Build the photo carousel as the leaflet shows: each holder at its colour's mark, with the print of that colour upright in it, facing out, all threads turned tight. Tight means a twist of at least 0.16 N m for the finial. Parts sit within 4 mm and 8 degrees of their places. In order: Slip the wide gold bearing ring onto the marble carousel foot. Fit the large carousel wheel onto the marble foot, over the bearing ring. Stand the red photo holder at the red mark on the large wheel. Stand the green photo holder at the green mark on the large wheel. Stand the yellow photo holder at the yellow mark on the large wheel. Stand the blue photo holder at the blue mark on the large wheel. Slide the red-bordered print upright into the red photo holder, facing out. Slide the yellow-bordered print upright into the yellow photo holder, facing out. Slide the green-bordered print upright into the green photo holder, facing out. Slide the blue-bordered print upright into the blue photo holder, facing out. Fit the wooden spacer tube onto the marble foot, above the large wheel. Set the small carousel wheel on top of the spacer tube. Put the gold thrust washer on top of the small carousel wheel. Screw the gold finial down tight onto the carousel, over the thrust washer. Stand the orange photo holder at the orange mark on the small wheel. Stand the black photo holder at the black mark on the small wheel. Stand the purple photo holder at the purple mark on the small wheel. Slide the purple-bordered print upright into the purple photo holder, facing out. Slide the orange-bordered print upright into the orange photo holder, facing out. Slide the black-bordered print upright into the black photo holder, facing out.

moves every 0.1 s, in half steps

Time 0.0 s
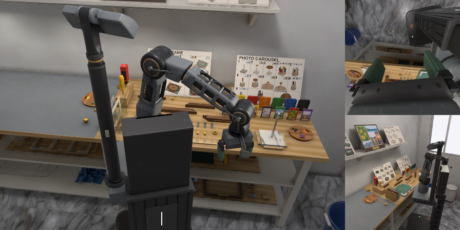C537 R562683439500600501402500478094e491607477

hold
B500500503
B498500510
B497500521
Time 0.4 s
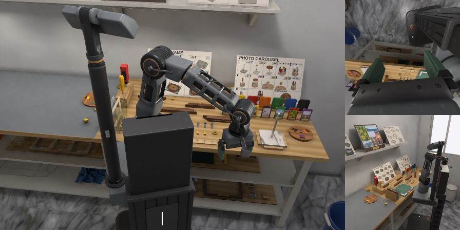C537 R563683440500600501403500477094e491607476

B495500533
B494500543
R502500501 B492500550
B491500558
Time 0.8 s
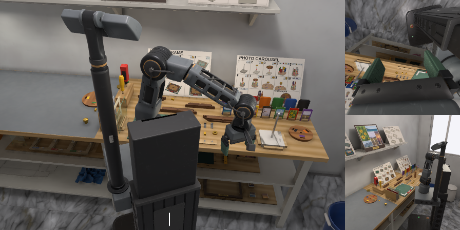C537 R566683447500600501406500466094e490607475

B490499566
B489499572
R499500502 B488499576
B488499577
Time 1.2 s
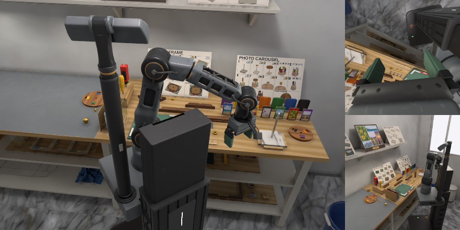C537 R571683462500600501417500444094e490607472

B488499579
B488499579
B488499580
B488499576
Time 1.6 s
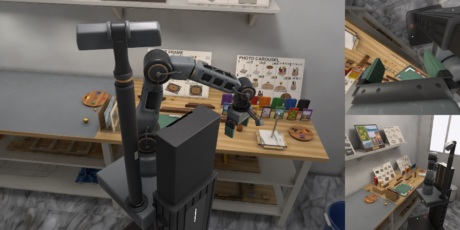C537 R571683478500600501433500426094e491607468

B489499571
B490499567
B491499560
R500500500 B492499552
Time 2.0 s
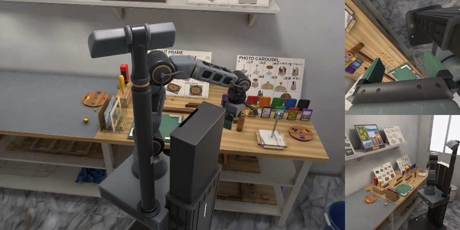C537 R569683491500600500448500414094e492607465

B493500543
B494500534
B496500525
B498500514
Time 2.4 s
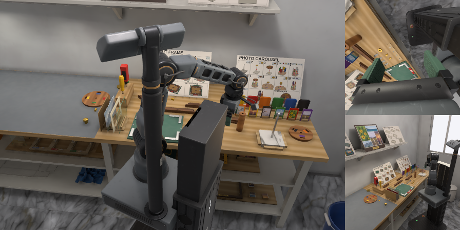C537 R567683497500600500457500410094e493607464

R501500498
hold
hold
hold
hold
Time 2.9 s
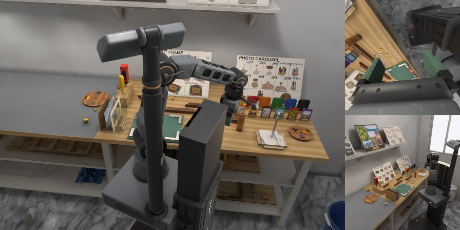C537 R567683497500600501457500410094e493607464

B503500502
B511500505
B520500509
B529500513
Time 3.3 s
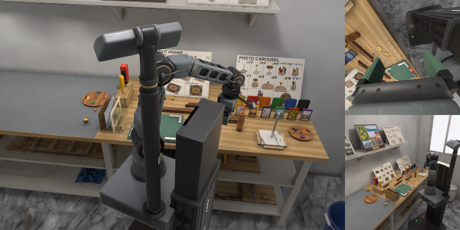C537 R563683500500600501458500409094e489607466

B536501518
B544501521
B551501523
B557501524
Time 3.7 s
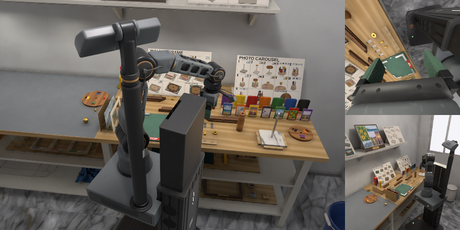C537 R543683511499600501463500407094e471607473

B561502527
B566502529
B569502530
B569502529
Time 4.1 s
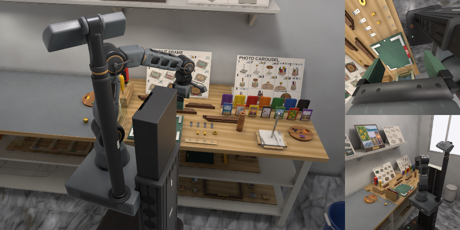C537 R511683526500600500471500404094e444607482

R500500500 B570502530
B569502529
B567502529
B563502528
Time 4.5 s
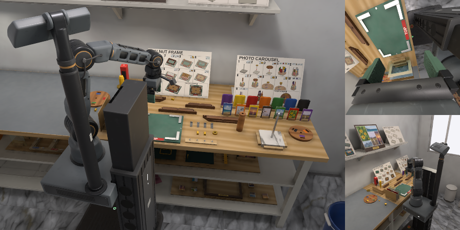C537 R477683539500600500480500402094e414607489

B559502525
B553501522
B547501519
B540501517
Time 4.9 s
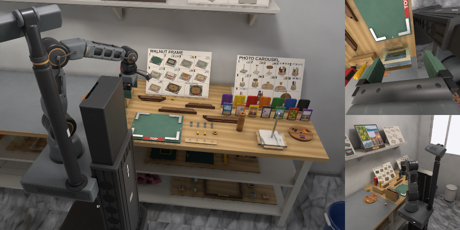C537 R449683547500600500487500401094e390607492

R503500500 B532501514
B523501509
B515500505
hold
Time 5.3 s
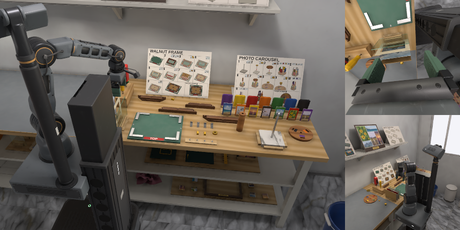C537 R436683550500600500490500400094e378607493

hold
hold
hold
hold
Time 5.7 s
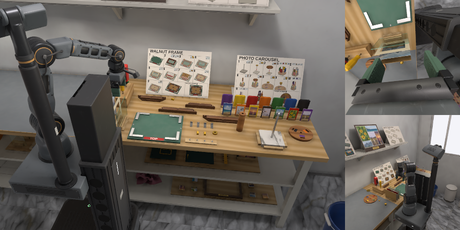C537 R436683550500600500490500400094e378607493

hold
R500484503500500500470 B500500500
R496468512500498497500
R493464544499490487500
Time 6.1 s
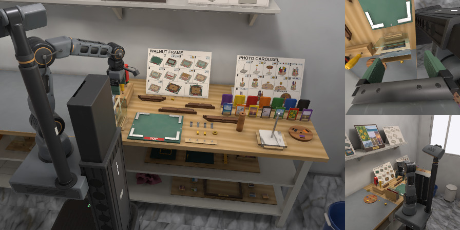C537 R436680551500600500491500400094e378607493

R487470579500484480500
R482482606499478474500
R482494613501476471500
R480500619504476468500
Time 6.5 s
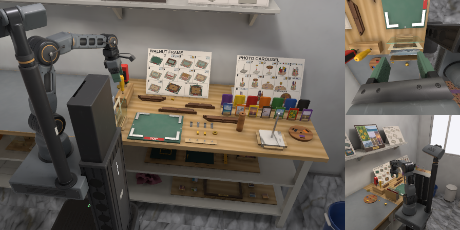C537 R433676571518598501506500400064e379609501

R479500621505476469500
R479500621507476470500
R480498624507474470500
R478498625508474469500
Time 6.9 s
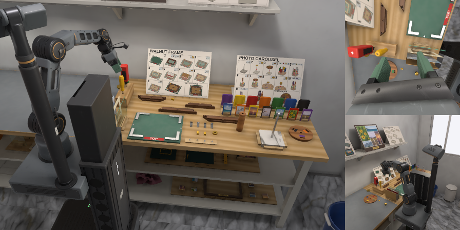C537 R429675594537593508521500402064e380613514

R478498622510474470500
R479498621513476472500
R478498622513474472500
R478498625516474472500
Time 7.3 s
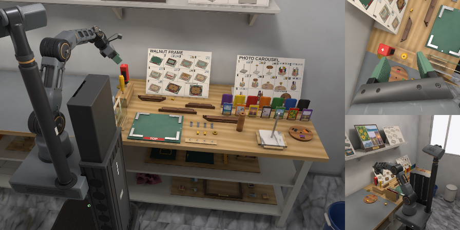C537 R423675624554580524541500409064e379621530

R477496624516474472500
R477496624517474473500
R477500624519476474500
R477514620519476474500
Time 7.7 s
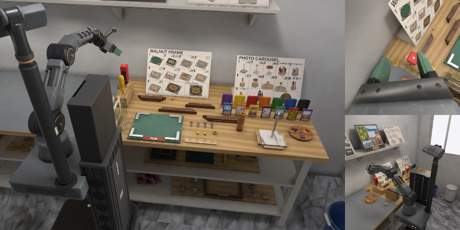C537 R418674651563565544557500418064e377635545

R478534612518476476500
R482564593516480482500
R488590568512486487500
R495608538507492493500
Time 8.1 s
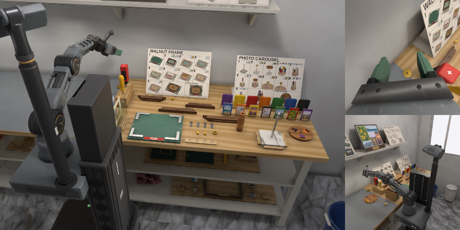C537 R414687671563550559568500427064e375654557

R498618516504496498500
R502616504
R502608501
R503580500
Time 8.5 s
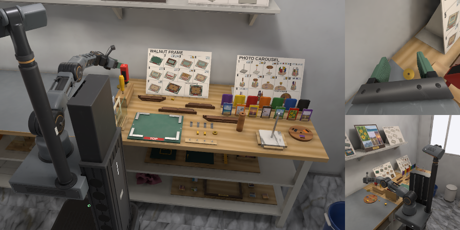C537 R413712673563549560569500428064e376666561

R501550498
R501522498
R500508500
hold
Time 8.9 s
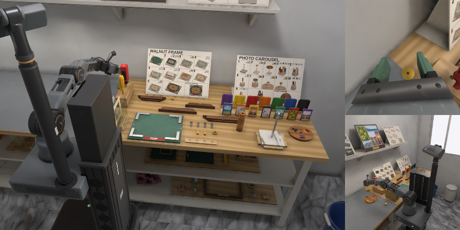C537 R414718673563549560569500428064e376669561

hold
hold
R500508500e500508497
R500524500e501524498
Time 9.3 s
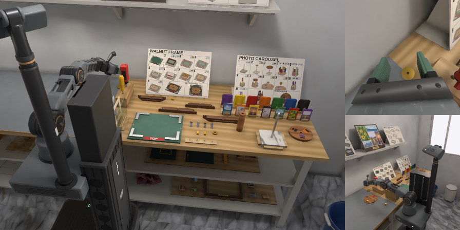C537 R414720673563549560569500428064e376670562

R500540500e500538500
R500550500e500544500
R500546500e500540500
R500532500e500532500
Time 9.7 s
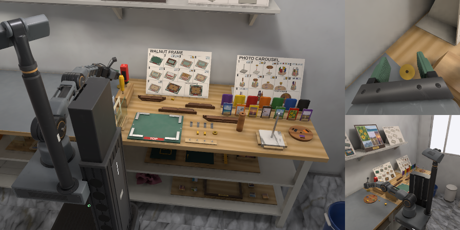C537 R414730673563549560569500428064e376679562

R500528500e500530500
R500530500e500530497
R500532500e500532497
R500530500e500532497
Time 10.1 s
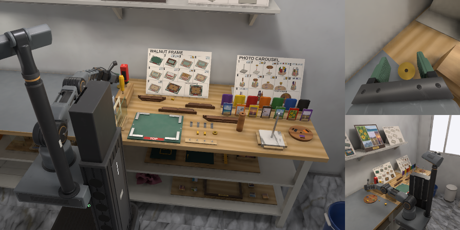C537 R414736673563549560569500428064e376686562

R500522500e500526497
Re500512497
hold
hold
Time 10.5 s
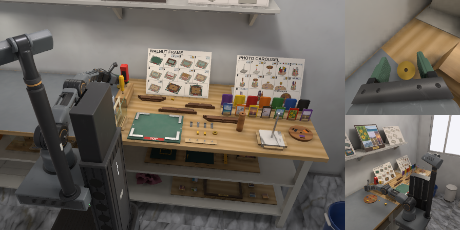C537 R414738673563549560569500428064e376689562

hold
hold
R500510497
R500522497501498498500
R501532498
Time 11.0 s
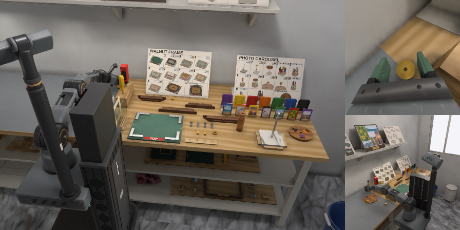C537 R414740672563548561570500428064e376689562

R501534498
R500530500
R500522500
R500512500
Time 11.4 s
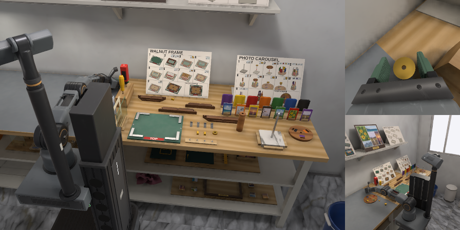C537 R414747672563548561570500428064e376693562

hold
hold
R500500500500500500460
R498500499500500500460
R498500499500500500460
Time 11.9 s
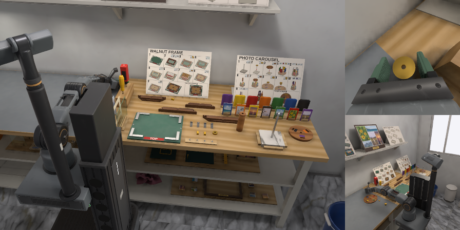C537 R414747672563548561570500428064e376693562

R500500500
hold
R501500498500500500460
R500500500500500500490
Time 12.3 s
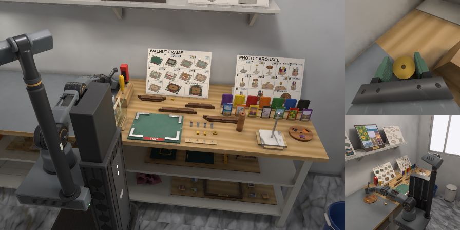C537 R414747672563548561570500428052e376693562

R500500500500500500490
R500500500500500500490
hold
hold
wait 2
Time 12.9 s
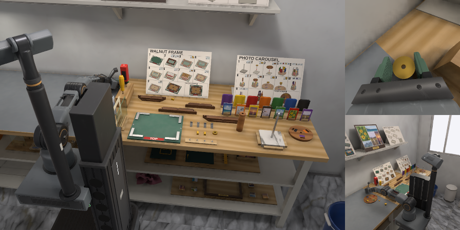C537 R414747672563548561570500428051e376693562

R500486500
R498470499500500500490
R492454494500500500490
R483444485500500500490
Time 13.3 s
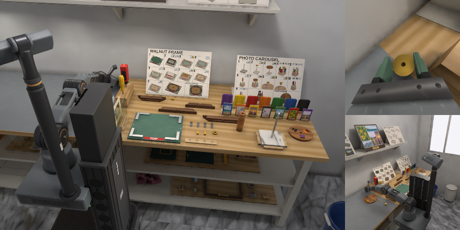C537 R413741671563548561570500428049e376689562

R470424476
R460408463500502500500
R458402449498504499500
R465406435498506499500
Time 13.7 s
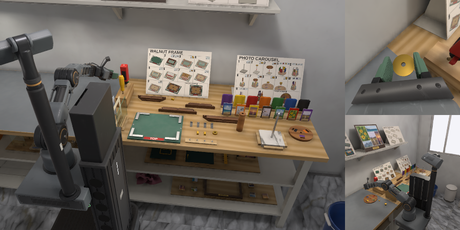C537 R405721662564548560569500427049e372669555

R478416418500510500500
R488428405499514502500
R495436395499516502500
R497442392500518500500
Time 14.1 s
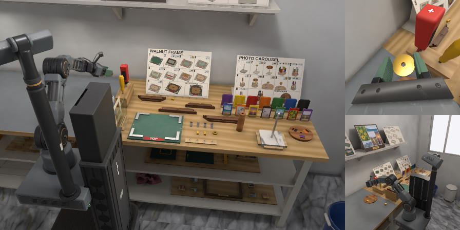C537 R402707644568548555563500422049e369648540

R504448389500520500500
R512452388500522500500
R527458388500522500500
R540464391498522499500
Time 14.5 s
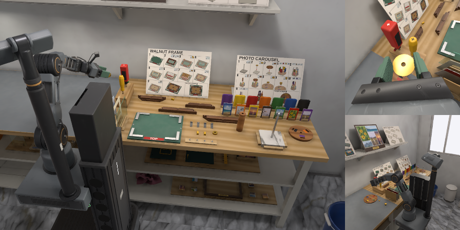C537 R405697620575548545551500414049e369635522

R555474394497524500500
R567484398499524502500
R576492402500524500500
R583496407498524499500
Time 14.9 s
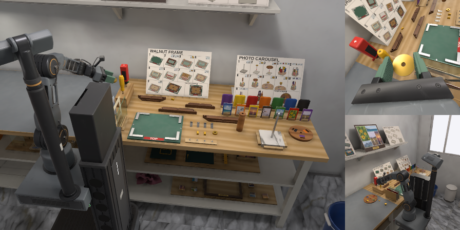C537 R421693596582548530534500406049e371629507

R587500410500526500500
R588502413500524500500
R583502417498522499500
R576502422498522499500
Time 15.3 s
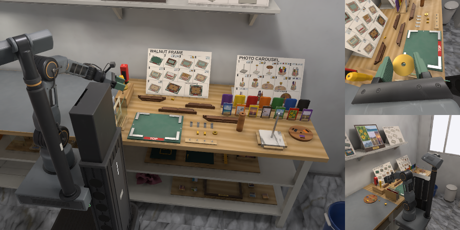C537 R439693577586548515518500402049e374627499

R557500442500516500500
R537500463500510500500
R519500481500506500500
R506500495
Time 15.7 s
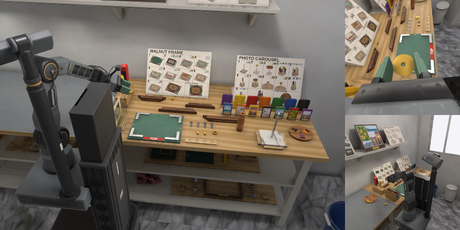C537 R446693570587549510511500401049e374627497

hold
hold
B499500500
B494500500
B488500500
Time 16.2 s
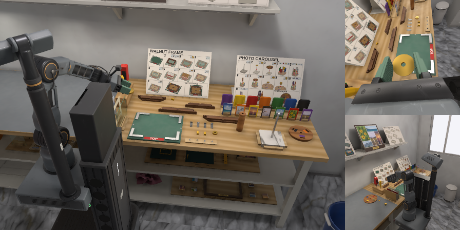C537 R447693570587548510511500401049e375627497

B481500500
B474500500
B468500500
B463500500
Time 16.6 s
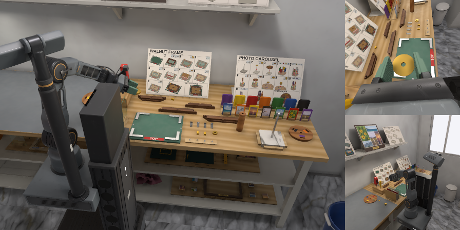C537 R457693569587549509511500401049e386627496

B457500500
B452500499
B447500499
B443500499
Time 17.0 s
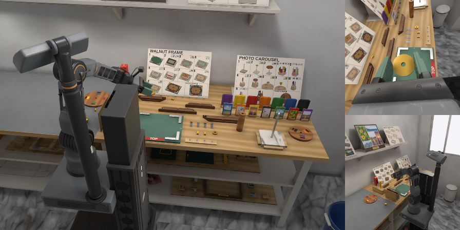C537 R478693567587549509511500401049e407627494

B439500500
B435500500
B432500500
B430500500
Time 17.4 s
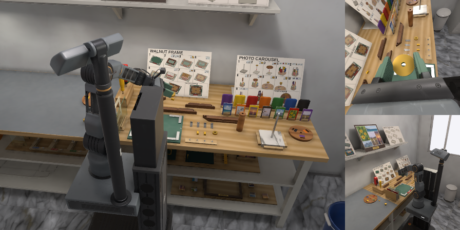C537 R506693564587549509511500401049e434627491

B428500499
B427500499
B427500499
B427500500
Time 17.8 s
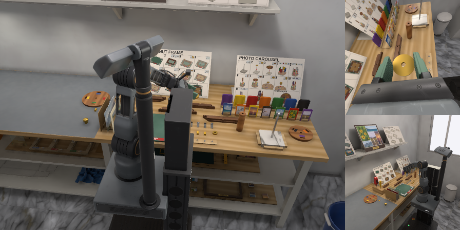C537 R533693561587549509511500401049e466627488

B428500500
B429500500
B431500500
B434500499
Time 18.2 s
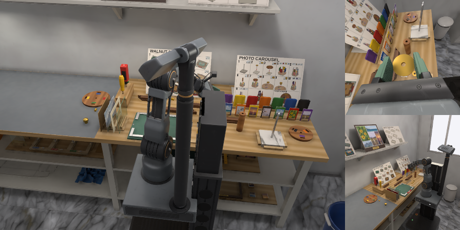C537 R569693558587549509511500401049e497627485

B437500499
B440500499
B444500500
B450500500
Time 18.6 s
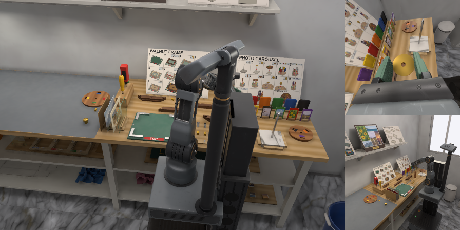C537 R595693555587549509510500401049e523627482

B453500500
B458500500
B465500500
B471500500
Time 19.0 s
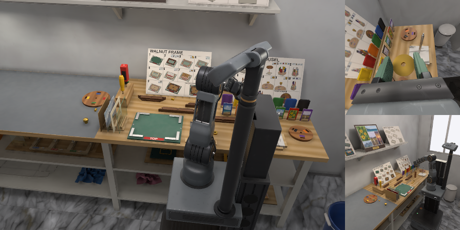C537 R611693553587549509510500401049e541627481

B477500500
B483500500
B490500500
hold
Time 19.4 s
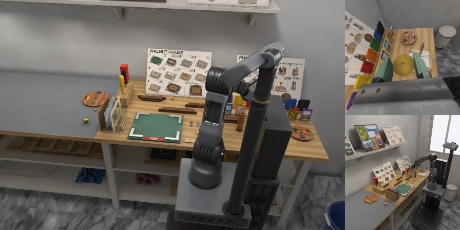C537 R620693552587549509510500401049e548627480

hold
hold
hold
R501500498
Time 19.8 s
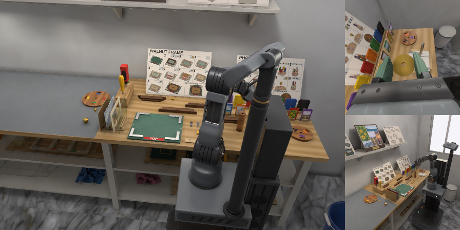C537 R620693552587549509510500401049e549627480

R506500495
R517502487
R532504476
R545506466
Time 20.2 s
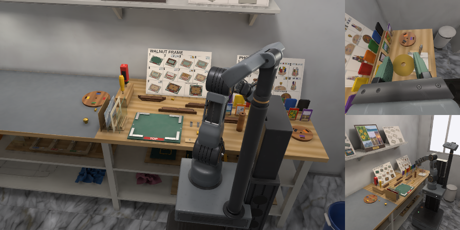C537 R623694551587549509510500401049e549627479

R556508457
R561508453499500502500
R555508456
R543508465
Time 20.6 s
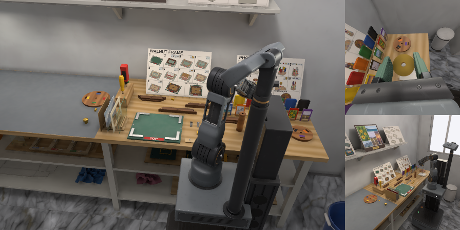C537 R637696540586550509510500401049e551627477

R525512479
R513514489
R504510498
hold
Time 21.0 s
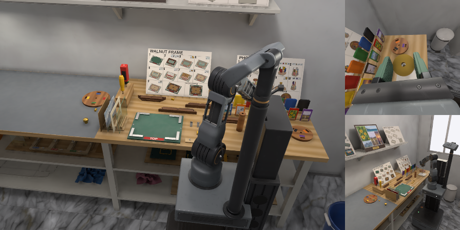C537 R640698537587549509510500401049e552627478

hold
R498498499
hold
R500504500
R500508500
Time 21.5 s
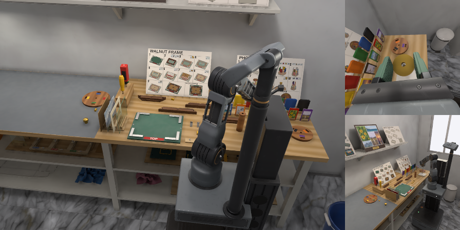C537 R640699537587549509510500401049e552627478

R500508500
R500508500
R500510500
R500510500
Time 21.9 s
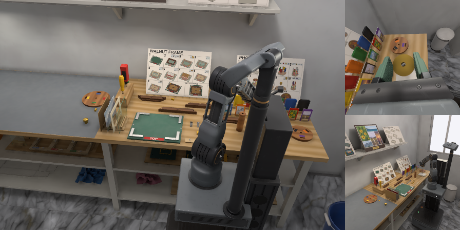C537 R641701537587549509510500401049e553627479

R500508500
R500506500
hold
hold
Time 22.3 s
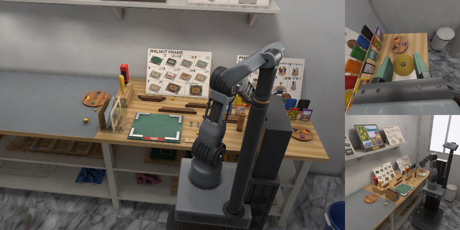C537 R641703537587549509510499401049e554627480

hold
R500510500
R498524499
R500544500
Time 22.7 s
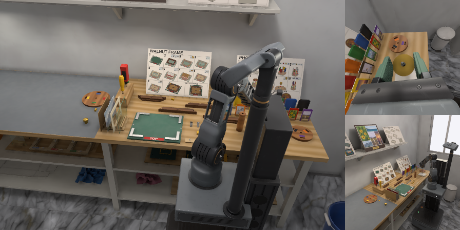C537 R641706537587549509510500401049e555628481

R499558502
R499566502
R498568499
R498570499
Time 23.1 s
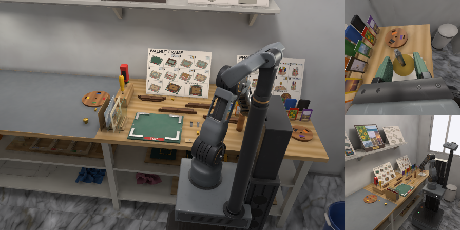C537 R640721537587549509510499401049e561631489

R498572499
R500568500
R500566500
R500556500
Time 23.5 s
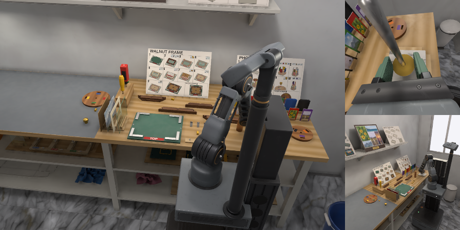C537 R641736537587549508510499401049e569637499

R498542499
R498528499
R500516500
R500508500
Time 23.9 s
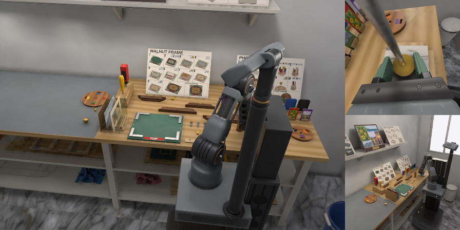C537 R641741537587549508510499401049e573641503

R498502499502500501500
hold
hold
R500500500500500500512
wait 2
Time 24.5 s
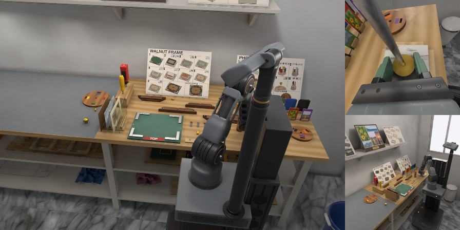C537 R640741537586549509510500401049e573641503

hold
hold
hold
hold
hold
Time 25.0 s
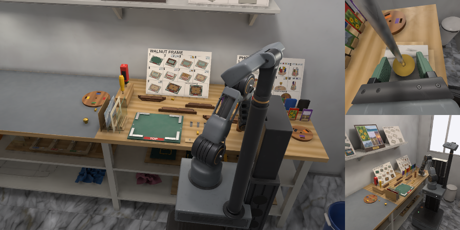C537 R640741537586550509510500401061e573641503

R493482500
R484460498
R478424496
R475398497
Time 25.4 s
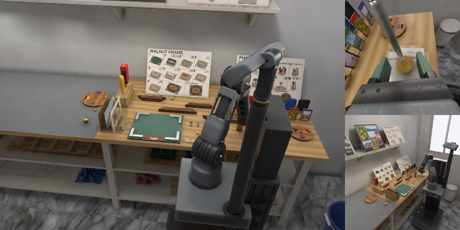C537 R637730536586550509510500401061e567635497

R464384501497496500500
R453390508496492502460
R426414520496484502500
R400442532495476504500
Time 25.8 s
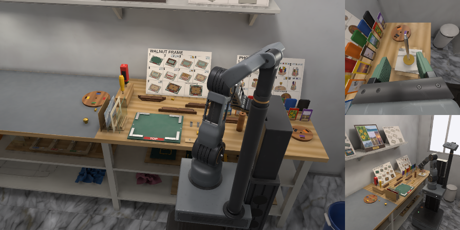C537 R623709539585551516519498402061e551627479

R383470541494468505500
R378488545491466506500
R376496548491464506500
R376498548492464504500
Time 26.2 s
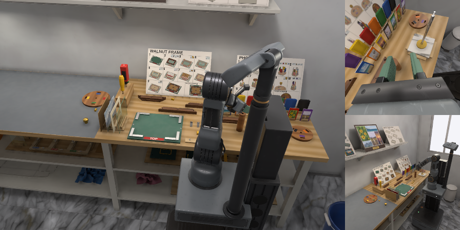C537 R597705549577555533543493410032e543626468

R375498546492464504500
R374498547490464503500
R372496548489464502500
R374498547489464502500
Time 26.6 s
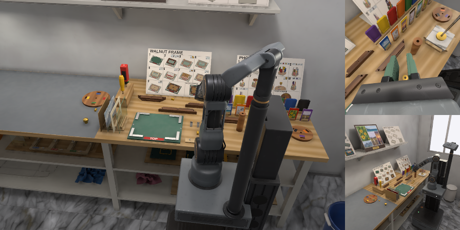C537 R570704559565559547565488425021e543626466

R375496546490464503500
R373496546492464501500
R373496546491464499500
R374498547490464497500
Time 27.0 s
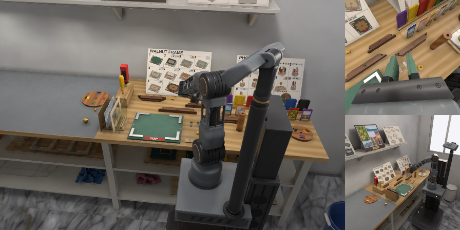C537 R543703568552563558582483446021e542626471

R373496546491462499500
R371496545491462499500
R371496545490464497500
R374498544491466496500
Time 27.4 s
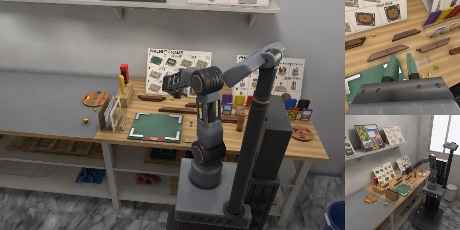C537 R515702578536566565593478471021e536627480

R374498544494464495500
R385496540494466495500
R413498531495476496500
R443500520497484498500
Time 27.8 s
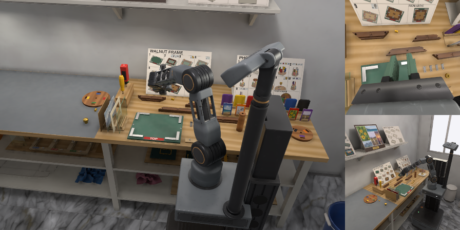C537 R494702585525568569596474491021e528630489

R470500510
R490500503500496500500
hold
hold
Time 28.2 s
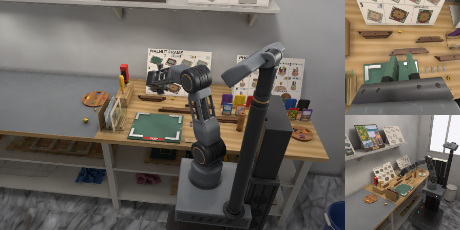C537 R491702586523568569596474494021e526631490

hold
hold
B504500500
B511500500
B520500500
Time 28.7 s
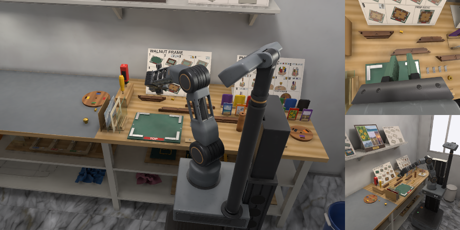C537 R488702586523568569596474494021e524631490

B528500500
B535500500
B542500500
B549500501
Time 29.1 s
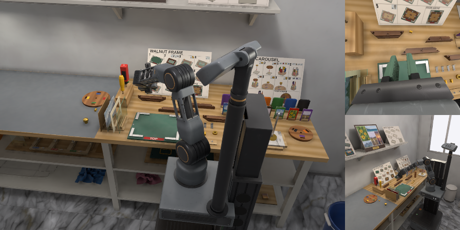C537 R472702588523568569596474494021e510631492

B554500501
B559500501
B564500500
B568500500
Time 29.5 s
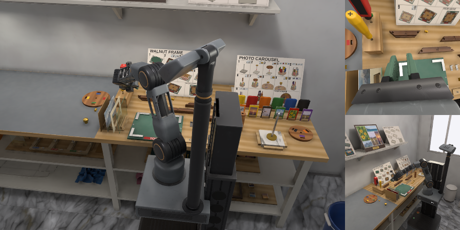C537 R446702590523568569596474494021e485631494

B570500500
B570500501
B570500501
B571500501
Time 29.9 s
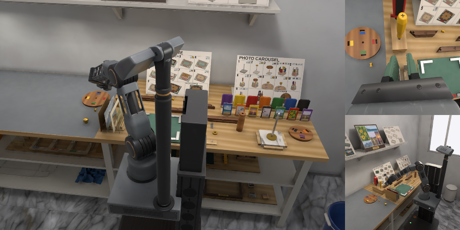C537 R419702593523568569596474494021e454631497

B569500500
B566500500
B562500500
B559500500
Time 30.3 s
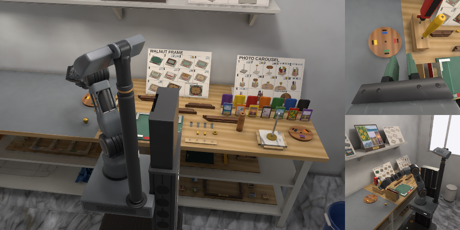C537 R386702596523568569596474494021e425631500

B554500500
B548500501
B541500501
B534500500
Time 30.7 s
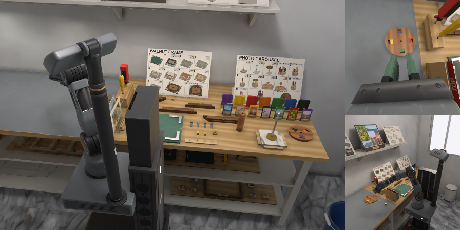C537 R366702598523568569596474494021e404631502

B526500500
B519500500
B510500500
hold
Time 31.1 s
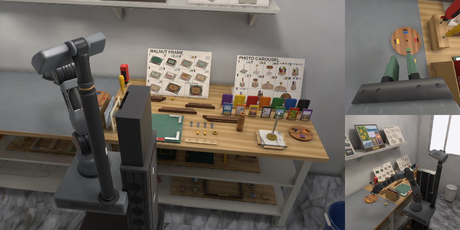C537 R359702599523568569596474494021e395631503

hold
hold
hold
R499510512
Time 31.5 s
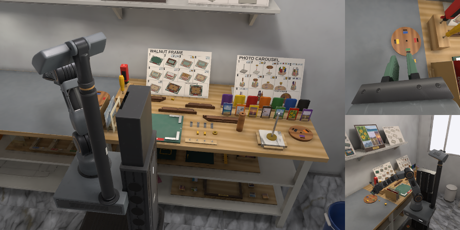C537 R360702599522568570596474494021e395631503

R497524525
R494544543
R494560560
R492570573
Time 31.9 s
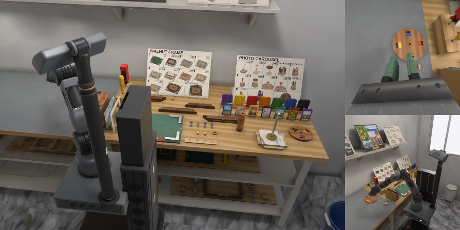C537 R359713609523568569596474494021e391635512

R490576579
R491578577
R491578577
R490578572
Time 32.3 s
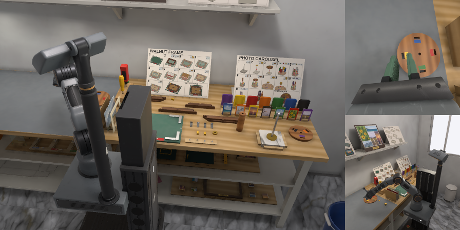C537 R357729626523569569596474494021e383649528

R492572559
R496556536
R498540516
R498520503
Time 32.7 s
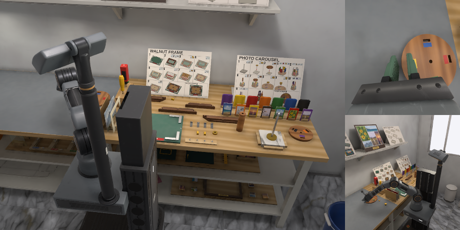C537 R356740633523569569596474494021e380659537

hold
hold
hold
R503508502
R506518502
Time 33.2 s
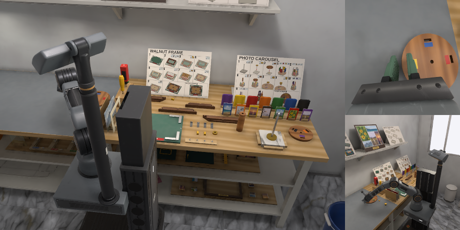C537 R356741633522568570596474494021e380660537

R506522502
R506522502
R506518502
R504516501
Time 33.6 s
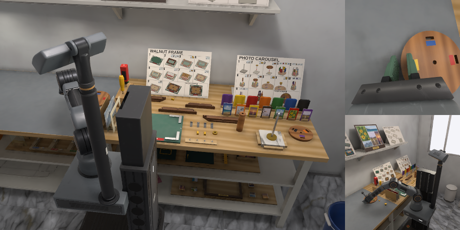C537 R357746634523568570596474494021e380662539

R503510500
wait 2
R501506498
R501508498
hold
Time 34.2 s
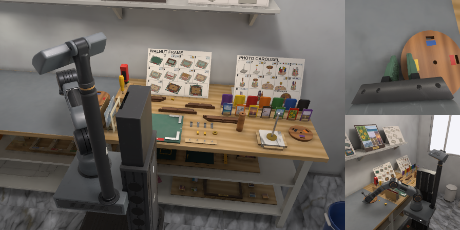C537 R357747634523568570596474494021e380663539

hold
R501508498499500502478
hold
hold
R503508500497500500500
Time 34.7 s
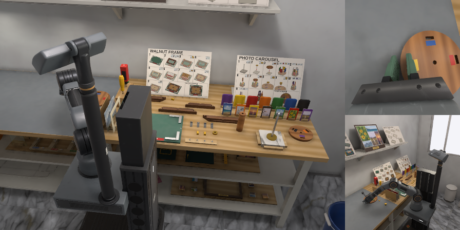C537 R358746633522568570596474494018e380663539

hold
hold
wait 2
R497502498
R490498497499502502500
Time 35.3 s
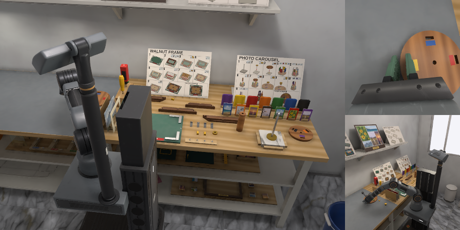C537 R358747633522568570596474495017e380662539

R474496491500506500500
R461496486500512500500
R448496477500516500500
R440496467500520500500
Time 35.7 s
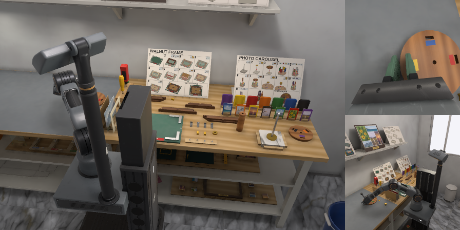C537 R350746630527569567596475487017e375665537

R440498457501522498500
R443498449501522498500
R450500444500520500500
R456500438500520500500
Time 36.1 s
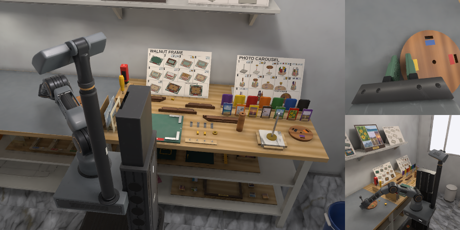C537 R339746621537568563593474473017e367668533

R462500433498520499500
R466500431498518499500
R471498427500516500500
R475500425500516500500
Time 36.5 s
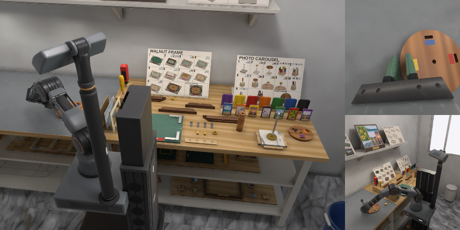C537 R330746604546569556588475459017e361668527

R481500424500516500500
R484500424500516500500
R486500423498516499500
R488500422498514499500
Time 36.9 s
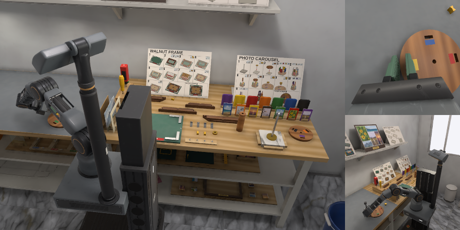C537 R326746588553569550582475449017e357665521

R490498421500514500500
R495500422500514500500
R496500430498512499500
R497500439498510499500
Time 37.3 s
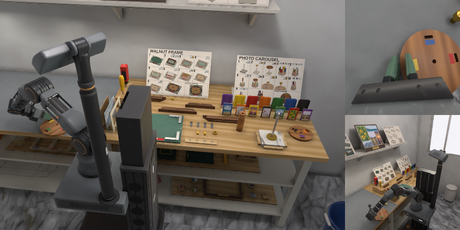C537 R324746573557569546577475442017e355662514

R497502456
R499502474498504499500
R500502490
hold
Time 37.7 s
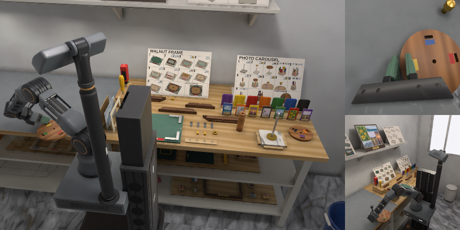C537 R324746565559569543575474439017e355661511

R501502498500500500500
hold
hold
R500500500
hold
hold
hold
R500500500500500500510
R500500500500500500505
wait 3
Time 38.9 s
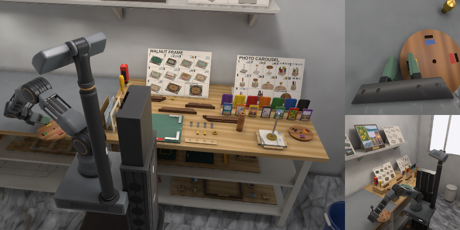C537 R324746565559569543575475439023e355661511

hold
hold
hold
R496484502
R495466504498498499508
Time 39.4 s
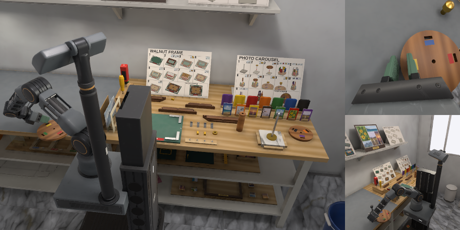C537 R323744565559569543575474439022e355660511

R496446499495496496500
R500438490490488493500
R505462469479474485500
R511494451468460476500
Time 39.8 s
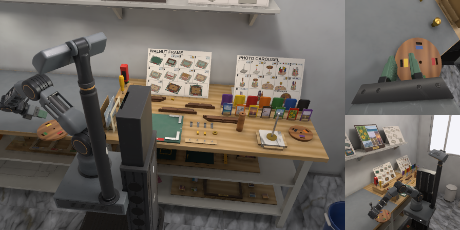C537 R324735560558569543580461454030e358654508

R513510445465454467500
R514508446469454460500
R513508448477454456500
R512508447481454454500
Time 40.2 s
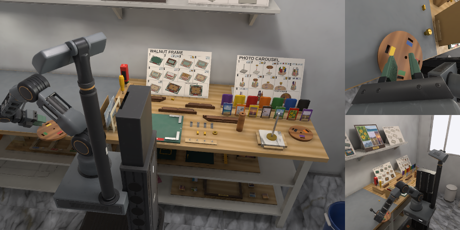C537 R326736550561562549575435489030e358652502

R513506448488454452500
R512506449495454452500
R511506451502454452500
R508506451510452453500
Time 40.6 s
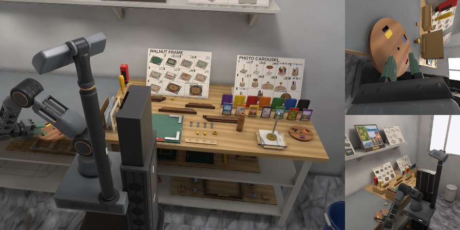C537 R329738539559542568546412514030e354653493

R508504451516452455500
R508504449522452456500
R504506451528454461500
R503510455531458468500
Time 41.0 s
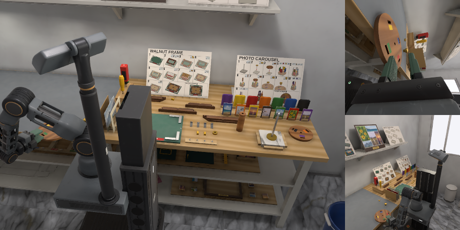C537 R331739528539513591510401509030e350657482

R502522470520472480500
R502530487509486491500
R501522498
R500508500
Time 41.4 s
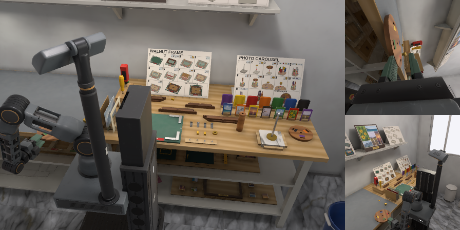C537 R331743524527500596500400500030e346663477

hold
hold
R502514501500502500500
R503528502
R505530514501502498500
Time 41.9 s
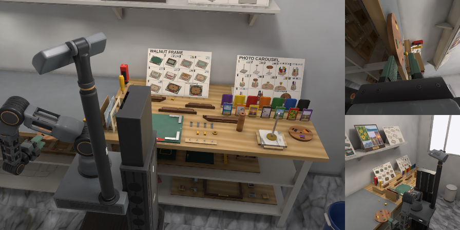C537 R331746524528500596500400500030e344666478

R510522524
R513512534
R512504538
R510500537
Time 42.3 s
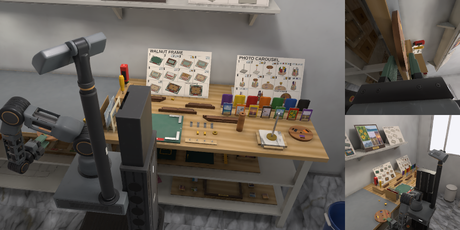C537 R334750531528500596499400500030e343668483

R509500529
R505500516
hold
hold
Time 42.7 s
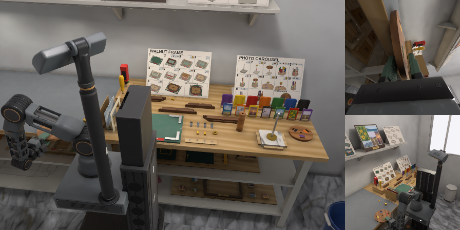C537 R335750535528500596499400500030e343668486

R498500499500500500470
hold
hold
hold
hold
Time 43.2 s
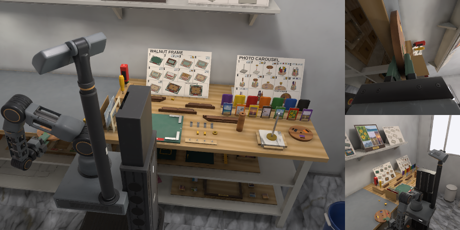C537 R335750535528500596499400500012e343668486

hold
hold
hold
R500486500
R500470500
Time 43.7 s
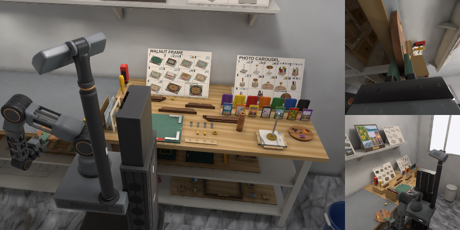C537 R335749535528500596499400500012e343667486

R502450501500500500500
R502430501
R503406500
R509390501503504500500
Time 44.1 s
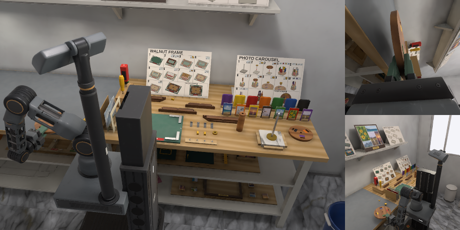C537 R335734535528501596499400501012e352654485

R533388509503514500500
R560398516503524500500
R588420525503534500500
R606444528503540500500
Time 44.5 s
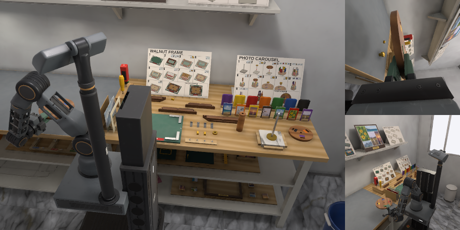C537 R347713538544500590500400501012e368640487

R615456529501544498500
R619460530500546500500
R618462529502546501500
R616462527503546500500
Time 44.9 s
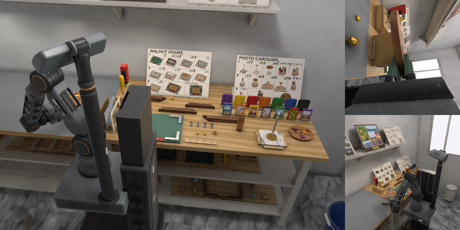C537 R369705544568501573500400501012e382633492

R616460527501546498500
R614462526501546498500
R604466524501542498500
R588470522501536498500
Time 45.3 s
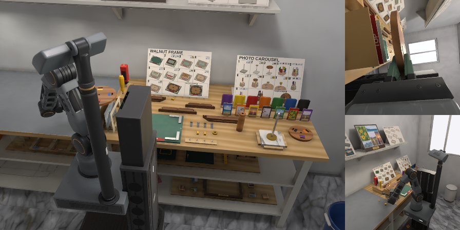C537 R394696550589501547500400500012e394629495

R563478516501526498500
R537486510501516498500
R516492505
hold
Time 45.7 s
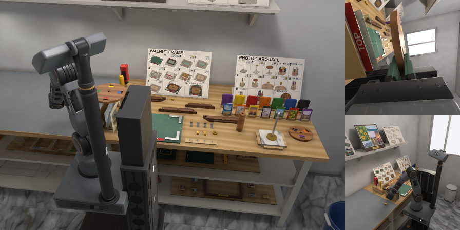C537 R406692553595500531500400500012e398629496

hold
hold
hold
hold
B497500500
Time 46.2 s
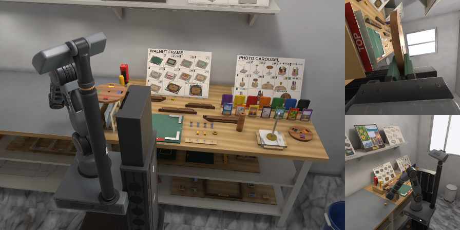C537 R407692553595500531500400500012e398629496

B493500500
B487500500
B481500500
B476500500
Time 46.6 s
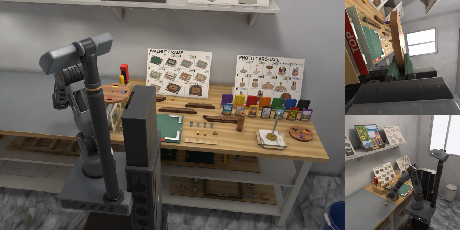C537 R412692553595500531500400500012e403629496

B471500500
B467500500
B462500500
B457500500
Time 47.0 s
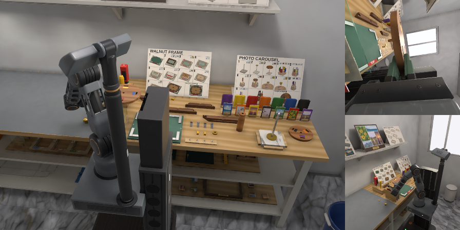C537 R428692551595500531500400500012e417629494

B452500500
B449500501
B444500501
B441500500
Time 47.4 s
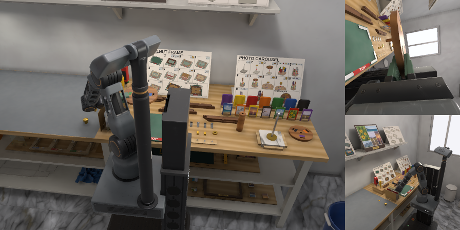C537 R451692549595500531500400500012e439629492

B438500500
B435500500
B433500501
B430500501
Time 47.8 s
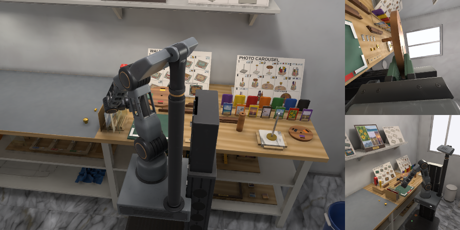C537 R479692546595500531500400500012e467629489

B428500500
B427500500
B426500500
B426500501
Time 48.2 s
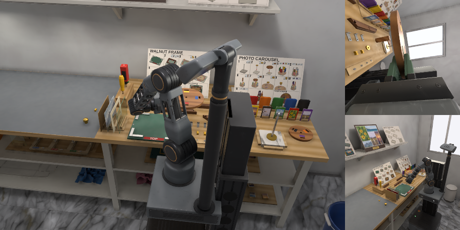C537 R511692543595500531500400500012e498629486

B424500501
B426500500
B426500500
B427500500
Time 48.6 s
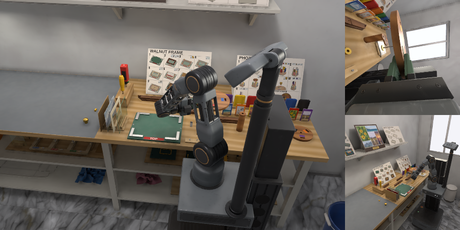C537 R544692540595500531500400500012e531629483

B429500501
B431500501
B432500500
B435500500
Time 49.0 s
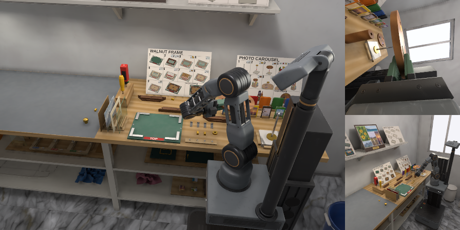C537 R573692537595500531500400500012e561629480

B438500500
B441500500
B444500500
B449500501
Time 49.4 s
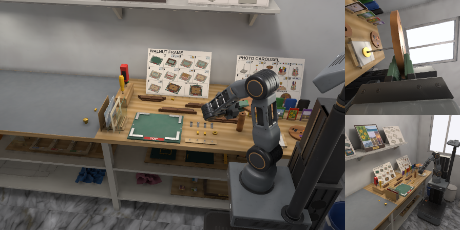C537 R598692535595500531500400500012e587629478

B453500501
B457500500
B462500500
B467500500
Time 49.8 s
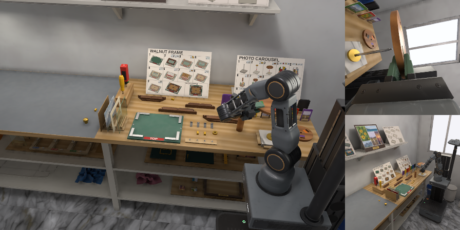C537 R616692533595500531500400500012e606629476

B472500500
B477500500
B482500500
B487500500
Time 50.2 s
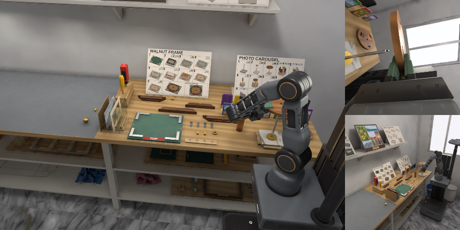C537 R625692532595500531500400500012e616629475

B493500500
hold
hold
hold
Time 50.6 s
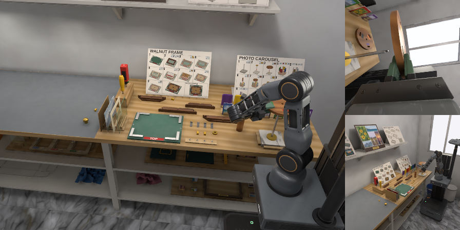C537 R626692532595500531500400500012e618629475

hold
R497508500501502498500
R497518500501504498500
R496530502498504499500
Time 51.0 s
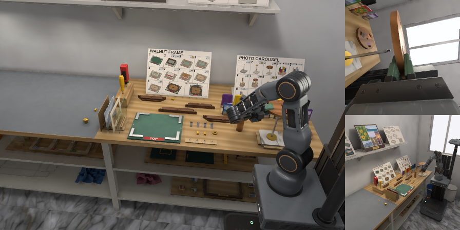C537 R626695532595500530500400500012e616629477

R494536501498506499500
R494530501
R497522500
R500510500
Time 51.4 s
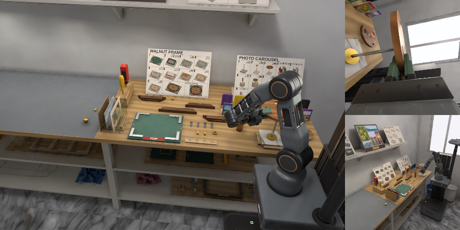C537 R625701532596500527500400500012e611632482

R500502500
hold
hold
R500502500
R500506500
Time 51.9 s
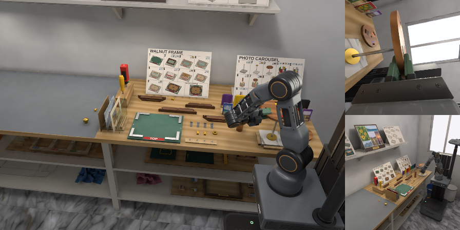C537 R625701532596500528500400500012e611632482

R500508500
R500508500
R500508500
R500508500
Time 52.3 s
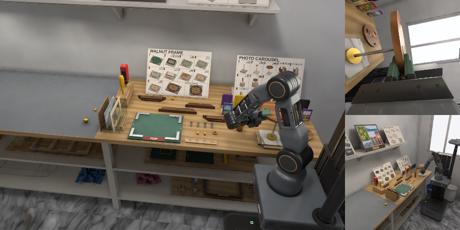C537 R625703532596500528500400501012e610633484

R500510500
R500510500
hold
hold
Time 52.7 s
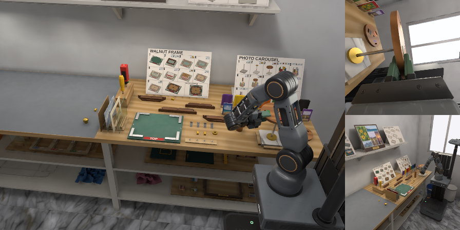C537 R625705532596500528500400501012e609634485

R500500500
hold
hold
R500508500
R500520500
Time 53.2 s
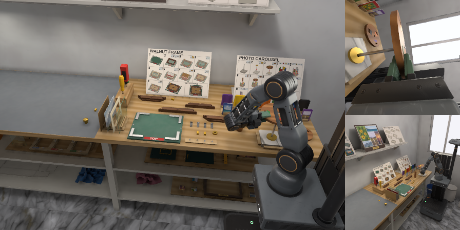C537 R625706532596500528500400500012e608634486

R500538500
R500554500
R500564500
R500564500
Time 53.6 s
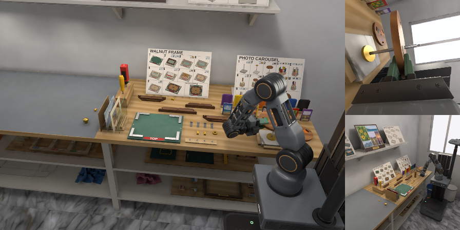C537 R625719532596500527499400500012e602640493

R500562500
R500558500
R500544500
R500528500
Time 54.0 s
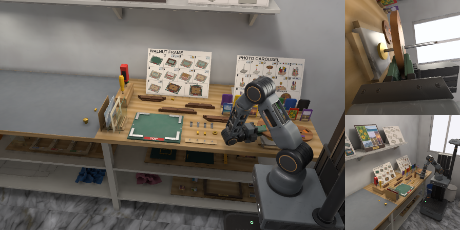C537 R625729532596499527499400500012e595648500

R500512500
R500504500
hold
hold
R500498500500500500540
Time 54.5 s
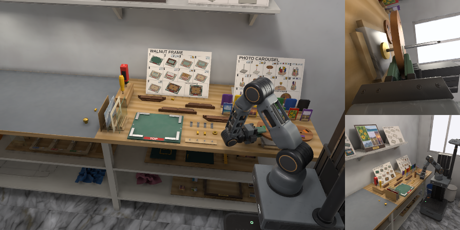C537 R625731532596500527500400500012e594650501

R500498500500500500540
R500500500500500500540
R500500500501500498540
R500500500501500498540
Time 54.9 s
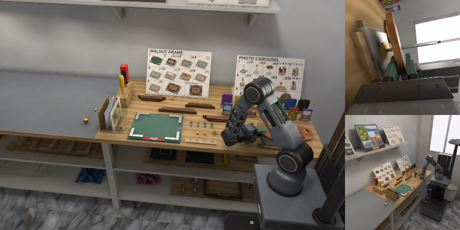C537 R625731532596500527500400500019e594650501

R500500500500500500540
R501498498500500500540
R501498498500500500539
hold
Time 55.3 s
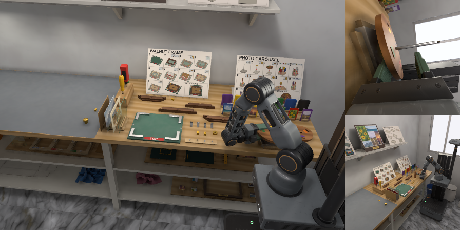C537 R625731532596500527500400500059e594649501

hold
hold
hold
hold
hold
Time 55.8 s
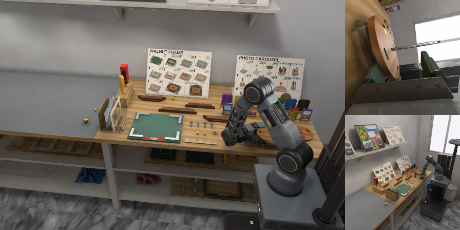C537 R625731532596500527500400500080e594649501

R493504500
R485508497
R479510495
R477510494
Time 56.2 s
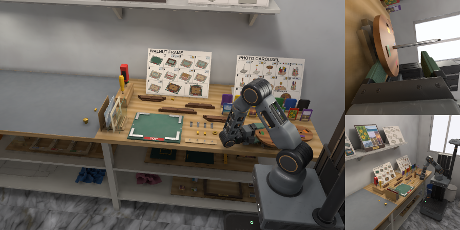C537 R622732531596500527500400500080e592651501

R471508492
R467506491
R465502490
R467498491500500500460
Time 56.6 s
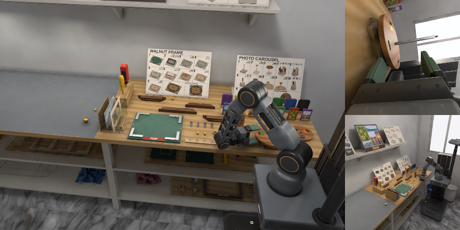C537 R615734529596500527500400500080e588653499

R479482495500500500460
R494462498500500500460
R503430502499502502500
R503404510498508506500
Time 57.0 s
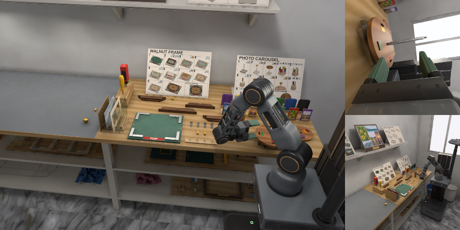C537 R613722529596501526501400501069e591647494

R509400529497524518460
R515412551496540529460
R520444571498554540465
R522478582501564550500
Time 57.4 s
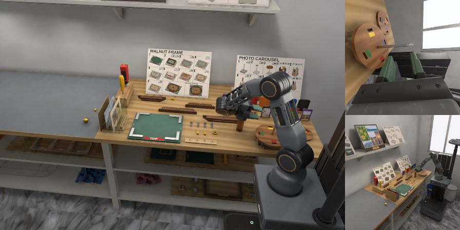C537 R616707539598522500522402500037e606638492

R520500589508566553500
R519510593516566553500
R516514593524566549500
R514516597529568548500
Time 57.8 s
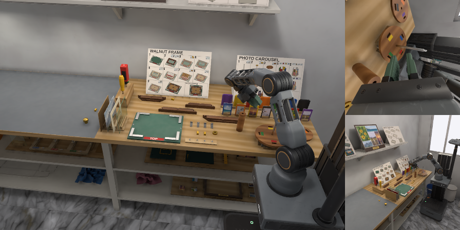C537 R620709562565563458553423465020e613644507

R514516599535568543500
R513514601541568539500
R512514605547568534500
R514514607549568528500
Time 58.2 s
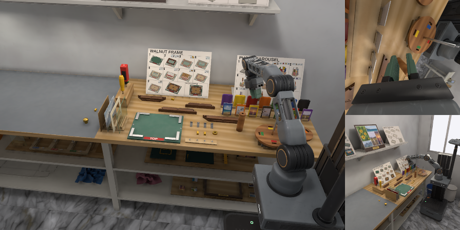C537 R623711584521589460541455420020e623654519

R516512608552568520500
R517514609554568514500
R518530602551562508500
R515548585543552502500
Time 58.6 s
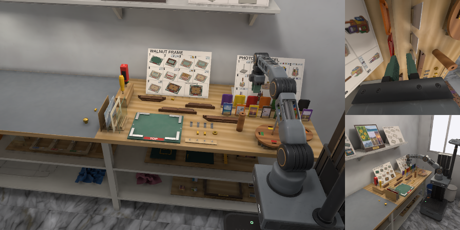C537 R627716606500600491500491400020e630662526

R508552553527532500500
R502544521513512499500
R498526503
hold
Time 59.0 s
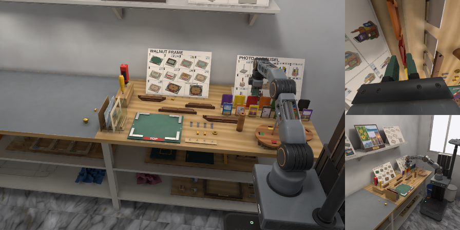C537 R627723611500600500490500401020e630663527

R498502499500500500500
hold
R500504500
R498512503
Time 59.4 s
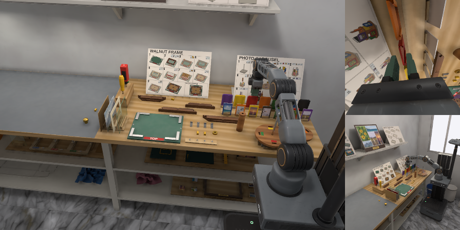C537 R627724611500600500490500401020e630663527

R496524505
R496532502
R497536500
R499534502
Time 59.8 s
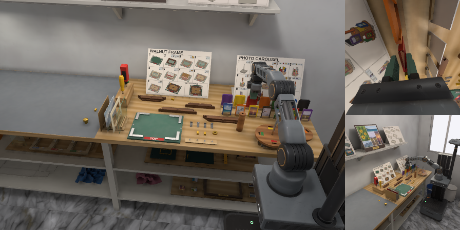C537 R627731612500600500490500401020e630666528

R500528500
R501516498
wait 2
R500500500500500500479
hold
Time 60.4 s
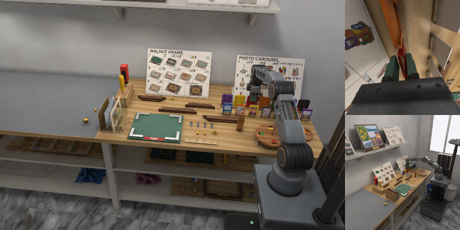C537 R627734612500600500490500401020e630667528

hold
hold
hold
hold
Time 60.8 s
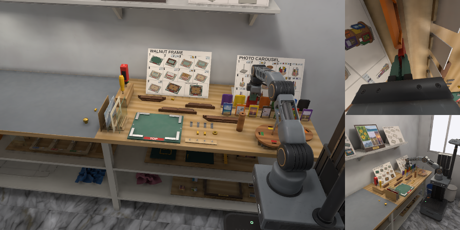C537 R627734612500600500490500401003e630667529

hold
hold
R500482500
R500462500
R500434500
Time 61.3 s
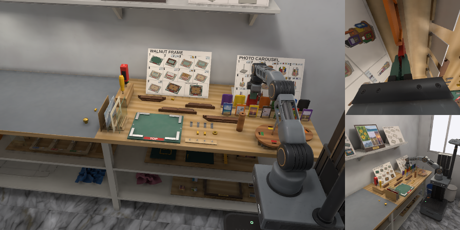C537 R627730612500600500490500401003e630666528

R500410500
R500390493
R501382478
R506396448
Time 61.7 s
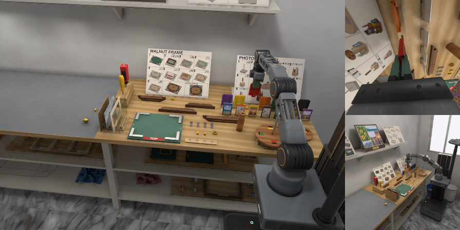C537 R627708610500600500490500401003e630660525

R511418417
R514440392
R514458379
R513468376
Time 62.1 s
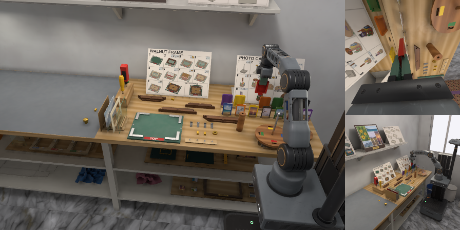C537 R629694588500600501490501401003e632639503

R515468377
R516468376
R516470376
R514470375
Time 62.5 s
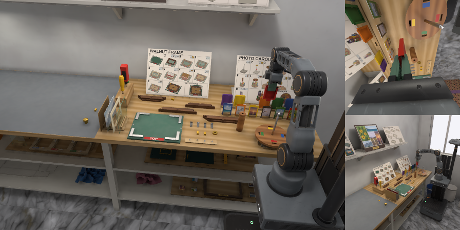C537 R633687562500600501490501401003e633628477

R514470375
R516476373
R515490377
R514526389497498500500
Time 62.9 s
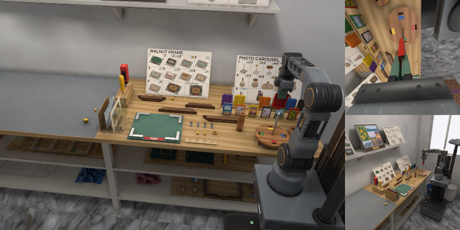C537 R636682535500600501490501401003e632626449

R511566409
R507600443
R503618475
R502622494
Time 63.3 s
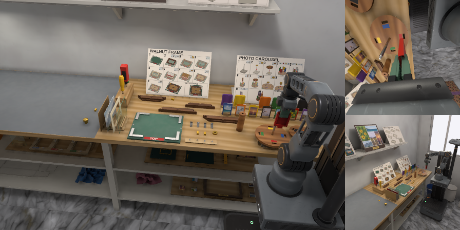C537 R638701521500600500491500400003e631628440

R501612498
R498584499
R500554500
R500526500
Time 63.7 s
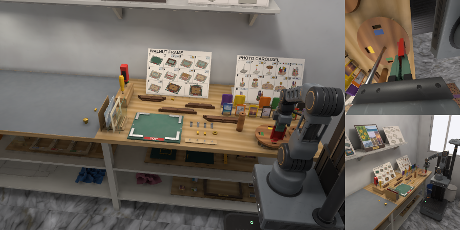C537 R638720521500600499490499400003e632626449

hold
hold
R500500500
R498504499500502500500
R495508496500504500500
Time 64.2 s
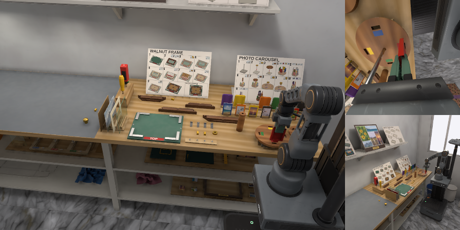C537 R638722521500600500490500401003e632626449

R494510498501504498500
R497510500
R500510500
R500510500
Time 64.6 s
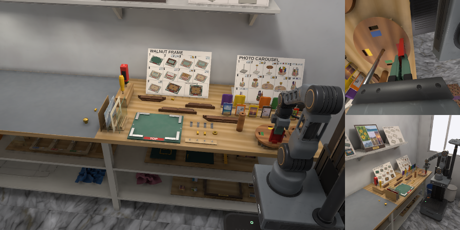C537 R637724521500600500488500401003e632626450

R500510500
R500510500
R500508500
R500504500
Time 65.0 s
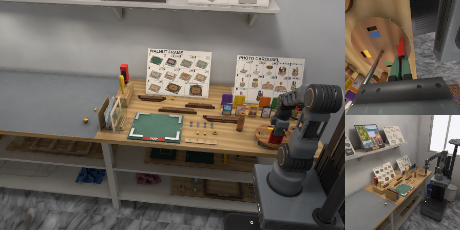C537 R637726521500600500488500401003e632626452

hold
hold
R500500500500498500500
R503498500
R503498500500496500500
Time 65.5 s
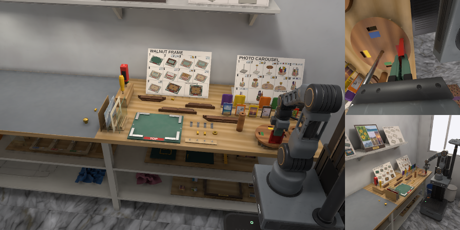C537 R637726521500600500489500401003e632626452

hold
hold
R500500500500500500513
hold
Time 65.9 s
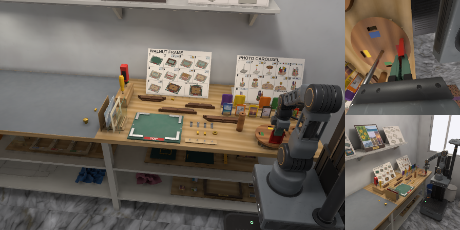C537 R637726521500600500491500400003e632626452

hold
hold
hold
hold
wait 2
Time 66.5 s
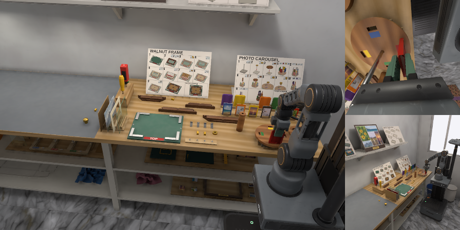C537 R637726521500600500490500400016e632626452

R500482500
R500460500500500500504
R501430498
R502406501
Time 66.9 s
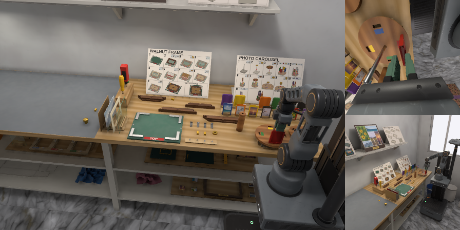C537 R637715520500600501491501400016e631627446

R501392506
R505390516
R515418551
R527458586
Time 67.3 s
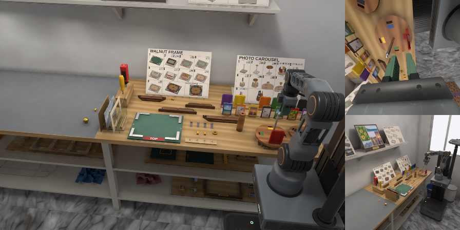C537 R639696525500600501491501400020e631628442

R533504608
R534532609
R536544610500500500500
R537546613
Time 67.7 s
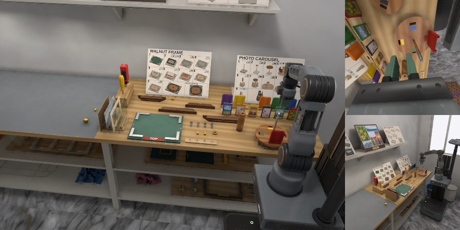C537 R647701551500600499491499400020e634626468

R537546613
R535546612
R535546612
R537546613
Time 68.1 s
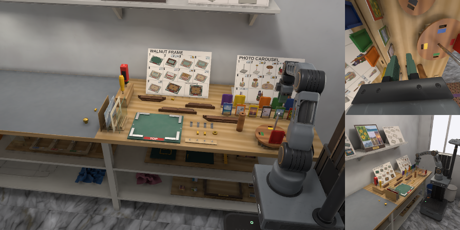C537 R655710575500600499491499400020e639633493

R535546612
R535546612
R534544606
R533542598502502501500
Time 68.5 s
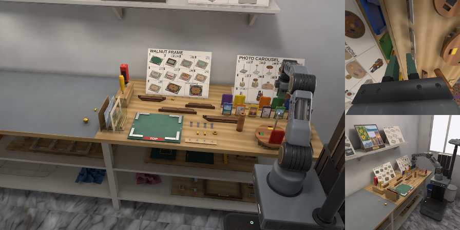C537 R662719598500600499490499400020e644650515

R523532574
R515522548
R505512524501500498500
R501506508
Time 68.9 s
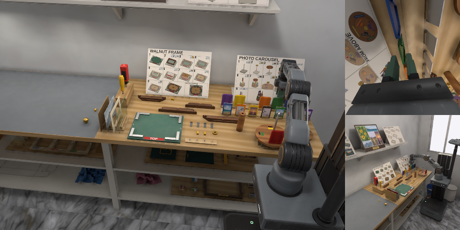C537 R665724607500600499490499401020e647663525

hold
hold
R500512503
R499526504500498500500
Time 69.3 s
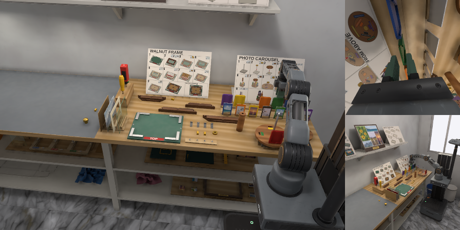C537 R665725608500600500490500401020e647664525

R499534504
R499536502
R500534500
R500528500
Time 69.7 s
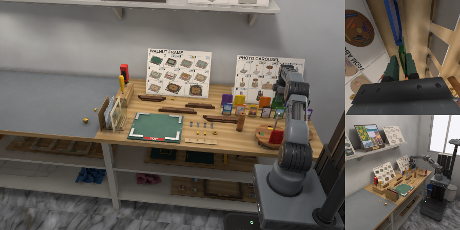C537 R665732608500600499491499400020e647666527

R500516500
hold
hold
R500500500502500501480
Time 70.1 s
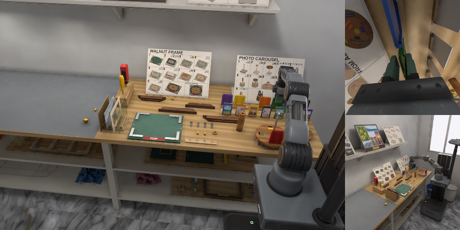C537 R665734608500600500491500400020e647667527

hold
hold
hold
hold
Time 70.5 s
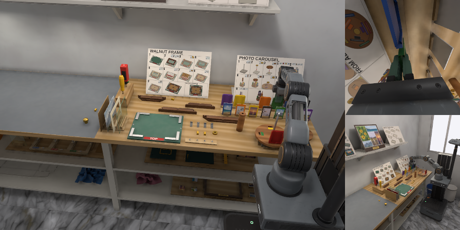C537 R665734608499600500491500400003e647666527

hold
hold
hold
R500484500
R500464500
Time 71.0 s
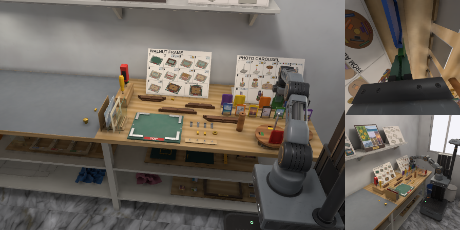C537 R665734608499600500491500400003e647666527

R500440500
R498422499
R496400495498502499500
R492390487498508499500
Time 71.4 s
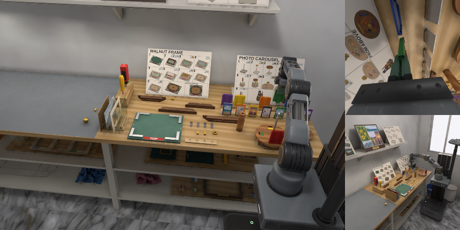C537 R665720608500600500491500400003e647663525

R475404460500526500500
R459430431500544500500
R447462410500558500500
R440490402500564500500
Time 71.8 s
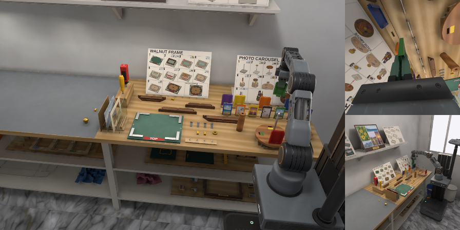C537 R657701595500600501461501408003e642646511

R436504397500566500500
R438506395499566502500
R438508395499568502500
R436508397499568502500
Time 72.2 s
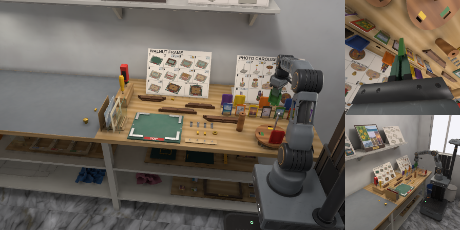C537 R643702572500600501421501438003e635632490

R438506398499566502500
R438508398499566502500
R440518399500566500500
R442534406498562499500
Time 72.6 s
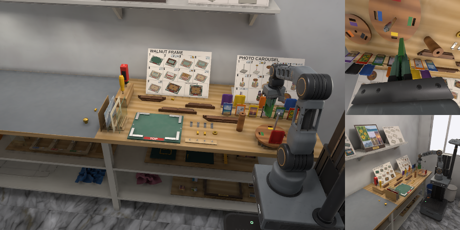C537 R631703553500600501403500477003e632626469

R456560428499546502500
R471580452499532502500
R486572475499516502500
R493548493
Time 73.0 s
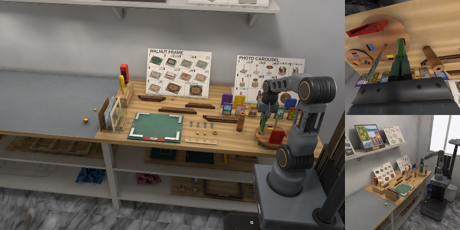C537 R623718539500600500400500509003e632626465

R498524499500502500500
hold
hold
R500500500
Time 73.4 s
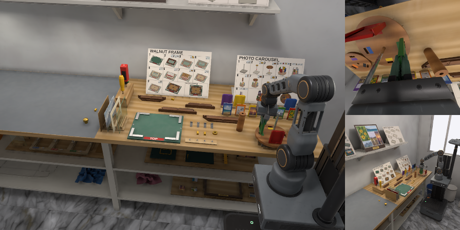C537 R623721539500600500400500510003e632626467

R498504499
R498510499
R498512499
R500510500
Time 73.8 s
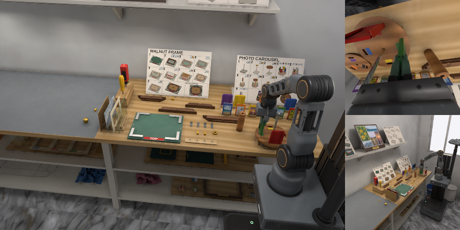C537 R622723538500600500400500510003e631626468

R500510500
R500510500
R500510500
R500508500502502501500
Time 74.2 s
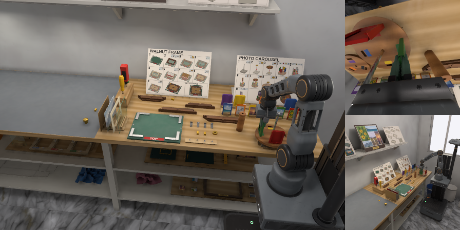C537 R622725538500600500400500510003e631626469

R500508500
R500506500500500500500
hold
hold
R500500500500500500513
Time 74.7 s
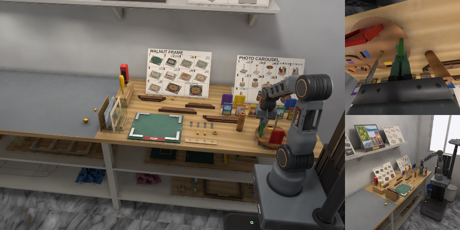C537 R622726538500600500401500510003e631626470

hold
hold
hold
hold
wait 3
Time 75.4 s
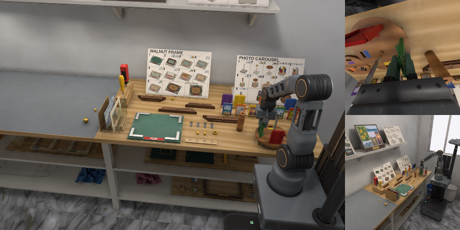C537 R622726538500600500401500510016e631626470

R500480500
R500458503500498500504
R497438515500490500500
R493434537500478500500
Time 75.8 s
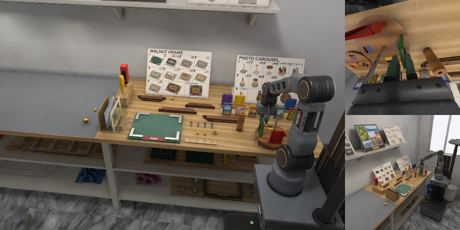C537 R622719540500600501400500507016e632626466

R485460575500456500500
R478498608498436499500
R474520624498428499500
R476522626500424500500
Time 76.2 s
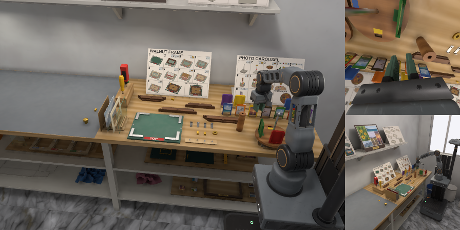C537 R619714557500600500404500472020e629630484

R477522624500424500500
R476522626500426500500
R476522626500426500500
R475522623502426501500
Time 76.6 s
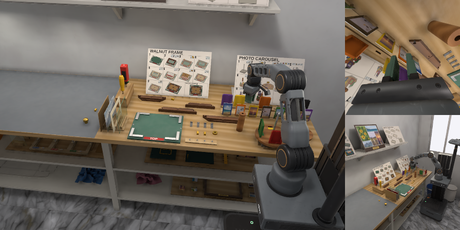C537 R613719587500600499439499421020e625643508

R477520617502430501500
R478518605502438501500
R482516586503448500500
R488514561503464500500
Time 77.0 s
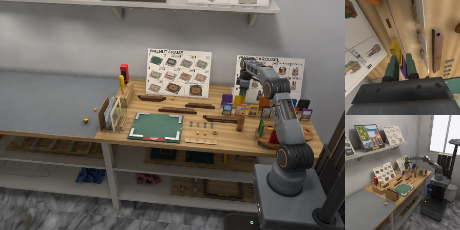C537 R608723609500600499481499402020e622664526

R493506534502480501500
R498504513500492500500
hold
hold
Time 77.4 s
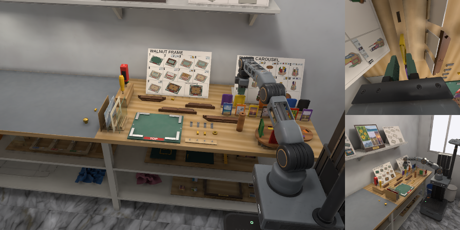C537 R608724614500600500490500400020e621671530

R500512500
R498524499500498500500
R498532499
R500534500
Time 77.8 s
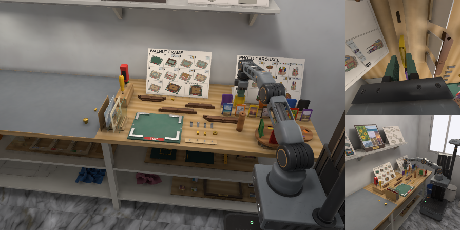C537 R607728613500600500491500400020e621671530

R500534500
R500528500
R500514500
hold
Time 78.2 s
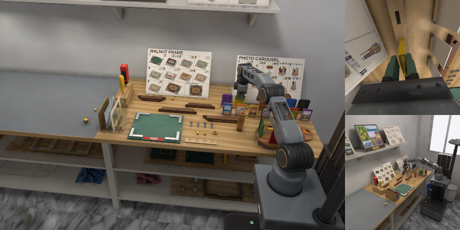C537 R607734613500600500491500400020e621673531

hold
R500498500502500501480
hold
hold
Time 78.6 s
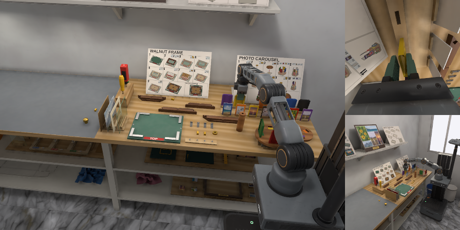C537 R607734613500600500491500400020e621672530

hold
hold
hold
hold
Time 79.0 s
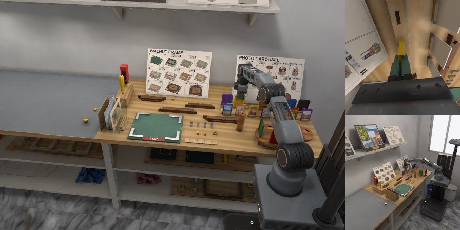C537 R607734613500600500491500400003e621672530

hold
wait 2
R500484500
R500466500
R500438500
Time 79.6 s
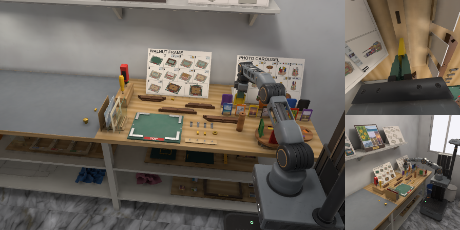C537 R607730613500600500491500400003e621671530

R500416500
R501394496498506499500
R505388489498516499500
R516418472500540500500
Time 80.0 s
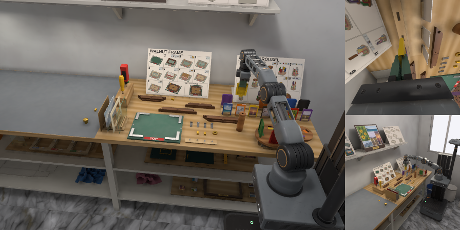C537 R608709613500600500486500401003e621670530

R525452456500566500500
R530484445500580500500
R532508442500584500500
R533518440500586500500
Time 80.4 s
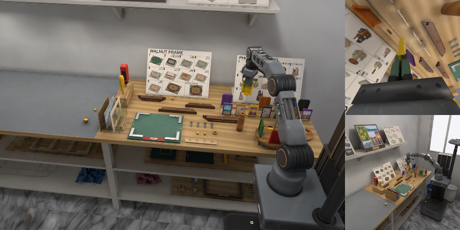C537 R613704604500600500442500419003e625652517

R532520439500588500500
R531520441500588500500
R532520442500588500500
R533520440500590500500
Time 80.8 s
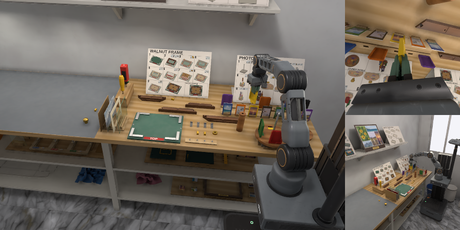C537 R621709589500600501402500481003e628641506

R531520441499588502500
R532520439499590502500
R532520442500588500500
R533520440498590499500
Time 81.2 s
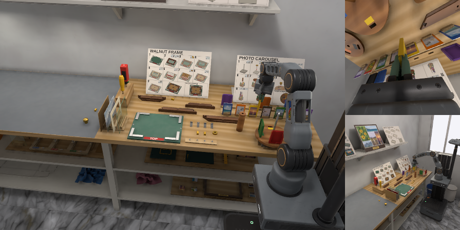C537 R628713576500600501411500546003e631634496

R532520439500590500500
R532520439500590500500
R531520441500590500500
R531520444500586500500
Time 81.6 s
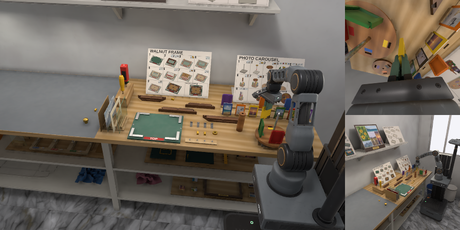C537 R635718563500600500459500591003e633630486

R529520447500580500500
R523514458500564500500
R516508472500542500500
R508504486498522499500
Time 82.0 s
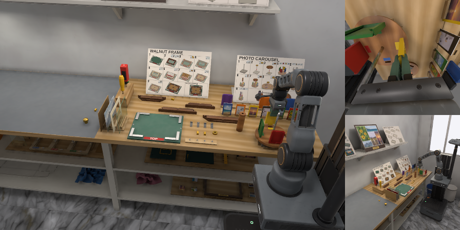C537 R640721554500600500506500600003e634628480

hold
hold
hold
R500504500500500503500
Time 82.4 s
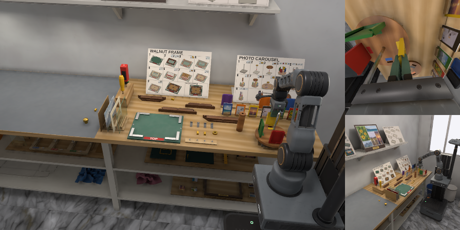C537 R640721553500600500510500600003e634628480

R499510502
R497512500500502503500
R497510500
R500508500
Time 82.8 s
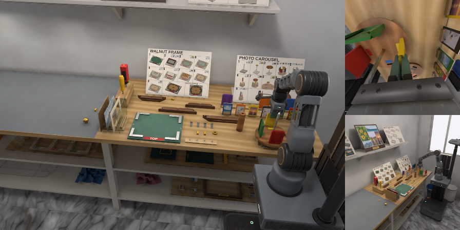C537 R640723553498600500511500599003e634629481

R500510500
R500510500
R500510500
R500508500
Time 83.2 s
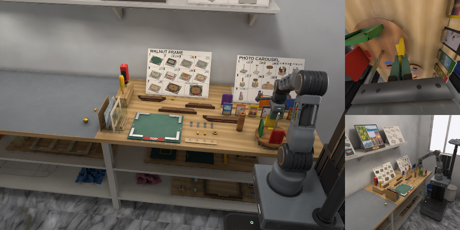C537 R640725553498600500511500599003e635629482

hold
hold
R500500500500500500513
hold
hold
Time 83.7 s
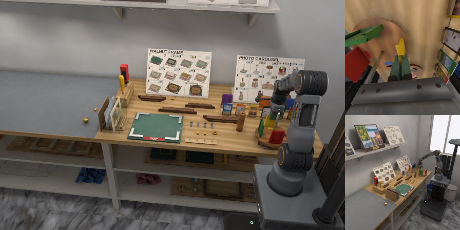C537 R640726553498600500511500599006e635629483

hold
hold
hold
R500484500
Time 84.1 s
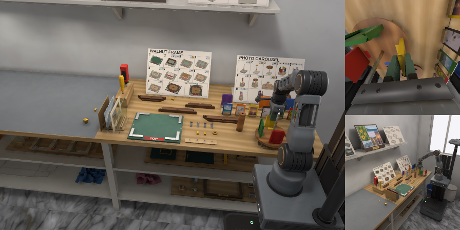C537 R640726553498600500511500599016e635629483

R502464501500500500504
R505438506
R516428519
R539458548
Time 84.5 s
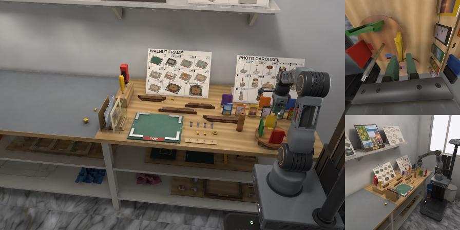C537 R643713556498600500510500599020e634628478

R562498577
R575520591498498499500
R577522591
R577522591501500498500
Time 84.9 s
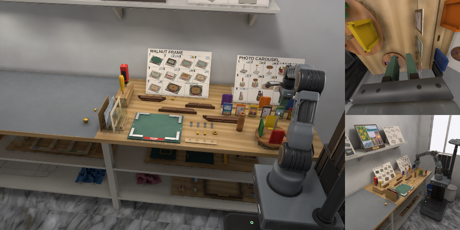C537 R659716575499600499510501600020e640635496

R575524591
R575524591501500498500
R576522592
R574522588501500498500
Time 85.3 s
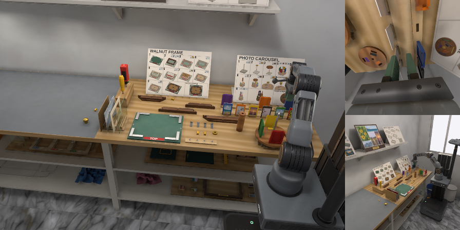C537 R675720595499600499510501600020e649650514

R567522581
R549516558
R532512538
R516506519
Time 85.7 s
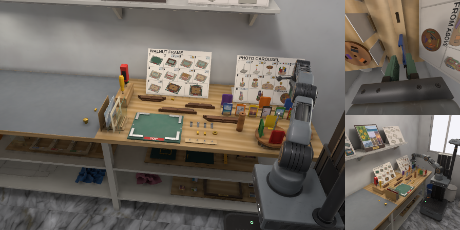C537 R684723606499600500510501600020e656669526

hold
hold
hold
R500512500
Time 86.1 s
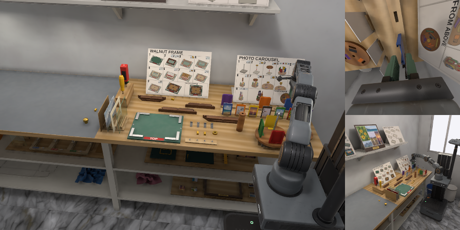C537 R684724606500600500510500600020e656670526

R500526500
R500534500
R500536500
R500532500
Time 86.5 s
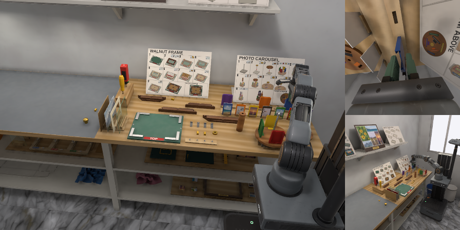C537 R684731606500600500510500600020e656671527

R500528500
R498516499
hold
hold
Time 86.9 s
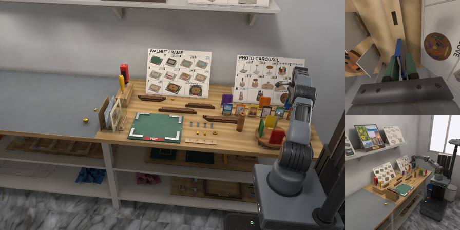C537 R684734606500600500510500600020e656672527

R500500500501500498480
hold
hold
hold
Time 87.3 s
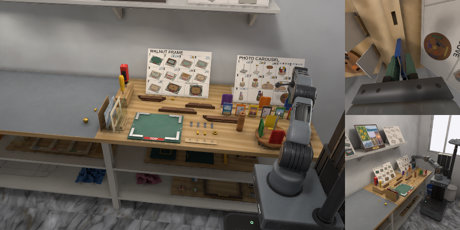C537 R684734606500600500510500600017e656671527

hold
hold
hold
hold
R500484500
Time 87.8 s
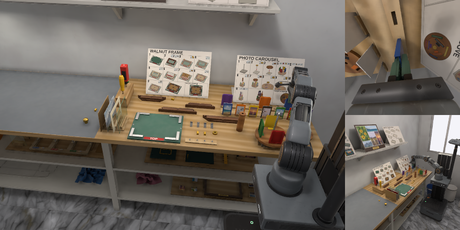C537 R684734606500600500510500600003e656671527

R500466500
R500444500
R500424497499498502500
R495406486499490502500
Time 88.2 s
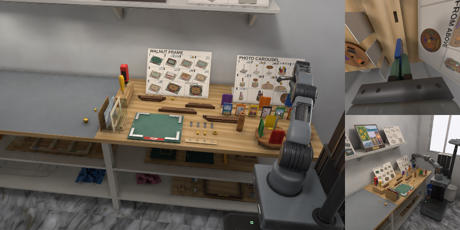C537 R684722606500600500509500600003e656669526

R487406471500482500500
R478436449500468500500
R471474432498456499500
R467492419498450499500
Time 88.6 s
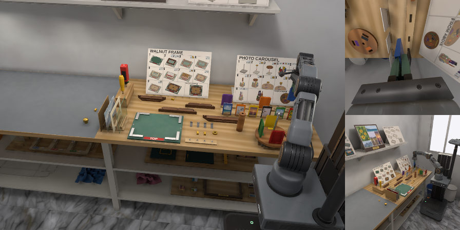C537 R680709596500600500486500599003e652653516

R462498406499442502500
R456502394499434502500
R456506391497432500500
R454508390497430500500
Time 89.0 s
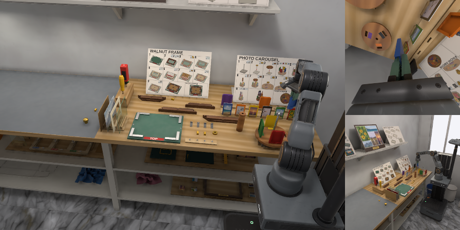C537 R671709574500600501443500582003e645636496

R456506391497430500500
R456506391498432499500
R454506393497432500500
R456512397497434500500
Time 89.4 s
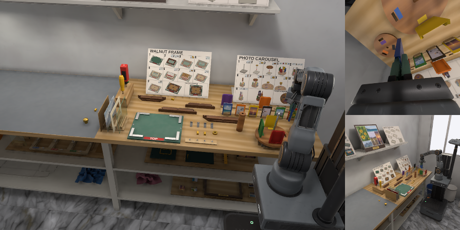C537 R662710553501600501412500548003e637627475

R463532411499442502500
R472548433499456502500
R484548464497476500500
R494534488498492499500
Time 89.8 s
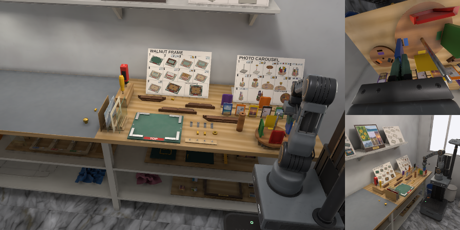C537 R655719536500600500401500510003e634626465

R500518497500498500500
hold
R500500500
hold
hold
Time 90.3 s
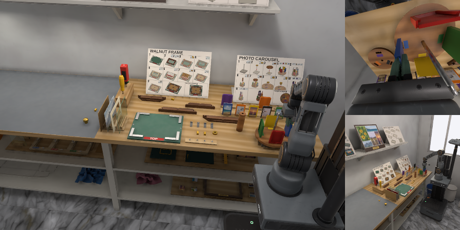C537 R655721535500600500400500510003e634626466

R500506500
R500510500
R500512500502500501500
R500510500
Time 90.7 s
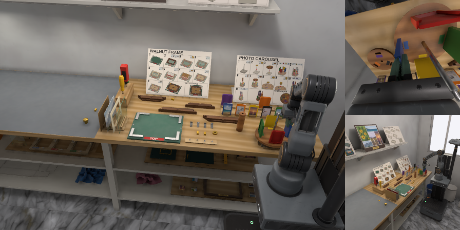C537 R655723535500600501400500510003e635626467

R500510500
R500510500
R500510500
R500508500
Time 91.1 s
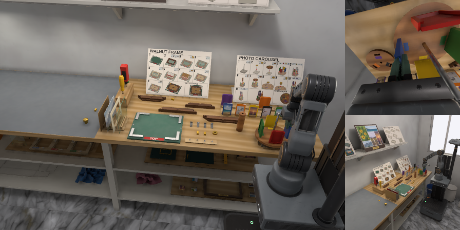C537 R655725535500600501400500510003e635626469

R500508500
hold
hold
hold
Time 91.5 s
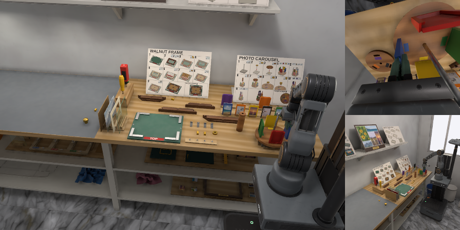C537 R655726535500600501400500510003e635626469

R500500500500500500513
hold
hold
hold
hold
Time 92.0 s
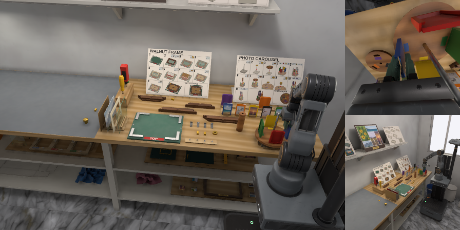C537 R655726535500600501400500510016e635626469

hold
R500482500
R500460503500502500504
R506438512501512498500
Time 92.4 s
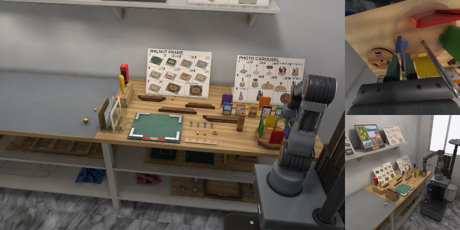C537 R655721536500600501401500511016e635626467

R516434529500526500500
R534466559500552500500
R548508587498578499500
R553528600499590502500
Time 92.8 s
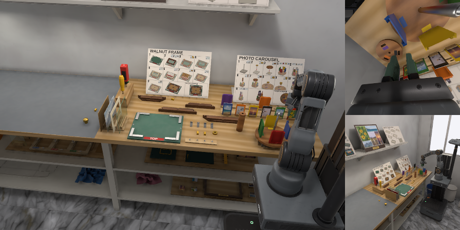C537 R662715548501600501411500546020e637627475

R553530600500592500500
R556528600500592500500
R556528600501590498500
R554528596503590500500
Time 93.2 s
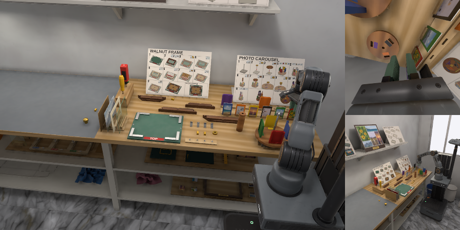C537 R675722572500600499468501595020e646636497

R547526588503582500500
R537522569501562498500
R524514545501540498500
R512506521503520500500
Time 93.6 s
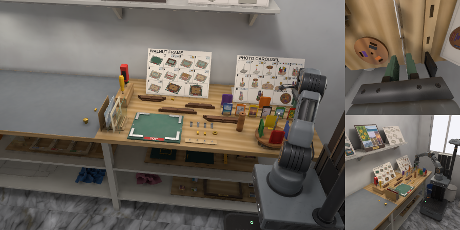C537 R682725585500600500509500600020e652647510

hold
R502502501
R500500500500500500500
R500500500
R500502500
R500514500
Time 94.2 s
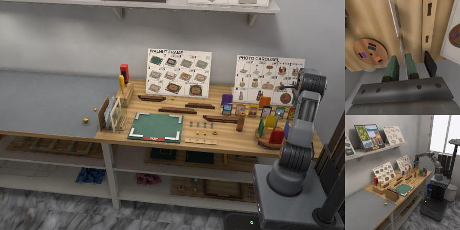C537 R682726585500600500510500600020e653648510

R502526501
R502530501
R500528500
R498518499
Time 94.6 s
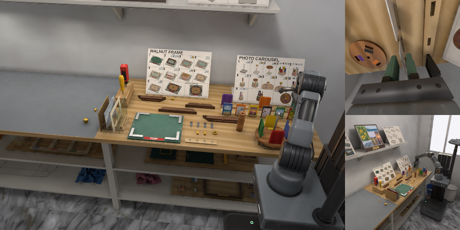C537 R682732585500600500510500600020e653649512

hold
R500500500
R500500500500500500480
hold
hold
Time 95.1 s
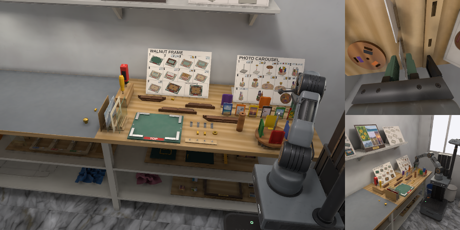C537 R682733585500600500510500600017e653650512

hold
hold
hold
hold
hold
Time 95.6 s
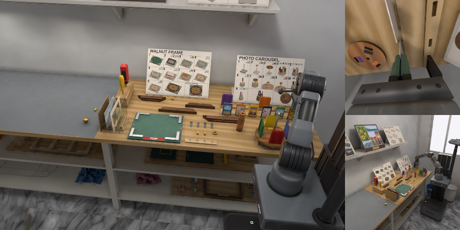C537 R682733585500600500510500600001e653650512

R502484501
R502466501
R500440500
R498420499
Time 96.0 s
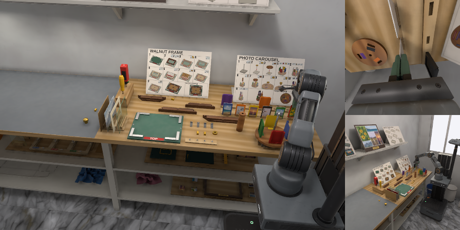C537 R682726585500600500510500600001e653648510

R491400489
R483394475
R465410450
R448432425
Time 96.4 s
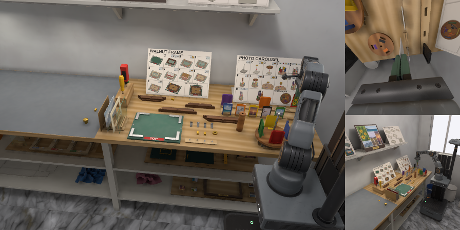C537 R678704579500600500510500600001e648639501

R439446414
R437452410
R438456408
R437456407
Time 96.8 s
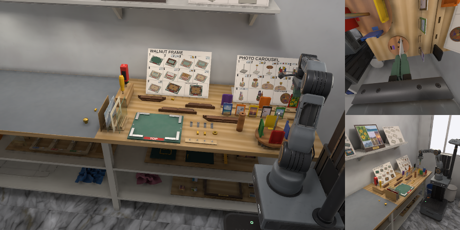C537 R667695563500600501509499600001e639629480

R435454406
R437456407
R435458406
R435464406
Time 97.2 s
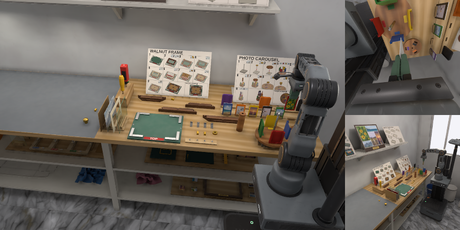C537 R653685542500600501509499600001e632626457

R435488409
R439518414
R457556437
R475584462
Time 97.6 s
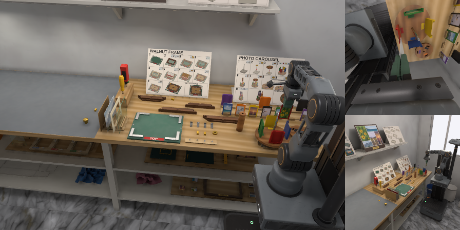C537 R639687522500600501509499600001e630629438

R489576485
R496552495
R500524500
hold
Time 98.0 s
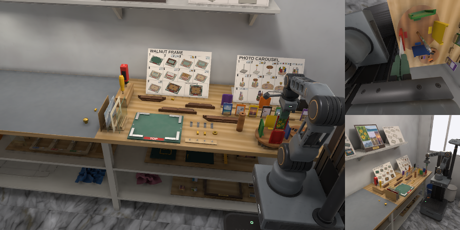C537 R637699520500600500510500600001e631629438

hold
hold
R498508499500498500500
R497514498
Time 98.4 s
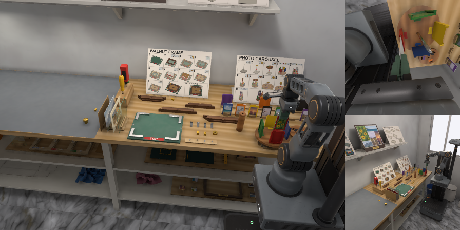C537 R637700520500600500509500600001e631629438

R497518500
R499518502
R500520500
R500522500
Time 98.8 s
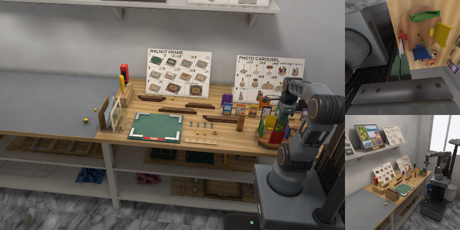C537 R637704520500600500509500600001e631628439

R500532500
R500544500
R500552500
R500554500
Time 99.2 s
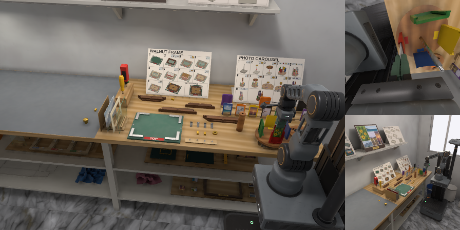C537 R637713520500600500509500600001e631627443

R500542500
R498528499
R500516497
hold
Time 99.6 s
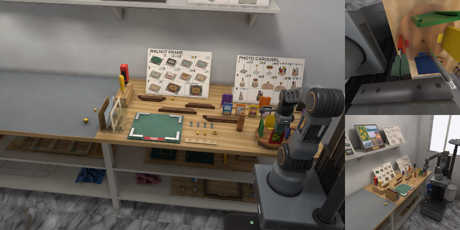C537 R637720520500600500509500600001e632627447

R500500500
hold
R500500500500500500513
hold
hold
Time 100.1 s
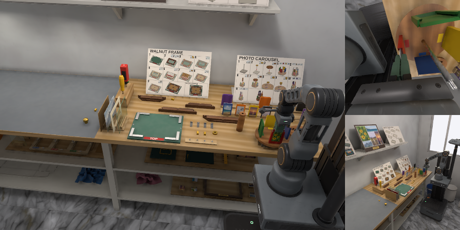C537 R637720520500600500509500600004e631627447

hold
hold
hold
hold
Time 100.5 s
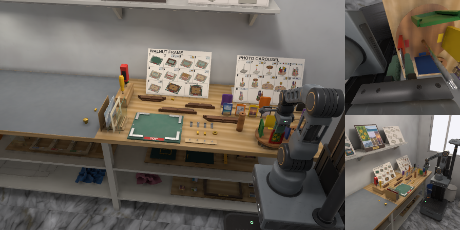C537 R637720520500600500509500600013e631627447

hold
R500480500500500500506
R500456500
R500422503
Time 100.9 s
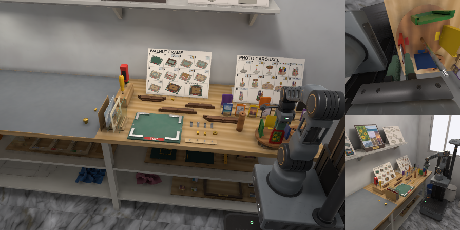C537 R637713520500600500509500600017e631627444

R499400509
R492410541
R486438581
R481480612
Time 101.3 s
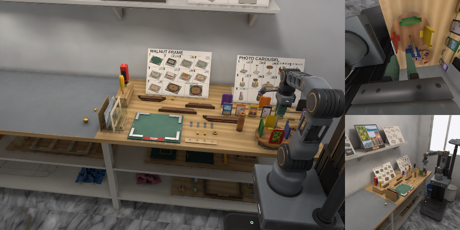C537 R635697529500600500509500600019e632627446

R478510622
R476524626
R477528627
R477528627
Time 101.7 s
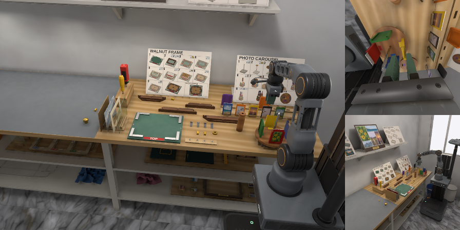C537 R630701559500600499509501600019e632627474

R477530627
R477538624
R477550617
R482572593
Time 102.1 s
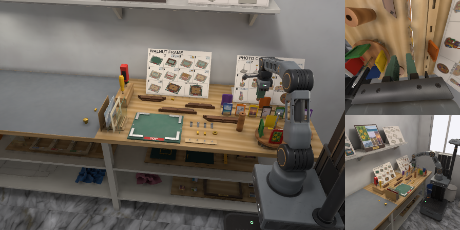C537 R625710584500600499509501600019e630637499

R487592565
R493580534503502500500
R498558513
R499530502
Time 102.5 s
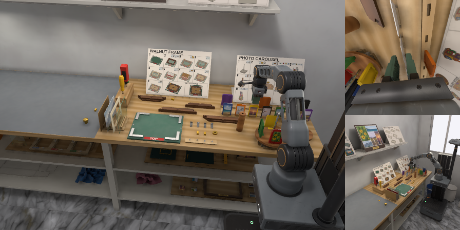C537 R624725590500600499510500600019e629645511

R500512500
hold
R500500500
R500502500
R502514501
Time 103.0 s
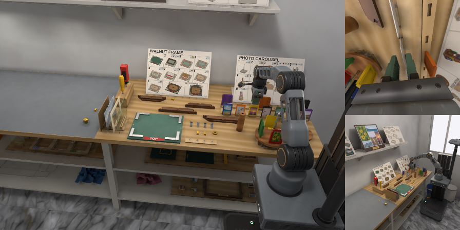C537 R624726590500600500510500600019e629645511

R504528501
R503532500
R500530500
R500518500
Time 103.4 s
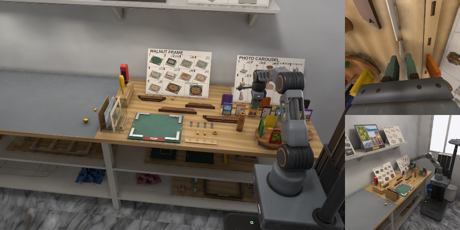C537 R625732590500600500510500600019e629647513

hold
hold
R500500500499500502480
hold
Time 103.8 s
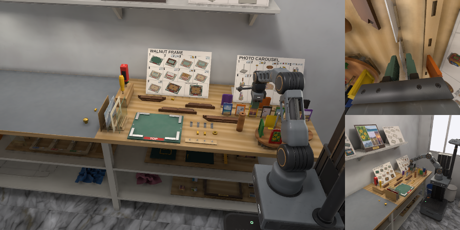C537 R625732590500600500510500600019e629647513

hold
hold
hold
hold
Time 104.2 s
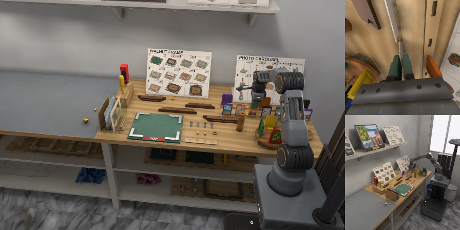C537 R625733590500600500510501600003e629647513

hold
hold
hold
hold
R499484502
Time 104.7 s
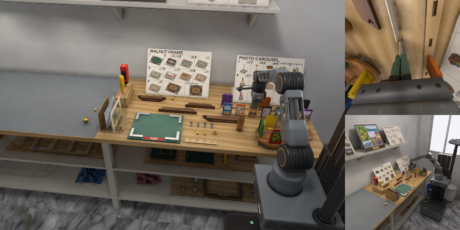C537 R625732590500600499510501600001e629647513

R500464500501498498500
R502442494503488500500
R505430489500472500500
R509442477500446500500
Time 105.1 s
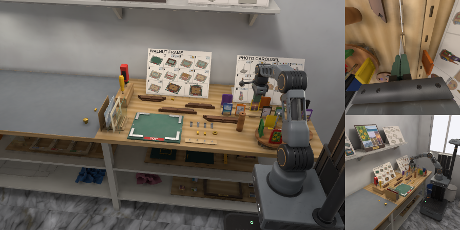C537 R625720589500600500494500600001e630643509

R514460468500422500500
R516468465498412499500
R516468465498410499500
R516470465498410499500
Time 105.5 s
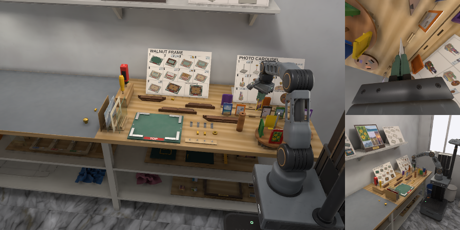C537 R629713581500600500434500575001e631637501

R515468462497410500500
R515468462497410500500
R516468465500410500500
R516468465500408500500
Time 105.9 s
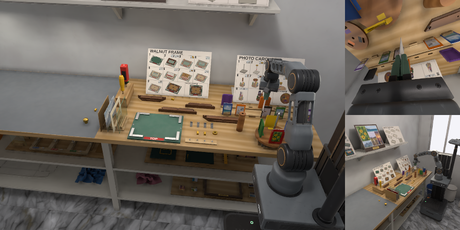C537 R632706573500600501402500517001e632633492

R516468465498408499500
R514470463498410499500
R514468463498410499500
R516468465498410499500
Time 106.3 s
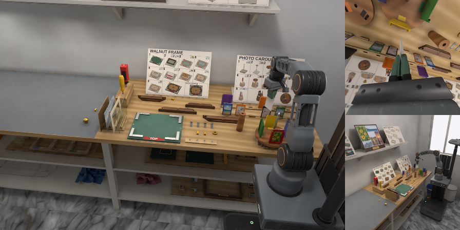C537 R635699566500600500409500459001e633629483

R516468465498412499500
R516470465498412499500
R516472465500410500500
R515490466499414502500
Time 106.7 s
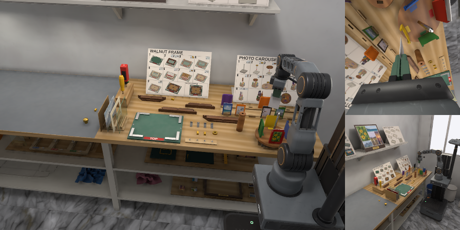C537 R639693558500600501454501411001e633627475

R512510469497424500500
R507528483498452499500
R502536494500480500500
R501526498
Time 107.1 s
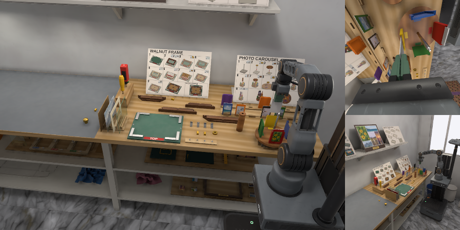C537 R640698554500600500491500400001e634627472

hold
hold
hold
R498508499
R498516499499498502500
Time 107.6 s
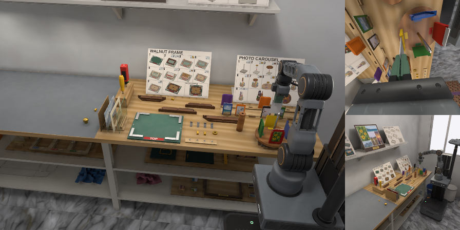C537 R640699554500600500490500400001e634627472

R498518499
R500518500
R500518500
R500522500
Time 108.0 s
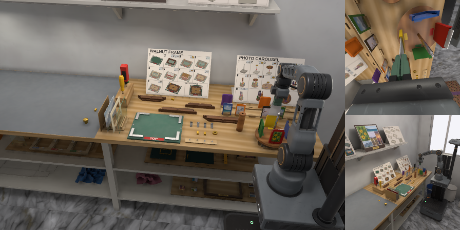C537 R640703554499600500491499400001e634627474

R500534500
R500544500
R500552500
R500554500
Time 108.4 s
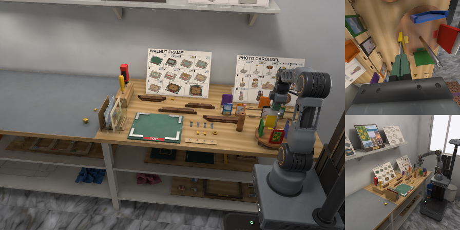C537 R640713554499600499491499400001e634628477

R500544500
R500530500
R500514500
hold
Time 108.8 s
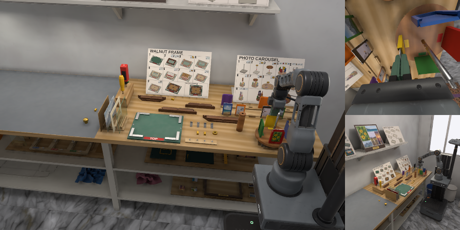C537 R640720554499600499491499400001e634628480

R500500500
hold
R500500500502500501513
hold
R500500500500500500500
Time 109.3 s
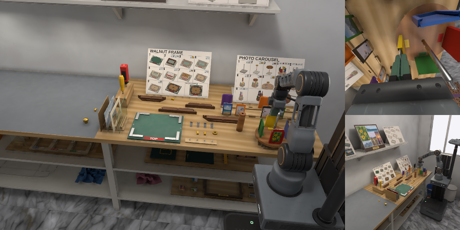C537 R640720554498600500491500400001e634628480

hold
hold
hold
hold
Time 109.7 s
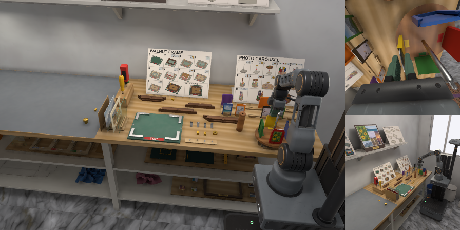C537 R640720554499600500491500400013e634628480

hold
hold
R500484500500500500506
R500470503
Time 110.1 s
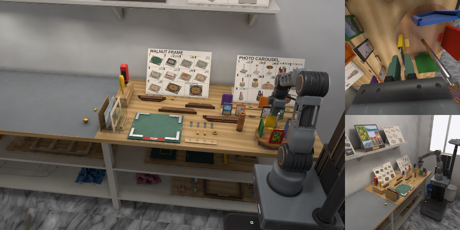C537 R640718554499600500491500400013e634628479

R509460514
R522460531
R536490556
R549526575
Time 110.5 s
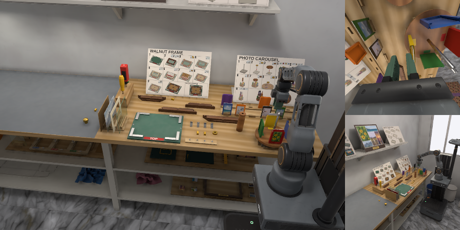C537 R646713563498600500491500400019e635629483

R557544586500500497500
R558544584
R554542579501502498500
R547538571
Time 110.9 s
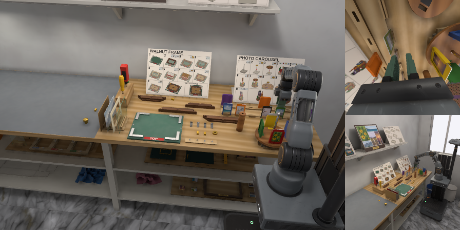C537 R658722580499600499490499400019e641639502

R536528553
R523518534
R510510517501500498500
hold
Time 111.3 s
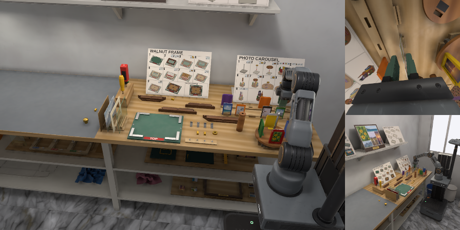C537 R662726587500600500490500400019e644645510

hold
hold
R503512500
R503526500
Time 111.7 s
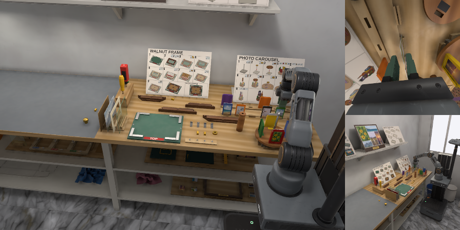C537 R662728587500600500490500400019e644645510

R503532500500502500500
R500528500
R500518500
hold
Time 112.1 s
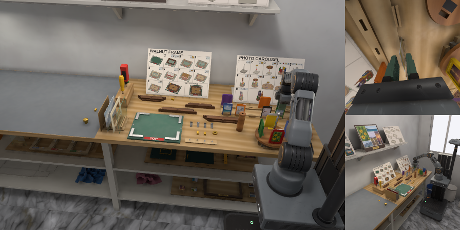C537 R663732587500600500489500401019e645647512

hold
R500500500500500500480
hold
hold
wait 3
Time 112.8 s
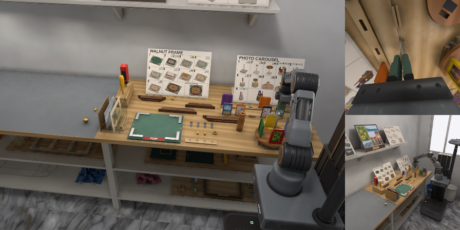C537 R663733587500600500489500401002e645647512

hold
hold
hold
hold
R500484500
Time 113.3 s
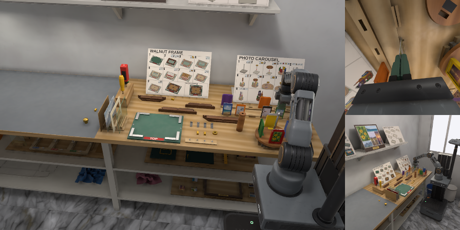C537 R663732587500600499490499401001e645647512

R500464500
R500440500
R500422500
R497402498500504500500
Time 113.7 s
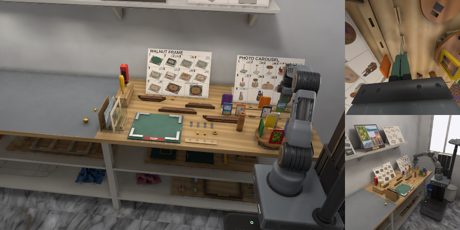C537 R662718587500600500489500401001e644643508

R491392489500510500500
R470402466500530500500
R451420442500554500500
R435452423500570500500
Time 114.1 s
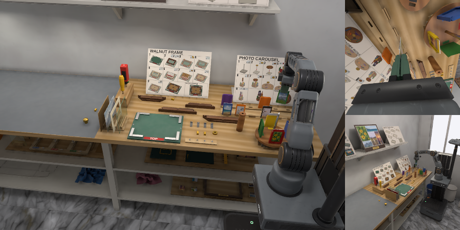C537 R655698578500600501461501408001e640636497

R426478414500580500500
R421490408500586500500
R419492407499586502500
R421492405499588502500
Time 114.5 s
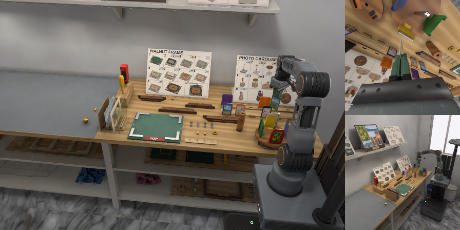C537 R640696561501600501419501442001e634628477

R421494408499586502500
R425498413500582500500
R433504422499574502500
R457516447499550502500
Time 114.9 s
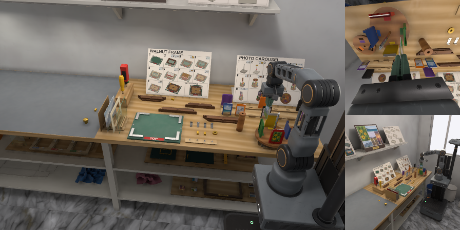C537 R623695540500600500400500503001e632626459

R479528475499524502500
R492524494
hold
hold
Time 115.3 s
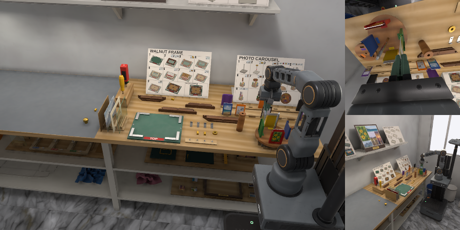C537 R622699539500600500400500509001e633626458

hold
R500508500
R500514497
R500518497
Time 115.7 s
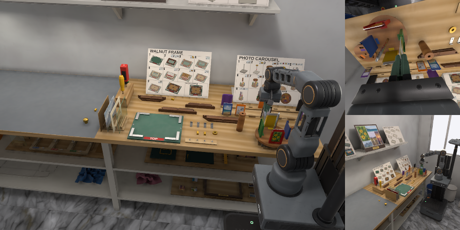C537 R622701538500600500400500509001e633626458

R500518500
R500520500
R500522500
R500532500
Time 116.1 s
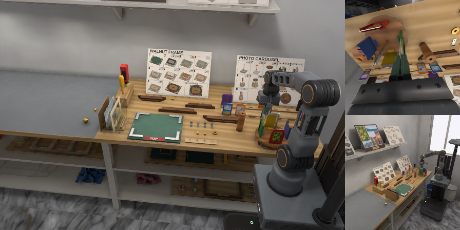C537 R622706538500600500400500509001e632626459

R500544500
R500552500
R500552500
R500544500
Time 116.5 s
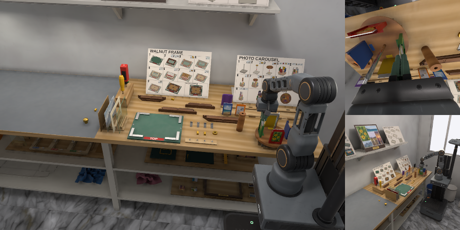C537 R622717538500600499400500509001e632626464

R500530500
R500514500
R500504500
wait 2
R500498500500500500513
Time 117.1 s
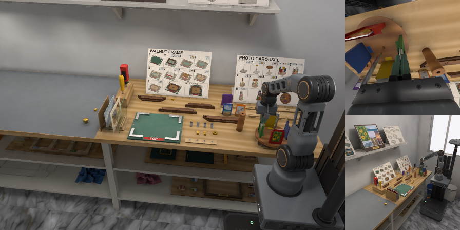C537 R622720538500600500400500509001e632626466

hold
hold
hold
hold
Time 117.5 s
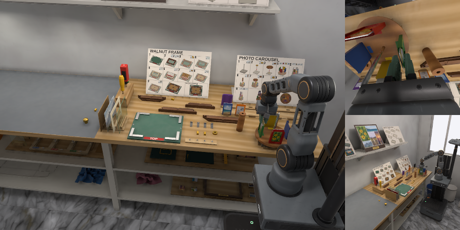C537 R622719538500600500400500509013e632626466

hold
hold
hold
R500482500500500500506
R496462505500504500500
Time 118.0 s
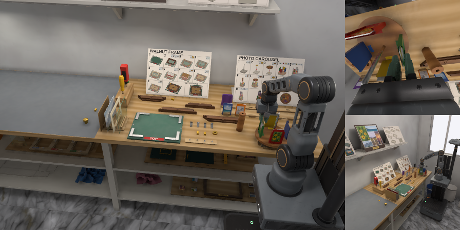C537 R622717539500600500400500509013e632626465

R483458527500522500500
R464468556500544500500
R447494583500564500500
R438520596500578500500
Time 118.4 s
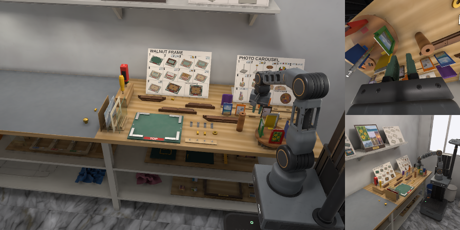C537 R615712549500600500408500538019e630627473

R432534604502584501500
R430536607502586501500
R432534607502586501500
R434532605503586500500
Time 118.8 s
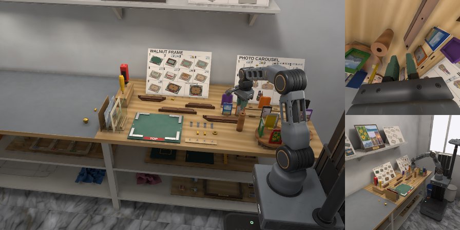C537 R600719572500600499449501586019e622636497

R434532601503584500500
R440530593502576501500
R454524573502558501500
R469516546502538501500
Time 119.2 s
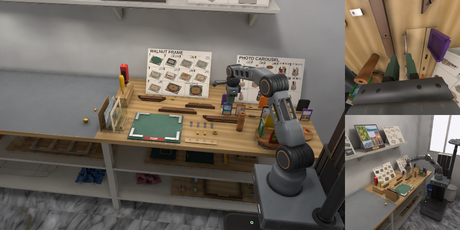C537 R587725592500600499504501600019e614651514

R484508523503520500500
hold
R502500501502500501500
hold
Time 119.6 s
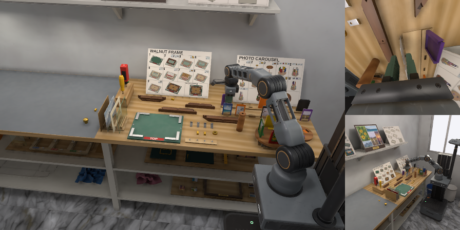C537 R586726594500600500509500600019e613654517

R500502500
R503512500
R506524499
R506532499
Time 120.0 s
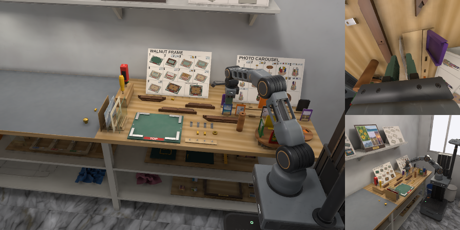C537 R586728594500600500509500600019e613654517

R501530498
R500518500
hold
R500500500
R500500500500500500480
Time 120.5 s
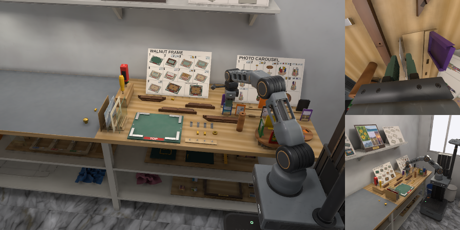C537 R586733594500600500509500600019e613655518

hold
hold
hold
hold
hold
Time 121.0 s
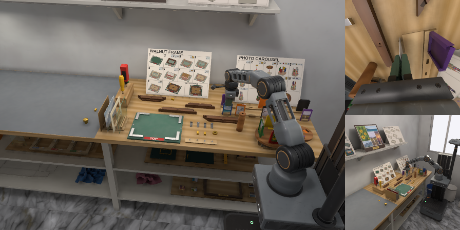C537 R586733594500600500509500600001e613655518

hold
hold
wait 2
R500484500
R500466500
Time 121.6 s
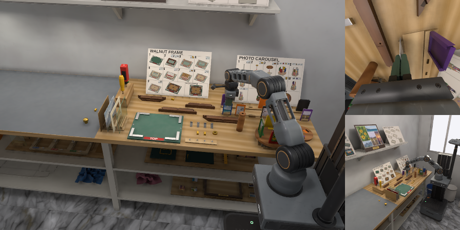C537 R586732594500600499509501600001e613655518

R500440500
R501424498
R510404493500494500500
R523398482500486500500
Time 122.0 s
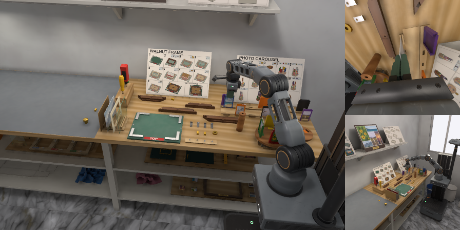C537 R587715593500600500508500600001e614651514

R545412461500470500500
R568434441500456500500
R581448430498448499500
R584458428498444499500
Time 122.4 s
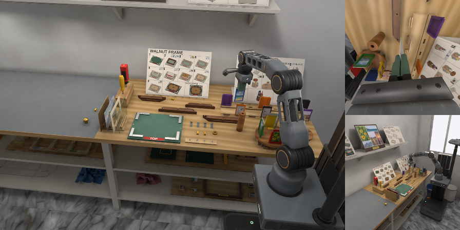C537 R600699582500600500479500598001e622638500

R586462426498442499500
R587462425498444499500
R587460425498444499500
R588460426498442499500
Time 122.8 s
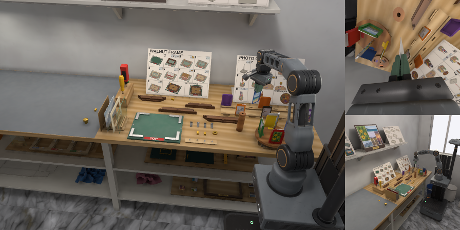C537 R617692568500600501444499583001e630629482

R587462427498442499500
R586462426498444499500
R586464426498444499500
R587470425498442499500
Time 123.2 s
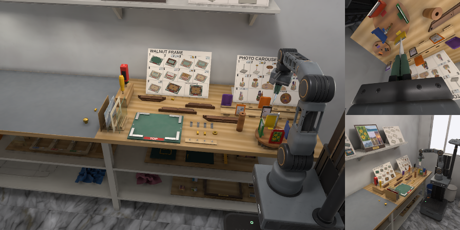C537 R638682550499600501412499548001e633626465

R586496426497442498500
R581526433497448498500
R556562454498464499500
R533584475498478499500
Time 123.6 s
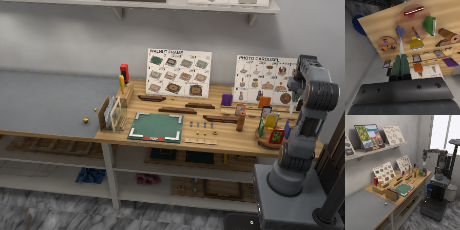C537 R654687537500600500401499514001e631626455

R515574489498490499500
R505552496
R501524498
R500508500
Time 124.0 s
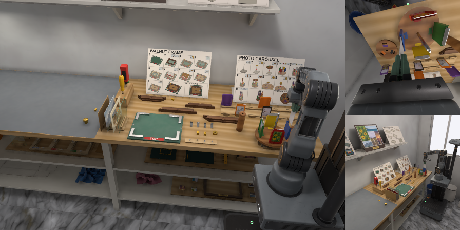C537 R656699535500600500400500509001e632626457

hold
hold
R500506500
R500514500502498501500
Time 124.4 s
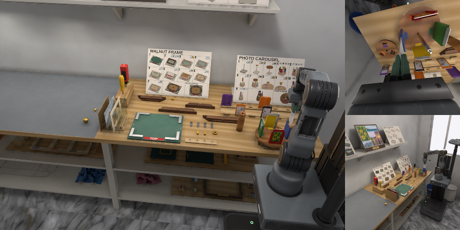C537 R656700535500600500400500509001e632626457

R500518500
R500518500
R499518502
R499522502
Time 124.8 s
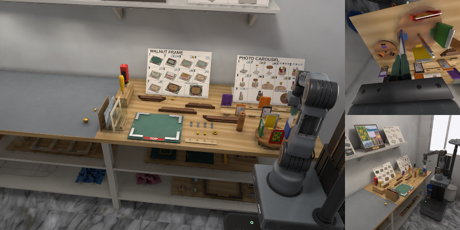C537 R656704536500600501400499508001e632626458

R500534500
R500546500
R500552500
R500552500
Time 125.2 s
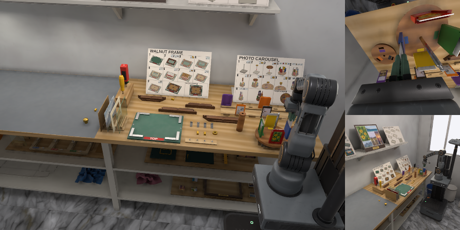C537 R656714536500600500400499508001e633626462

R500542500
R500530500
R498516499
hold
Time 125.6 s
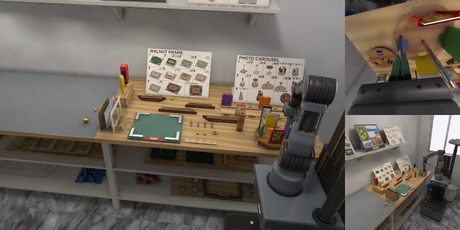C537 R656720535500600500400500509001e634626466

hold
hold
R500500500500500500513
hold
hold
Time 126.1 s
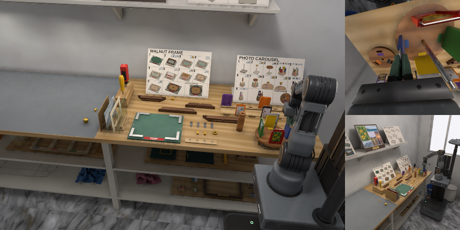C537 R656720535500600500400500509009e634626465

hold
hold
hold
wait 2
R500480500500500500534
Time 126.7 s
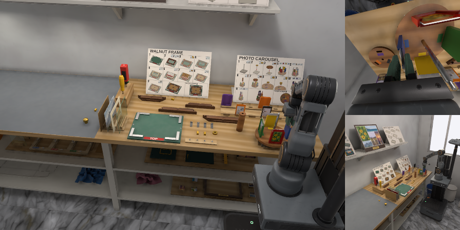C537 R655719535500600500400499509013e634626465

R500456500
R500424500
R493404503500504500500
R464410516500522500500
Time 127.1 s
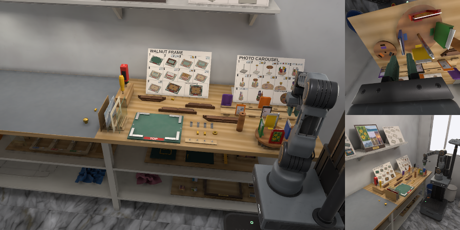C537 R655705536500600501400500510021e632626459

R429438530500540500500
R402480543500552500500
R390514546499560502500
R385528550499562502500
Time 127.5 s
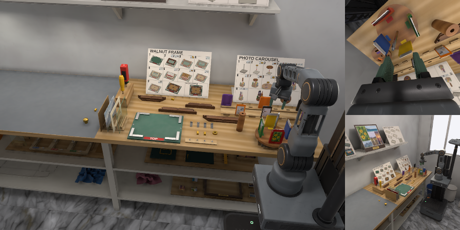C537 R636698544500600501410500544047e633626461

R382532550499564502500
R383530549502562501500
R384534547502562501500
R396548541502556501500
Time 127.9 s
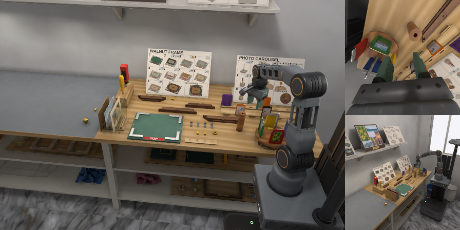C537 R611705554501600500440501580047e629627475

R415562535500546503500
R450560521500528503500
R480548508
R494528501
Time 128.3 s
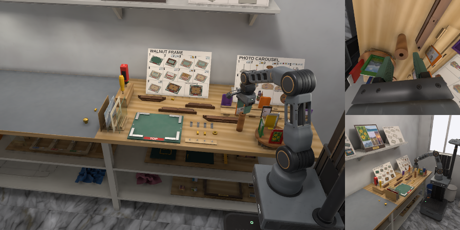C537 R600717559500600500459500591047e624631486

hold
hold
hold
R501514498
R501526496
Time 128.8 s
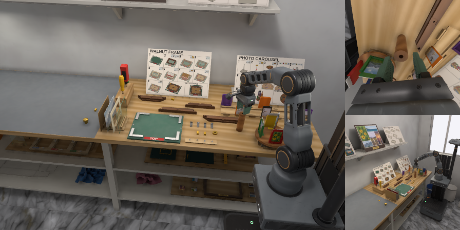C537 R599719559500600500459500591047e624631486

R501532496
R501532498
R501530498
R500526500
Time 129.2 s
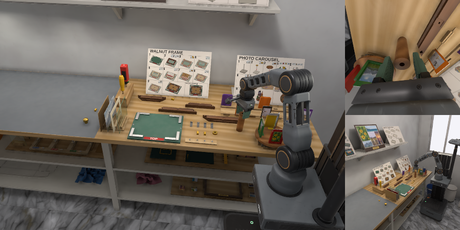C537 R600725558500600500459500591047e623632489

R500514500
R500504500
hold
R500500500500500500460
R500500500500500500460
R500500500500500500460
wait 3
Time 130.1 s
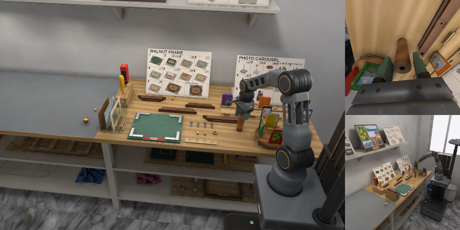C537 R600727558500600500459500591047e623632490

hold
hold
R500500500500500500460
hold
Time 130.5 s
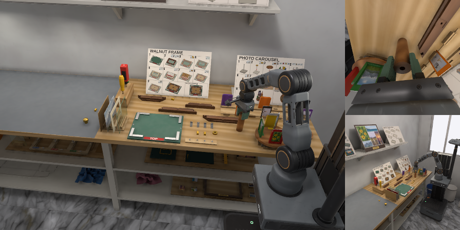C537 R600727558500600500459500591033e623632490

hold
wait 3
R500486500
R500470500
R500448500
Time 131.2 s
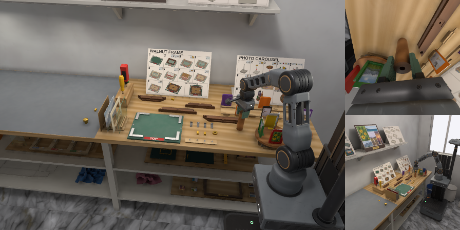C537 R600724558500600500459500591033e623632488

R504428498500498500500
R519410491498484499500
R537402480498466499500
R558406471500446500500
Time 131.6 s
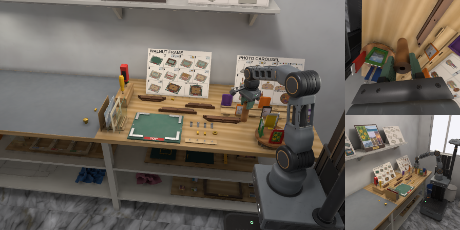C537 R604706556500600500448500585033e627628479

R573416464500434500500
R578418460498428499500
R578418460500426497500
R574422462500428497500
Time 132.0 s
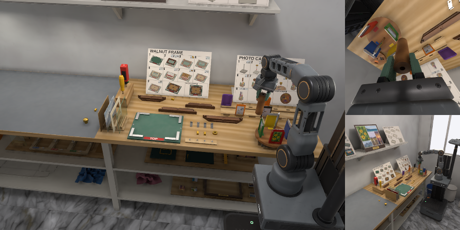C537 R620688548500600501412499548033e632626464

R569430466498434499500
R552448476498452499500
R533468485498470499500
R516484492498484499500
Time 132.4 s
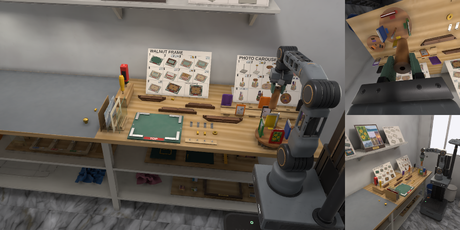C537 R631676542500600500401500513033e632626457

hold
R502500501
hold
hold
hold
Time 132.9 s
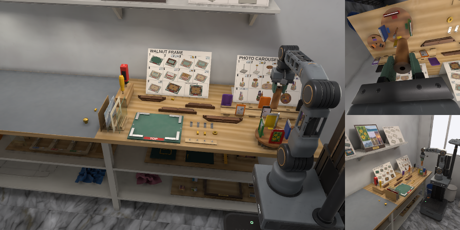C537 R632675542500600500401500510033e632626457

R507500493
R518502486
R528504478502500501500
R532506476
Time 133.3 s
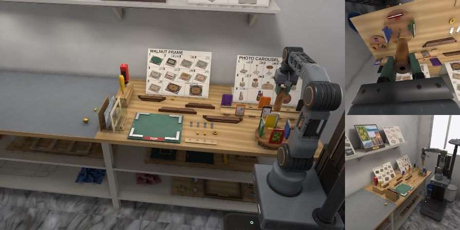C537 R636676539499600501401499510033e632626454

R523510482
R510514493
R503510500
hold
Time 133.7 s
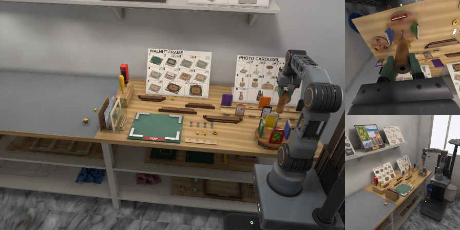C537 R639678537499600500401499511033e632626452

hold
R500500500
R500504500
R500506500
R500508500
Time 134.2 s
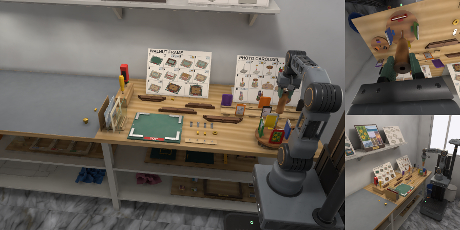C537 R639679537500600501401499511033e632626452

R500510500
R500510500
R500508500
R500508500
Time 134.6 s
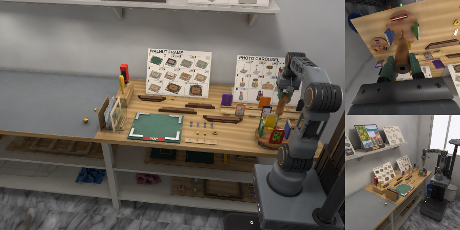C537 R639681537499600501401499511033e632626452

R500508500
R500506500
hold
hold
hold
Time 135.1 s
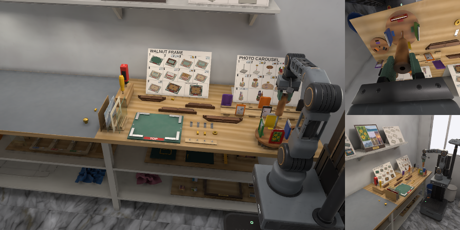C537 R639683537500600501401499511033e632626453

R500508500
R500520500
R500536500
R500550500
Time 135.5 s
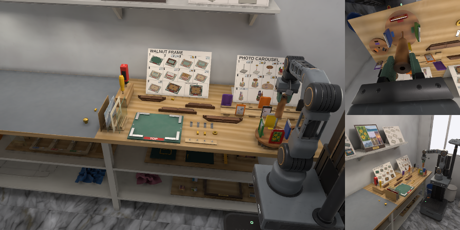C537 R639686537500600501401499511033e632626453

R500558500
R500562500
R500562500
R498562499
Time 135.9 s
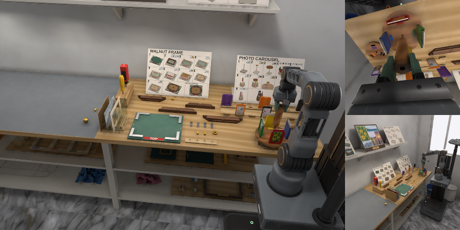C537 R639699537500600500401499511033e632626456

R500562500
R500558500
R500544500
R498532499
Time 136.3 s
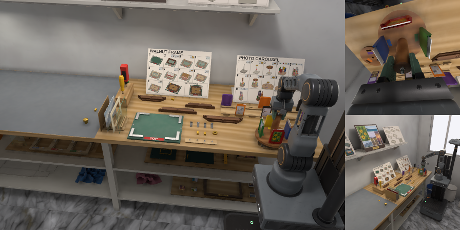C537 R639713537500600500401500511033e633626461

R500522500
R500514500
R500506500499500502500
hold
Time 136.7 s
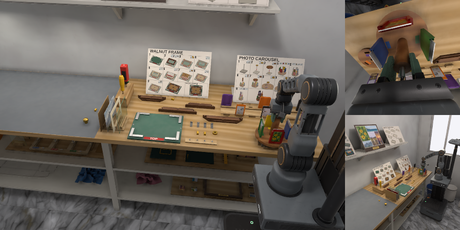C537 R639716537499600500401499511033e633626463

hold
hold
R500500500500498500513
hold
R500500500500500500500
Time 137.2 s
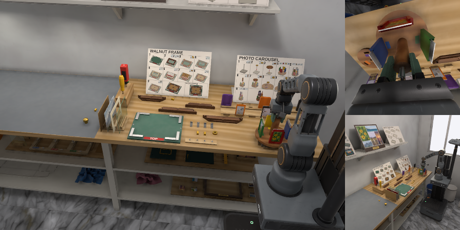C537 R639717537499600500401499510036e633626463

hold
hold
hold
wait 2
R500482500
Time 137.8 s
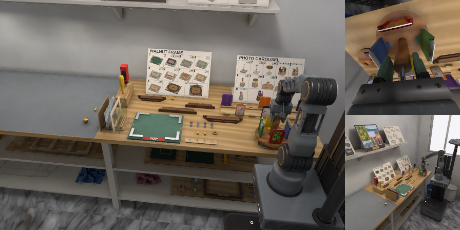C537 R639716537499600500401499510046e633626463

R500460500500500500472
R501436498
R503418500500502500500
R511412498493512503500
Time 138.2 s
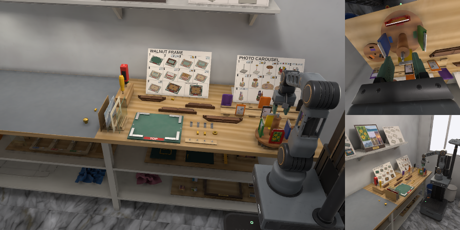C537 R639701537499600500401499512039e632626457

R525426496487528508500
R546486494478550516500
R563546491471570526500
R572574493469578532500
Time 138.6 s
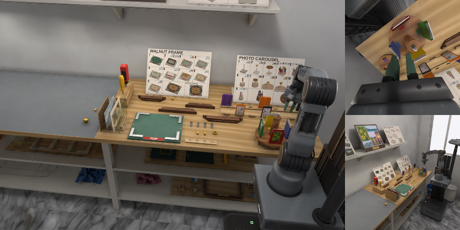C537 R648699536484598488411491545018e634626463

R571576495475578534500
R570576496482578539500
R570576499488578541500
R572576503495578541500
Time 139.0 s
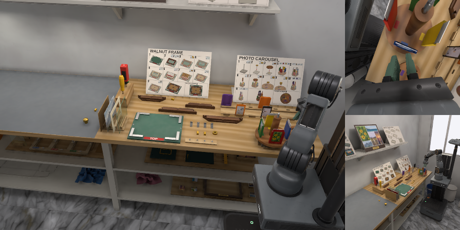C537 R666718535446584497464480591018e646629479

R569576503501576540500
R561582505504566535500
R541568505506544522500
R516536502
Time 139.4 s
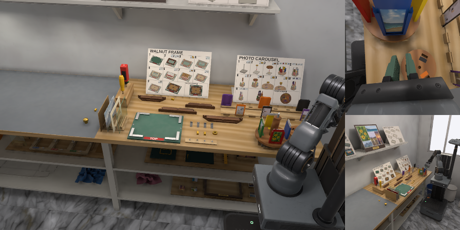C537 R677732536433571523507475597018e664637486

hold
hold
R500500500
R500500500500500500500
R494500501 B498500500
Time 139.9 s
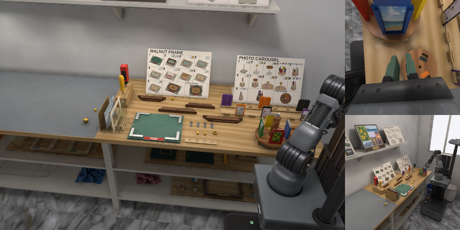C537 R677733536433571524508474596018e664637486

R489500502 B495500500
R484500501 B492500500
R480500500 B490500500
R476500502 B488500500
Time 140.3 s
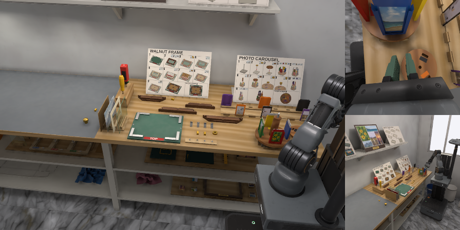C537 R677733536433570524508474596018e666636485

R473500503 B487500500
R473500503 B486500500
R474498501 B486500499
R476500502 B487500499
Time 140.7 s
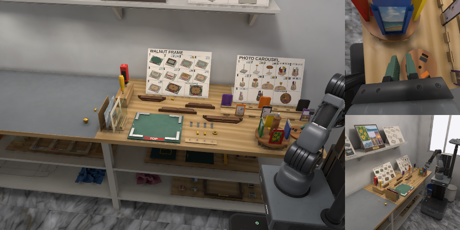C537 R677733536433571524508475596018e669635484

R480500503 B490500500
R484500501 B493500500
R490500500 B495500500
hold
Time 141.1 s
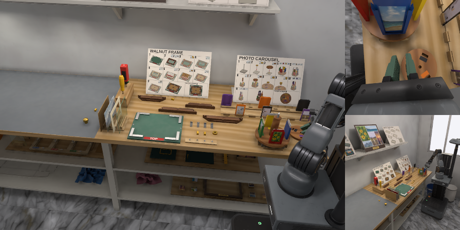C537 R677733536433571524508475596018e670634484

hold
hold
R506512499500506503500
R511526498501512506500
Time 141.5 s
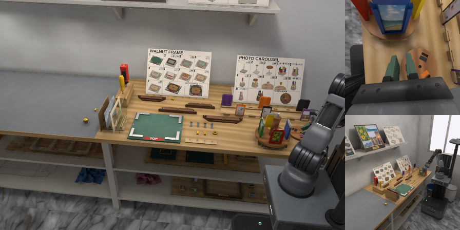C537 R678734536433570526510474596018e671635484

R511532498
R506532499502504501500
R500520500
hold
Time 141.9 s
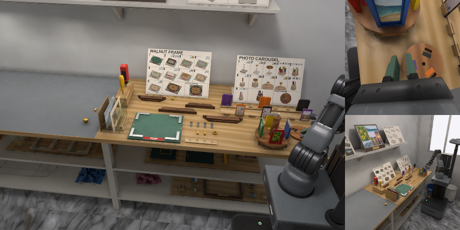C537 R679740536433568529515474595018e675638487

hold
hold
R503510502
R504520505
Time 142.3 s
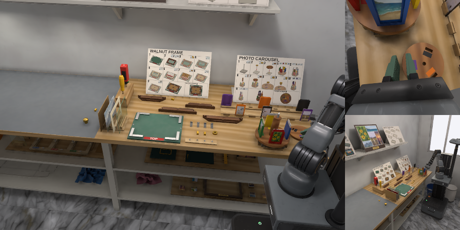C537 R679742536433568529515474595018e676638487

R503524507
R501520506
R501518506
R501516506
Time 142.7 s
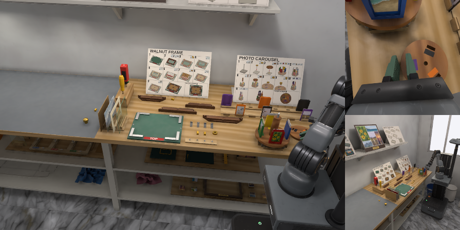C537 R680746537433568529515474595018e679641490

R500510503
hold
R500508500497500500500
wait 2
R499508502498500499481
hold
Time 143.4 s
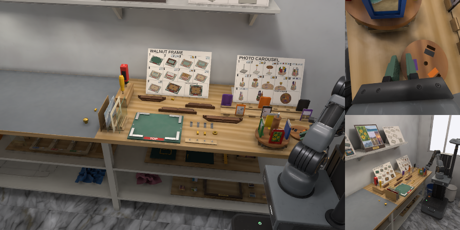C537 R680746537433568529515473595018e679641491

hold
hold
hold
hold
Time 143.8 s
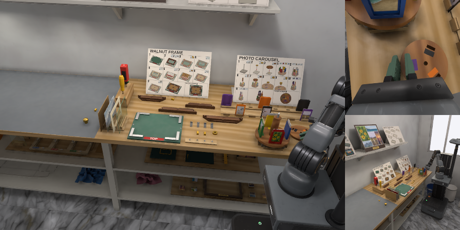C537 R680746537433568529515473595014e679641491

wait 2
R500502500
R500494500
R498482499
R498472499
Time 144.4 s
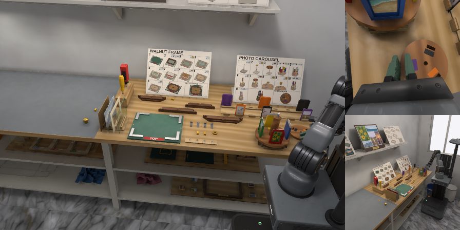C537 R680744537433568529515474596014e678640490

R500464500
R500456500
R500452500
R500450500
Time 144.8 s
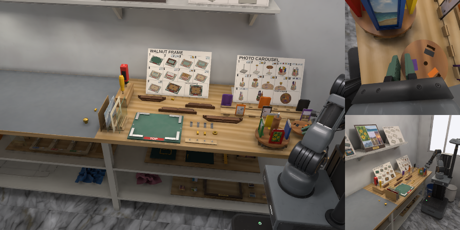C537 R679735537433569529515474596014e673636485

R500450500
R498448499500500500500
R496448499
R491450499
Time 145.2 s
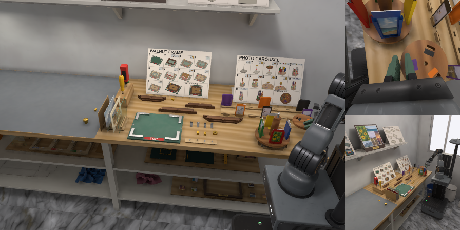C537 R679724537433569529515474596014e667632480

R488450496
R484452495
R477452494500498500500
R471454492
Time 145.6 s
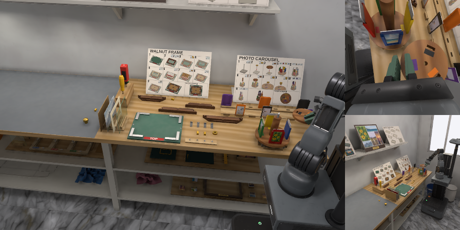C537 R676715537433569529515475596014e660629474

R465458490
R461460489500498500500
R455462487500496500500
R452464488
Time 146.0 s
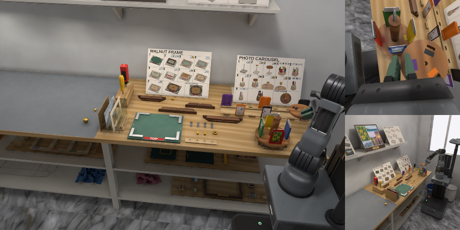C537 R667705534433569527513475596014e652626466

R452464488502498501500
R453464486502498501500
R458470487500498500500
R465474490500498500500
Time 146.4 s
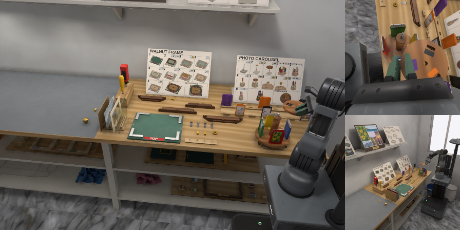C537 R657697531433569526511474596014e644626457

R476482492
R484488495500498503500
hold
hold
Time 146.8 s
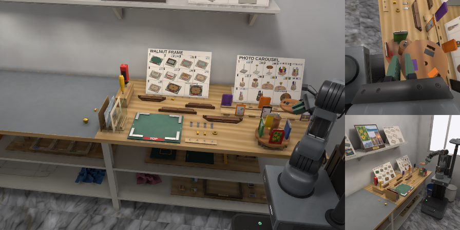C537 R653695530431568525510475596014e642626454

hold
R492498497501500498500
R485498494
R471500489
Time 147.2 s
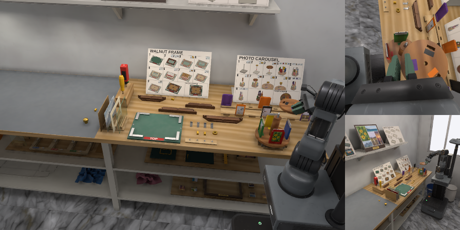C537 R651694529432569525510474596014e641626453

R462502485
R448500480
R442500478502498501500
R446502478
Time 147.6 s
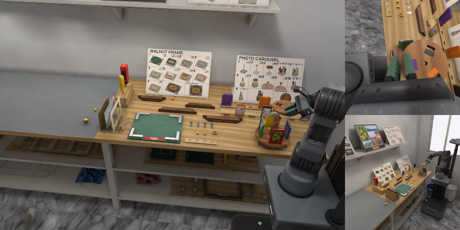C537 R642695526432569525510474596014e637627444

R459506482
R474510488
R488512496
R497508500
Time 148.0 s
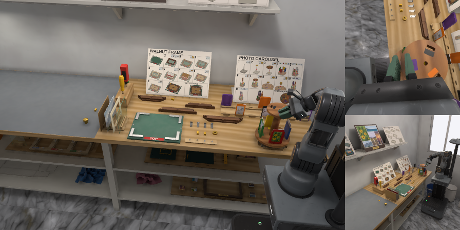C537 R635696523431568525509474596014e636629439

hold
hold
R500500500
R500502500
R500506500
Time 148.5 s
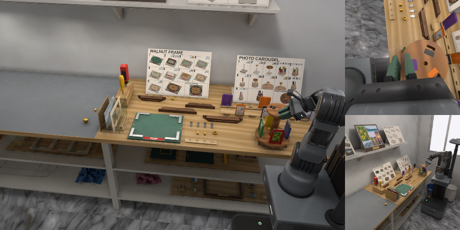C537 R634697523431568525509474596014e636628440

R500510500
R500510500
R500510500
R500508500
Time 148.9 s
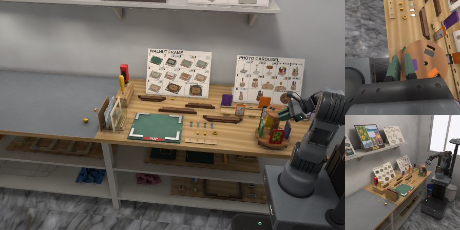C537 R634700523431568525509474596014e637628441

R500508500
R500508500
hold
hold
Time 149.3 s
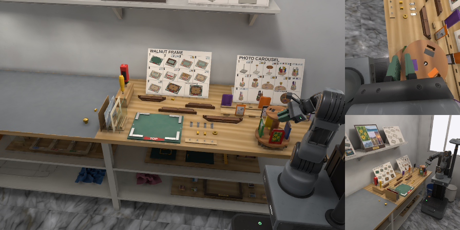C537 R634701523431568525509474596014e637628442

R500500500
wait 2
R500504500
R500510500
R500514500
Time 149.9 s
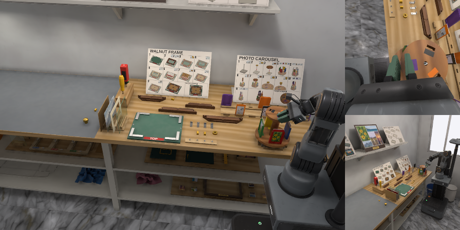C537 R634703523431568525509474596014e638628442

R500514500
R500514500
R500512500
hold
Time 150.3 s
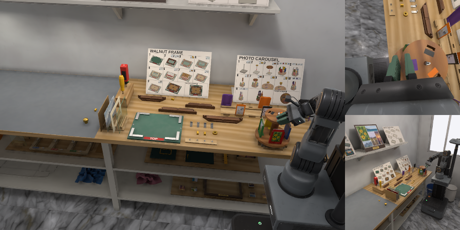C537 R634705523431568525510474596014e638627444

R500502500
hold
hold
R500500500500500500510
R500500500500500500506
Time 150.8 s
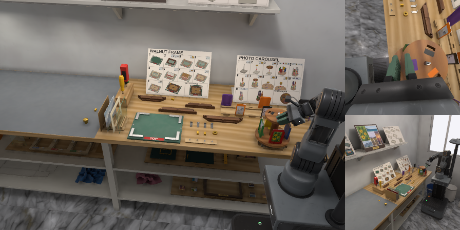C537 R634706523431568525509474596014e638627444

hold
hold
hold
hold
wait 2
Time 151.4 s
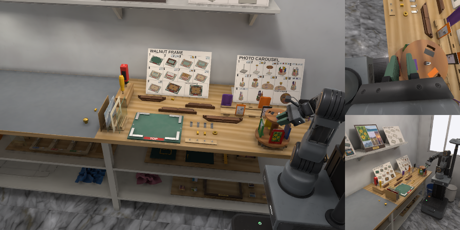C537 R634706523431568525509474596020e638627444

R500484497
R497468493500500500520
R485454497499492494500
R468454506497482490500
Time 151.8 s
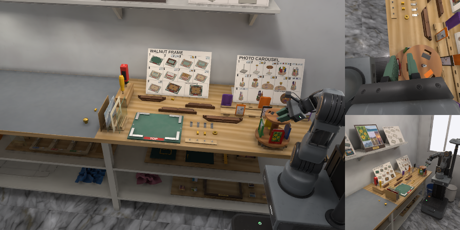C537 R632698522432570522505474596028e637628440

R444494519496468482500
R423538528496454475500
R411558534497446470500
R411560534500446470500
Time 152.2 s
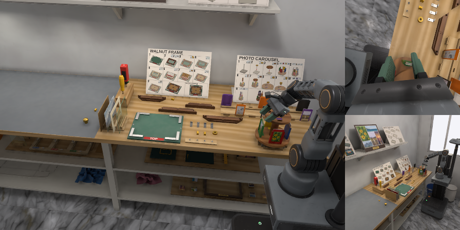C537 R618704527441581501473479594040e645626450

R414560534504448471500
R414560534506448472500
R414560537510448473500
R413560538512448474500
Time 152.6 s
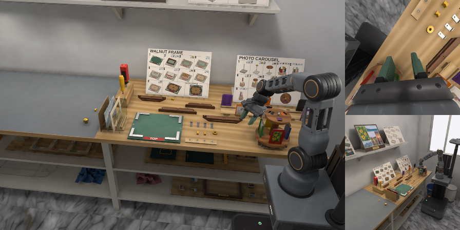C537 R599717535464592485435486575040e640627473

R412560540516446475500
R411562541518446476500
R412560543521448478500
R412560543522448479500
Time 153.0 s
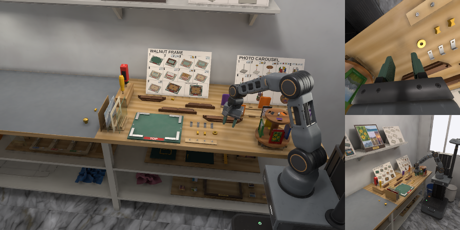C537 R577731544490599489407495537040e625635489

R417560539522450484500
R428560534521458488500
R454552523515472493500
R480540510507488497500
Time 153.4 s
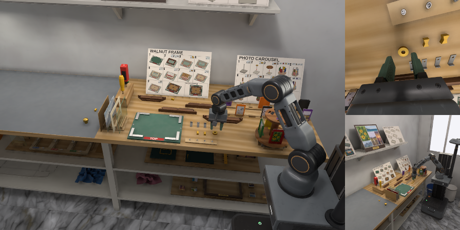C537 R564743550500600500401500511040e611645497

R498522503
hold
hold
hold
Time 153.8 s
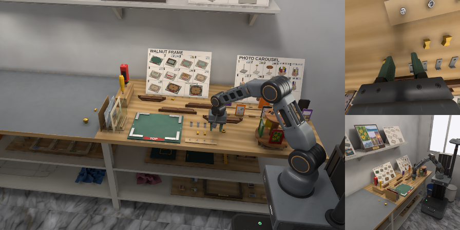C537 R564745550500600500401500511040e610646498

hold
R512502504500512500500
R524502508500528500500
R542502511500550500500
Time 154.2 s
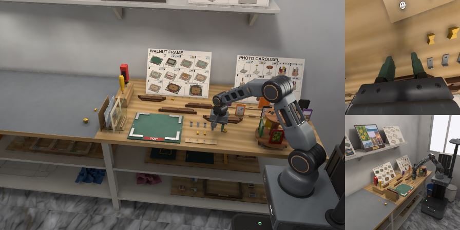C537 R568745552500600500403500525040e611645498

R552502513500564500500
R548502512500554500500
R533500509500538500500
R516500505500520500500
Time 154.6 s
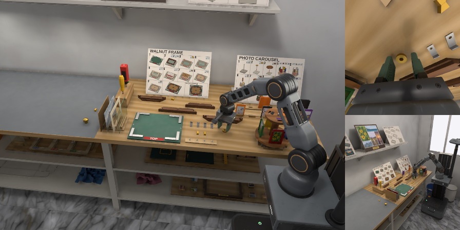C537 R576745554500600500418500557040e616644499

R504500501
hold
hold
R505512504
R510522507
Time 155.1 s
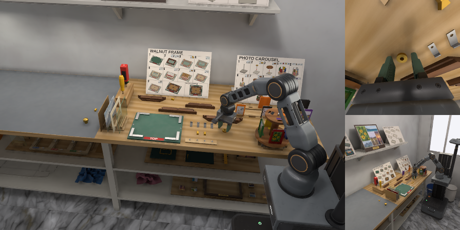C537 R577746554500600500419500559040e616644499

R508526506
R503522502
R500514500
hold
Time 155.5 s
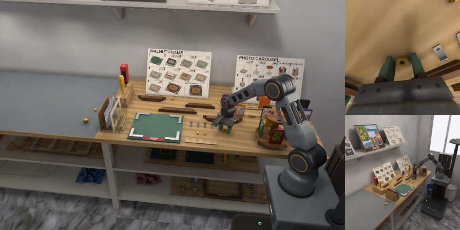C537 R578751555500600500419500559040e615646502

hold
R500500500500500500460
hold
hold
hold
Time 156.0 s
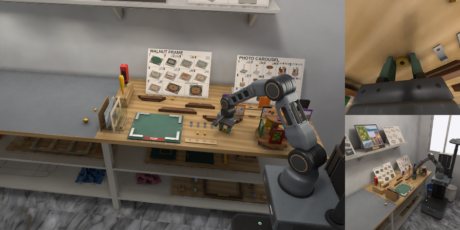C537 R578751555500600500419500559031e615646502

hold
hold
hold
hold
R500486500
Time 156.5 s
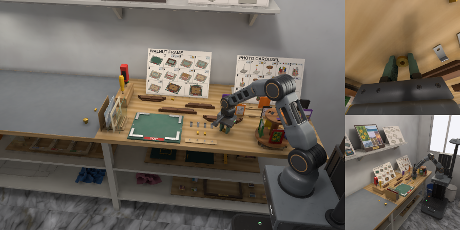C537 R578751555500600500419500559026e615646502

R500470500
R500446500
R503426500
R510406497501498498500
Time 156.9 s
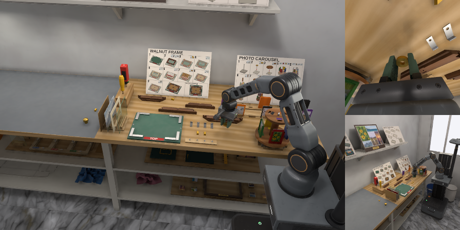C537 R579738555500600500419500558026e618641497

R524396495500492497500
R551404488498482499500
R579422480498474499500
R596434476500468500500
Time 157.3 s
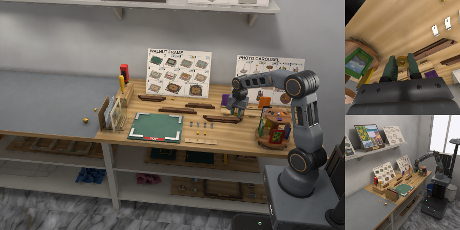C537 R591718552500600501411500546026e628633487

R602442475498464499500
R605446475498464499500
R605446475498464499500
R606446473500464497500
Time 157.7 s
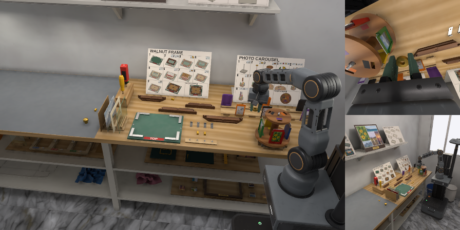C537 R614706546499600500402499520026e640627473

R603448474500464497500
R601450477498466499500
R591460480498470499500
R561490485500478497500
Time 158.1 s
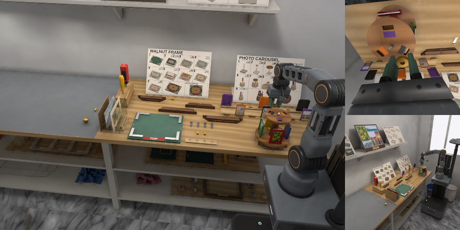C537 R632697542499600500400499498026e645626460

R530516492500488497500
R511518498
hold
hold
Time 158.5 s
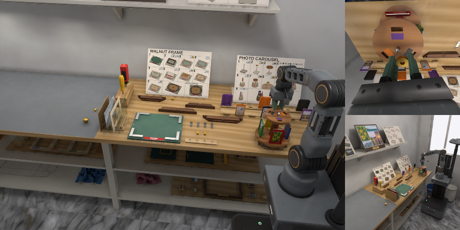C537 R636699541500600500400501493026e645626459

hold
R507502490
R512506479500500503500
R512512479
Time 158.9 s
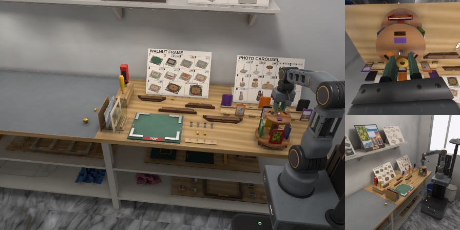C537 R638700538499600501400499493026e645626457

R508516489
R504512495
hold
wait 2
R500502500
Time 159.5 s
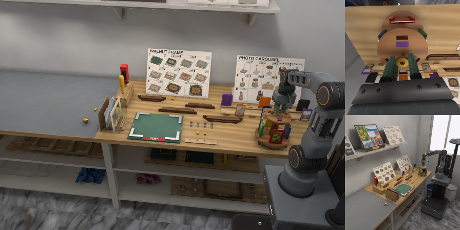C537 R639702537499600500400499493026e645626456

R500506500
R500508500
R500508500
R500510500
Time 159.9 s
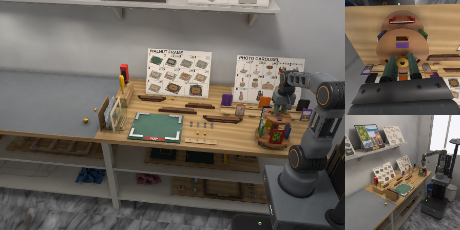C537 R639704537499600500400499493026e645626457

R500510500
R499508502
R500508500
R500506500
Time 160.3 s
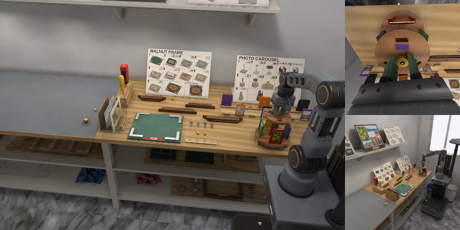C537 R639706537499600500400499493026e645626458

hold
hold
R498506499
R498510499
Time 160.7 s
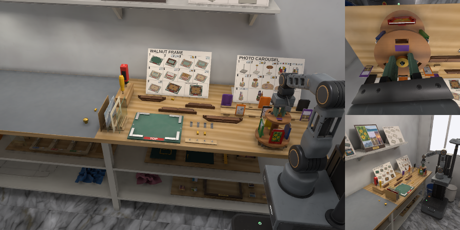C537 R639707537499600500400499493026e645626458

R500508500
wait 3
R500500500500500500511
hold
hold
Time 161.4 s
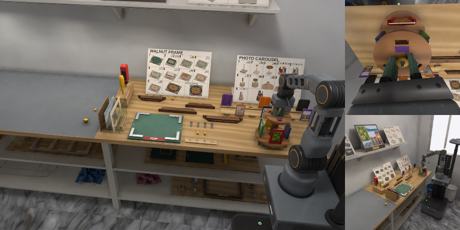C537 R639708537499600500400499493026e645626458

hold
hold
hold
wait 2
R500482500
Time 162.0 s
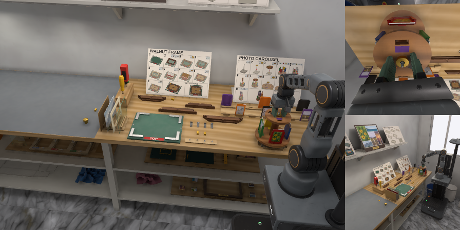C537 R639708537499600500400499493037e645626458

R500460500500500500503
R497432500500498500500
R489414502500490500500
R455434507498462499500
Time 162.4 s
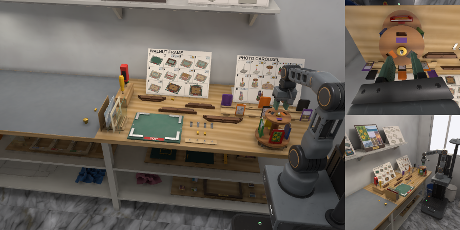C537 R638694537499600501401499490040e645626454

R421470514498432499500
R401502520498416499500
R397514519499412502500
R397518519499412502500
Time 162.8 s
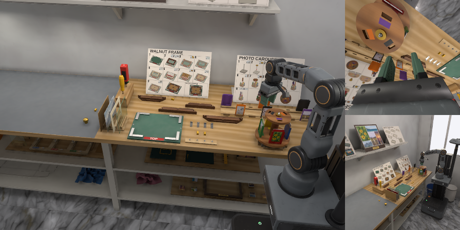C537 R621691540500600500417500445040e644626461

R394520520500412500500
R394520520500412500500
R395520518499412502500
R397520519499412502500
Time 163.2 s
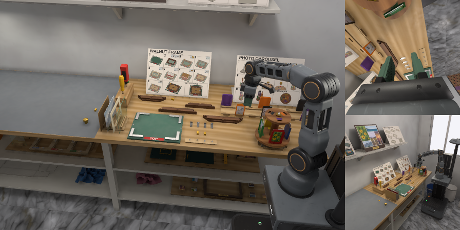C537 R596695545500600499476499403040e637627473

R397520519502414501500
R395520518502412501500
R395520518499412502500
R397520519499412502500
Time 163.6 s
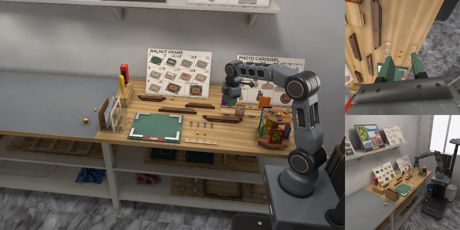C537 R574699549501600499540499408040e625632483

R396522521502412501500
R398520518502416501500
R407518516500424500500
R429514513500440500500
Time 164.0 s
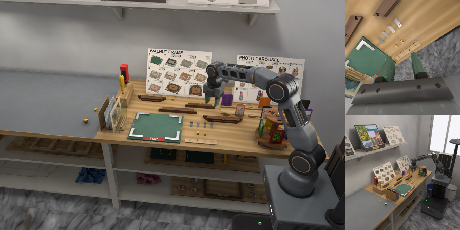C537 R553703552501600500586499448040e612642493

R455512507499462502500
R480506503500482503500
R493502503502494501500
hold
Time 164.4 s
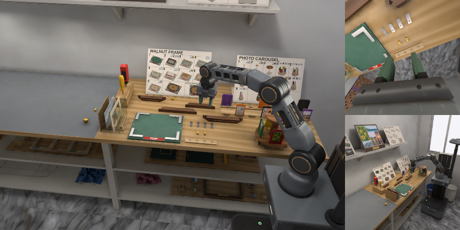C537 R547704553500600500593500464040e608645495

hold
hold
B503500500
B509500500
B516500500
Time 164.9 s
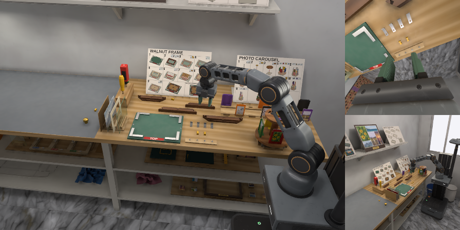C537 R545704554500600500593500464040e606645495

B523500500
B529500500
B536500500
B542500500
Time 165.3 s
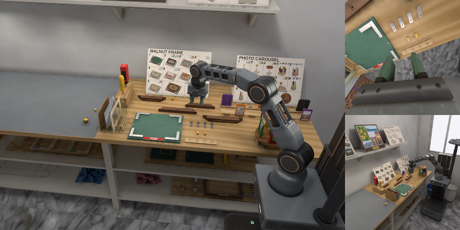C537 R535704555500600500593500464040e594645496

B547500500
B552500501
B557500501
B560500500
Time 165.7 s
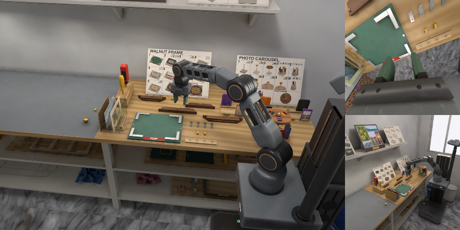C537 R511704557500600500593500464040e572645498

B564500500
B567500500
B569500500
B571500500
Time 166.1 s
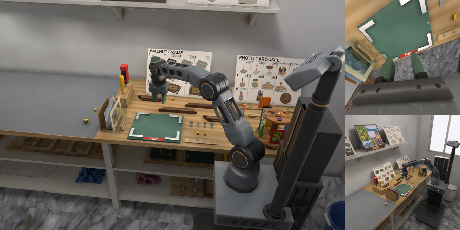C537 R482704559500600500593500464040e543645501

B572500501
B573500501
B574500500
B572500500
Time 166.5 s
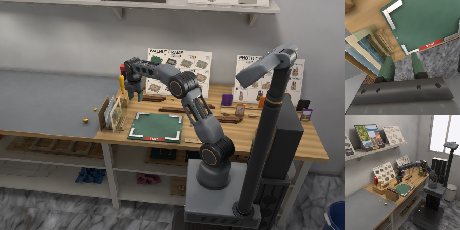C537 R450705562500600500593500464040e511645503

B571500500
B568500500
B566500500
B563500501
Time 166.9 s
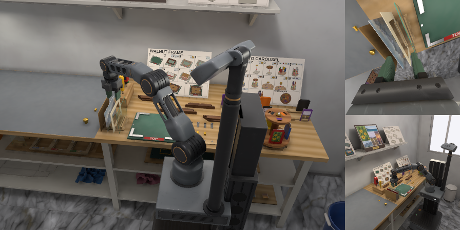C537 R420704565500600500593500464040e481645506

B559500501
B554500500
B549500500
B544500500
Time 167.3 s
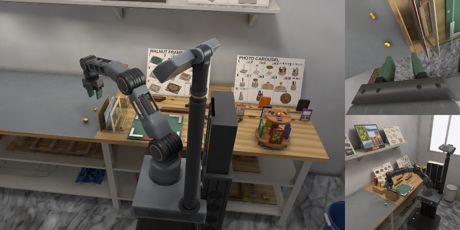C537 R397705567500600500593500464040e458645508

B539500500
B533500500
B527500500
B520500500
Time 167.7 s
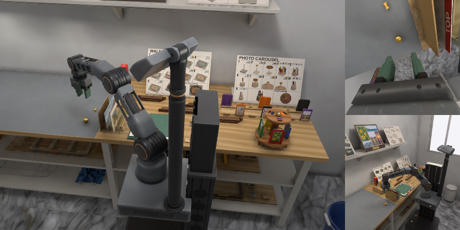C537 R382705568500600500593500464040e443645509

B513500500
hold
hold
hold
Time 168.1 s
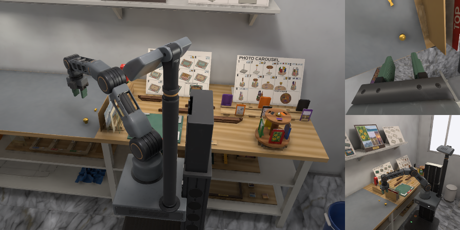C537 R378704568500600500593500465040e439645510

hold
hold
hold
R496514495
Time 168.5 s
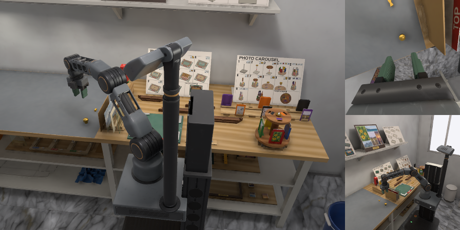C537 R378704568500600500593500465040e439645510

R493534490
R494570491
R497602498
R499616502
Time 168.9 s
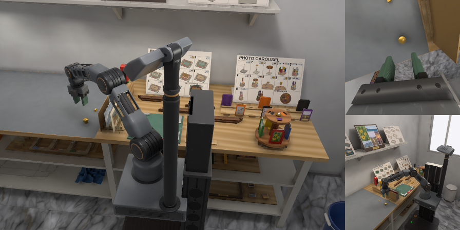C537 R377719567500600500593500464040e437647511

R500612500
R501588498
R500554500
R500526500
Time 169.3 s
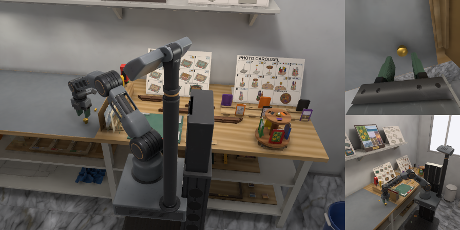C537 R378738567500600500593500464040e434652514

R500508500
hold
hold
R502514501499498502500
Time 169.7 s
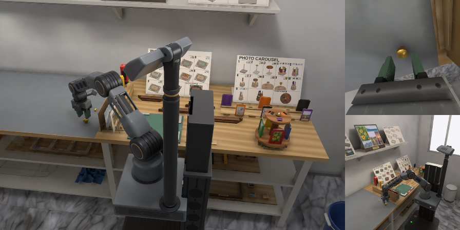C537 R378739567500600500593500464040e434653514

R500528503499496502500
R500536503
R500534500
R501534498
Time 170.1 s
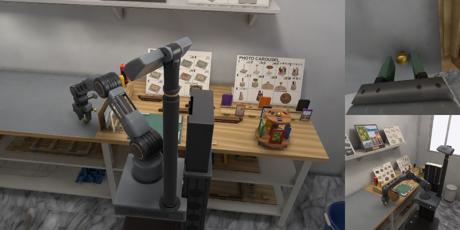C537 R378746567500600500594500466040e432655516

R500528500
R500516500
hold
R500500500
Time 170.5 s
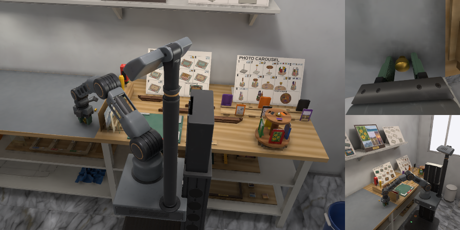C537 R378750567499600500594500466040e431657517

R500500500500500500460
hold
hold
hold
hold
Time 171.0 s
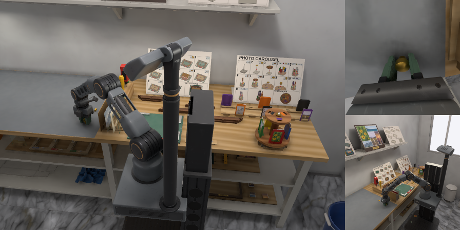C537 R378750567500600500594500466029e431657517

hold
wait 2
R500484500
R500466500
R500440500
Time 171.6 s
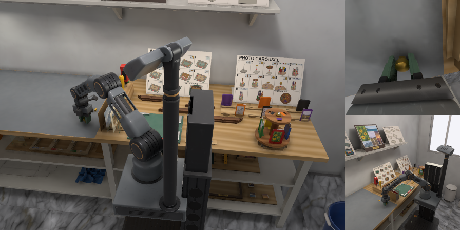C537 R378747567499600500594500466029e432656516

R500418500
R503394500
R506380499
R526382494
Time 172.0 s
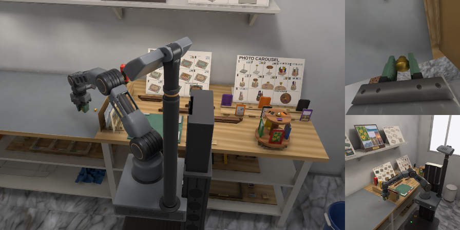C537 R378725567499600500594501466029e437648512

R551392490
R582420486
R606446480
R620468478500502497500
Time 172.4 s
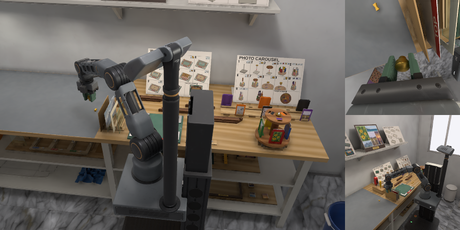C537 R395707564499600500594501466029e451636503

R621480477
R624484476
R625484477
R624484476
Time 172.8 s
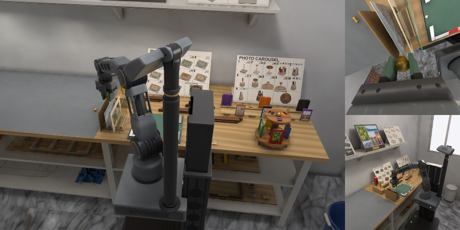C537 R421703559499600500594501465029e466628491

R624484476
R624484476
R625484477
R625484477498502499500
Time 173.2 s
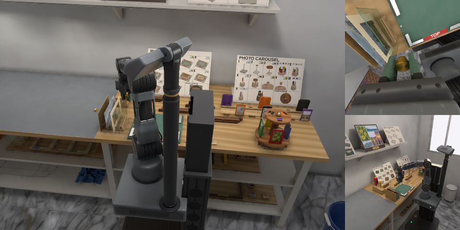C537 R448699554499600500594501465029e476626477

R624484476
R621484477
R609486480
R583490484
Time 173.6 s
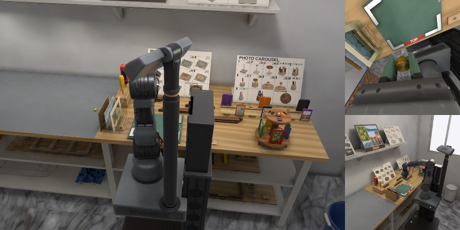C537 R473695549499600500593501464029e477626467

R557494490
R527498497
hold
R500500500
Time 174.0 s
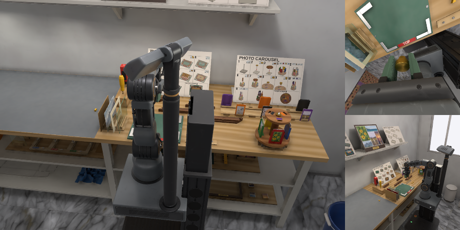C537 R481695548500600500593500464029e476626465

hold
hold
B497500500
B490500500
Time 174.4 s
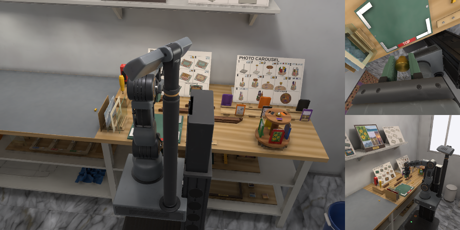C537 R481695548500600500593500464029e477626465

B482500500
B475500501
B469500501
B463500501
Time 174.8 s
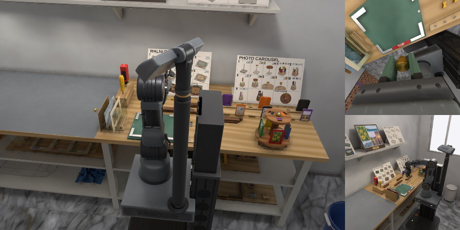C537 R491695547500600500594500465029e487626464

B456500500
B450500501
B445500501
B441500501
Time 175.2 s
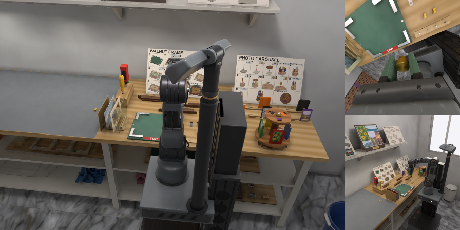C537 R512695545500600500594500465029e508626462

B437500501
B434500501
B432500501
B429500501
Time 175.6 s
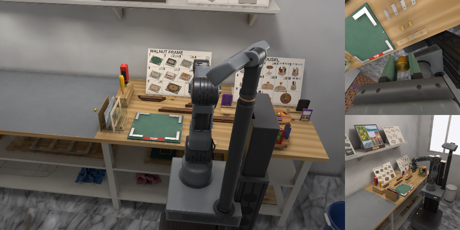C537 R540695543500600500594500465029e536626460

B428500501
B428500501
B427500501
B429500501
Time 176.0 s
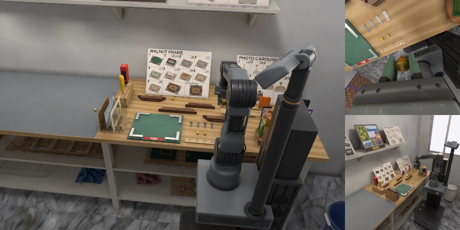C537 R571695540500600500594500465029e568626457

B430500501
B435500501
B437500502
R500498500 B441500502
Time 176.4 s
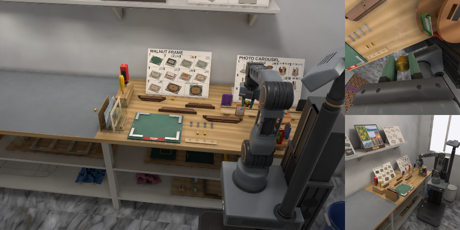C537 R600695538500600500594500466029e597626455

B444500501
B451500500
B456500500
B462500501
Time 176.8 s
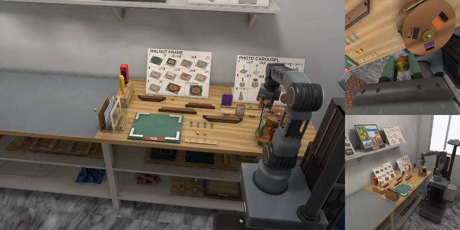C537 R622695536500600500594500466029e619626453

B467500501
B474500501
B482500500
B489500500
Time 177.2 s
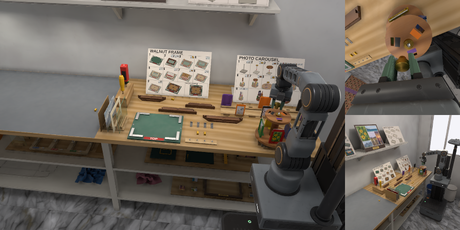C537 R634695535500600500594500466029e630626453

hold
hold
hold
hold
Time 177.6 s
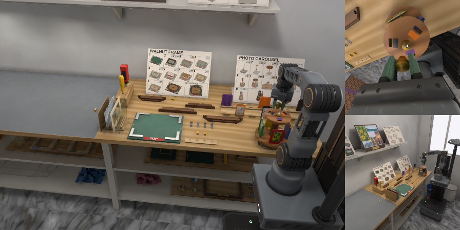C537 R634695535500600500594500466029e632626452

R503502500
R512512504
R521524508
R521530508499500502500
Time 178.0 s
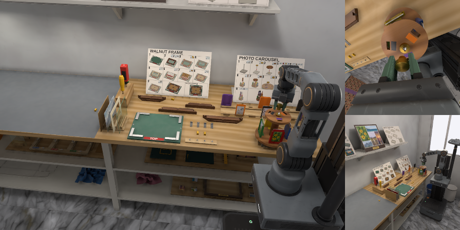C537 R637697536500600500594500466029e631626454

R514526505
R506514502
hold
R500500500
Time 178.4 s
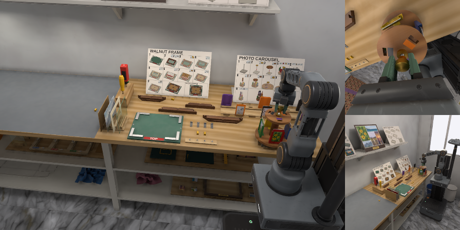C537 R639701537499600499594501466029e631626456

hold
hold
R500502500
R500506500
R500508500
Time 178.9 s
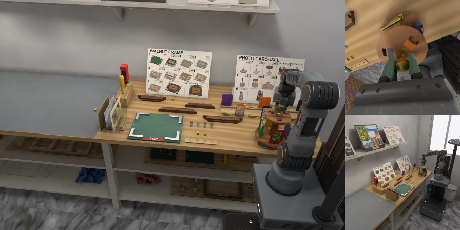C537 R639702537499600499594501466029e631626457

R500508500
R500508500
R500506500
hold
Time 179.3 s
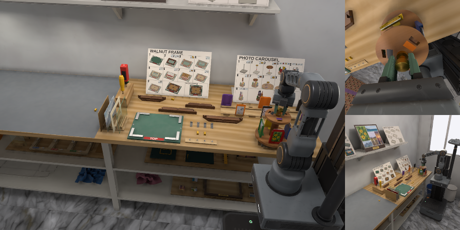C537 R639703537499600499594501466029e631626457

hold
R500502500500546497500
R497500500500592497500
R497500500498608499500
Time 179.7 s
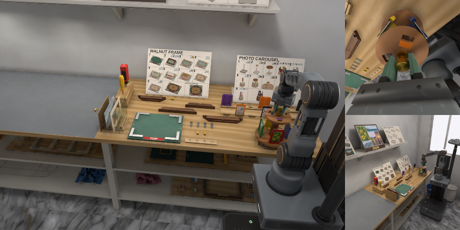C537 R638703537499600499571500429029e631626457

R499500502498610499500
R499500502498612499500
R500500500500612497500
R500500500498612499500
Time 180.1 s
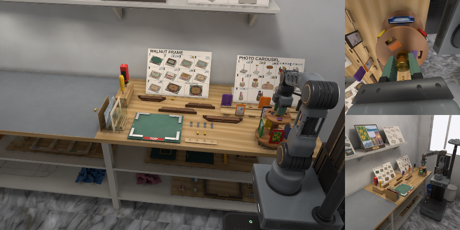C537 R638703537499600499494499400029e631626457

R500500500498610499500
R500500500498608499500
R500500500498610499500
R500500500498610499500
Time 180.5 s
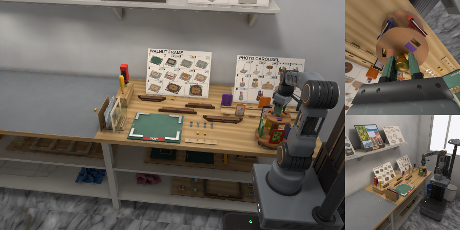C537 R638703537499600499430499429029e631626457

R500500500498610499500
R501500498500612500500
R501500498501610498500
R501500498500612497500
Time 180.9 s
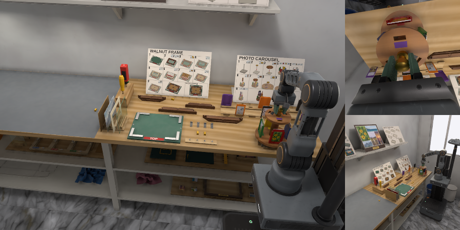C537 R639703537499600499401499514029e631626458

R501500498498612499500
R501500498500610497500
R500500497500610497500
R500500497500610497500
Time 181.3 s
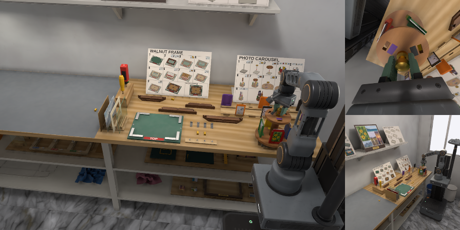C537 R639703537499600499443500582029e631626457

R500500497498612499500
R500500497498612499500
R500500497498612499500
R498500499498612499500
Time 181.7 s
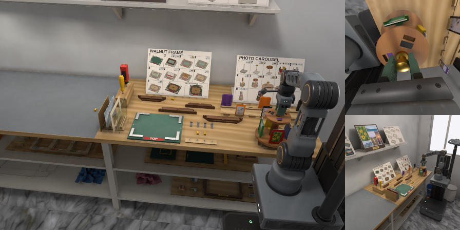C537 R639704537499600499523501597029e631626457

R498500499498610499500
R498500499498612499500
R498500499498610499500
R498500499501610498500
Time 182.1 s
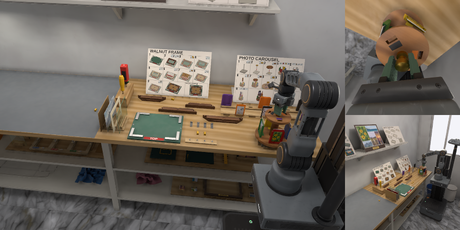C537 R639704537499600499587501549029e631626457

R498500499501604498500
R498500499500566500500
hold
hold
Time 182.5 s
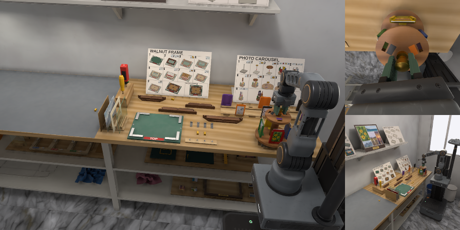C537 R639704537499600499599501511029e631626457

hold
R500502500500500500510
R500502500500500500509
hold
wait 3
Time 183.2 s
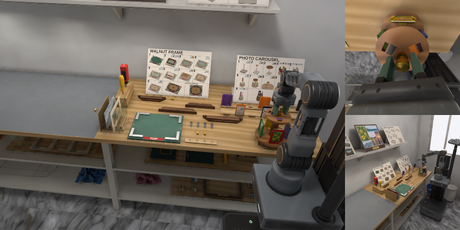C537 R639704537499600499599501511038e631626457

R499498502500474500500
R499498502500426500500
R499500502500394500500
R500500500500384500500
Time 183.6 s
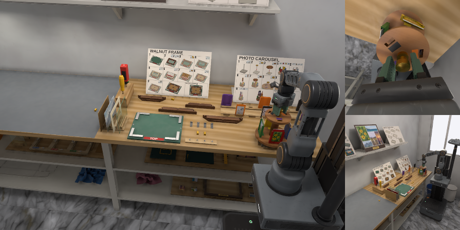C537 R639704537500600499584501554038e631626457

R500500500500382500500
R500500500500382503500
R500500500499382502500
R502500501500382500500
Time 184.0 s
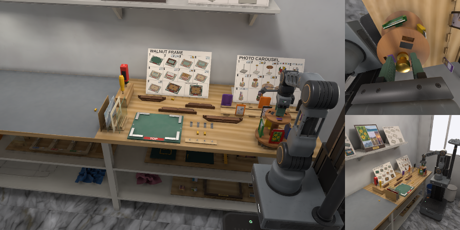C537 R639704537500600499511501599038e631626457

R499500502502382501500
R500500500499382502500
R500500500499384502500
R500500500499382502500
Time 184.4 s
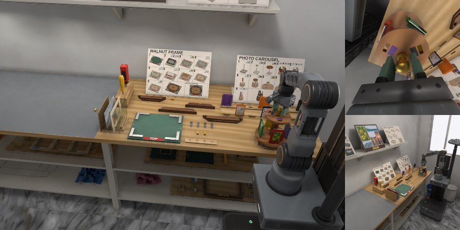C537 R639704537499600499430500571038e631626457

R500500500502382501500
R500500500502380501500
R500500500500382500500
R500500500500382500500
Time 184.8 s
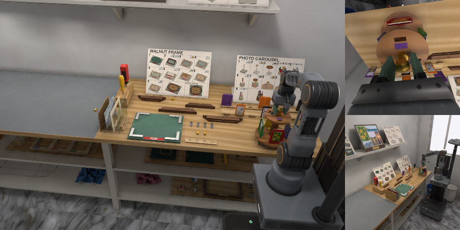C537 R639704537499600499400499491038e631626457

R500500500499382502500
R500500500499382502500
R500500500500384500500
R500500500502382501500
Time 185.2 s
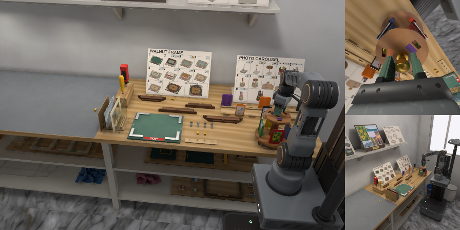C537 R639704537499600499435498424038e631626458

R500500500502382501500
R500500500500382500500
R500498500500382500500
R500498500499382502500
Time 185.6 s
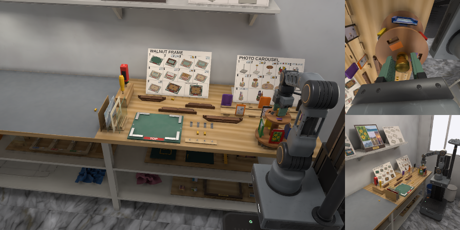C537 R639704537499600499529499404038e631626457

R500500500499382502500
R500502500502382501500
R500500500502408501462
R500498500500458500500
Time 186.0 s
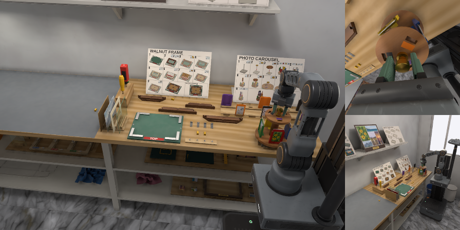C537 R639704537499600499589500455038e631626457

R500500500500488500500
hold
hold
hold
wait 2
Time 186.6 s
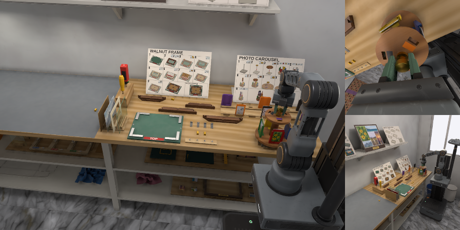C537 R639704537500600499592500460029e631626457

R500500500500550500500
R500500500500600500500
R500500500500616500500
R500500500498616499500
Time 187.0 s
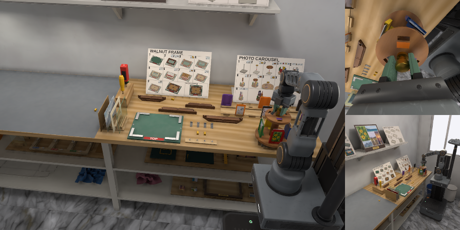C537 R639704537499600499563500423029e631626457

R500500500498618499500
R500500500500616497500
R500500500498616499500
R500500500498618499500
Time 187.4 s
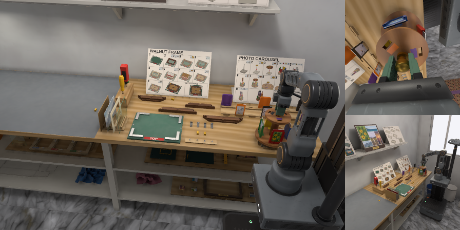C537 R639704537499600499470499405029e631626457

R498500499498618499500
R498500499498618499500
R498500499500620500500
R498500499500618500500
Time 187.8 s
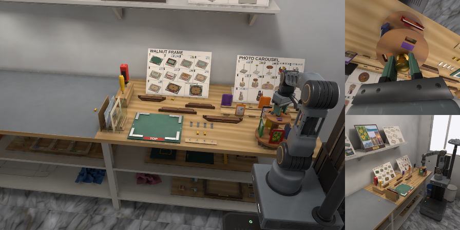C537 R639704537499600499407499464029e631626457

R498500499498616499500
R498500499498618499500
R498500499500616497500
R498500499500618497500
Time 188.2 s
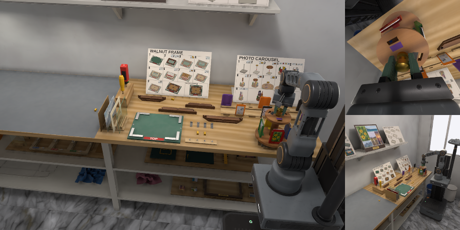C537 R639704537499600499412499548029e631626457

R498500499498620499500
R498500499498618499500
R498500499498618499500
R498500499498616499500
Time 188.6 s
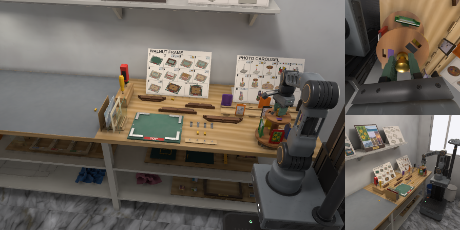C537 R639704537499600500482500598029e631626457

R498500499498618499500
R498500499498618499500
R498500499498618499500
R498500499498620499500
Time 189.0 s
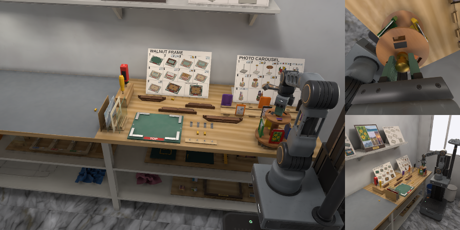C537 R639704537499600500556501583029e631626457

R498500499498618499500
R498500499498608499500
R498500499500568500500
R500500500500526500500
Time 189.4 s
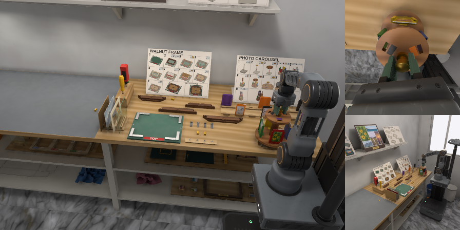C537 R639704537499600499599501516029e631626457

hold
hold
R500500500500500500510
R498500499500500500509
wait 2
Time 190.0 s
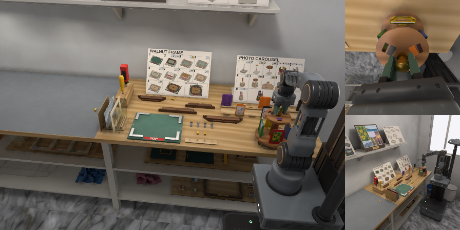C537 R639704537499600499599501511032e631626457

hold
hold
R502500501500492500500
R502500501500450500500
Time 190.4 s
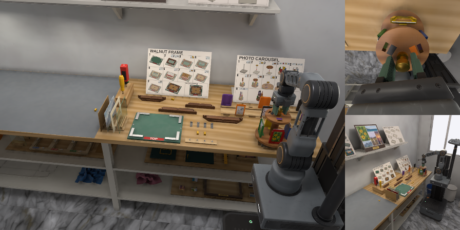C537 R639704537499600499598501518038e631626457

R500500500500406500500
R500500500500386500500
R500500500500382500500
R500500500499382502500
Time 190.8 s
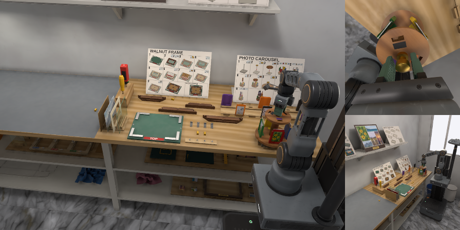C537 R639704537500600499552501586038e631626457

R500500500499382502500
R500500500500382503500
R500500500502382501500
R500500500500384500500
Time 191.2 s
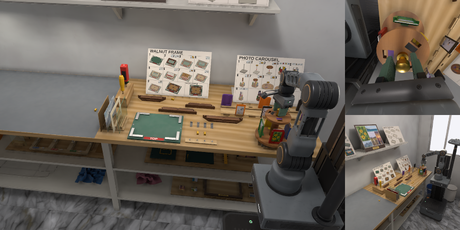C537 R639704537500600500467500595038e631626457

R500500500500382500500
R499500502499380502500
R500500500499382502500
R500500500499382502500
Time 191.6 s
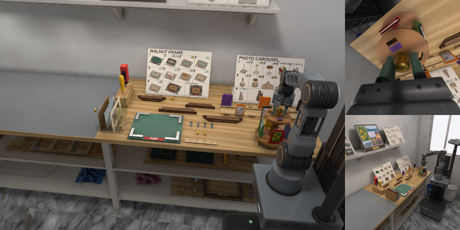C537 R639704537499600499406500534038e631626457

R500500500500384500500
R500500500502384501500
R500500500500382503500
R500500500499382502500
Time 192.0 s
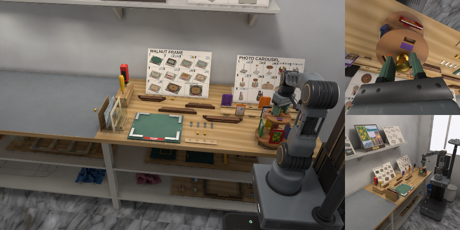C537 R639704537499600499409498458038e631626457

R500500500500384500500
R500500500500380500500
R500500500502382501500
R500500500502382501500
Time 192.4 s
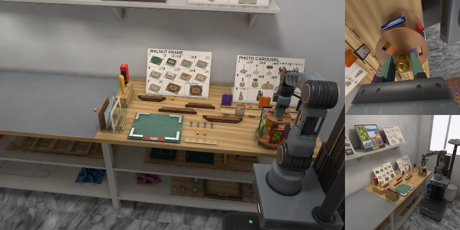C537 R639704537499600499485499401038e631626458

R500500500500382500500
R500500500500382500500
R500500500499382502500
R500498500499382502500
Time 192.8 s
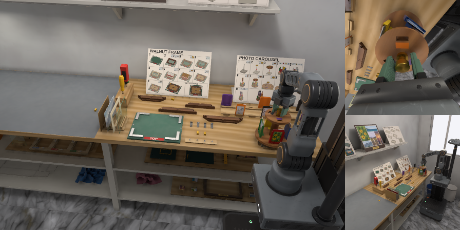C537 R639704537499600498568499426038e631626458

R500500500502392501462
R500500500502432501500
hold
R500500500500496500500
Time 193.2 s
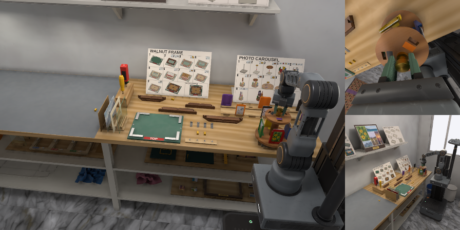C537 R639704537499600499592500460029e631626457

hold
hold
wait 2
R500500500498550499500
R500500500498600499500
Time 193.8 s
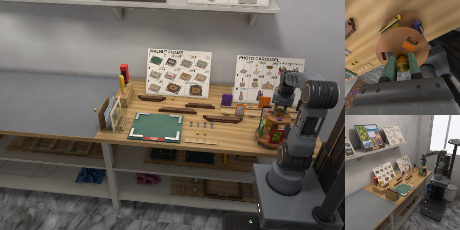C537 R639704537499600499590500456029e631626458

R500500500500616497500
R500500500500618497500
R500500500498618499500
R500500500498616499500
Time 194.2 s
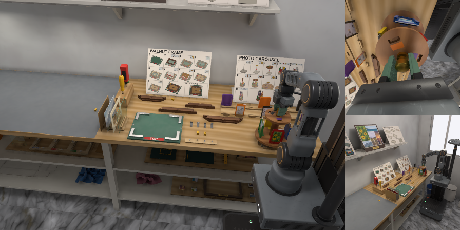C537 R639704537499600499524500403029e631626457

R500500500498618499500
R500500500498620499500
R500500500498618499500
R500500500498616499500
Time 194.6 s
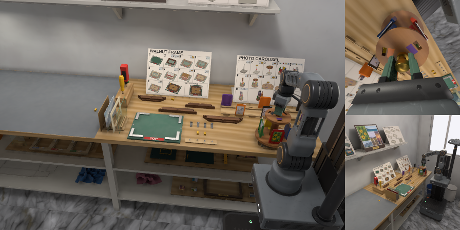C537 R639704537499600499432499427029e631626457

R498500499498618499500
R498500499498618499500
R498500499500618500500
R498500499501620498500
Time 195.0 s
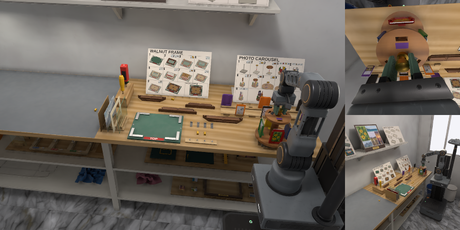C537 R639704537499600499400499507029e631626458

R498500499500618497500
R498500499498616499500
R498500499498618499500
R498500499500618497500
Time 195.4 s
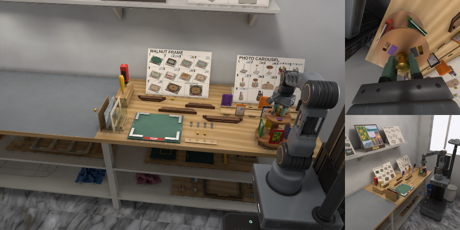C537 R639704537499600499443500582029e631626458

R498500499500616497500
R498500499498618499500
R498500499500618500500
R498500499498618499500
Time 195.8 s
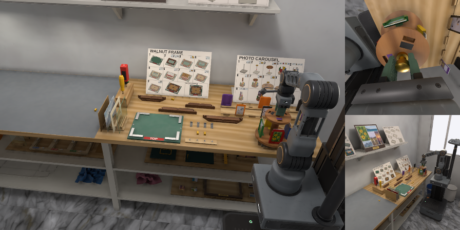C537 R639704537500600500515500599029e631626457

R498500499498620499500
R498500499500620500500
R498500499500618500500
R498500499498608499500
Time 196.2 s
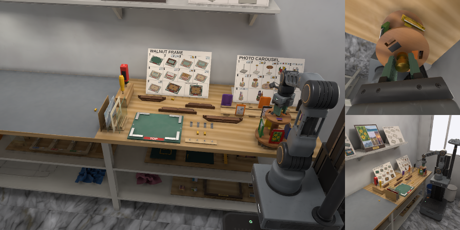C537 R639704537499600499592501540029e631626457

R500500500498568499500
R500500500500524500500
hold
hold
R500500500500500500510
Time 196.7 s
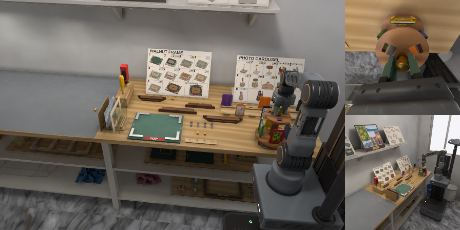C537 R639704537499600499599501511029e631626458

R500500500500500500509
hold
hold
R500500500500474500500
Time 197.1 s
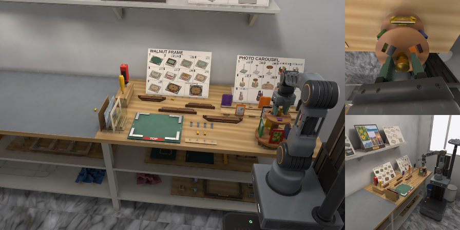C537 R639704537499600499599501511038e631626458

R500500500500426500500
R500500500500394500500
R500500500502384501500
R500500500500382503500
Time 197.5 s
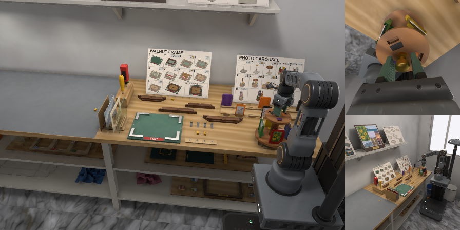C537 R639704537500600499570501572038e631626457

R500500500499382502500
R499500502500382500500
R497500500500382500500
R500500500500382500500
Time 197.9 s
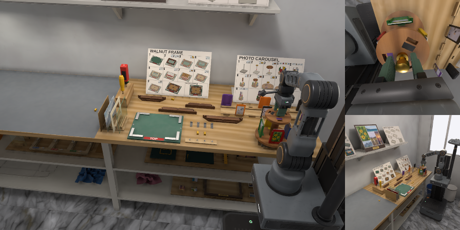C537 R639704537500600499489501599038e631626458

R500500500499382502500
R500500500500382503500
R500500500500382503500
R501500498500382500500
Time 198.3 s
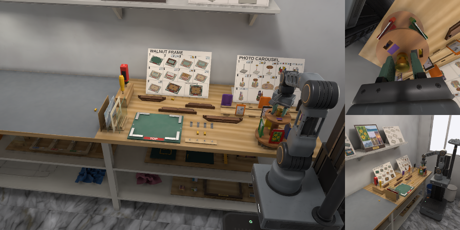C537 R639704537499600499416499554038e631626457

R500500500500382500500
R500500500500382500500
R500500500499382502500
R500500500499382502500
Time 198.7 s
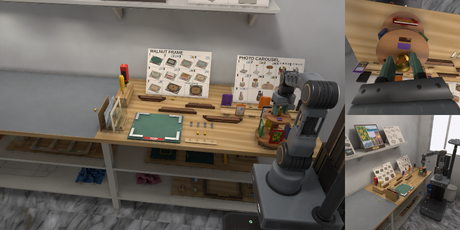C537 R639704537499600499405499469038e631626458

R500500500500382500500
R500500500502384501500
R500500500500382503500
R500500500499382502500
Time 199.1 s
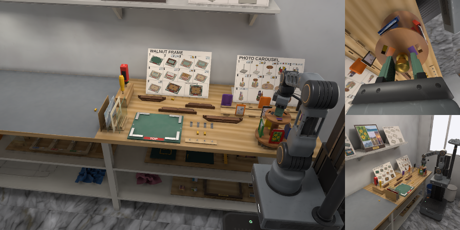C537 R639704537499600499464499407038e631626458

R500500500500382500500
R500498500502382501500
R500498500502384501500
R500500500500384500500
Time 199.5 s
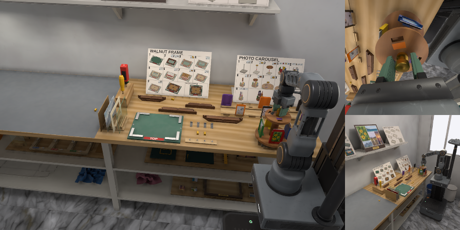C537 R639704537499600499549500413038e631626458

R500502500500382500500
R500500500500410500462
R500500500500456500500
R500500500500488500500
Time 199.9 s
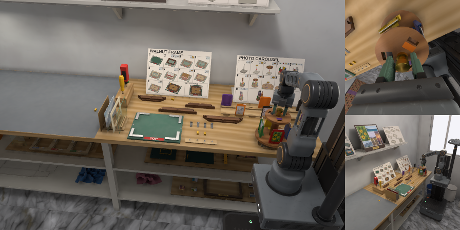C537 R639704537500600499591500459038e631626458

R500500500
hold
hold
hold
hold
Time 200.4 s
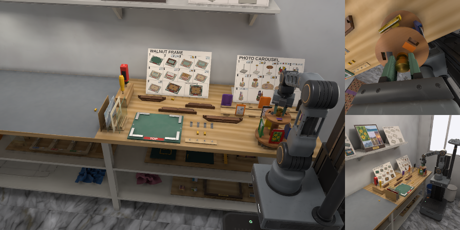C537 R639704537500600499592500460029e631626458

R500500500500550500500
R500500500500598500500
R500500500500616500500
R500500500500618500500
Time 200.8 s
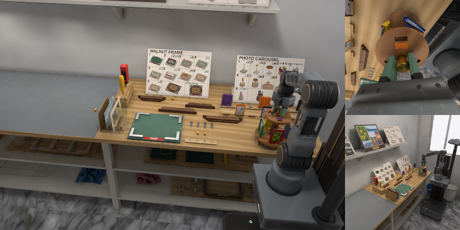C537 R639704537499600499545499411029e631626458

R500500500498618499500
R500500500500616497500
R500500500500618497500
R500500500498618499500
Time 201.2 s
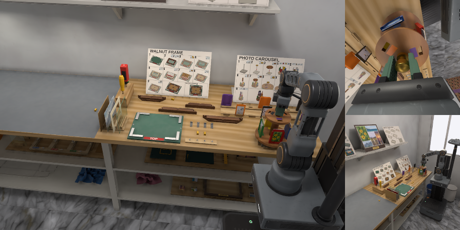C537 R639704537499600499469499405029e631626458

R500500500500616500500
R500500500500618500500
R498500499498618499500
R498500499500616497500
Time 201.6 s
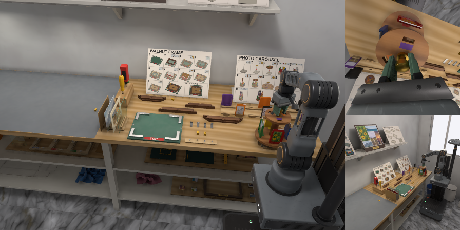C537 R639704537499600499404499473029e631626458

R498500499500616497500
R498500499501618498500
R498500499501618498500
R498500499498620499500
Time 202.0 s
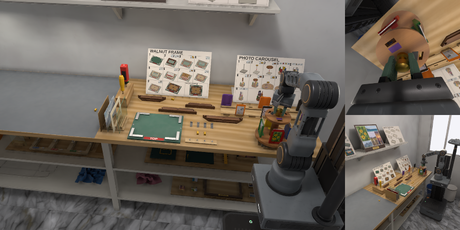C537 R639704537499600500418499558029e631626457

R498500499498616499500
R498500499498618499500
R498500499498618499500
R498500499498616499500
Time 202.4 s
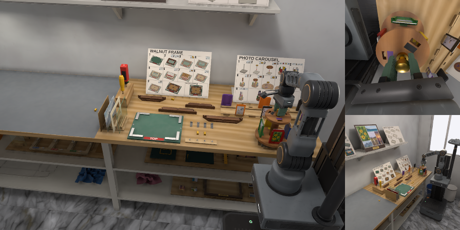C537 R639704537499600500493500600029e631626457

R498500499498616499500
R498500499498618499500
R498500499498620499500
R498500499498618499500
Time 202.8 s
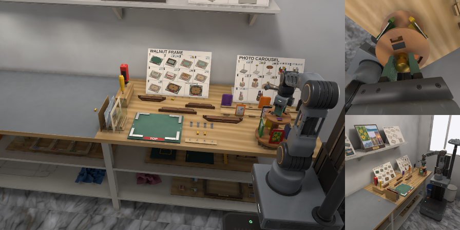C537 R639704537500600500573501568029e631626457

R498500499498618499500
R498500499498610499500
R498500499500570500500
R500500500500526500500
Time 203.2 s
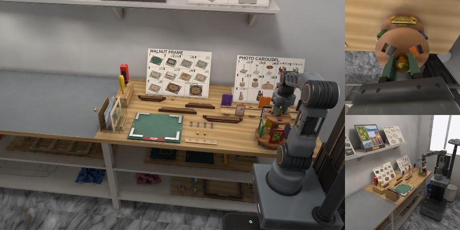C537 R639704537499600499599501513029e631626458

hold
hold
R500500500500500500510
R500500500500500500509
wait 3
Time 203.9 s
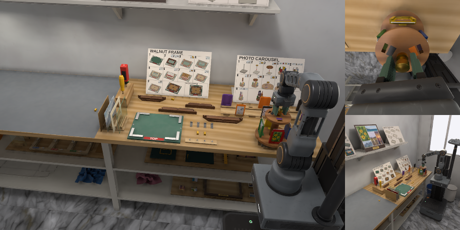C537 R639705537499600499599501511038e631626458

hold
R500498500500492500500
R500498500500450500500
R500500500500408500500
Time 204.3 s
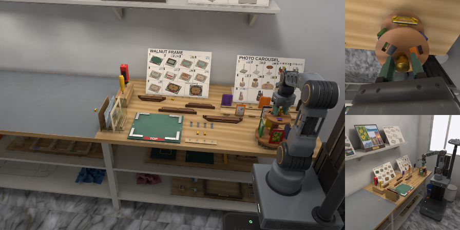C537 R639704537499600499596501527038e631626458

R500500500500390500500
R500500500499384502500
R500500500499382502500
R500500500502384501500
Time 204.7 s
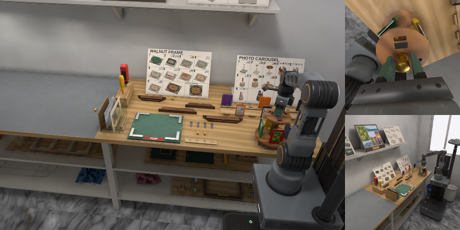C537 R639704537500600499543501590038e631626458

R498500499502384501500
R498500499499384502500
R499500502499384502500
R500500503500384500500
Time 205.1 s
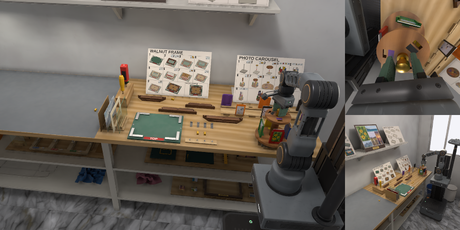C537 R639704537499600499459500591038e631626458

R500500500500382500500
R500500500499392502462
R500500500499434502500
R500500500500476500500
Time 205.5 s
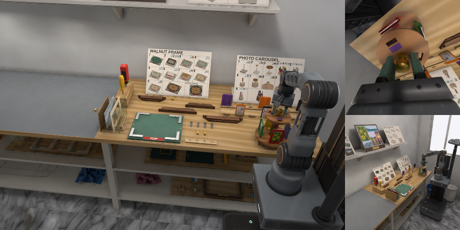C537 R639704537499600499409500541035e631626458

hold
hold
hold
hold
hold
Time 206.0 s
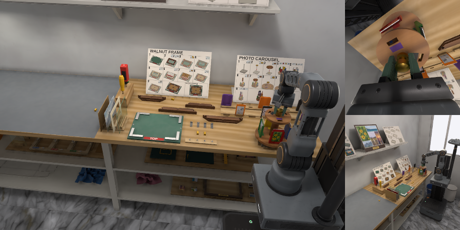C537 R639704537499600499408500539029e631626458

R500500500500546500500
R500500500500592500500
R500500500501608498500
R500500500501606498500
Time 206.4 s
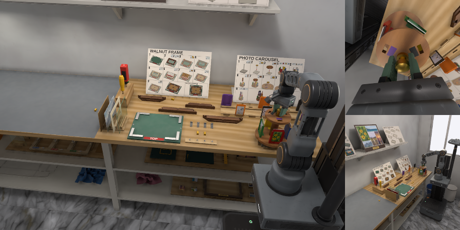C537 R639704537499600499450500587029e631626458

R500500500501608498500
R500500500498608499500
R500500500498606499500
R500500500498602499500
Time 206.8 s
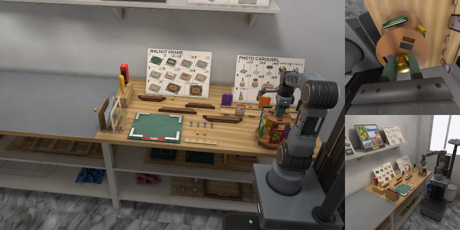C537 R639704537499600499528501596029e631626458

R500500500498564499500
R500500500500522500500
R500500500500504500500
hold
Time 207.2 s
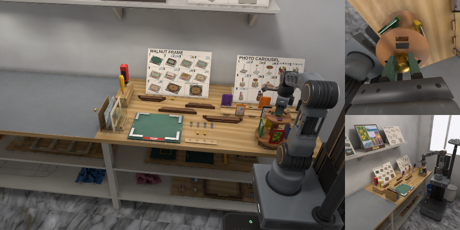C537 R639704537499600499545501589029e631626458

R500500500500504500500
R500500500500524500500
R500500500500540500500
R500500500500530500500
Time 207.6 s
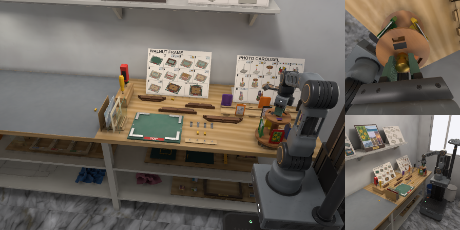C537 R639704537499600499560501580029e631626458

hold
hold
R500500500500502500510
hold
hold
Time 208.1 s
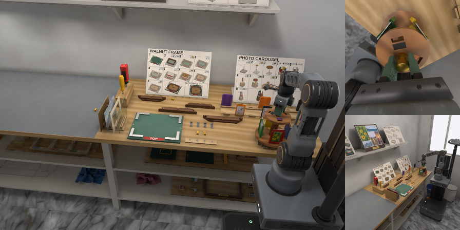C537 R639704537499600499562501578030e631626458

hold
hold
hold
R498496499
R498486499e500486500
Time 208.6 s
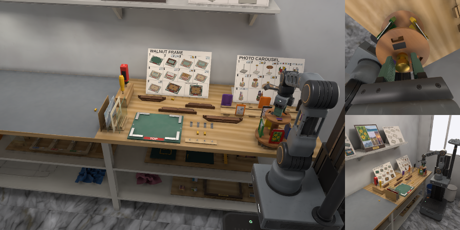C537 R639704537499600499563501578039e631626457

R500472500e499470502
R502460501e499460502
R500450500e500458497
R500448500e500458497
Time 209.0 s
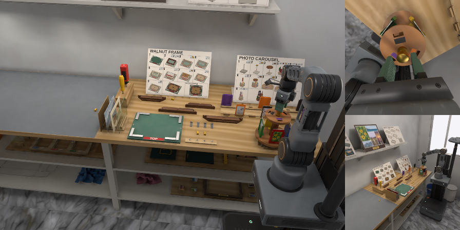C537 R639697537499600499563501578039e631618457

R500454500e500458500
R500456500e500458500
R500460500e500458500
R500462500e500458503
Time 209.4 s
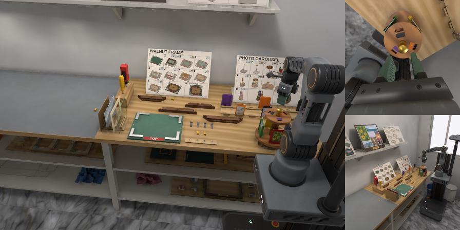C537 R639686537499600499562501578039e631609457

R500460500e500458503
R500456500e500458500
R500458500e500458500
R500466500e500458503
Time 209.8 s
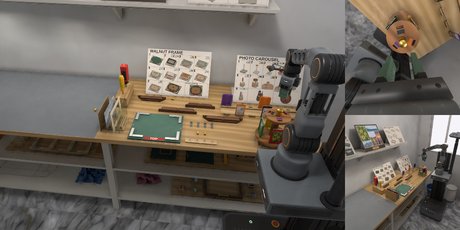C537 R639677537499600499562501578039e631600457

R500478500e501462506
R500490500
hold
R500498500
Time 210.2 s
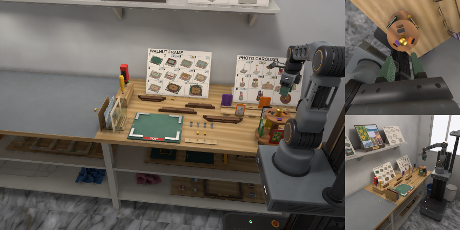C537 R639674537499600499563501578039e631595458

hold
hold
R501510516500496500481
R503522534500492500500
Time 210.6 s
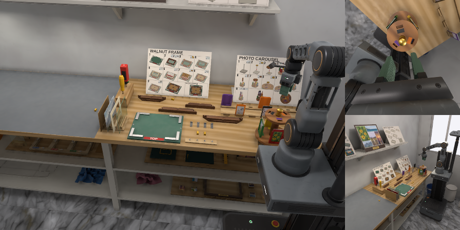C537 R639674538499600499562501579039e632595459

R505540561498486499500
R506556584500480500500
R508566597500478500500
R509568603501478498500
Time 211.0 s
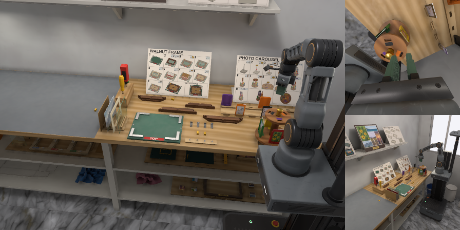C537 R640684552499600499552502585020e634597480

R509568603503476500500
R508570605503476500500
R511570604503476500500
R511570604503476500500
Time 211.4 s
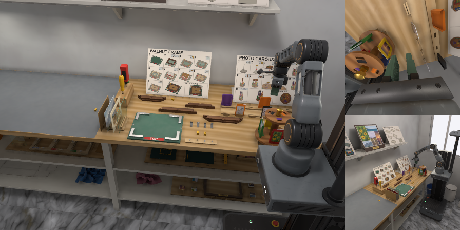C537 R642701577500600499535501594020e636608504

R511568604503476500500
R509568603503476500500
R509566600503476500500
R507562592500478500500
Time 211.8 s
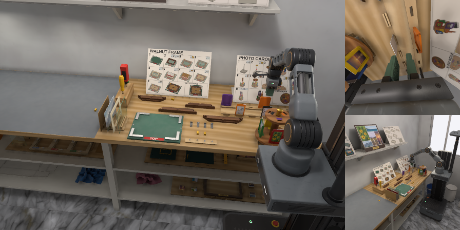C537 R644716599500600499518500598020e637627524

R505548571500484500500
R506532546503490500500
R504512522
hold
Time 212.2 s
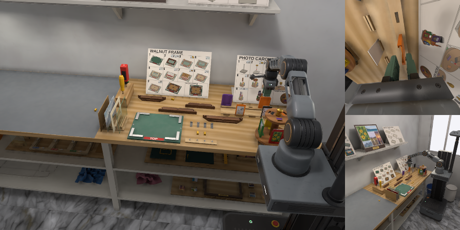C537 R645723610500600500509500600020e638640532

R499500502
R500500500
R500502500
R503512500
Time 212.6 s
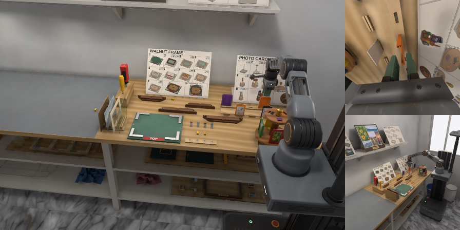C537 R645723610500600500509500600020e638640532

R504524501
R504532501
R502536501
R500534500
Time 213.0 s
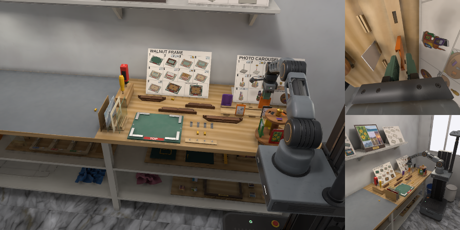C537 R646730610500600500509500600020e639644533

R500528500
R500516500
hold
hold
R500500500500500500480
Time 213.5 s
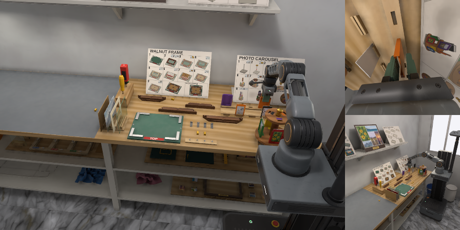C537 R646734610500600500509500600020e639646534

hold
hold
hold
hold
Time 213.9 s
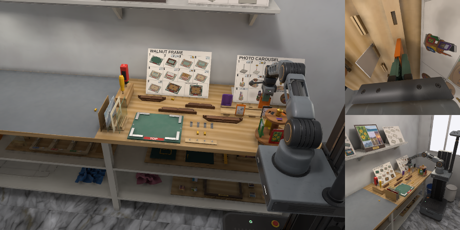C537 R646734610500600500509500600003e639646534

R500498500
hold
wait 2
R500486500
R500466500
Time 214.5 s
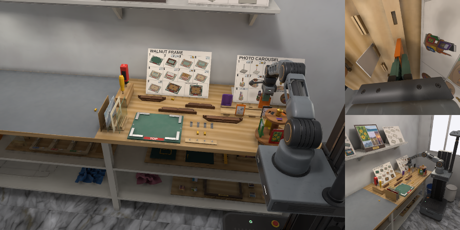C537 R646734610500600500509500600003e639645534

R500442500
R499426494500496500500
R501414471499476502500
R503414445497454500500
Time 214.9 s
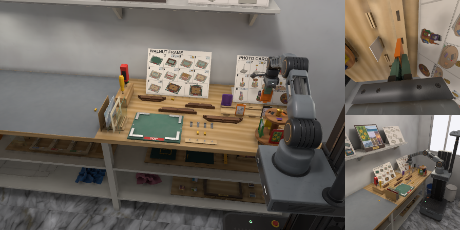C537 R646720609500600501506499600003e639635529

R503424421498434499500
R503440408498420499500
R502448402497416500500
R503450404497416500500
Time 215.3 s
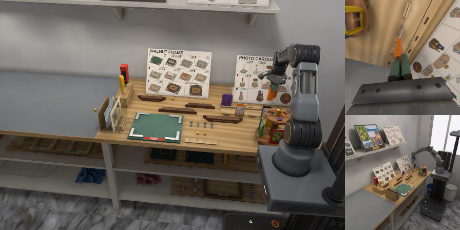C537 R647705592501600501456500590003e638615513

R504450402497414500500
R504450402497414500500
R503450401498414499500
R502450402498414499500
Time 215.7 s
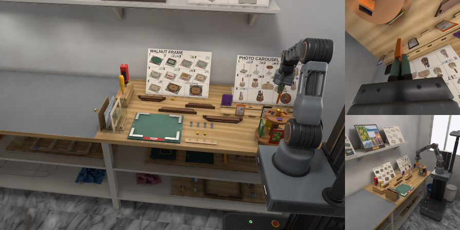C537 R647694571500600501411500546003e637602494

R503450401497412500500
R503454404497416500500
R503476411497422500500
R502500422498432499500
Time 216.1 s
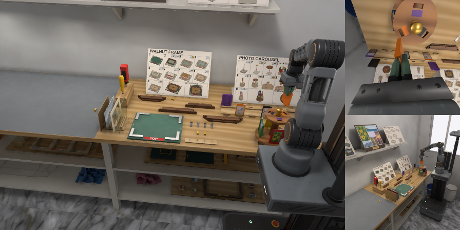C537 R648684548500600501403500477003e634596473

R502522452498458499500
R500532483498482499500
R500524497
hold
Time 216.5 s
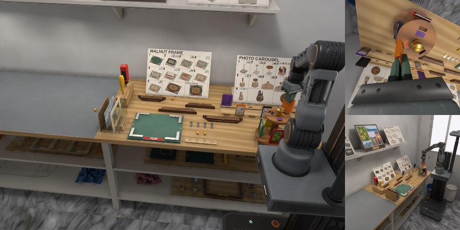C537 R648689541500600500409500459003e634595470

hold
hold
hold
hold
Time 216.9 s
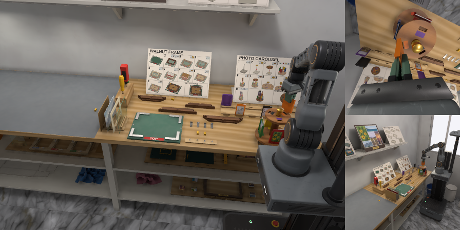C537 R648689541501600500409501459003e634595469

R500502500
R500506503500500503500
R500510503
R500512503
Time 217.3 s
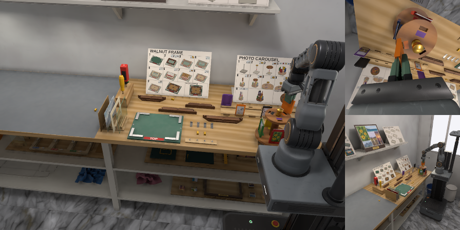C537 R648690542499600500409500459003e634595471

R500512500
R498510499
R500510500502500501500
R500510500
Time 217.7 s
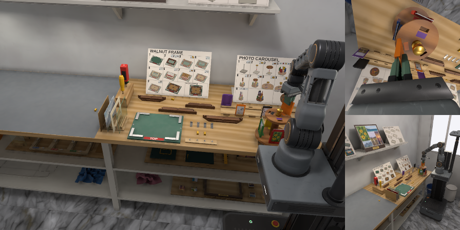C537 R648693542499600501409499459003e634596472

R500508500
R500506500
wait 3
R500500500500500500513
hold
hold
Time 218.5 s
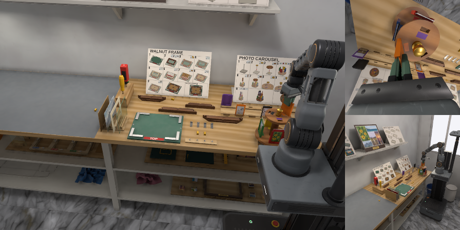C537 R648694542499600501409499459003e634596473

hold
hold
hold
hold
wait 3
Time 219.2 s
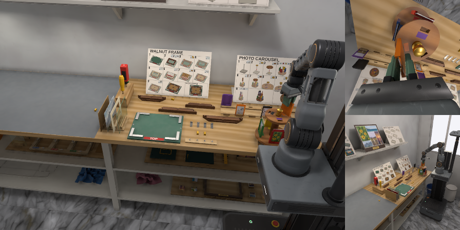C537 R648694542499600501409499459016e634596473

R500484500
R500464500500500500504
R506442505500498500500
R515436516498492499500
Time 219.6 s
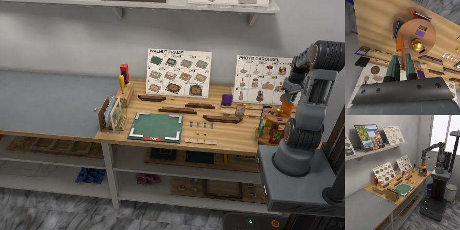C537 R649686542499600501409499458016e634595469

R537476541498480499500
R557528568500468500500
R567554581499464502500
R568556579500462500500
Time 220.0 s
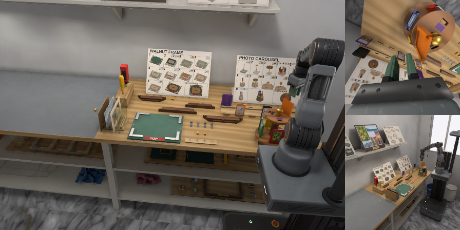C537 R659688555498600500419499441020e638598483

R568556577501462498500
R568556579501462498500
R568556579501462498500
R568556579501462498500
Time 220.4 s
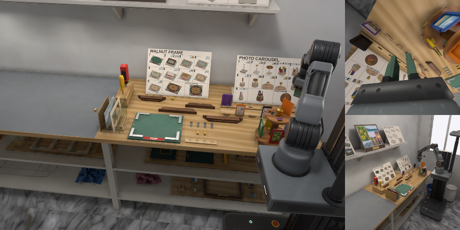C537 R674700571499600500440499420020e648609502

R568556579501462498500
R568556579501462498500
R568558579501462498500
R570556578501464498500
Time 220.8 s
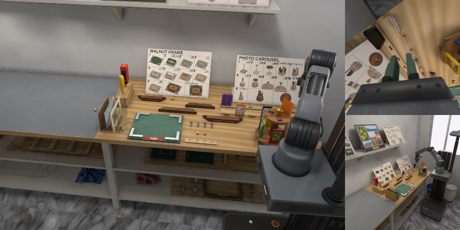C537 R689712589499600499465499407020e658627518

R565552574501466498500
R559548568501468498500
R544538552503476500500
R529528536503484500500
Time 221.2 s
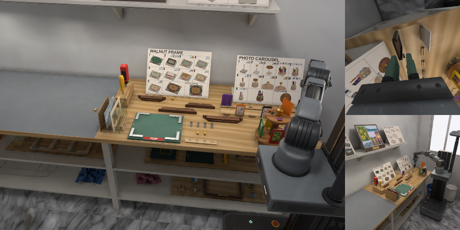C537 R701721601500600499485499401020e665651529

R514514518501492498500
hold
hold
hold
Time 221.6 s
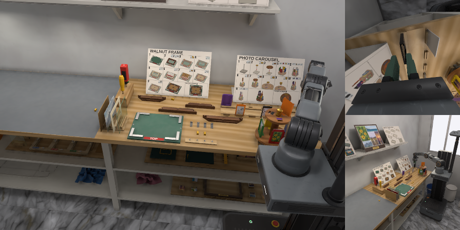C537 R703723605500600500490500401020e666658530

R500512500
R498524499500498500500
R498534499
R498536499
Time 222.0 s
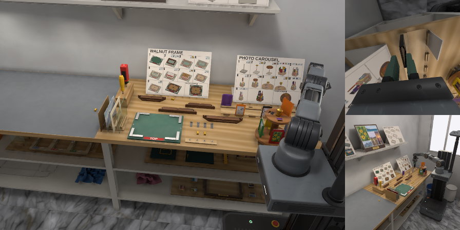C537 R703728604500600500491500400020e666660530

R500534500
R500528500
R500516500
R500504500
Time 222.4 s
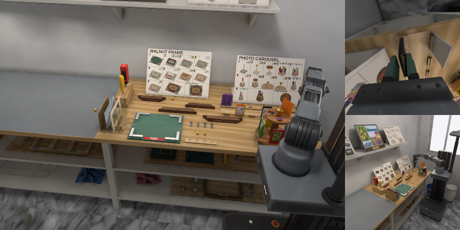C537 R703734604500600500491500400020e667663531

hold
R500500500500500500480
hold
hold
hold
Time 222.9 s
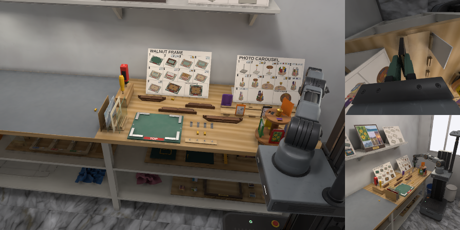C537 R703734604500600500491500400012e667663531

hold
hold
hold
hold
R500484500
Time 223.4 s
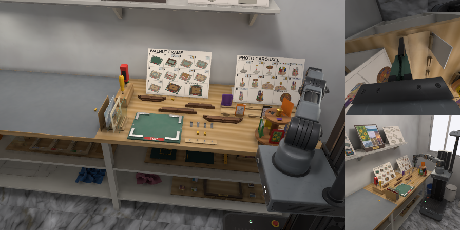C537 R703734604500600500491500400003e667663531

R498464499500502500500
R495442494500506500500
R485428487500512500500
R462426470500528500500
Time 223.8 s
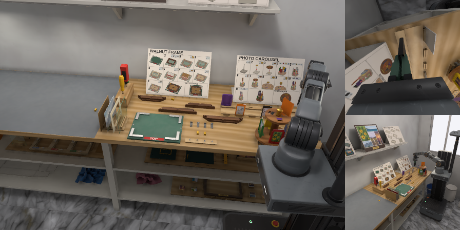C537 R701721602500600500483500401003e665653529

R442432453500546500500
R431434442500556500500
R427432437499560502500
R424428435499562502500
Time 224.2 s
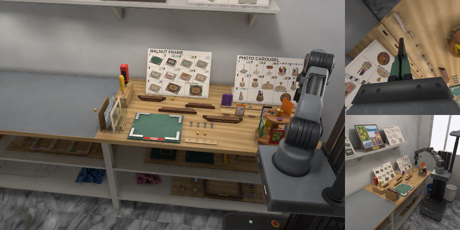C537 R688708592500600500450501414003e657627519

R424428435499564502500
R423430436499562502500
R423430436499562502500
R424430438500562500500
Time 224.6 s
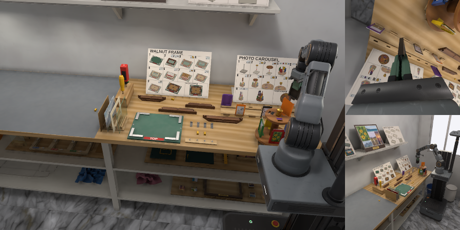C537 R669691576500600501413501451003e646609504

R424428438500564500500
R424430438499562502500
R424430438499562502500
R424428438499562502500
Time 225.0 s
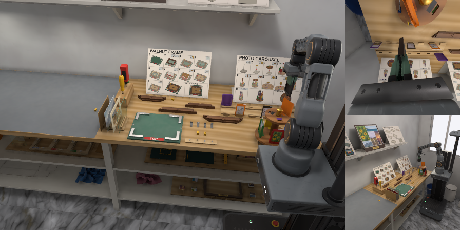C537 R653675562501600501400501496003e637599485

R424428438499562502500
R421436435499566502500
R419450434499568502500
R429496441499560502500
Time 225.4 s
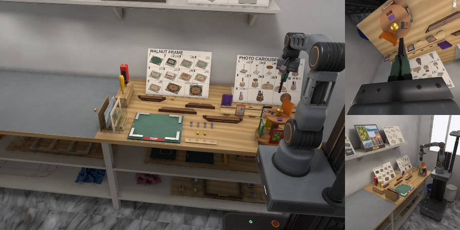C537 R636663548500600501410500543003e632595467

R446556456499546502500
R466594475500528500500
R484604491
R497584498
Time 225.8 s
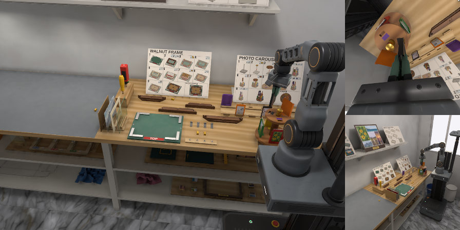C537 R630681543501600500418501558003e632595466

R500558500
R500530500
hold
hold
hold
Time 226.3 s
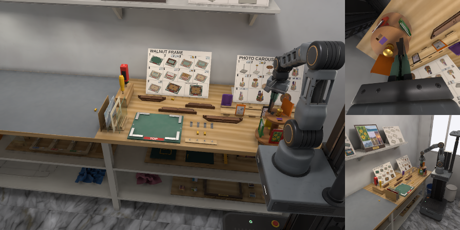C537 R630689543501600500418500558003e632595470

hold
R500502500
R500506500499500502500
R500510500
R499510502
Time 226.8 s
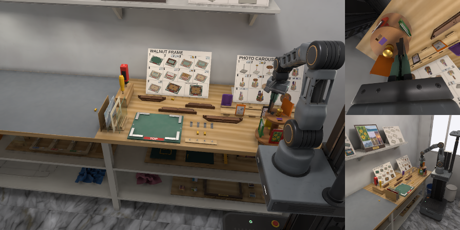C537 R630690543500600500418500558003e632595471

R500510500
R500510500
R500510500
R500510500
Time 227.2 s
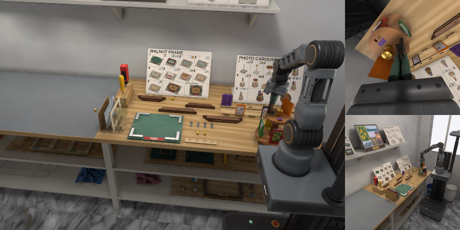C537 R630692543500600500418500558003e632596472

R500508500
R500506500
hold
hold
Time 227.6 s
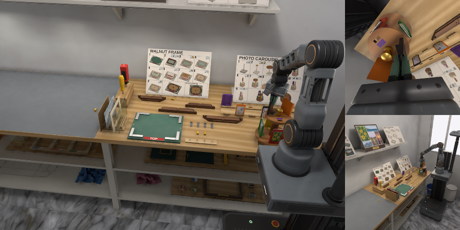C537 R630694543500600500418500558003e632596473

R500500500499500502513
hold
R500500500500500500500
hold
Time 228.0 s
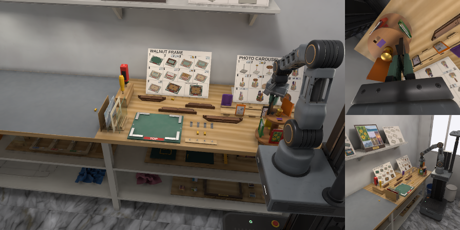C537 R630694543499600499418500558015e632596473

hold
hold
R500484500
R499464502500500500504
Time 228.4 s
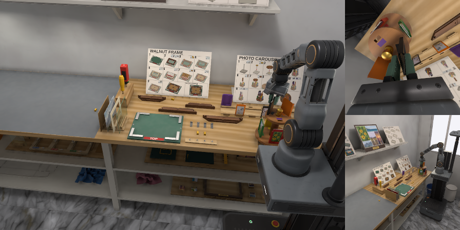C537 R630691543499600499418500558016e632596473

R494440508500502500500
R489436519500508500500
R472478549500520500500
R456526577500532500500
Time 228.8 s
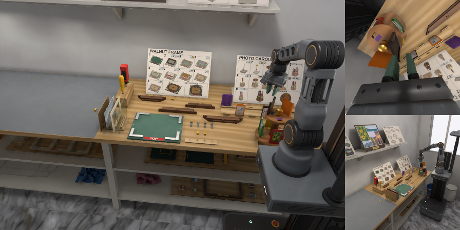C537 R626683551499600500425500566020e631596472

R449554591500538500500
R447558593500538500500
R447558593502538501500
R447558593503538500500
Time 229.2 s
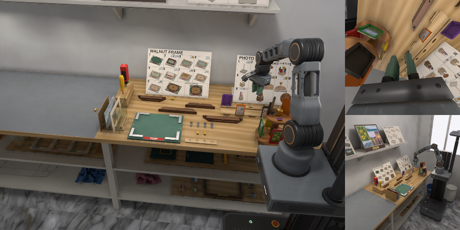C537 R616694568500600499443500582020e627603495

R447556590503538500500
R447556590502538501500
R449558591502538501500
R449558591503538500500
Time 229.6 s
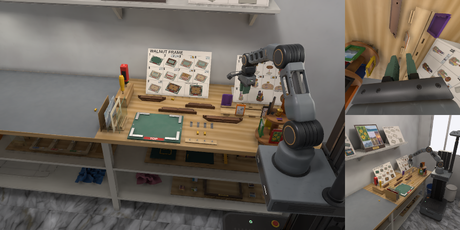C537 R603707590500600499472501596020e621617514

R447556590503538500500
R447556590502538501500
R452554586502536501500
R456550577503532500500
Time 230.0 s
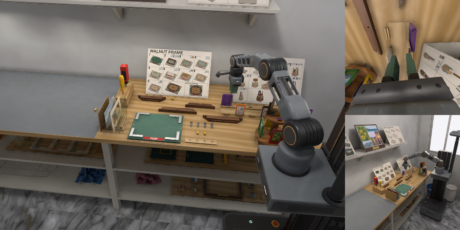C537 R594717607500600499496501600020e614639529

R467540560503526500500
R477528542502518501500
R488516523
hold
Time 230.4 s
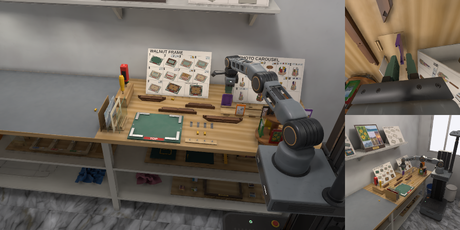C537 R588723616500600500509500600020e611659535

R500502500500502500500
R500500500
hold
hold
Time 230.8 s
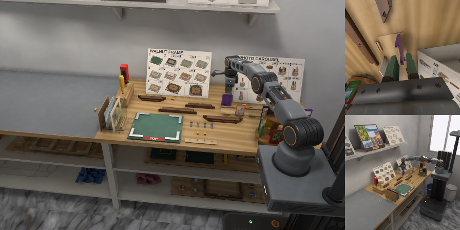C537 R588724616500600500510500599020e611660536

R501512496
R501526496500498500500
R500534497
R501536498
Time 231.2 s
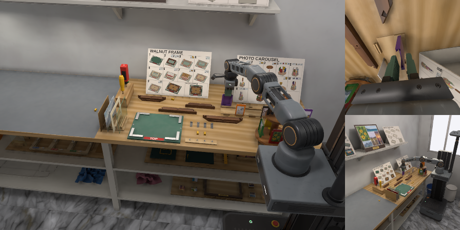C537 R588729615500600500509500600020e611661536

R501532498
R501528498
R500516500
R499506502
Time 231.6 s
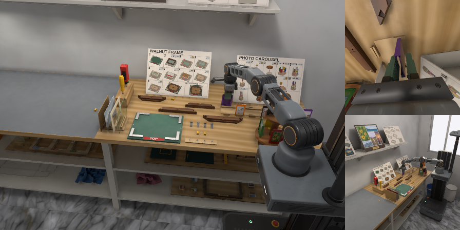C537 R589734615500600500509500600020e611664536

hold
R500500500501500498480
hold
hold
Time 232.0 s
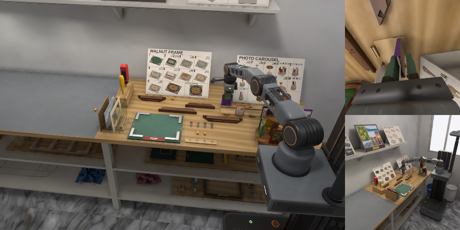C537 R588734615501600500509500600020e611664536

hold
hold
hold
hold
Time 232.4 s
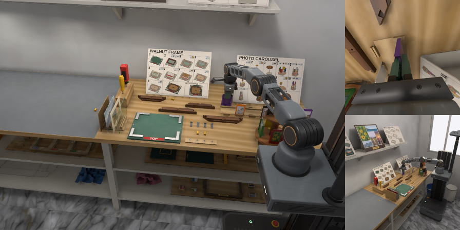C537 R588734615501600500509500600003e611664536

hold
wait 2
R500484500
R500466500
R500440500
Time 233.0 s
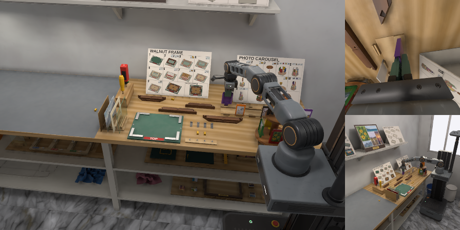C537 R588729615501600500509500600003e611661536

R501422498
R505400489
R513394475
R527406453
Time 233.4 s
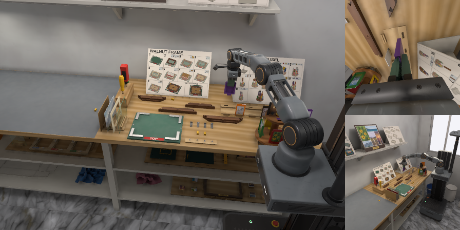C537 R590708612501600501509499600003e612646532

R538426431
R546436417
R550442410
R553446407
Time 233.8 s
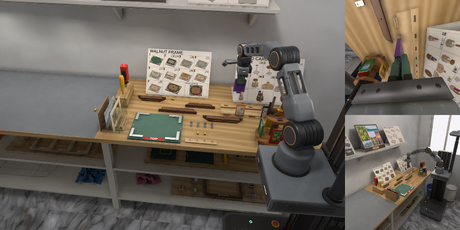C537 R599696596500600501509499600003e618620517

R552444404
R552444404497498500500
R553444407
R554444406
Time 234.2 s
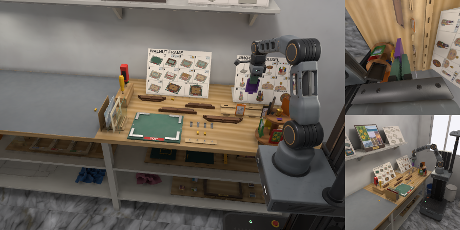C537 R610684576500600501508499600003e625604497

R554444406
R551444406
R551444409
R553444407
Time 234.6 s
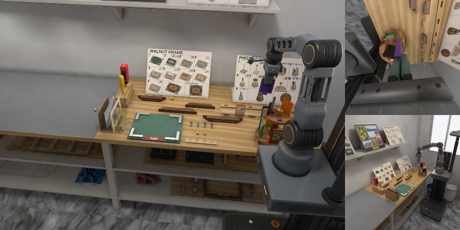C537 R622672556500600501509499600003e630596475

R553444407
R552458404
R553476403
R546522420
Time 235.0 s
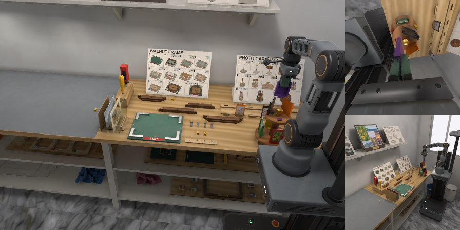C537 R634663532500600501508499600003e632595451

R533570440
R518600471
R507602490
R501582498
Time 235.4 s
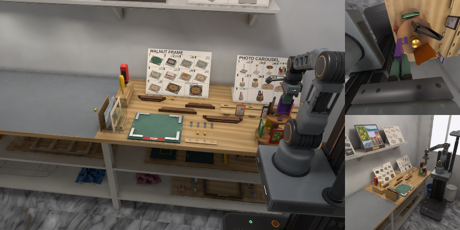C537 R638684526500600500509500600003e631596450

R500556500
R500528500
hold
hold
hold
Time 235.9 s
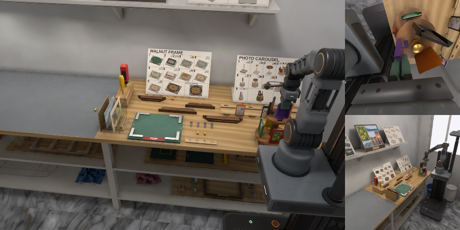C537 R638689526500600500509500600003e631595454

R500504500
R499508502
R499510502
R499510502
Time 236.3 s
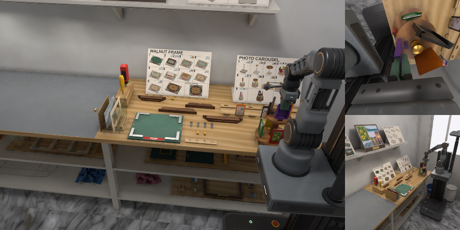C537 R638690527500600500509500600003e631595455

R500510500
R500510500
R500510500
R500508500
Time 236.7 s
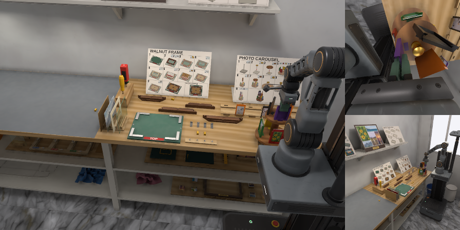C537 R638693527500600500509500600003e631595457

R500506500
R500504500
hold
hold
R500500500500500500513
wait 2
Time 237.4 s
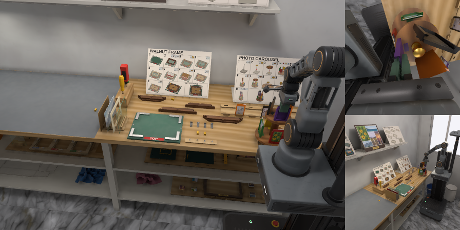C537 R638694527500600500509500600003e631595457

hold
hold
hold
hold
hold
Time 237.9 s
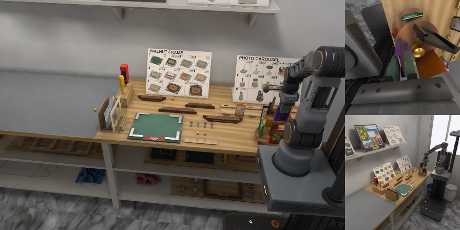C537 R638694527500600500509500600016e631595457

R500482500
R500462500500500500504
R500432500
R505416504
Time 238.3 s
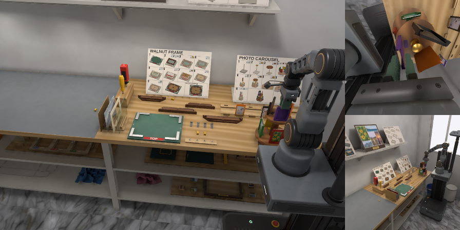C537 R638685527500600500509500600016e631595452

R528434526
R555470550
R574510568
R583536573
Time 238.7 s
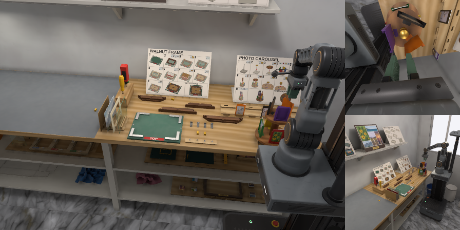C537 R648678536500600500509500600020e631595459

R585546574
R584548576
R584550576501502498500
R583548573
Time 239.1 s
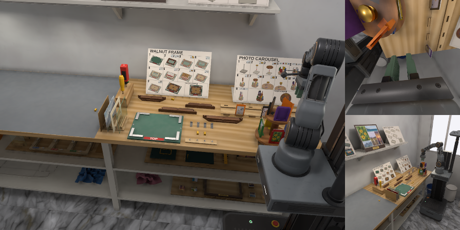C537 R664686550500600500509500600020e640598482

R585548574
R585550574
R584550576
R582552574
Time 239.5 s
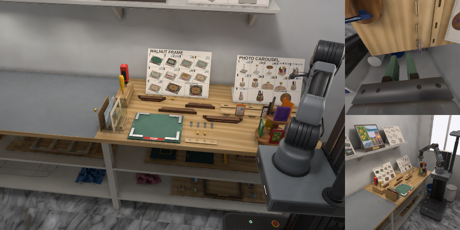C537 R684698568500600500510500600020e651608500

R578560569
R571574562
R552588548
R532594531
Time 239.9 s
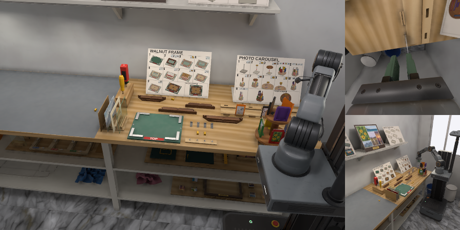C537 R699714581500600500510500600020e662625515

R515576516
R505550506
R500526500
hold
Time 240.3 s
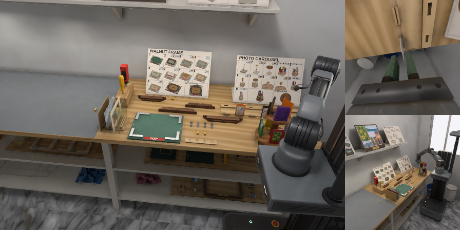C537 R701725583500600500510500600020e665632519

hold
hold
R500514503
R500526503
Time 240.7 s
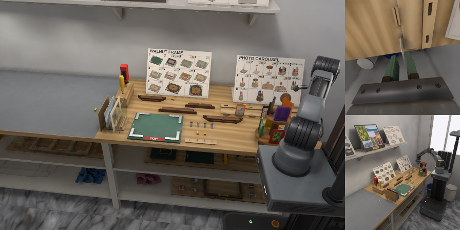C537 R701727583500600500510500600020e665633519

R500532503
R500528500
R498518499
hold
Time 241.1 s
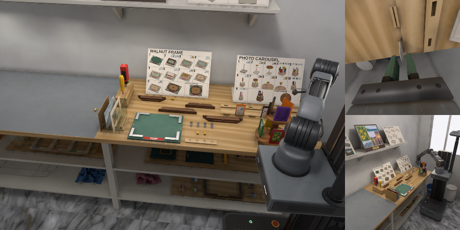C537 R701732583500600500510500600020e666636521

hold
R500500500500500500480
hold
hold
hold
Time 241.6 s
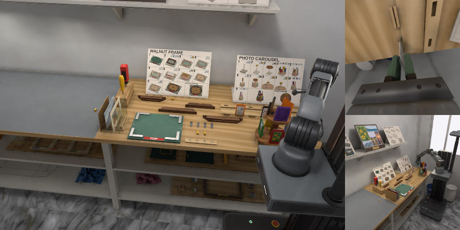C537 R701732583500600500510500600008e666636521

hold
hold
hold
hold
R500484500
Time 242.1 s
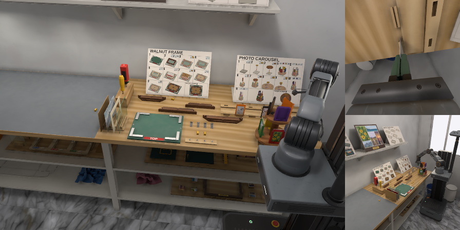C537 R701732583500600500510500600001e666636521

R500464500
R502436501
R502414501
R500394500
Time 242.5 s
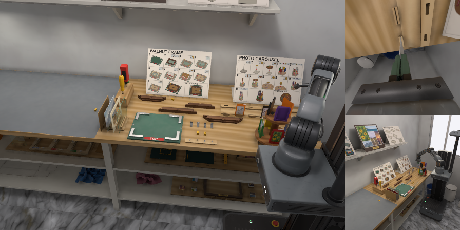C537 R702720583500600500510500600001e664630518

R498382499
R494376495
R485380487
R468388472
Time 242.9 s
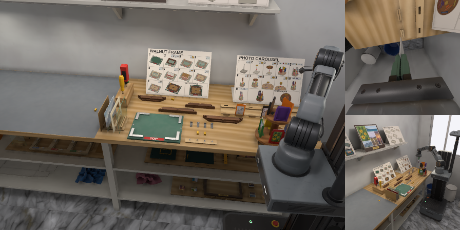C537 R701697582500600501509499600001e660619510

R450400456
R435420440
R423438429
R413454422
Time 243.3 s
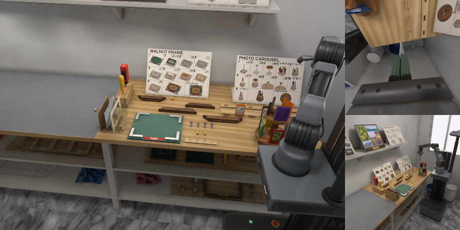C537 R689677572501600501509499600001e649605495

R412464421
R412468421
R410466417
R411468418
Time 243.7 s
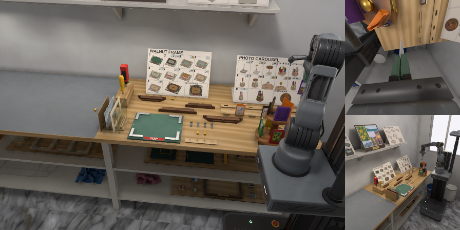C537 R667667552501600501509499600001e637596475

R410468420
R410466420
R412470421499498502500
R416490424
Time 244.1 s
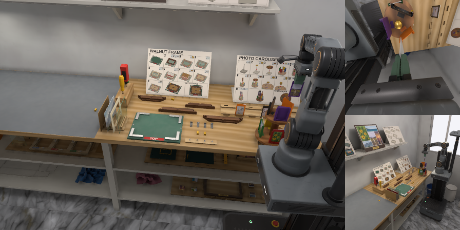C537 R651661537501600501509499600001e630595453

R428512436
R457530461
R482536484
R494526498
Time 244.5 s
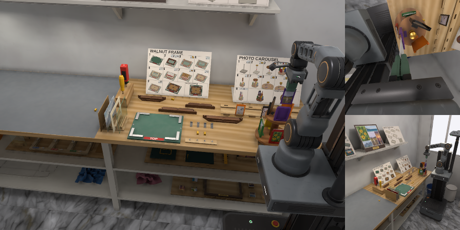C537 R638665526500600501509499600001e630597443

hold
R500502500
hold
hold
hold
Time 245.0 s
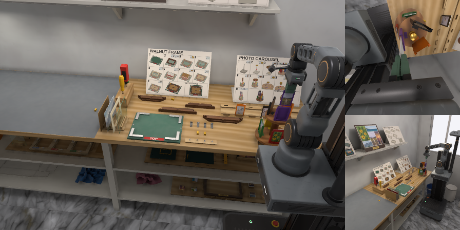C537 R638666526500600500509500600001e630597443

R500506500
R499514502
R499518502
R500520500
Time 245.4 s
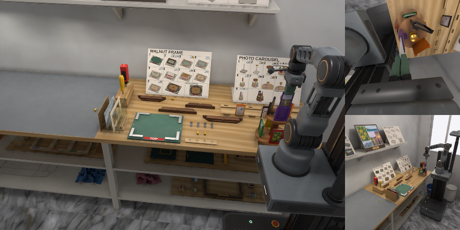C537 R638669526500600500509500600001e630597444

R500520500
R500522500
R500532500500498500500
R500544500
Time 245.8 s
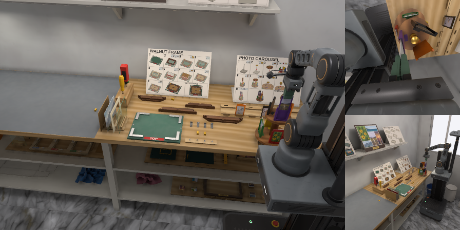C537 R638675526500600500508500600001e630596446

R500552500
R500554500
R500544500
R500530500
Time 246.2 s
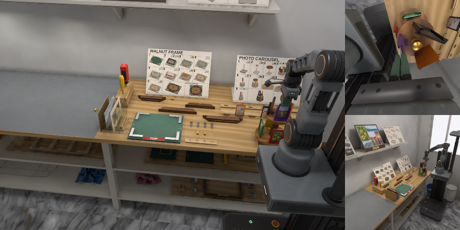C537 R638685526500600500508500600001e631595451

R498516499
hold
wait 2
R500500500500500500513
hold
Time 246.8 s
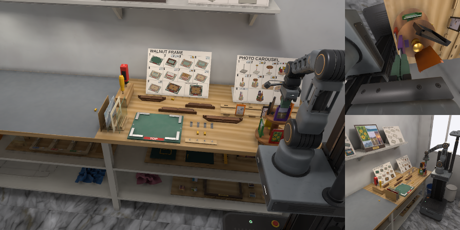C537 R638687526500600500508500600001e631595452

hold
hold
hold
hold
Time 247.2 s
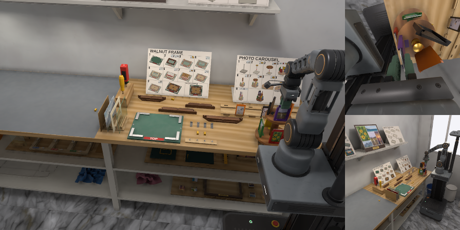C537 R638687526500600500508500600013e631595452

hold
hold
R502482501500500500506
R499464504
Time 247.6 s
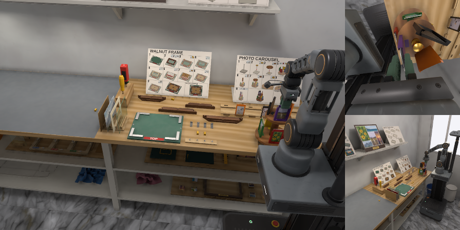C537 R638686526500600500508500600013e631595451

R488454523
R475460551
R461484581
R453510599500502500500
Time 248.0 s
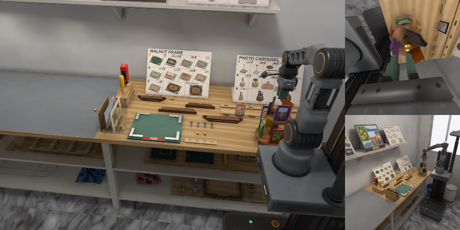C537 R634678534500600500508500600019e632595458

R447522607
R446524609
R447524607
R447526610
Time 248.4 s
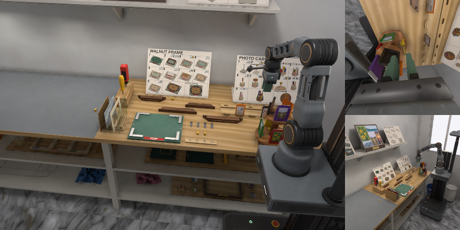C537 R623682556501600499509500600019e629598482

R447528610
R448532606
R451550598502502501500
R459570587
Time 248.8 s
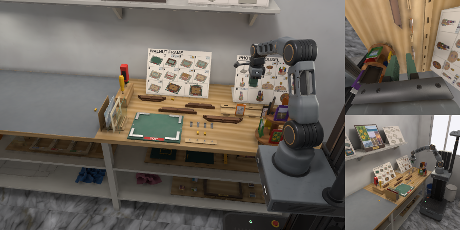C537 R610691582500600499509501600019e624609505

R470592565
R479606542
R489612522
R496608509
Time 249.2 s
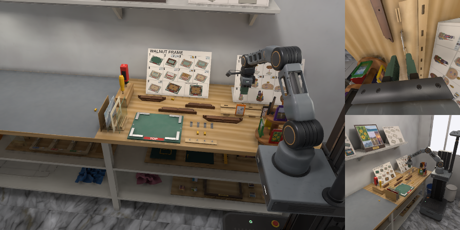C537 R605712592500600499510501600019e620622519

R500584503
R501554498
R501524498
hold
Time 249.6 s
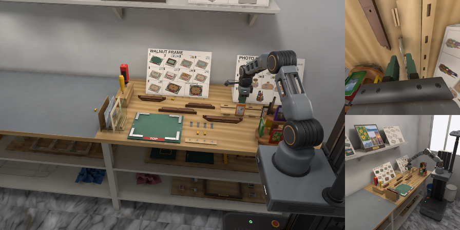C537 R605725592500600500510500600019e619628523

hold
R503514500
R504528498
R503534500
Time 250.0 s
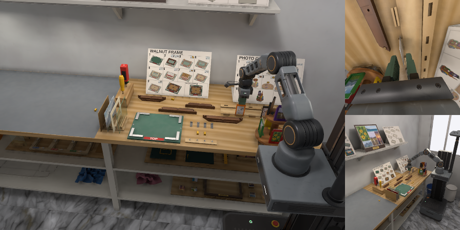C537 R605728592500600500510500600019e619629524

R501530498
R500518500
R500504500
hold
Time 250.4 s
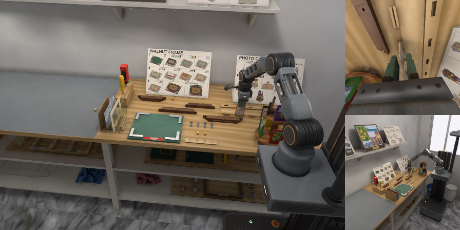C537 R606732592500600500510500600019e619631526

R500500500500500500480
R500500500
hold
hold
hold
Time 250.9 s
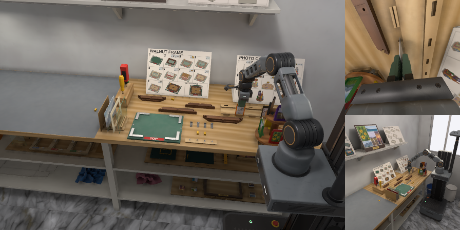C537 R606732592500600500510500600005e619631526

hold
hold
hold
R499484502
R499464502
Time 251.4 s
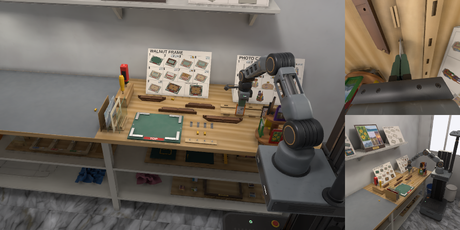C537 R606731592500600499510501600001e619630525

R500438500
R501418498
R502398497500496500500
R509386491500490500500
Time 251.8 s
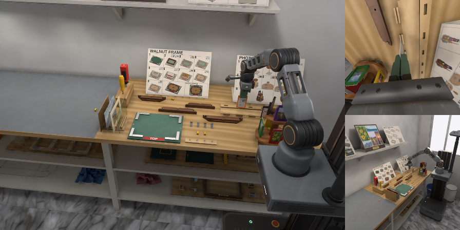C537 R606714592500600500509500600001e620622519

R521386478500474500500
R534394460498454499500
R546408444498434499500
R557418432498420499500
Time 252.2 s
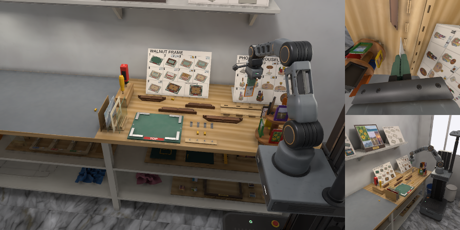C537 R612691584500600500477500597001e625609506

R563424427498414499500
R563428427498412499500
R563430427498412499500
R564428425497410500500
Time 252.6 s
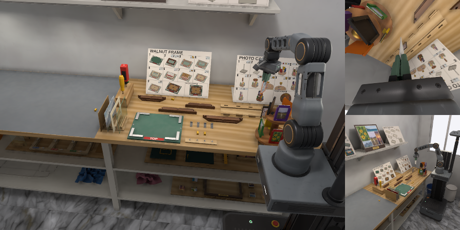C537 R624677571500600501428499569001e630599487

R564428425497410500500
R564430425498410499500
R562434424498410499500
R561446426497412498500
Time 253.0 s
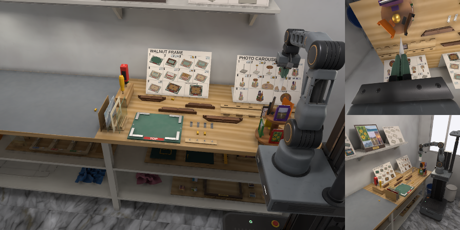C537 R638661554499600501400499509001e632595468

R552492439497426498500
R542536452498440499500
R526552472498464499500
R510542490
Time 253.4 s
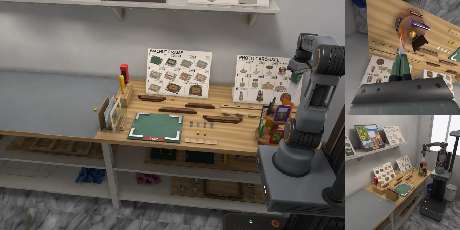C537 R648662542500600500408500460001e632595460

R500524500
R500508500500500500500
hold
R500500500
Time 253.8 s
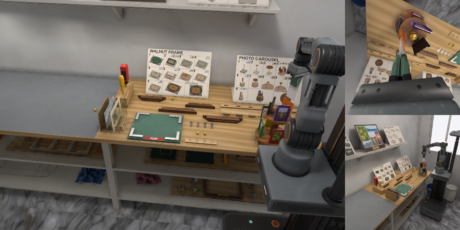C537 R649666541500600500409500458001e632595461

R499502502
R500508503502500501500
R502516501
R502518501502498501500
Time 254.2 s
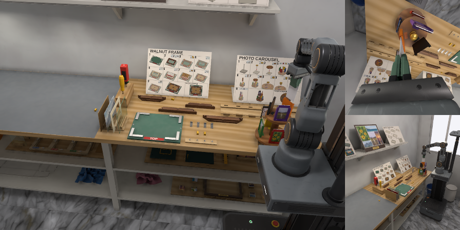C537 R649668542499600501409500458001e632595461

R500518500
R500518500
R500522500
R499532502
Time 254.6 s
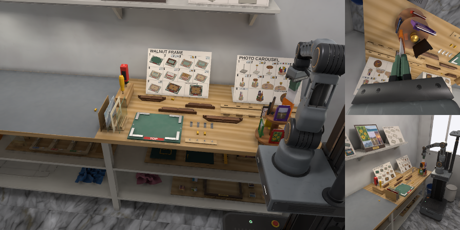C537 R649672542499600501410500457001e632595463

R500544500
R500554500
R500554500
R500544500
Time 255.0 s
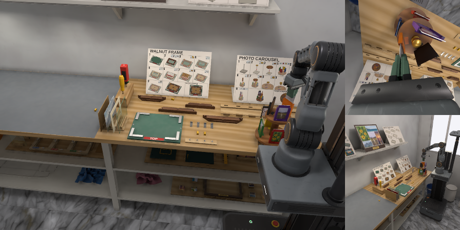C537 R649683542499600501410500457001e633595467

R500530500
R500516500
hold
hold
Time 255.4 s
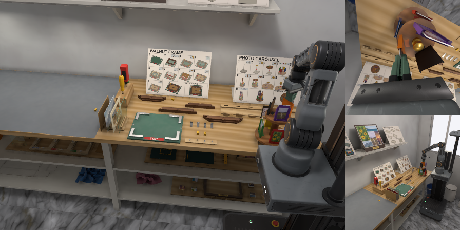C537 R649687542499600501410500457001e634595469

hold
R500498500500500500513
hold
hold
hold
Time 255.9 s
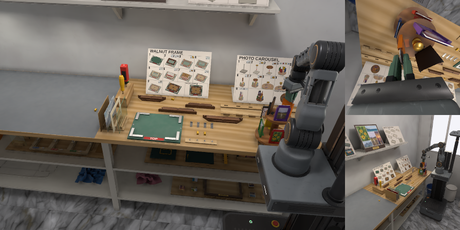C537 R649687542499600501410500457009e634595469

hold
hold
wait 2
R500482500500500500506
R499466504500498500500
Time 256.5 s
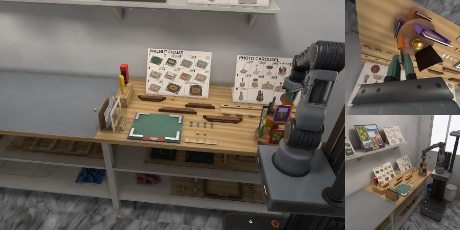C537 R649686542499600501410500457013e633595468

R497460528500482500500
R492466559500464500500
R490494589498446499500
R486522608498432499500
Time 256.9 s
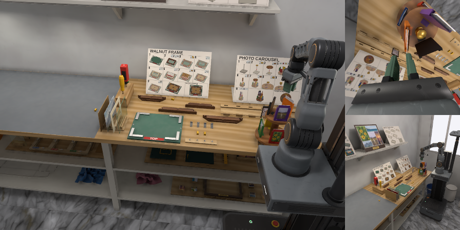C537 R648680553499600501423500436019e634596476

R486538618498426499500
R485544615500426500500
R486560604500432500500
R487578592501442498500
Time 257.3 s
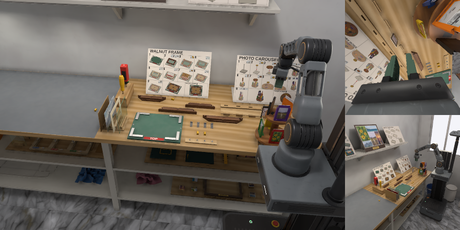C537 R645690578500600499467499406019e636606501

R490598572503456500500
R495612548503470500500
R498616523503484500500
R499612509
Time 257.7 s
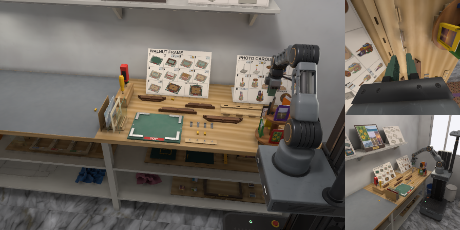C537 R643713589500600500490500400019e637618517

R499582502
R501554498
R501526498
hold
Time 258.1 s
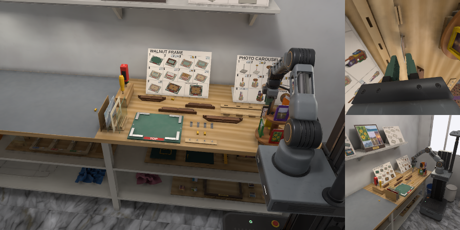C537 R643725589500600500491500400019e637624521

R500502500
hold
R500502500
R501514498
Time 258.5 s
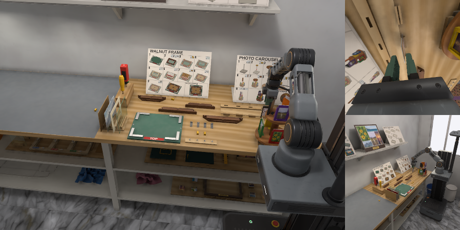C537 R643726589500600500490500400019e637624522

R502526497
R502532497
R501528498
R500518500
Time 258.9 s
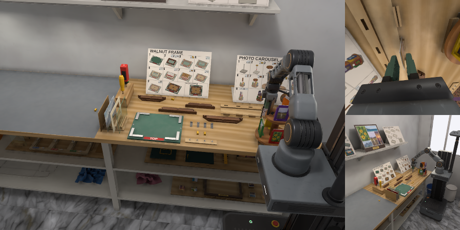C537 R644731588500600500490500400019e638627524

hold
hold
R498500499499500502480
hold
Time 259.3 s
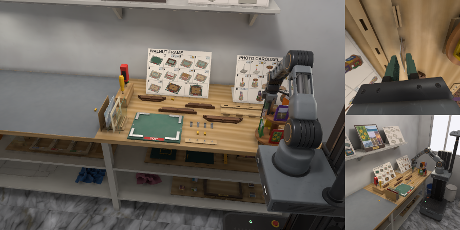C537 R644733589500600500490500400019e638627524

R500500500
hold
hold
hold
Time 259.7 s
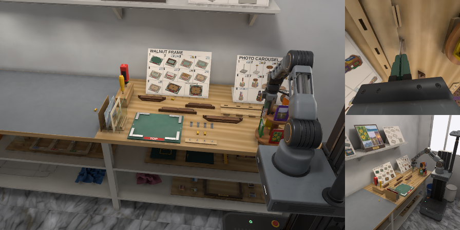C537 R643733588500600500490500400001e638627524

hold
hold
R502484501
R500462500
R500434500
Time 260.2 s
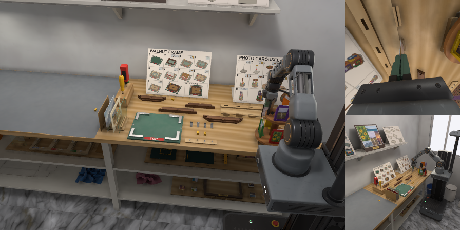C537 R644730588499600499490499400001e638625523

R498412496501506498500
R494398478500528500500
R488390459500550500500
R483388445500570500500
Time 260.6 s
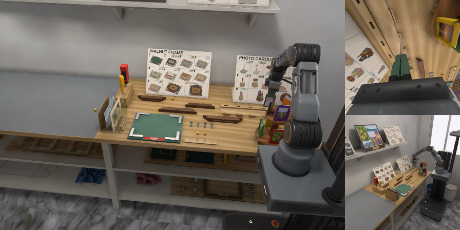C537 R643711585500600500476500403001e636613511

R481392437500584500500
R479394433499590502500
R478394432499590502500
R479396433497588500500
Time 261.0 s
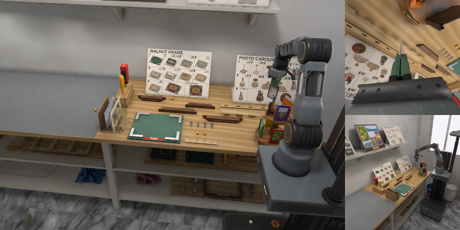C537 R638684570500600501420500441001e634601492

R479394433497590500500
R478394432499590502500
R478398432500590500500
R479412433498590499500
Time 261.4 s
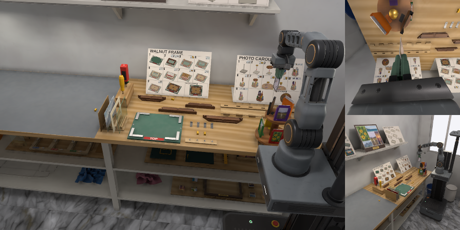C537 R633661556500600501400500503001e632596472

R480436436499588502500
R483498445499572502500
R488556462497552500500
R493570483497528500500
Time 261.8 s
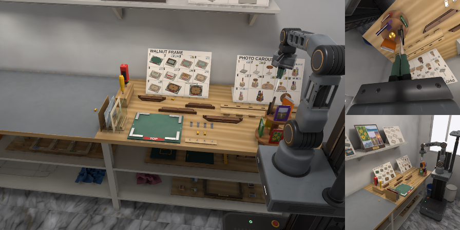C537 R630657545500600501414500551001e632595461

R498552496
R500526497
hold
R500500500
hold
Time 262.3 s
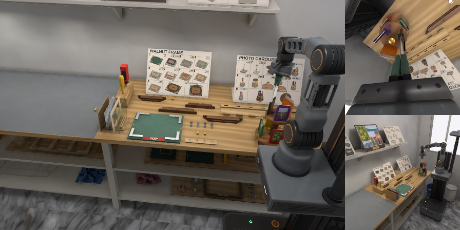C537 R629666543500600500418500557001e632595461

hold
R499508502
R498514503502498501500
R498518503
R500518500
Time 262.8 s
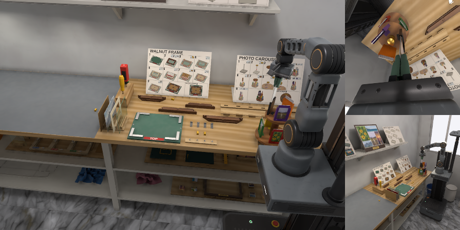C537 R629669544499600500418499557001e632595462

R500518500
R500520500
R500534500
R500546500
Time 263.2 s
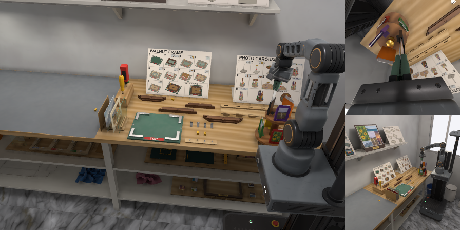C537 R629674544499600500418499557001e632595464

R500552500
R500552500
R500542500
R500528500
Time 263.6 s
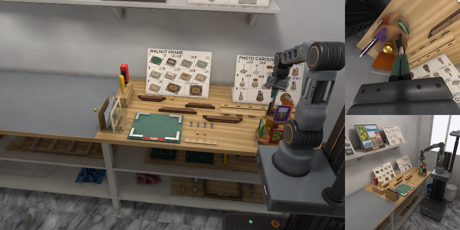C537 R629685544499600500418499557001e632595469

R498516499
hold
R500500500
hold
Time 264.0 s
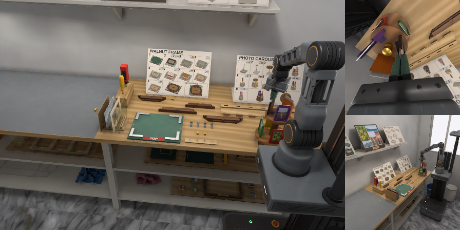C537 R629687544499600500418499557001e632595470

R500498500500500500513
hold
hold
hold
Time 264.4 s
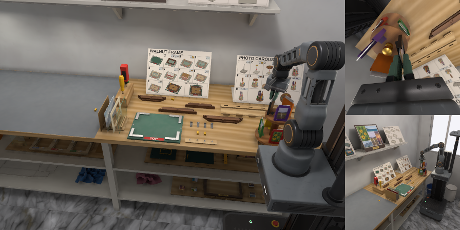C537 R629687544500600500418499557012e632595469

hold
hold
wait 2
R500486500
R500470500500500500536
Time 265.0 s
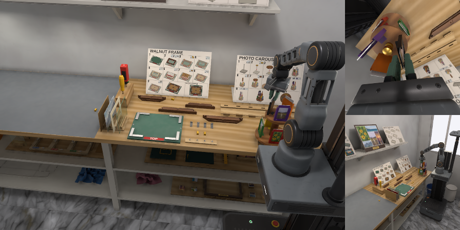C537 R629687544499600500418499557013e632595469

R500444500
R500424500
R500414500
R500418500
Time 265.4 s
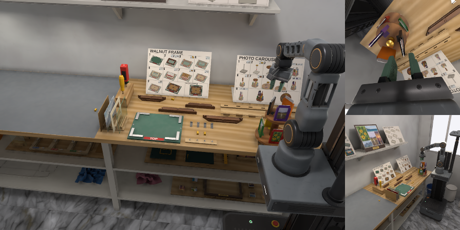C537 R629673544499600501418499557030e632595462

R500442500
R500466500
R500486500
hold
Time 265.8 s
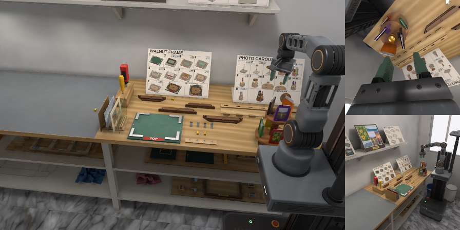C537 R629662544499600500418499557049e632595460

hold
hold
hold
hold
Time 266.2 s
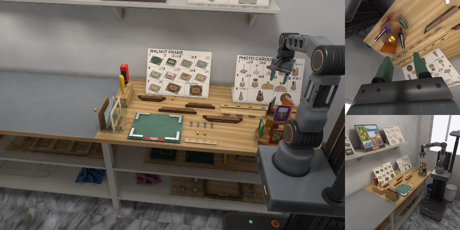C537 R629662544499600500418499557049e632595460

hold
hold
hold
hold
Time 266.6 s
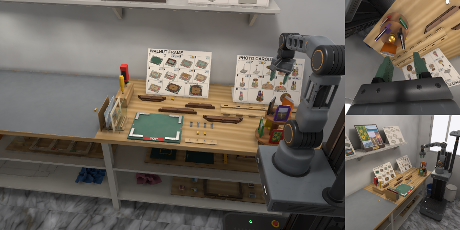C537 R629662544499600500418499557049e632595460

done
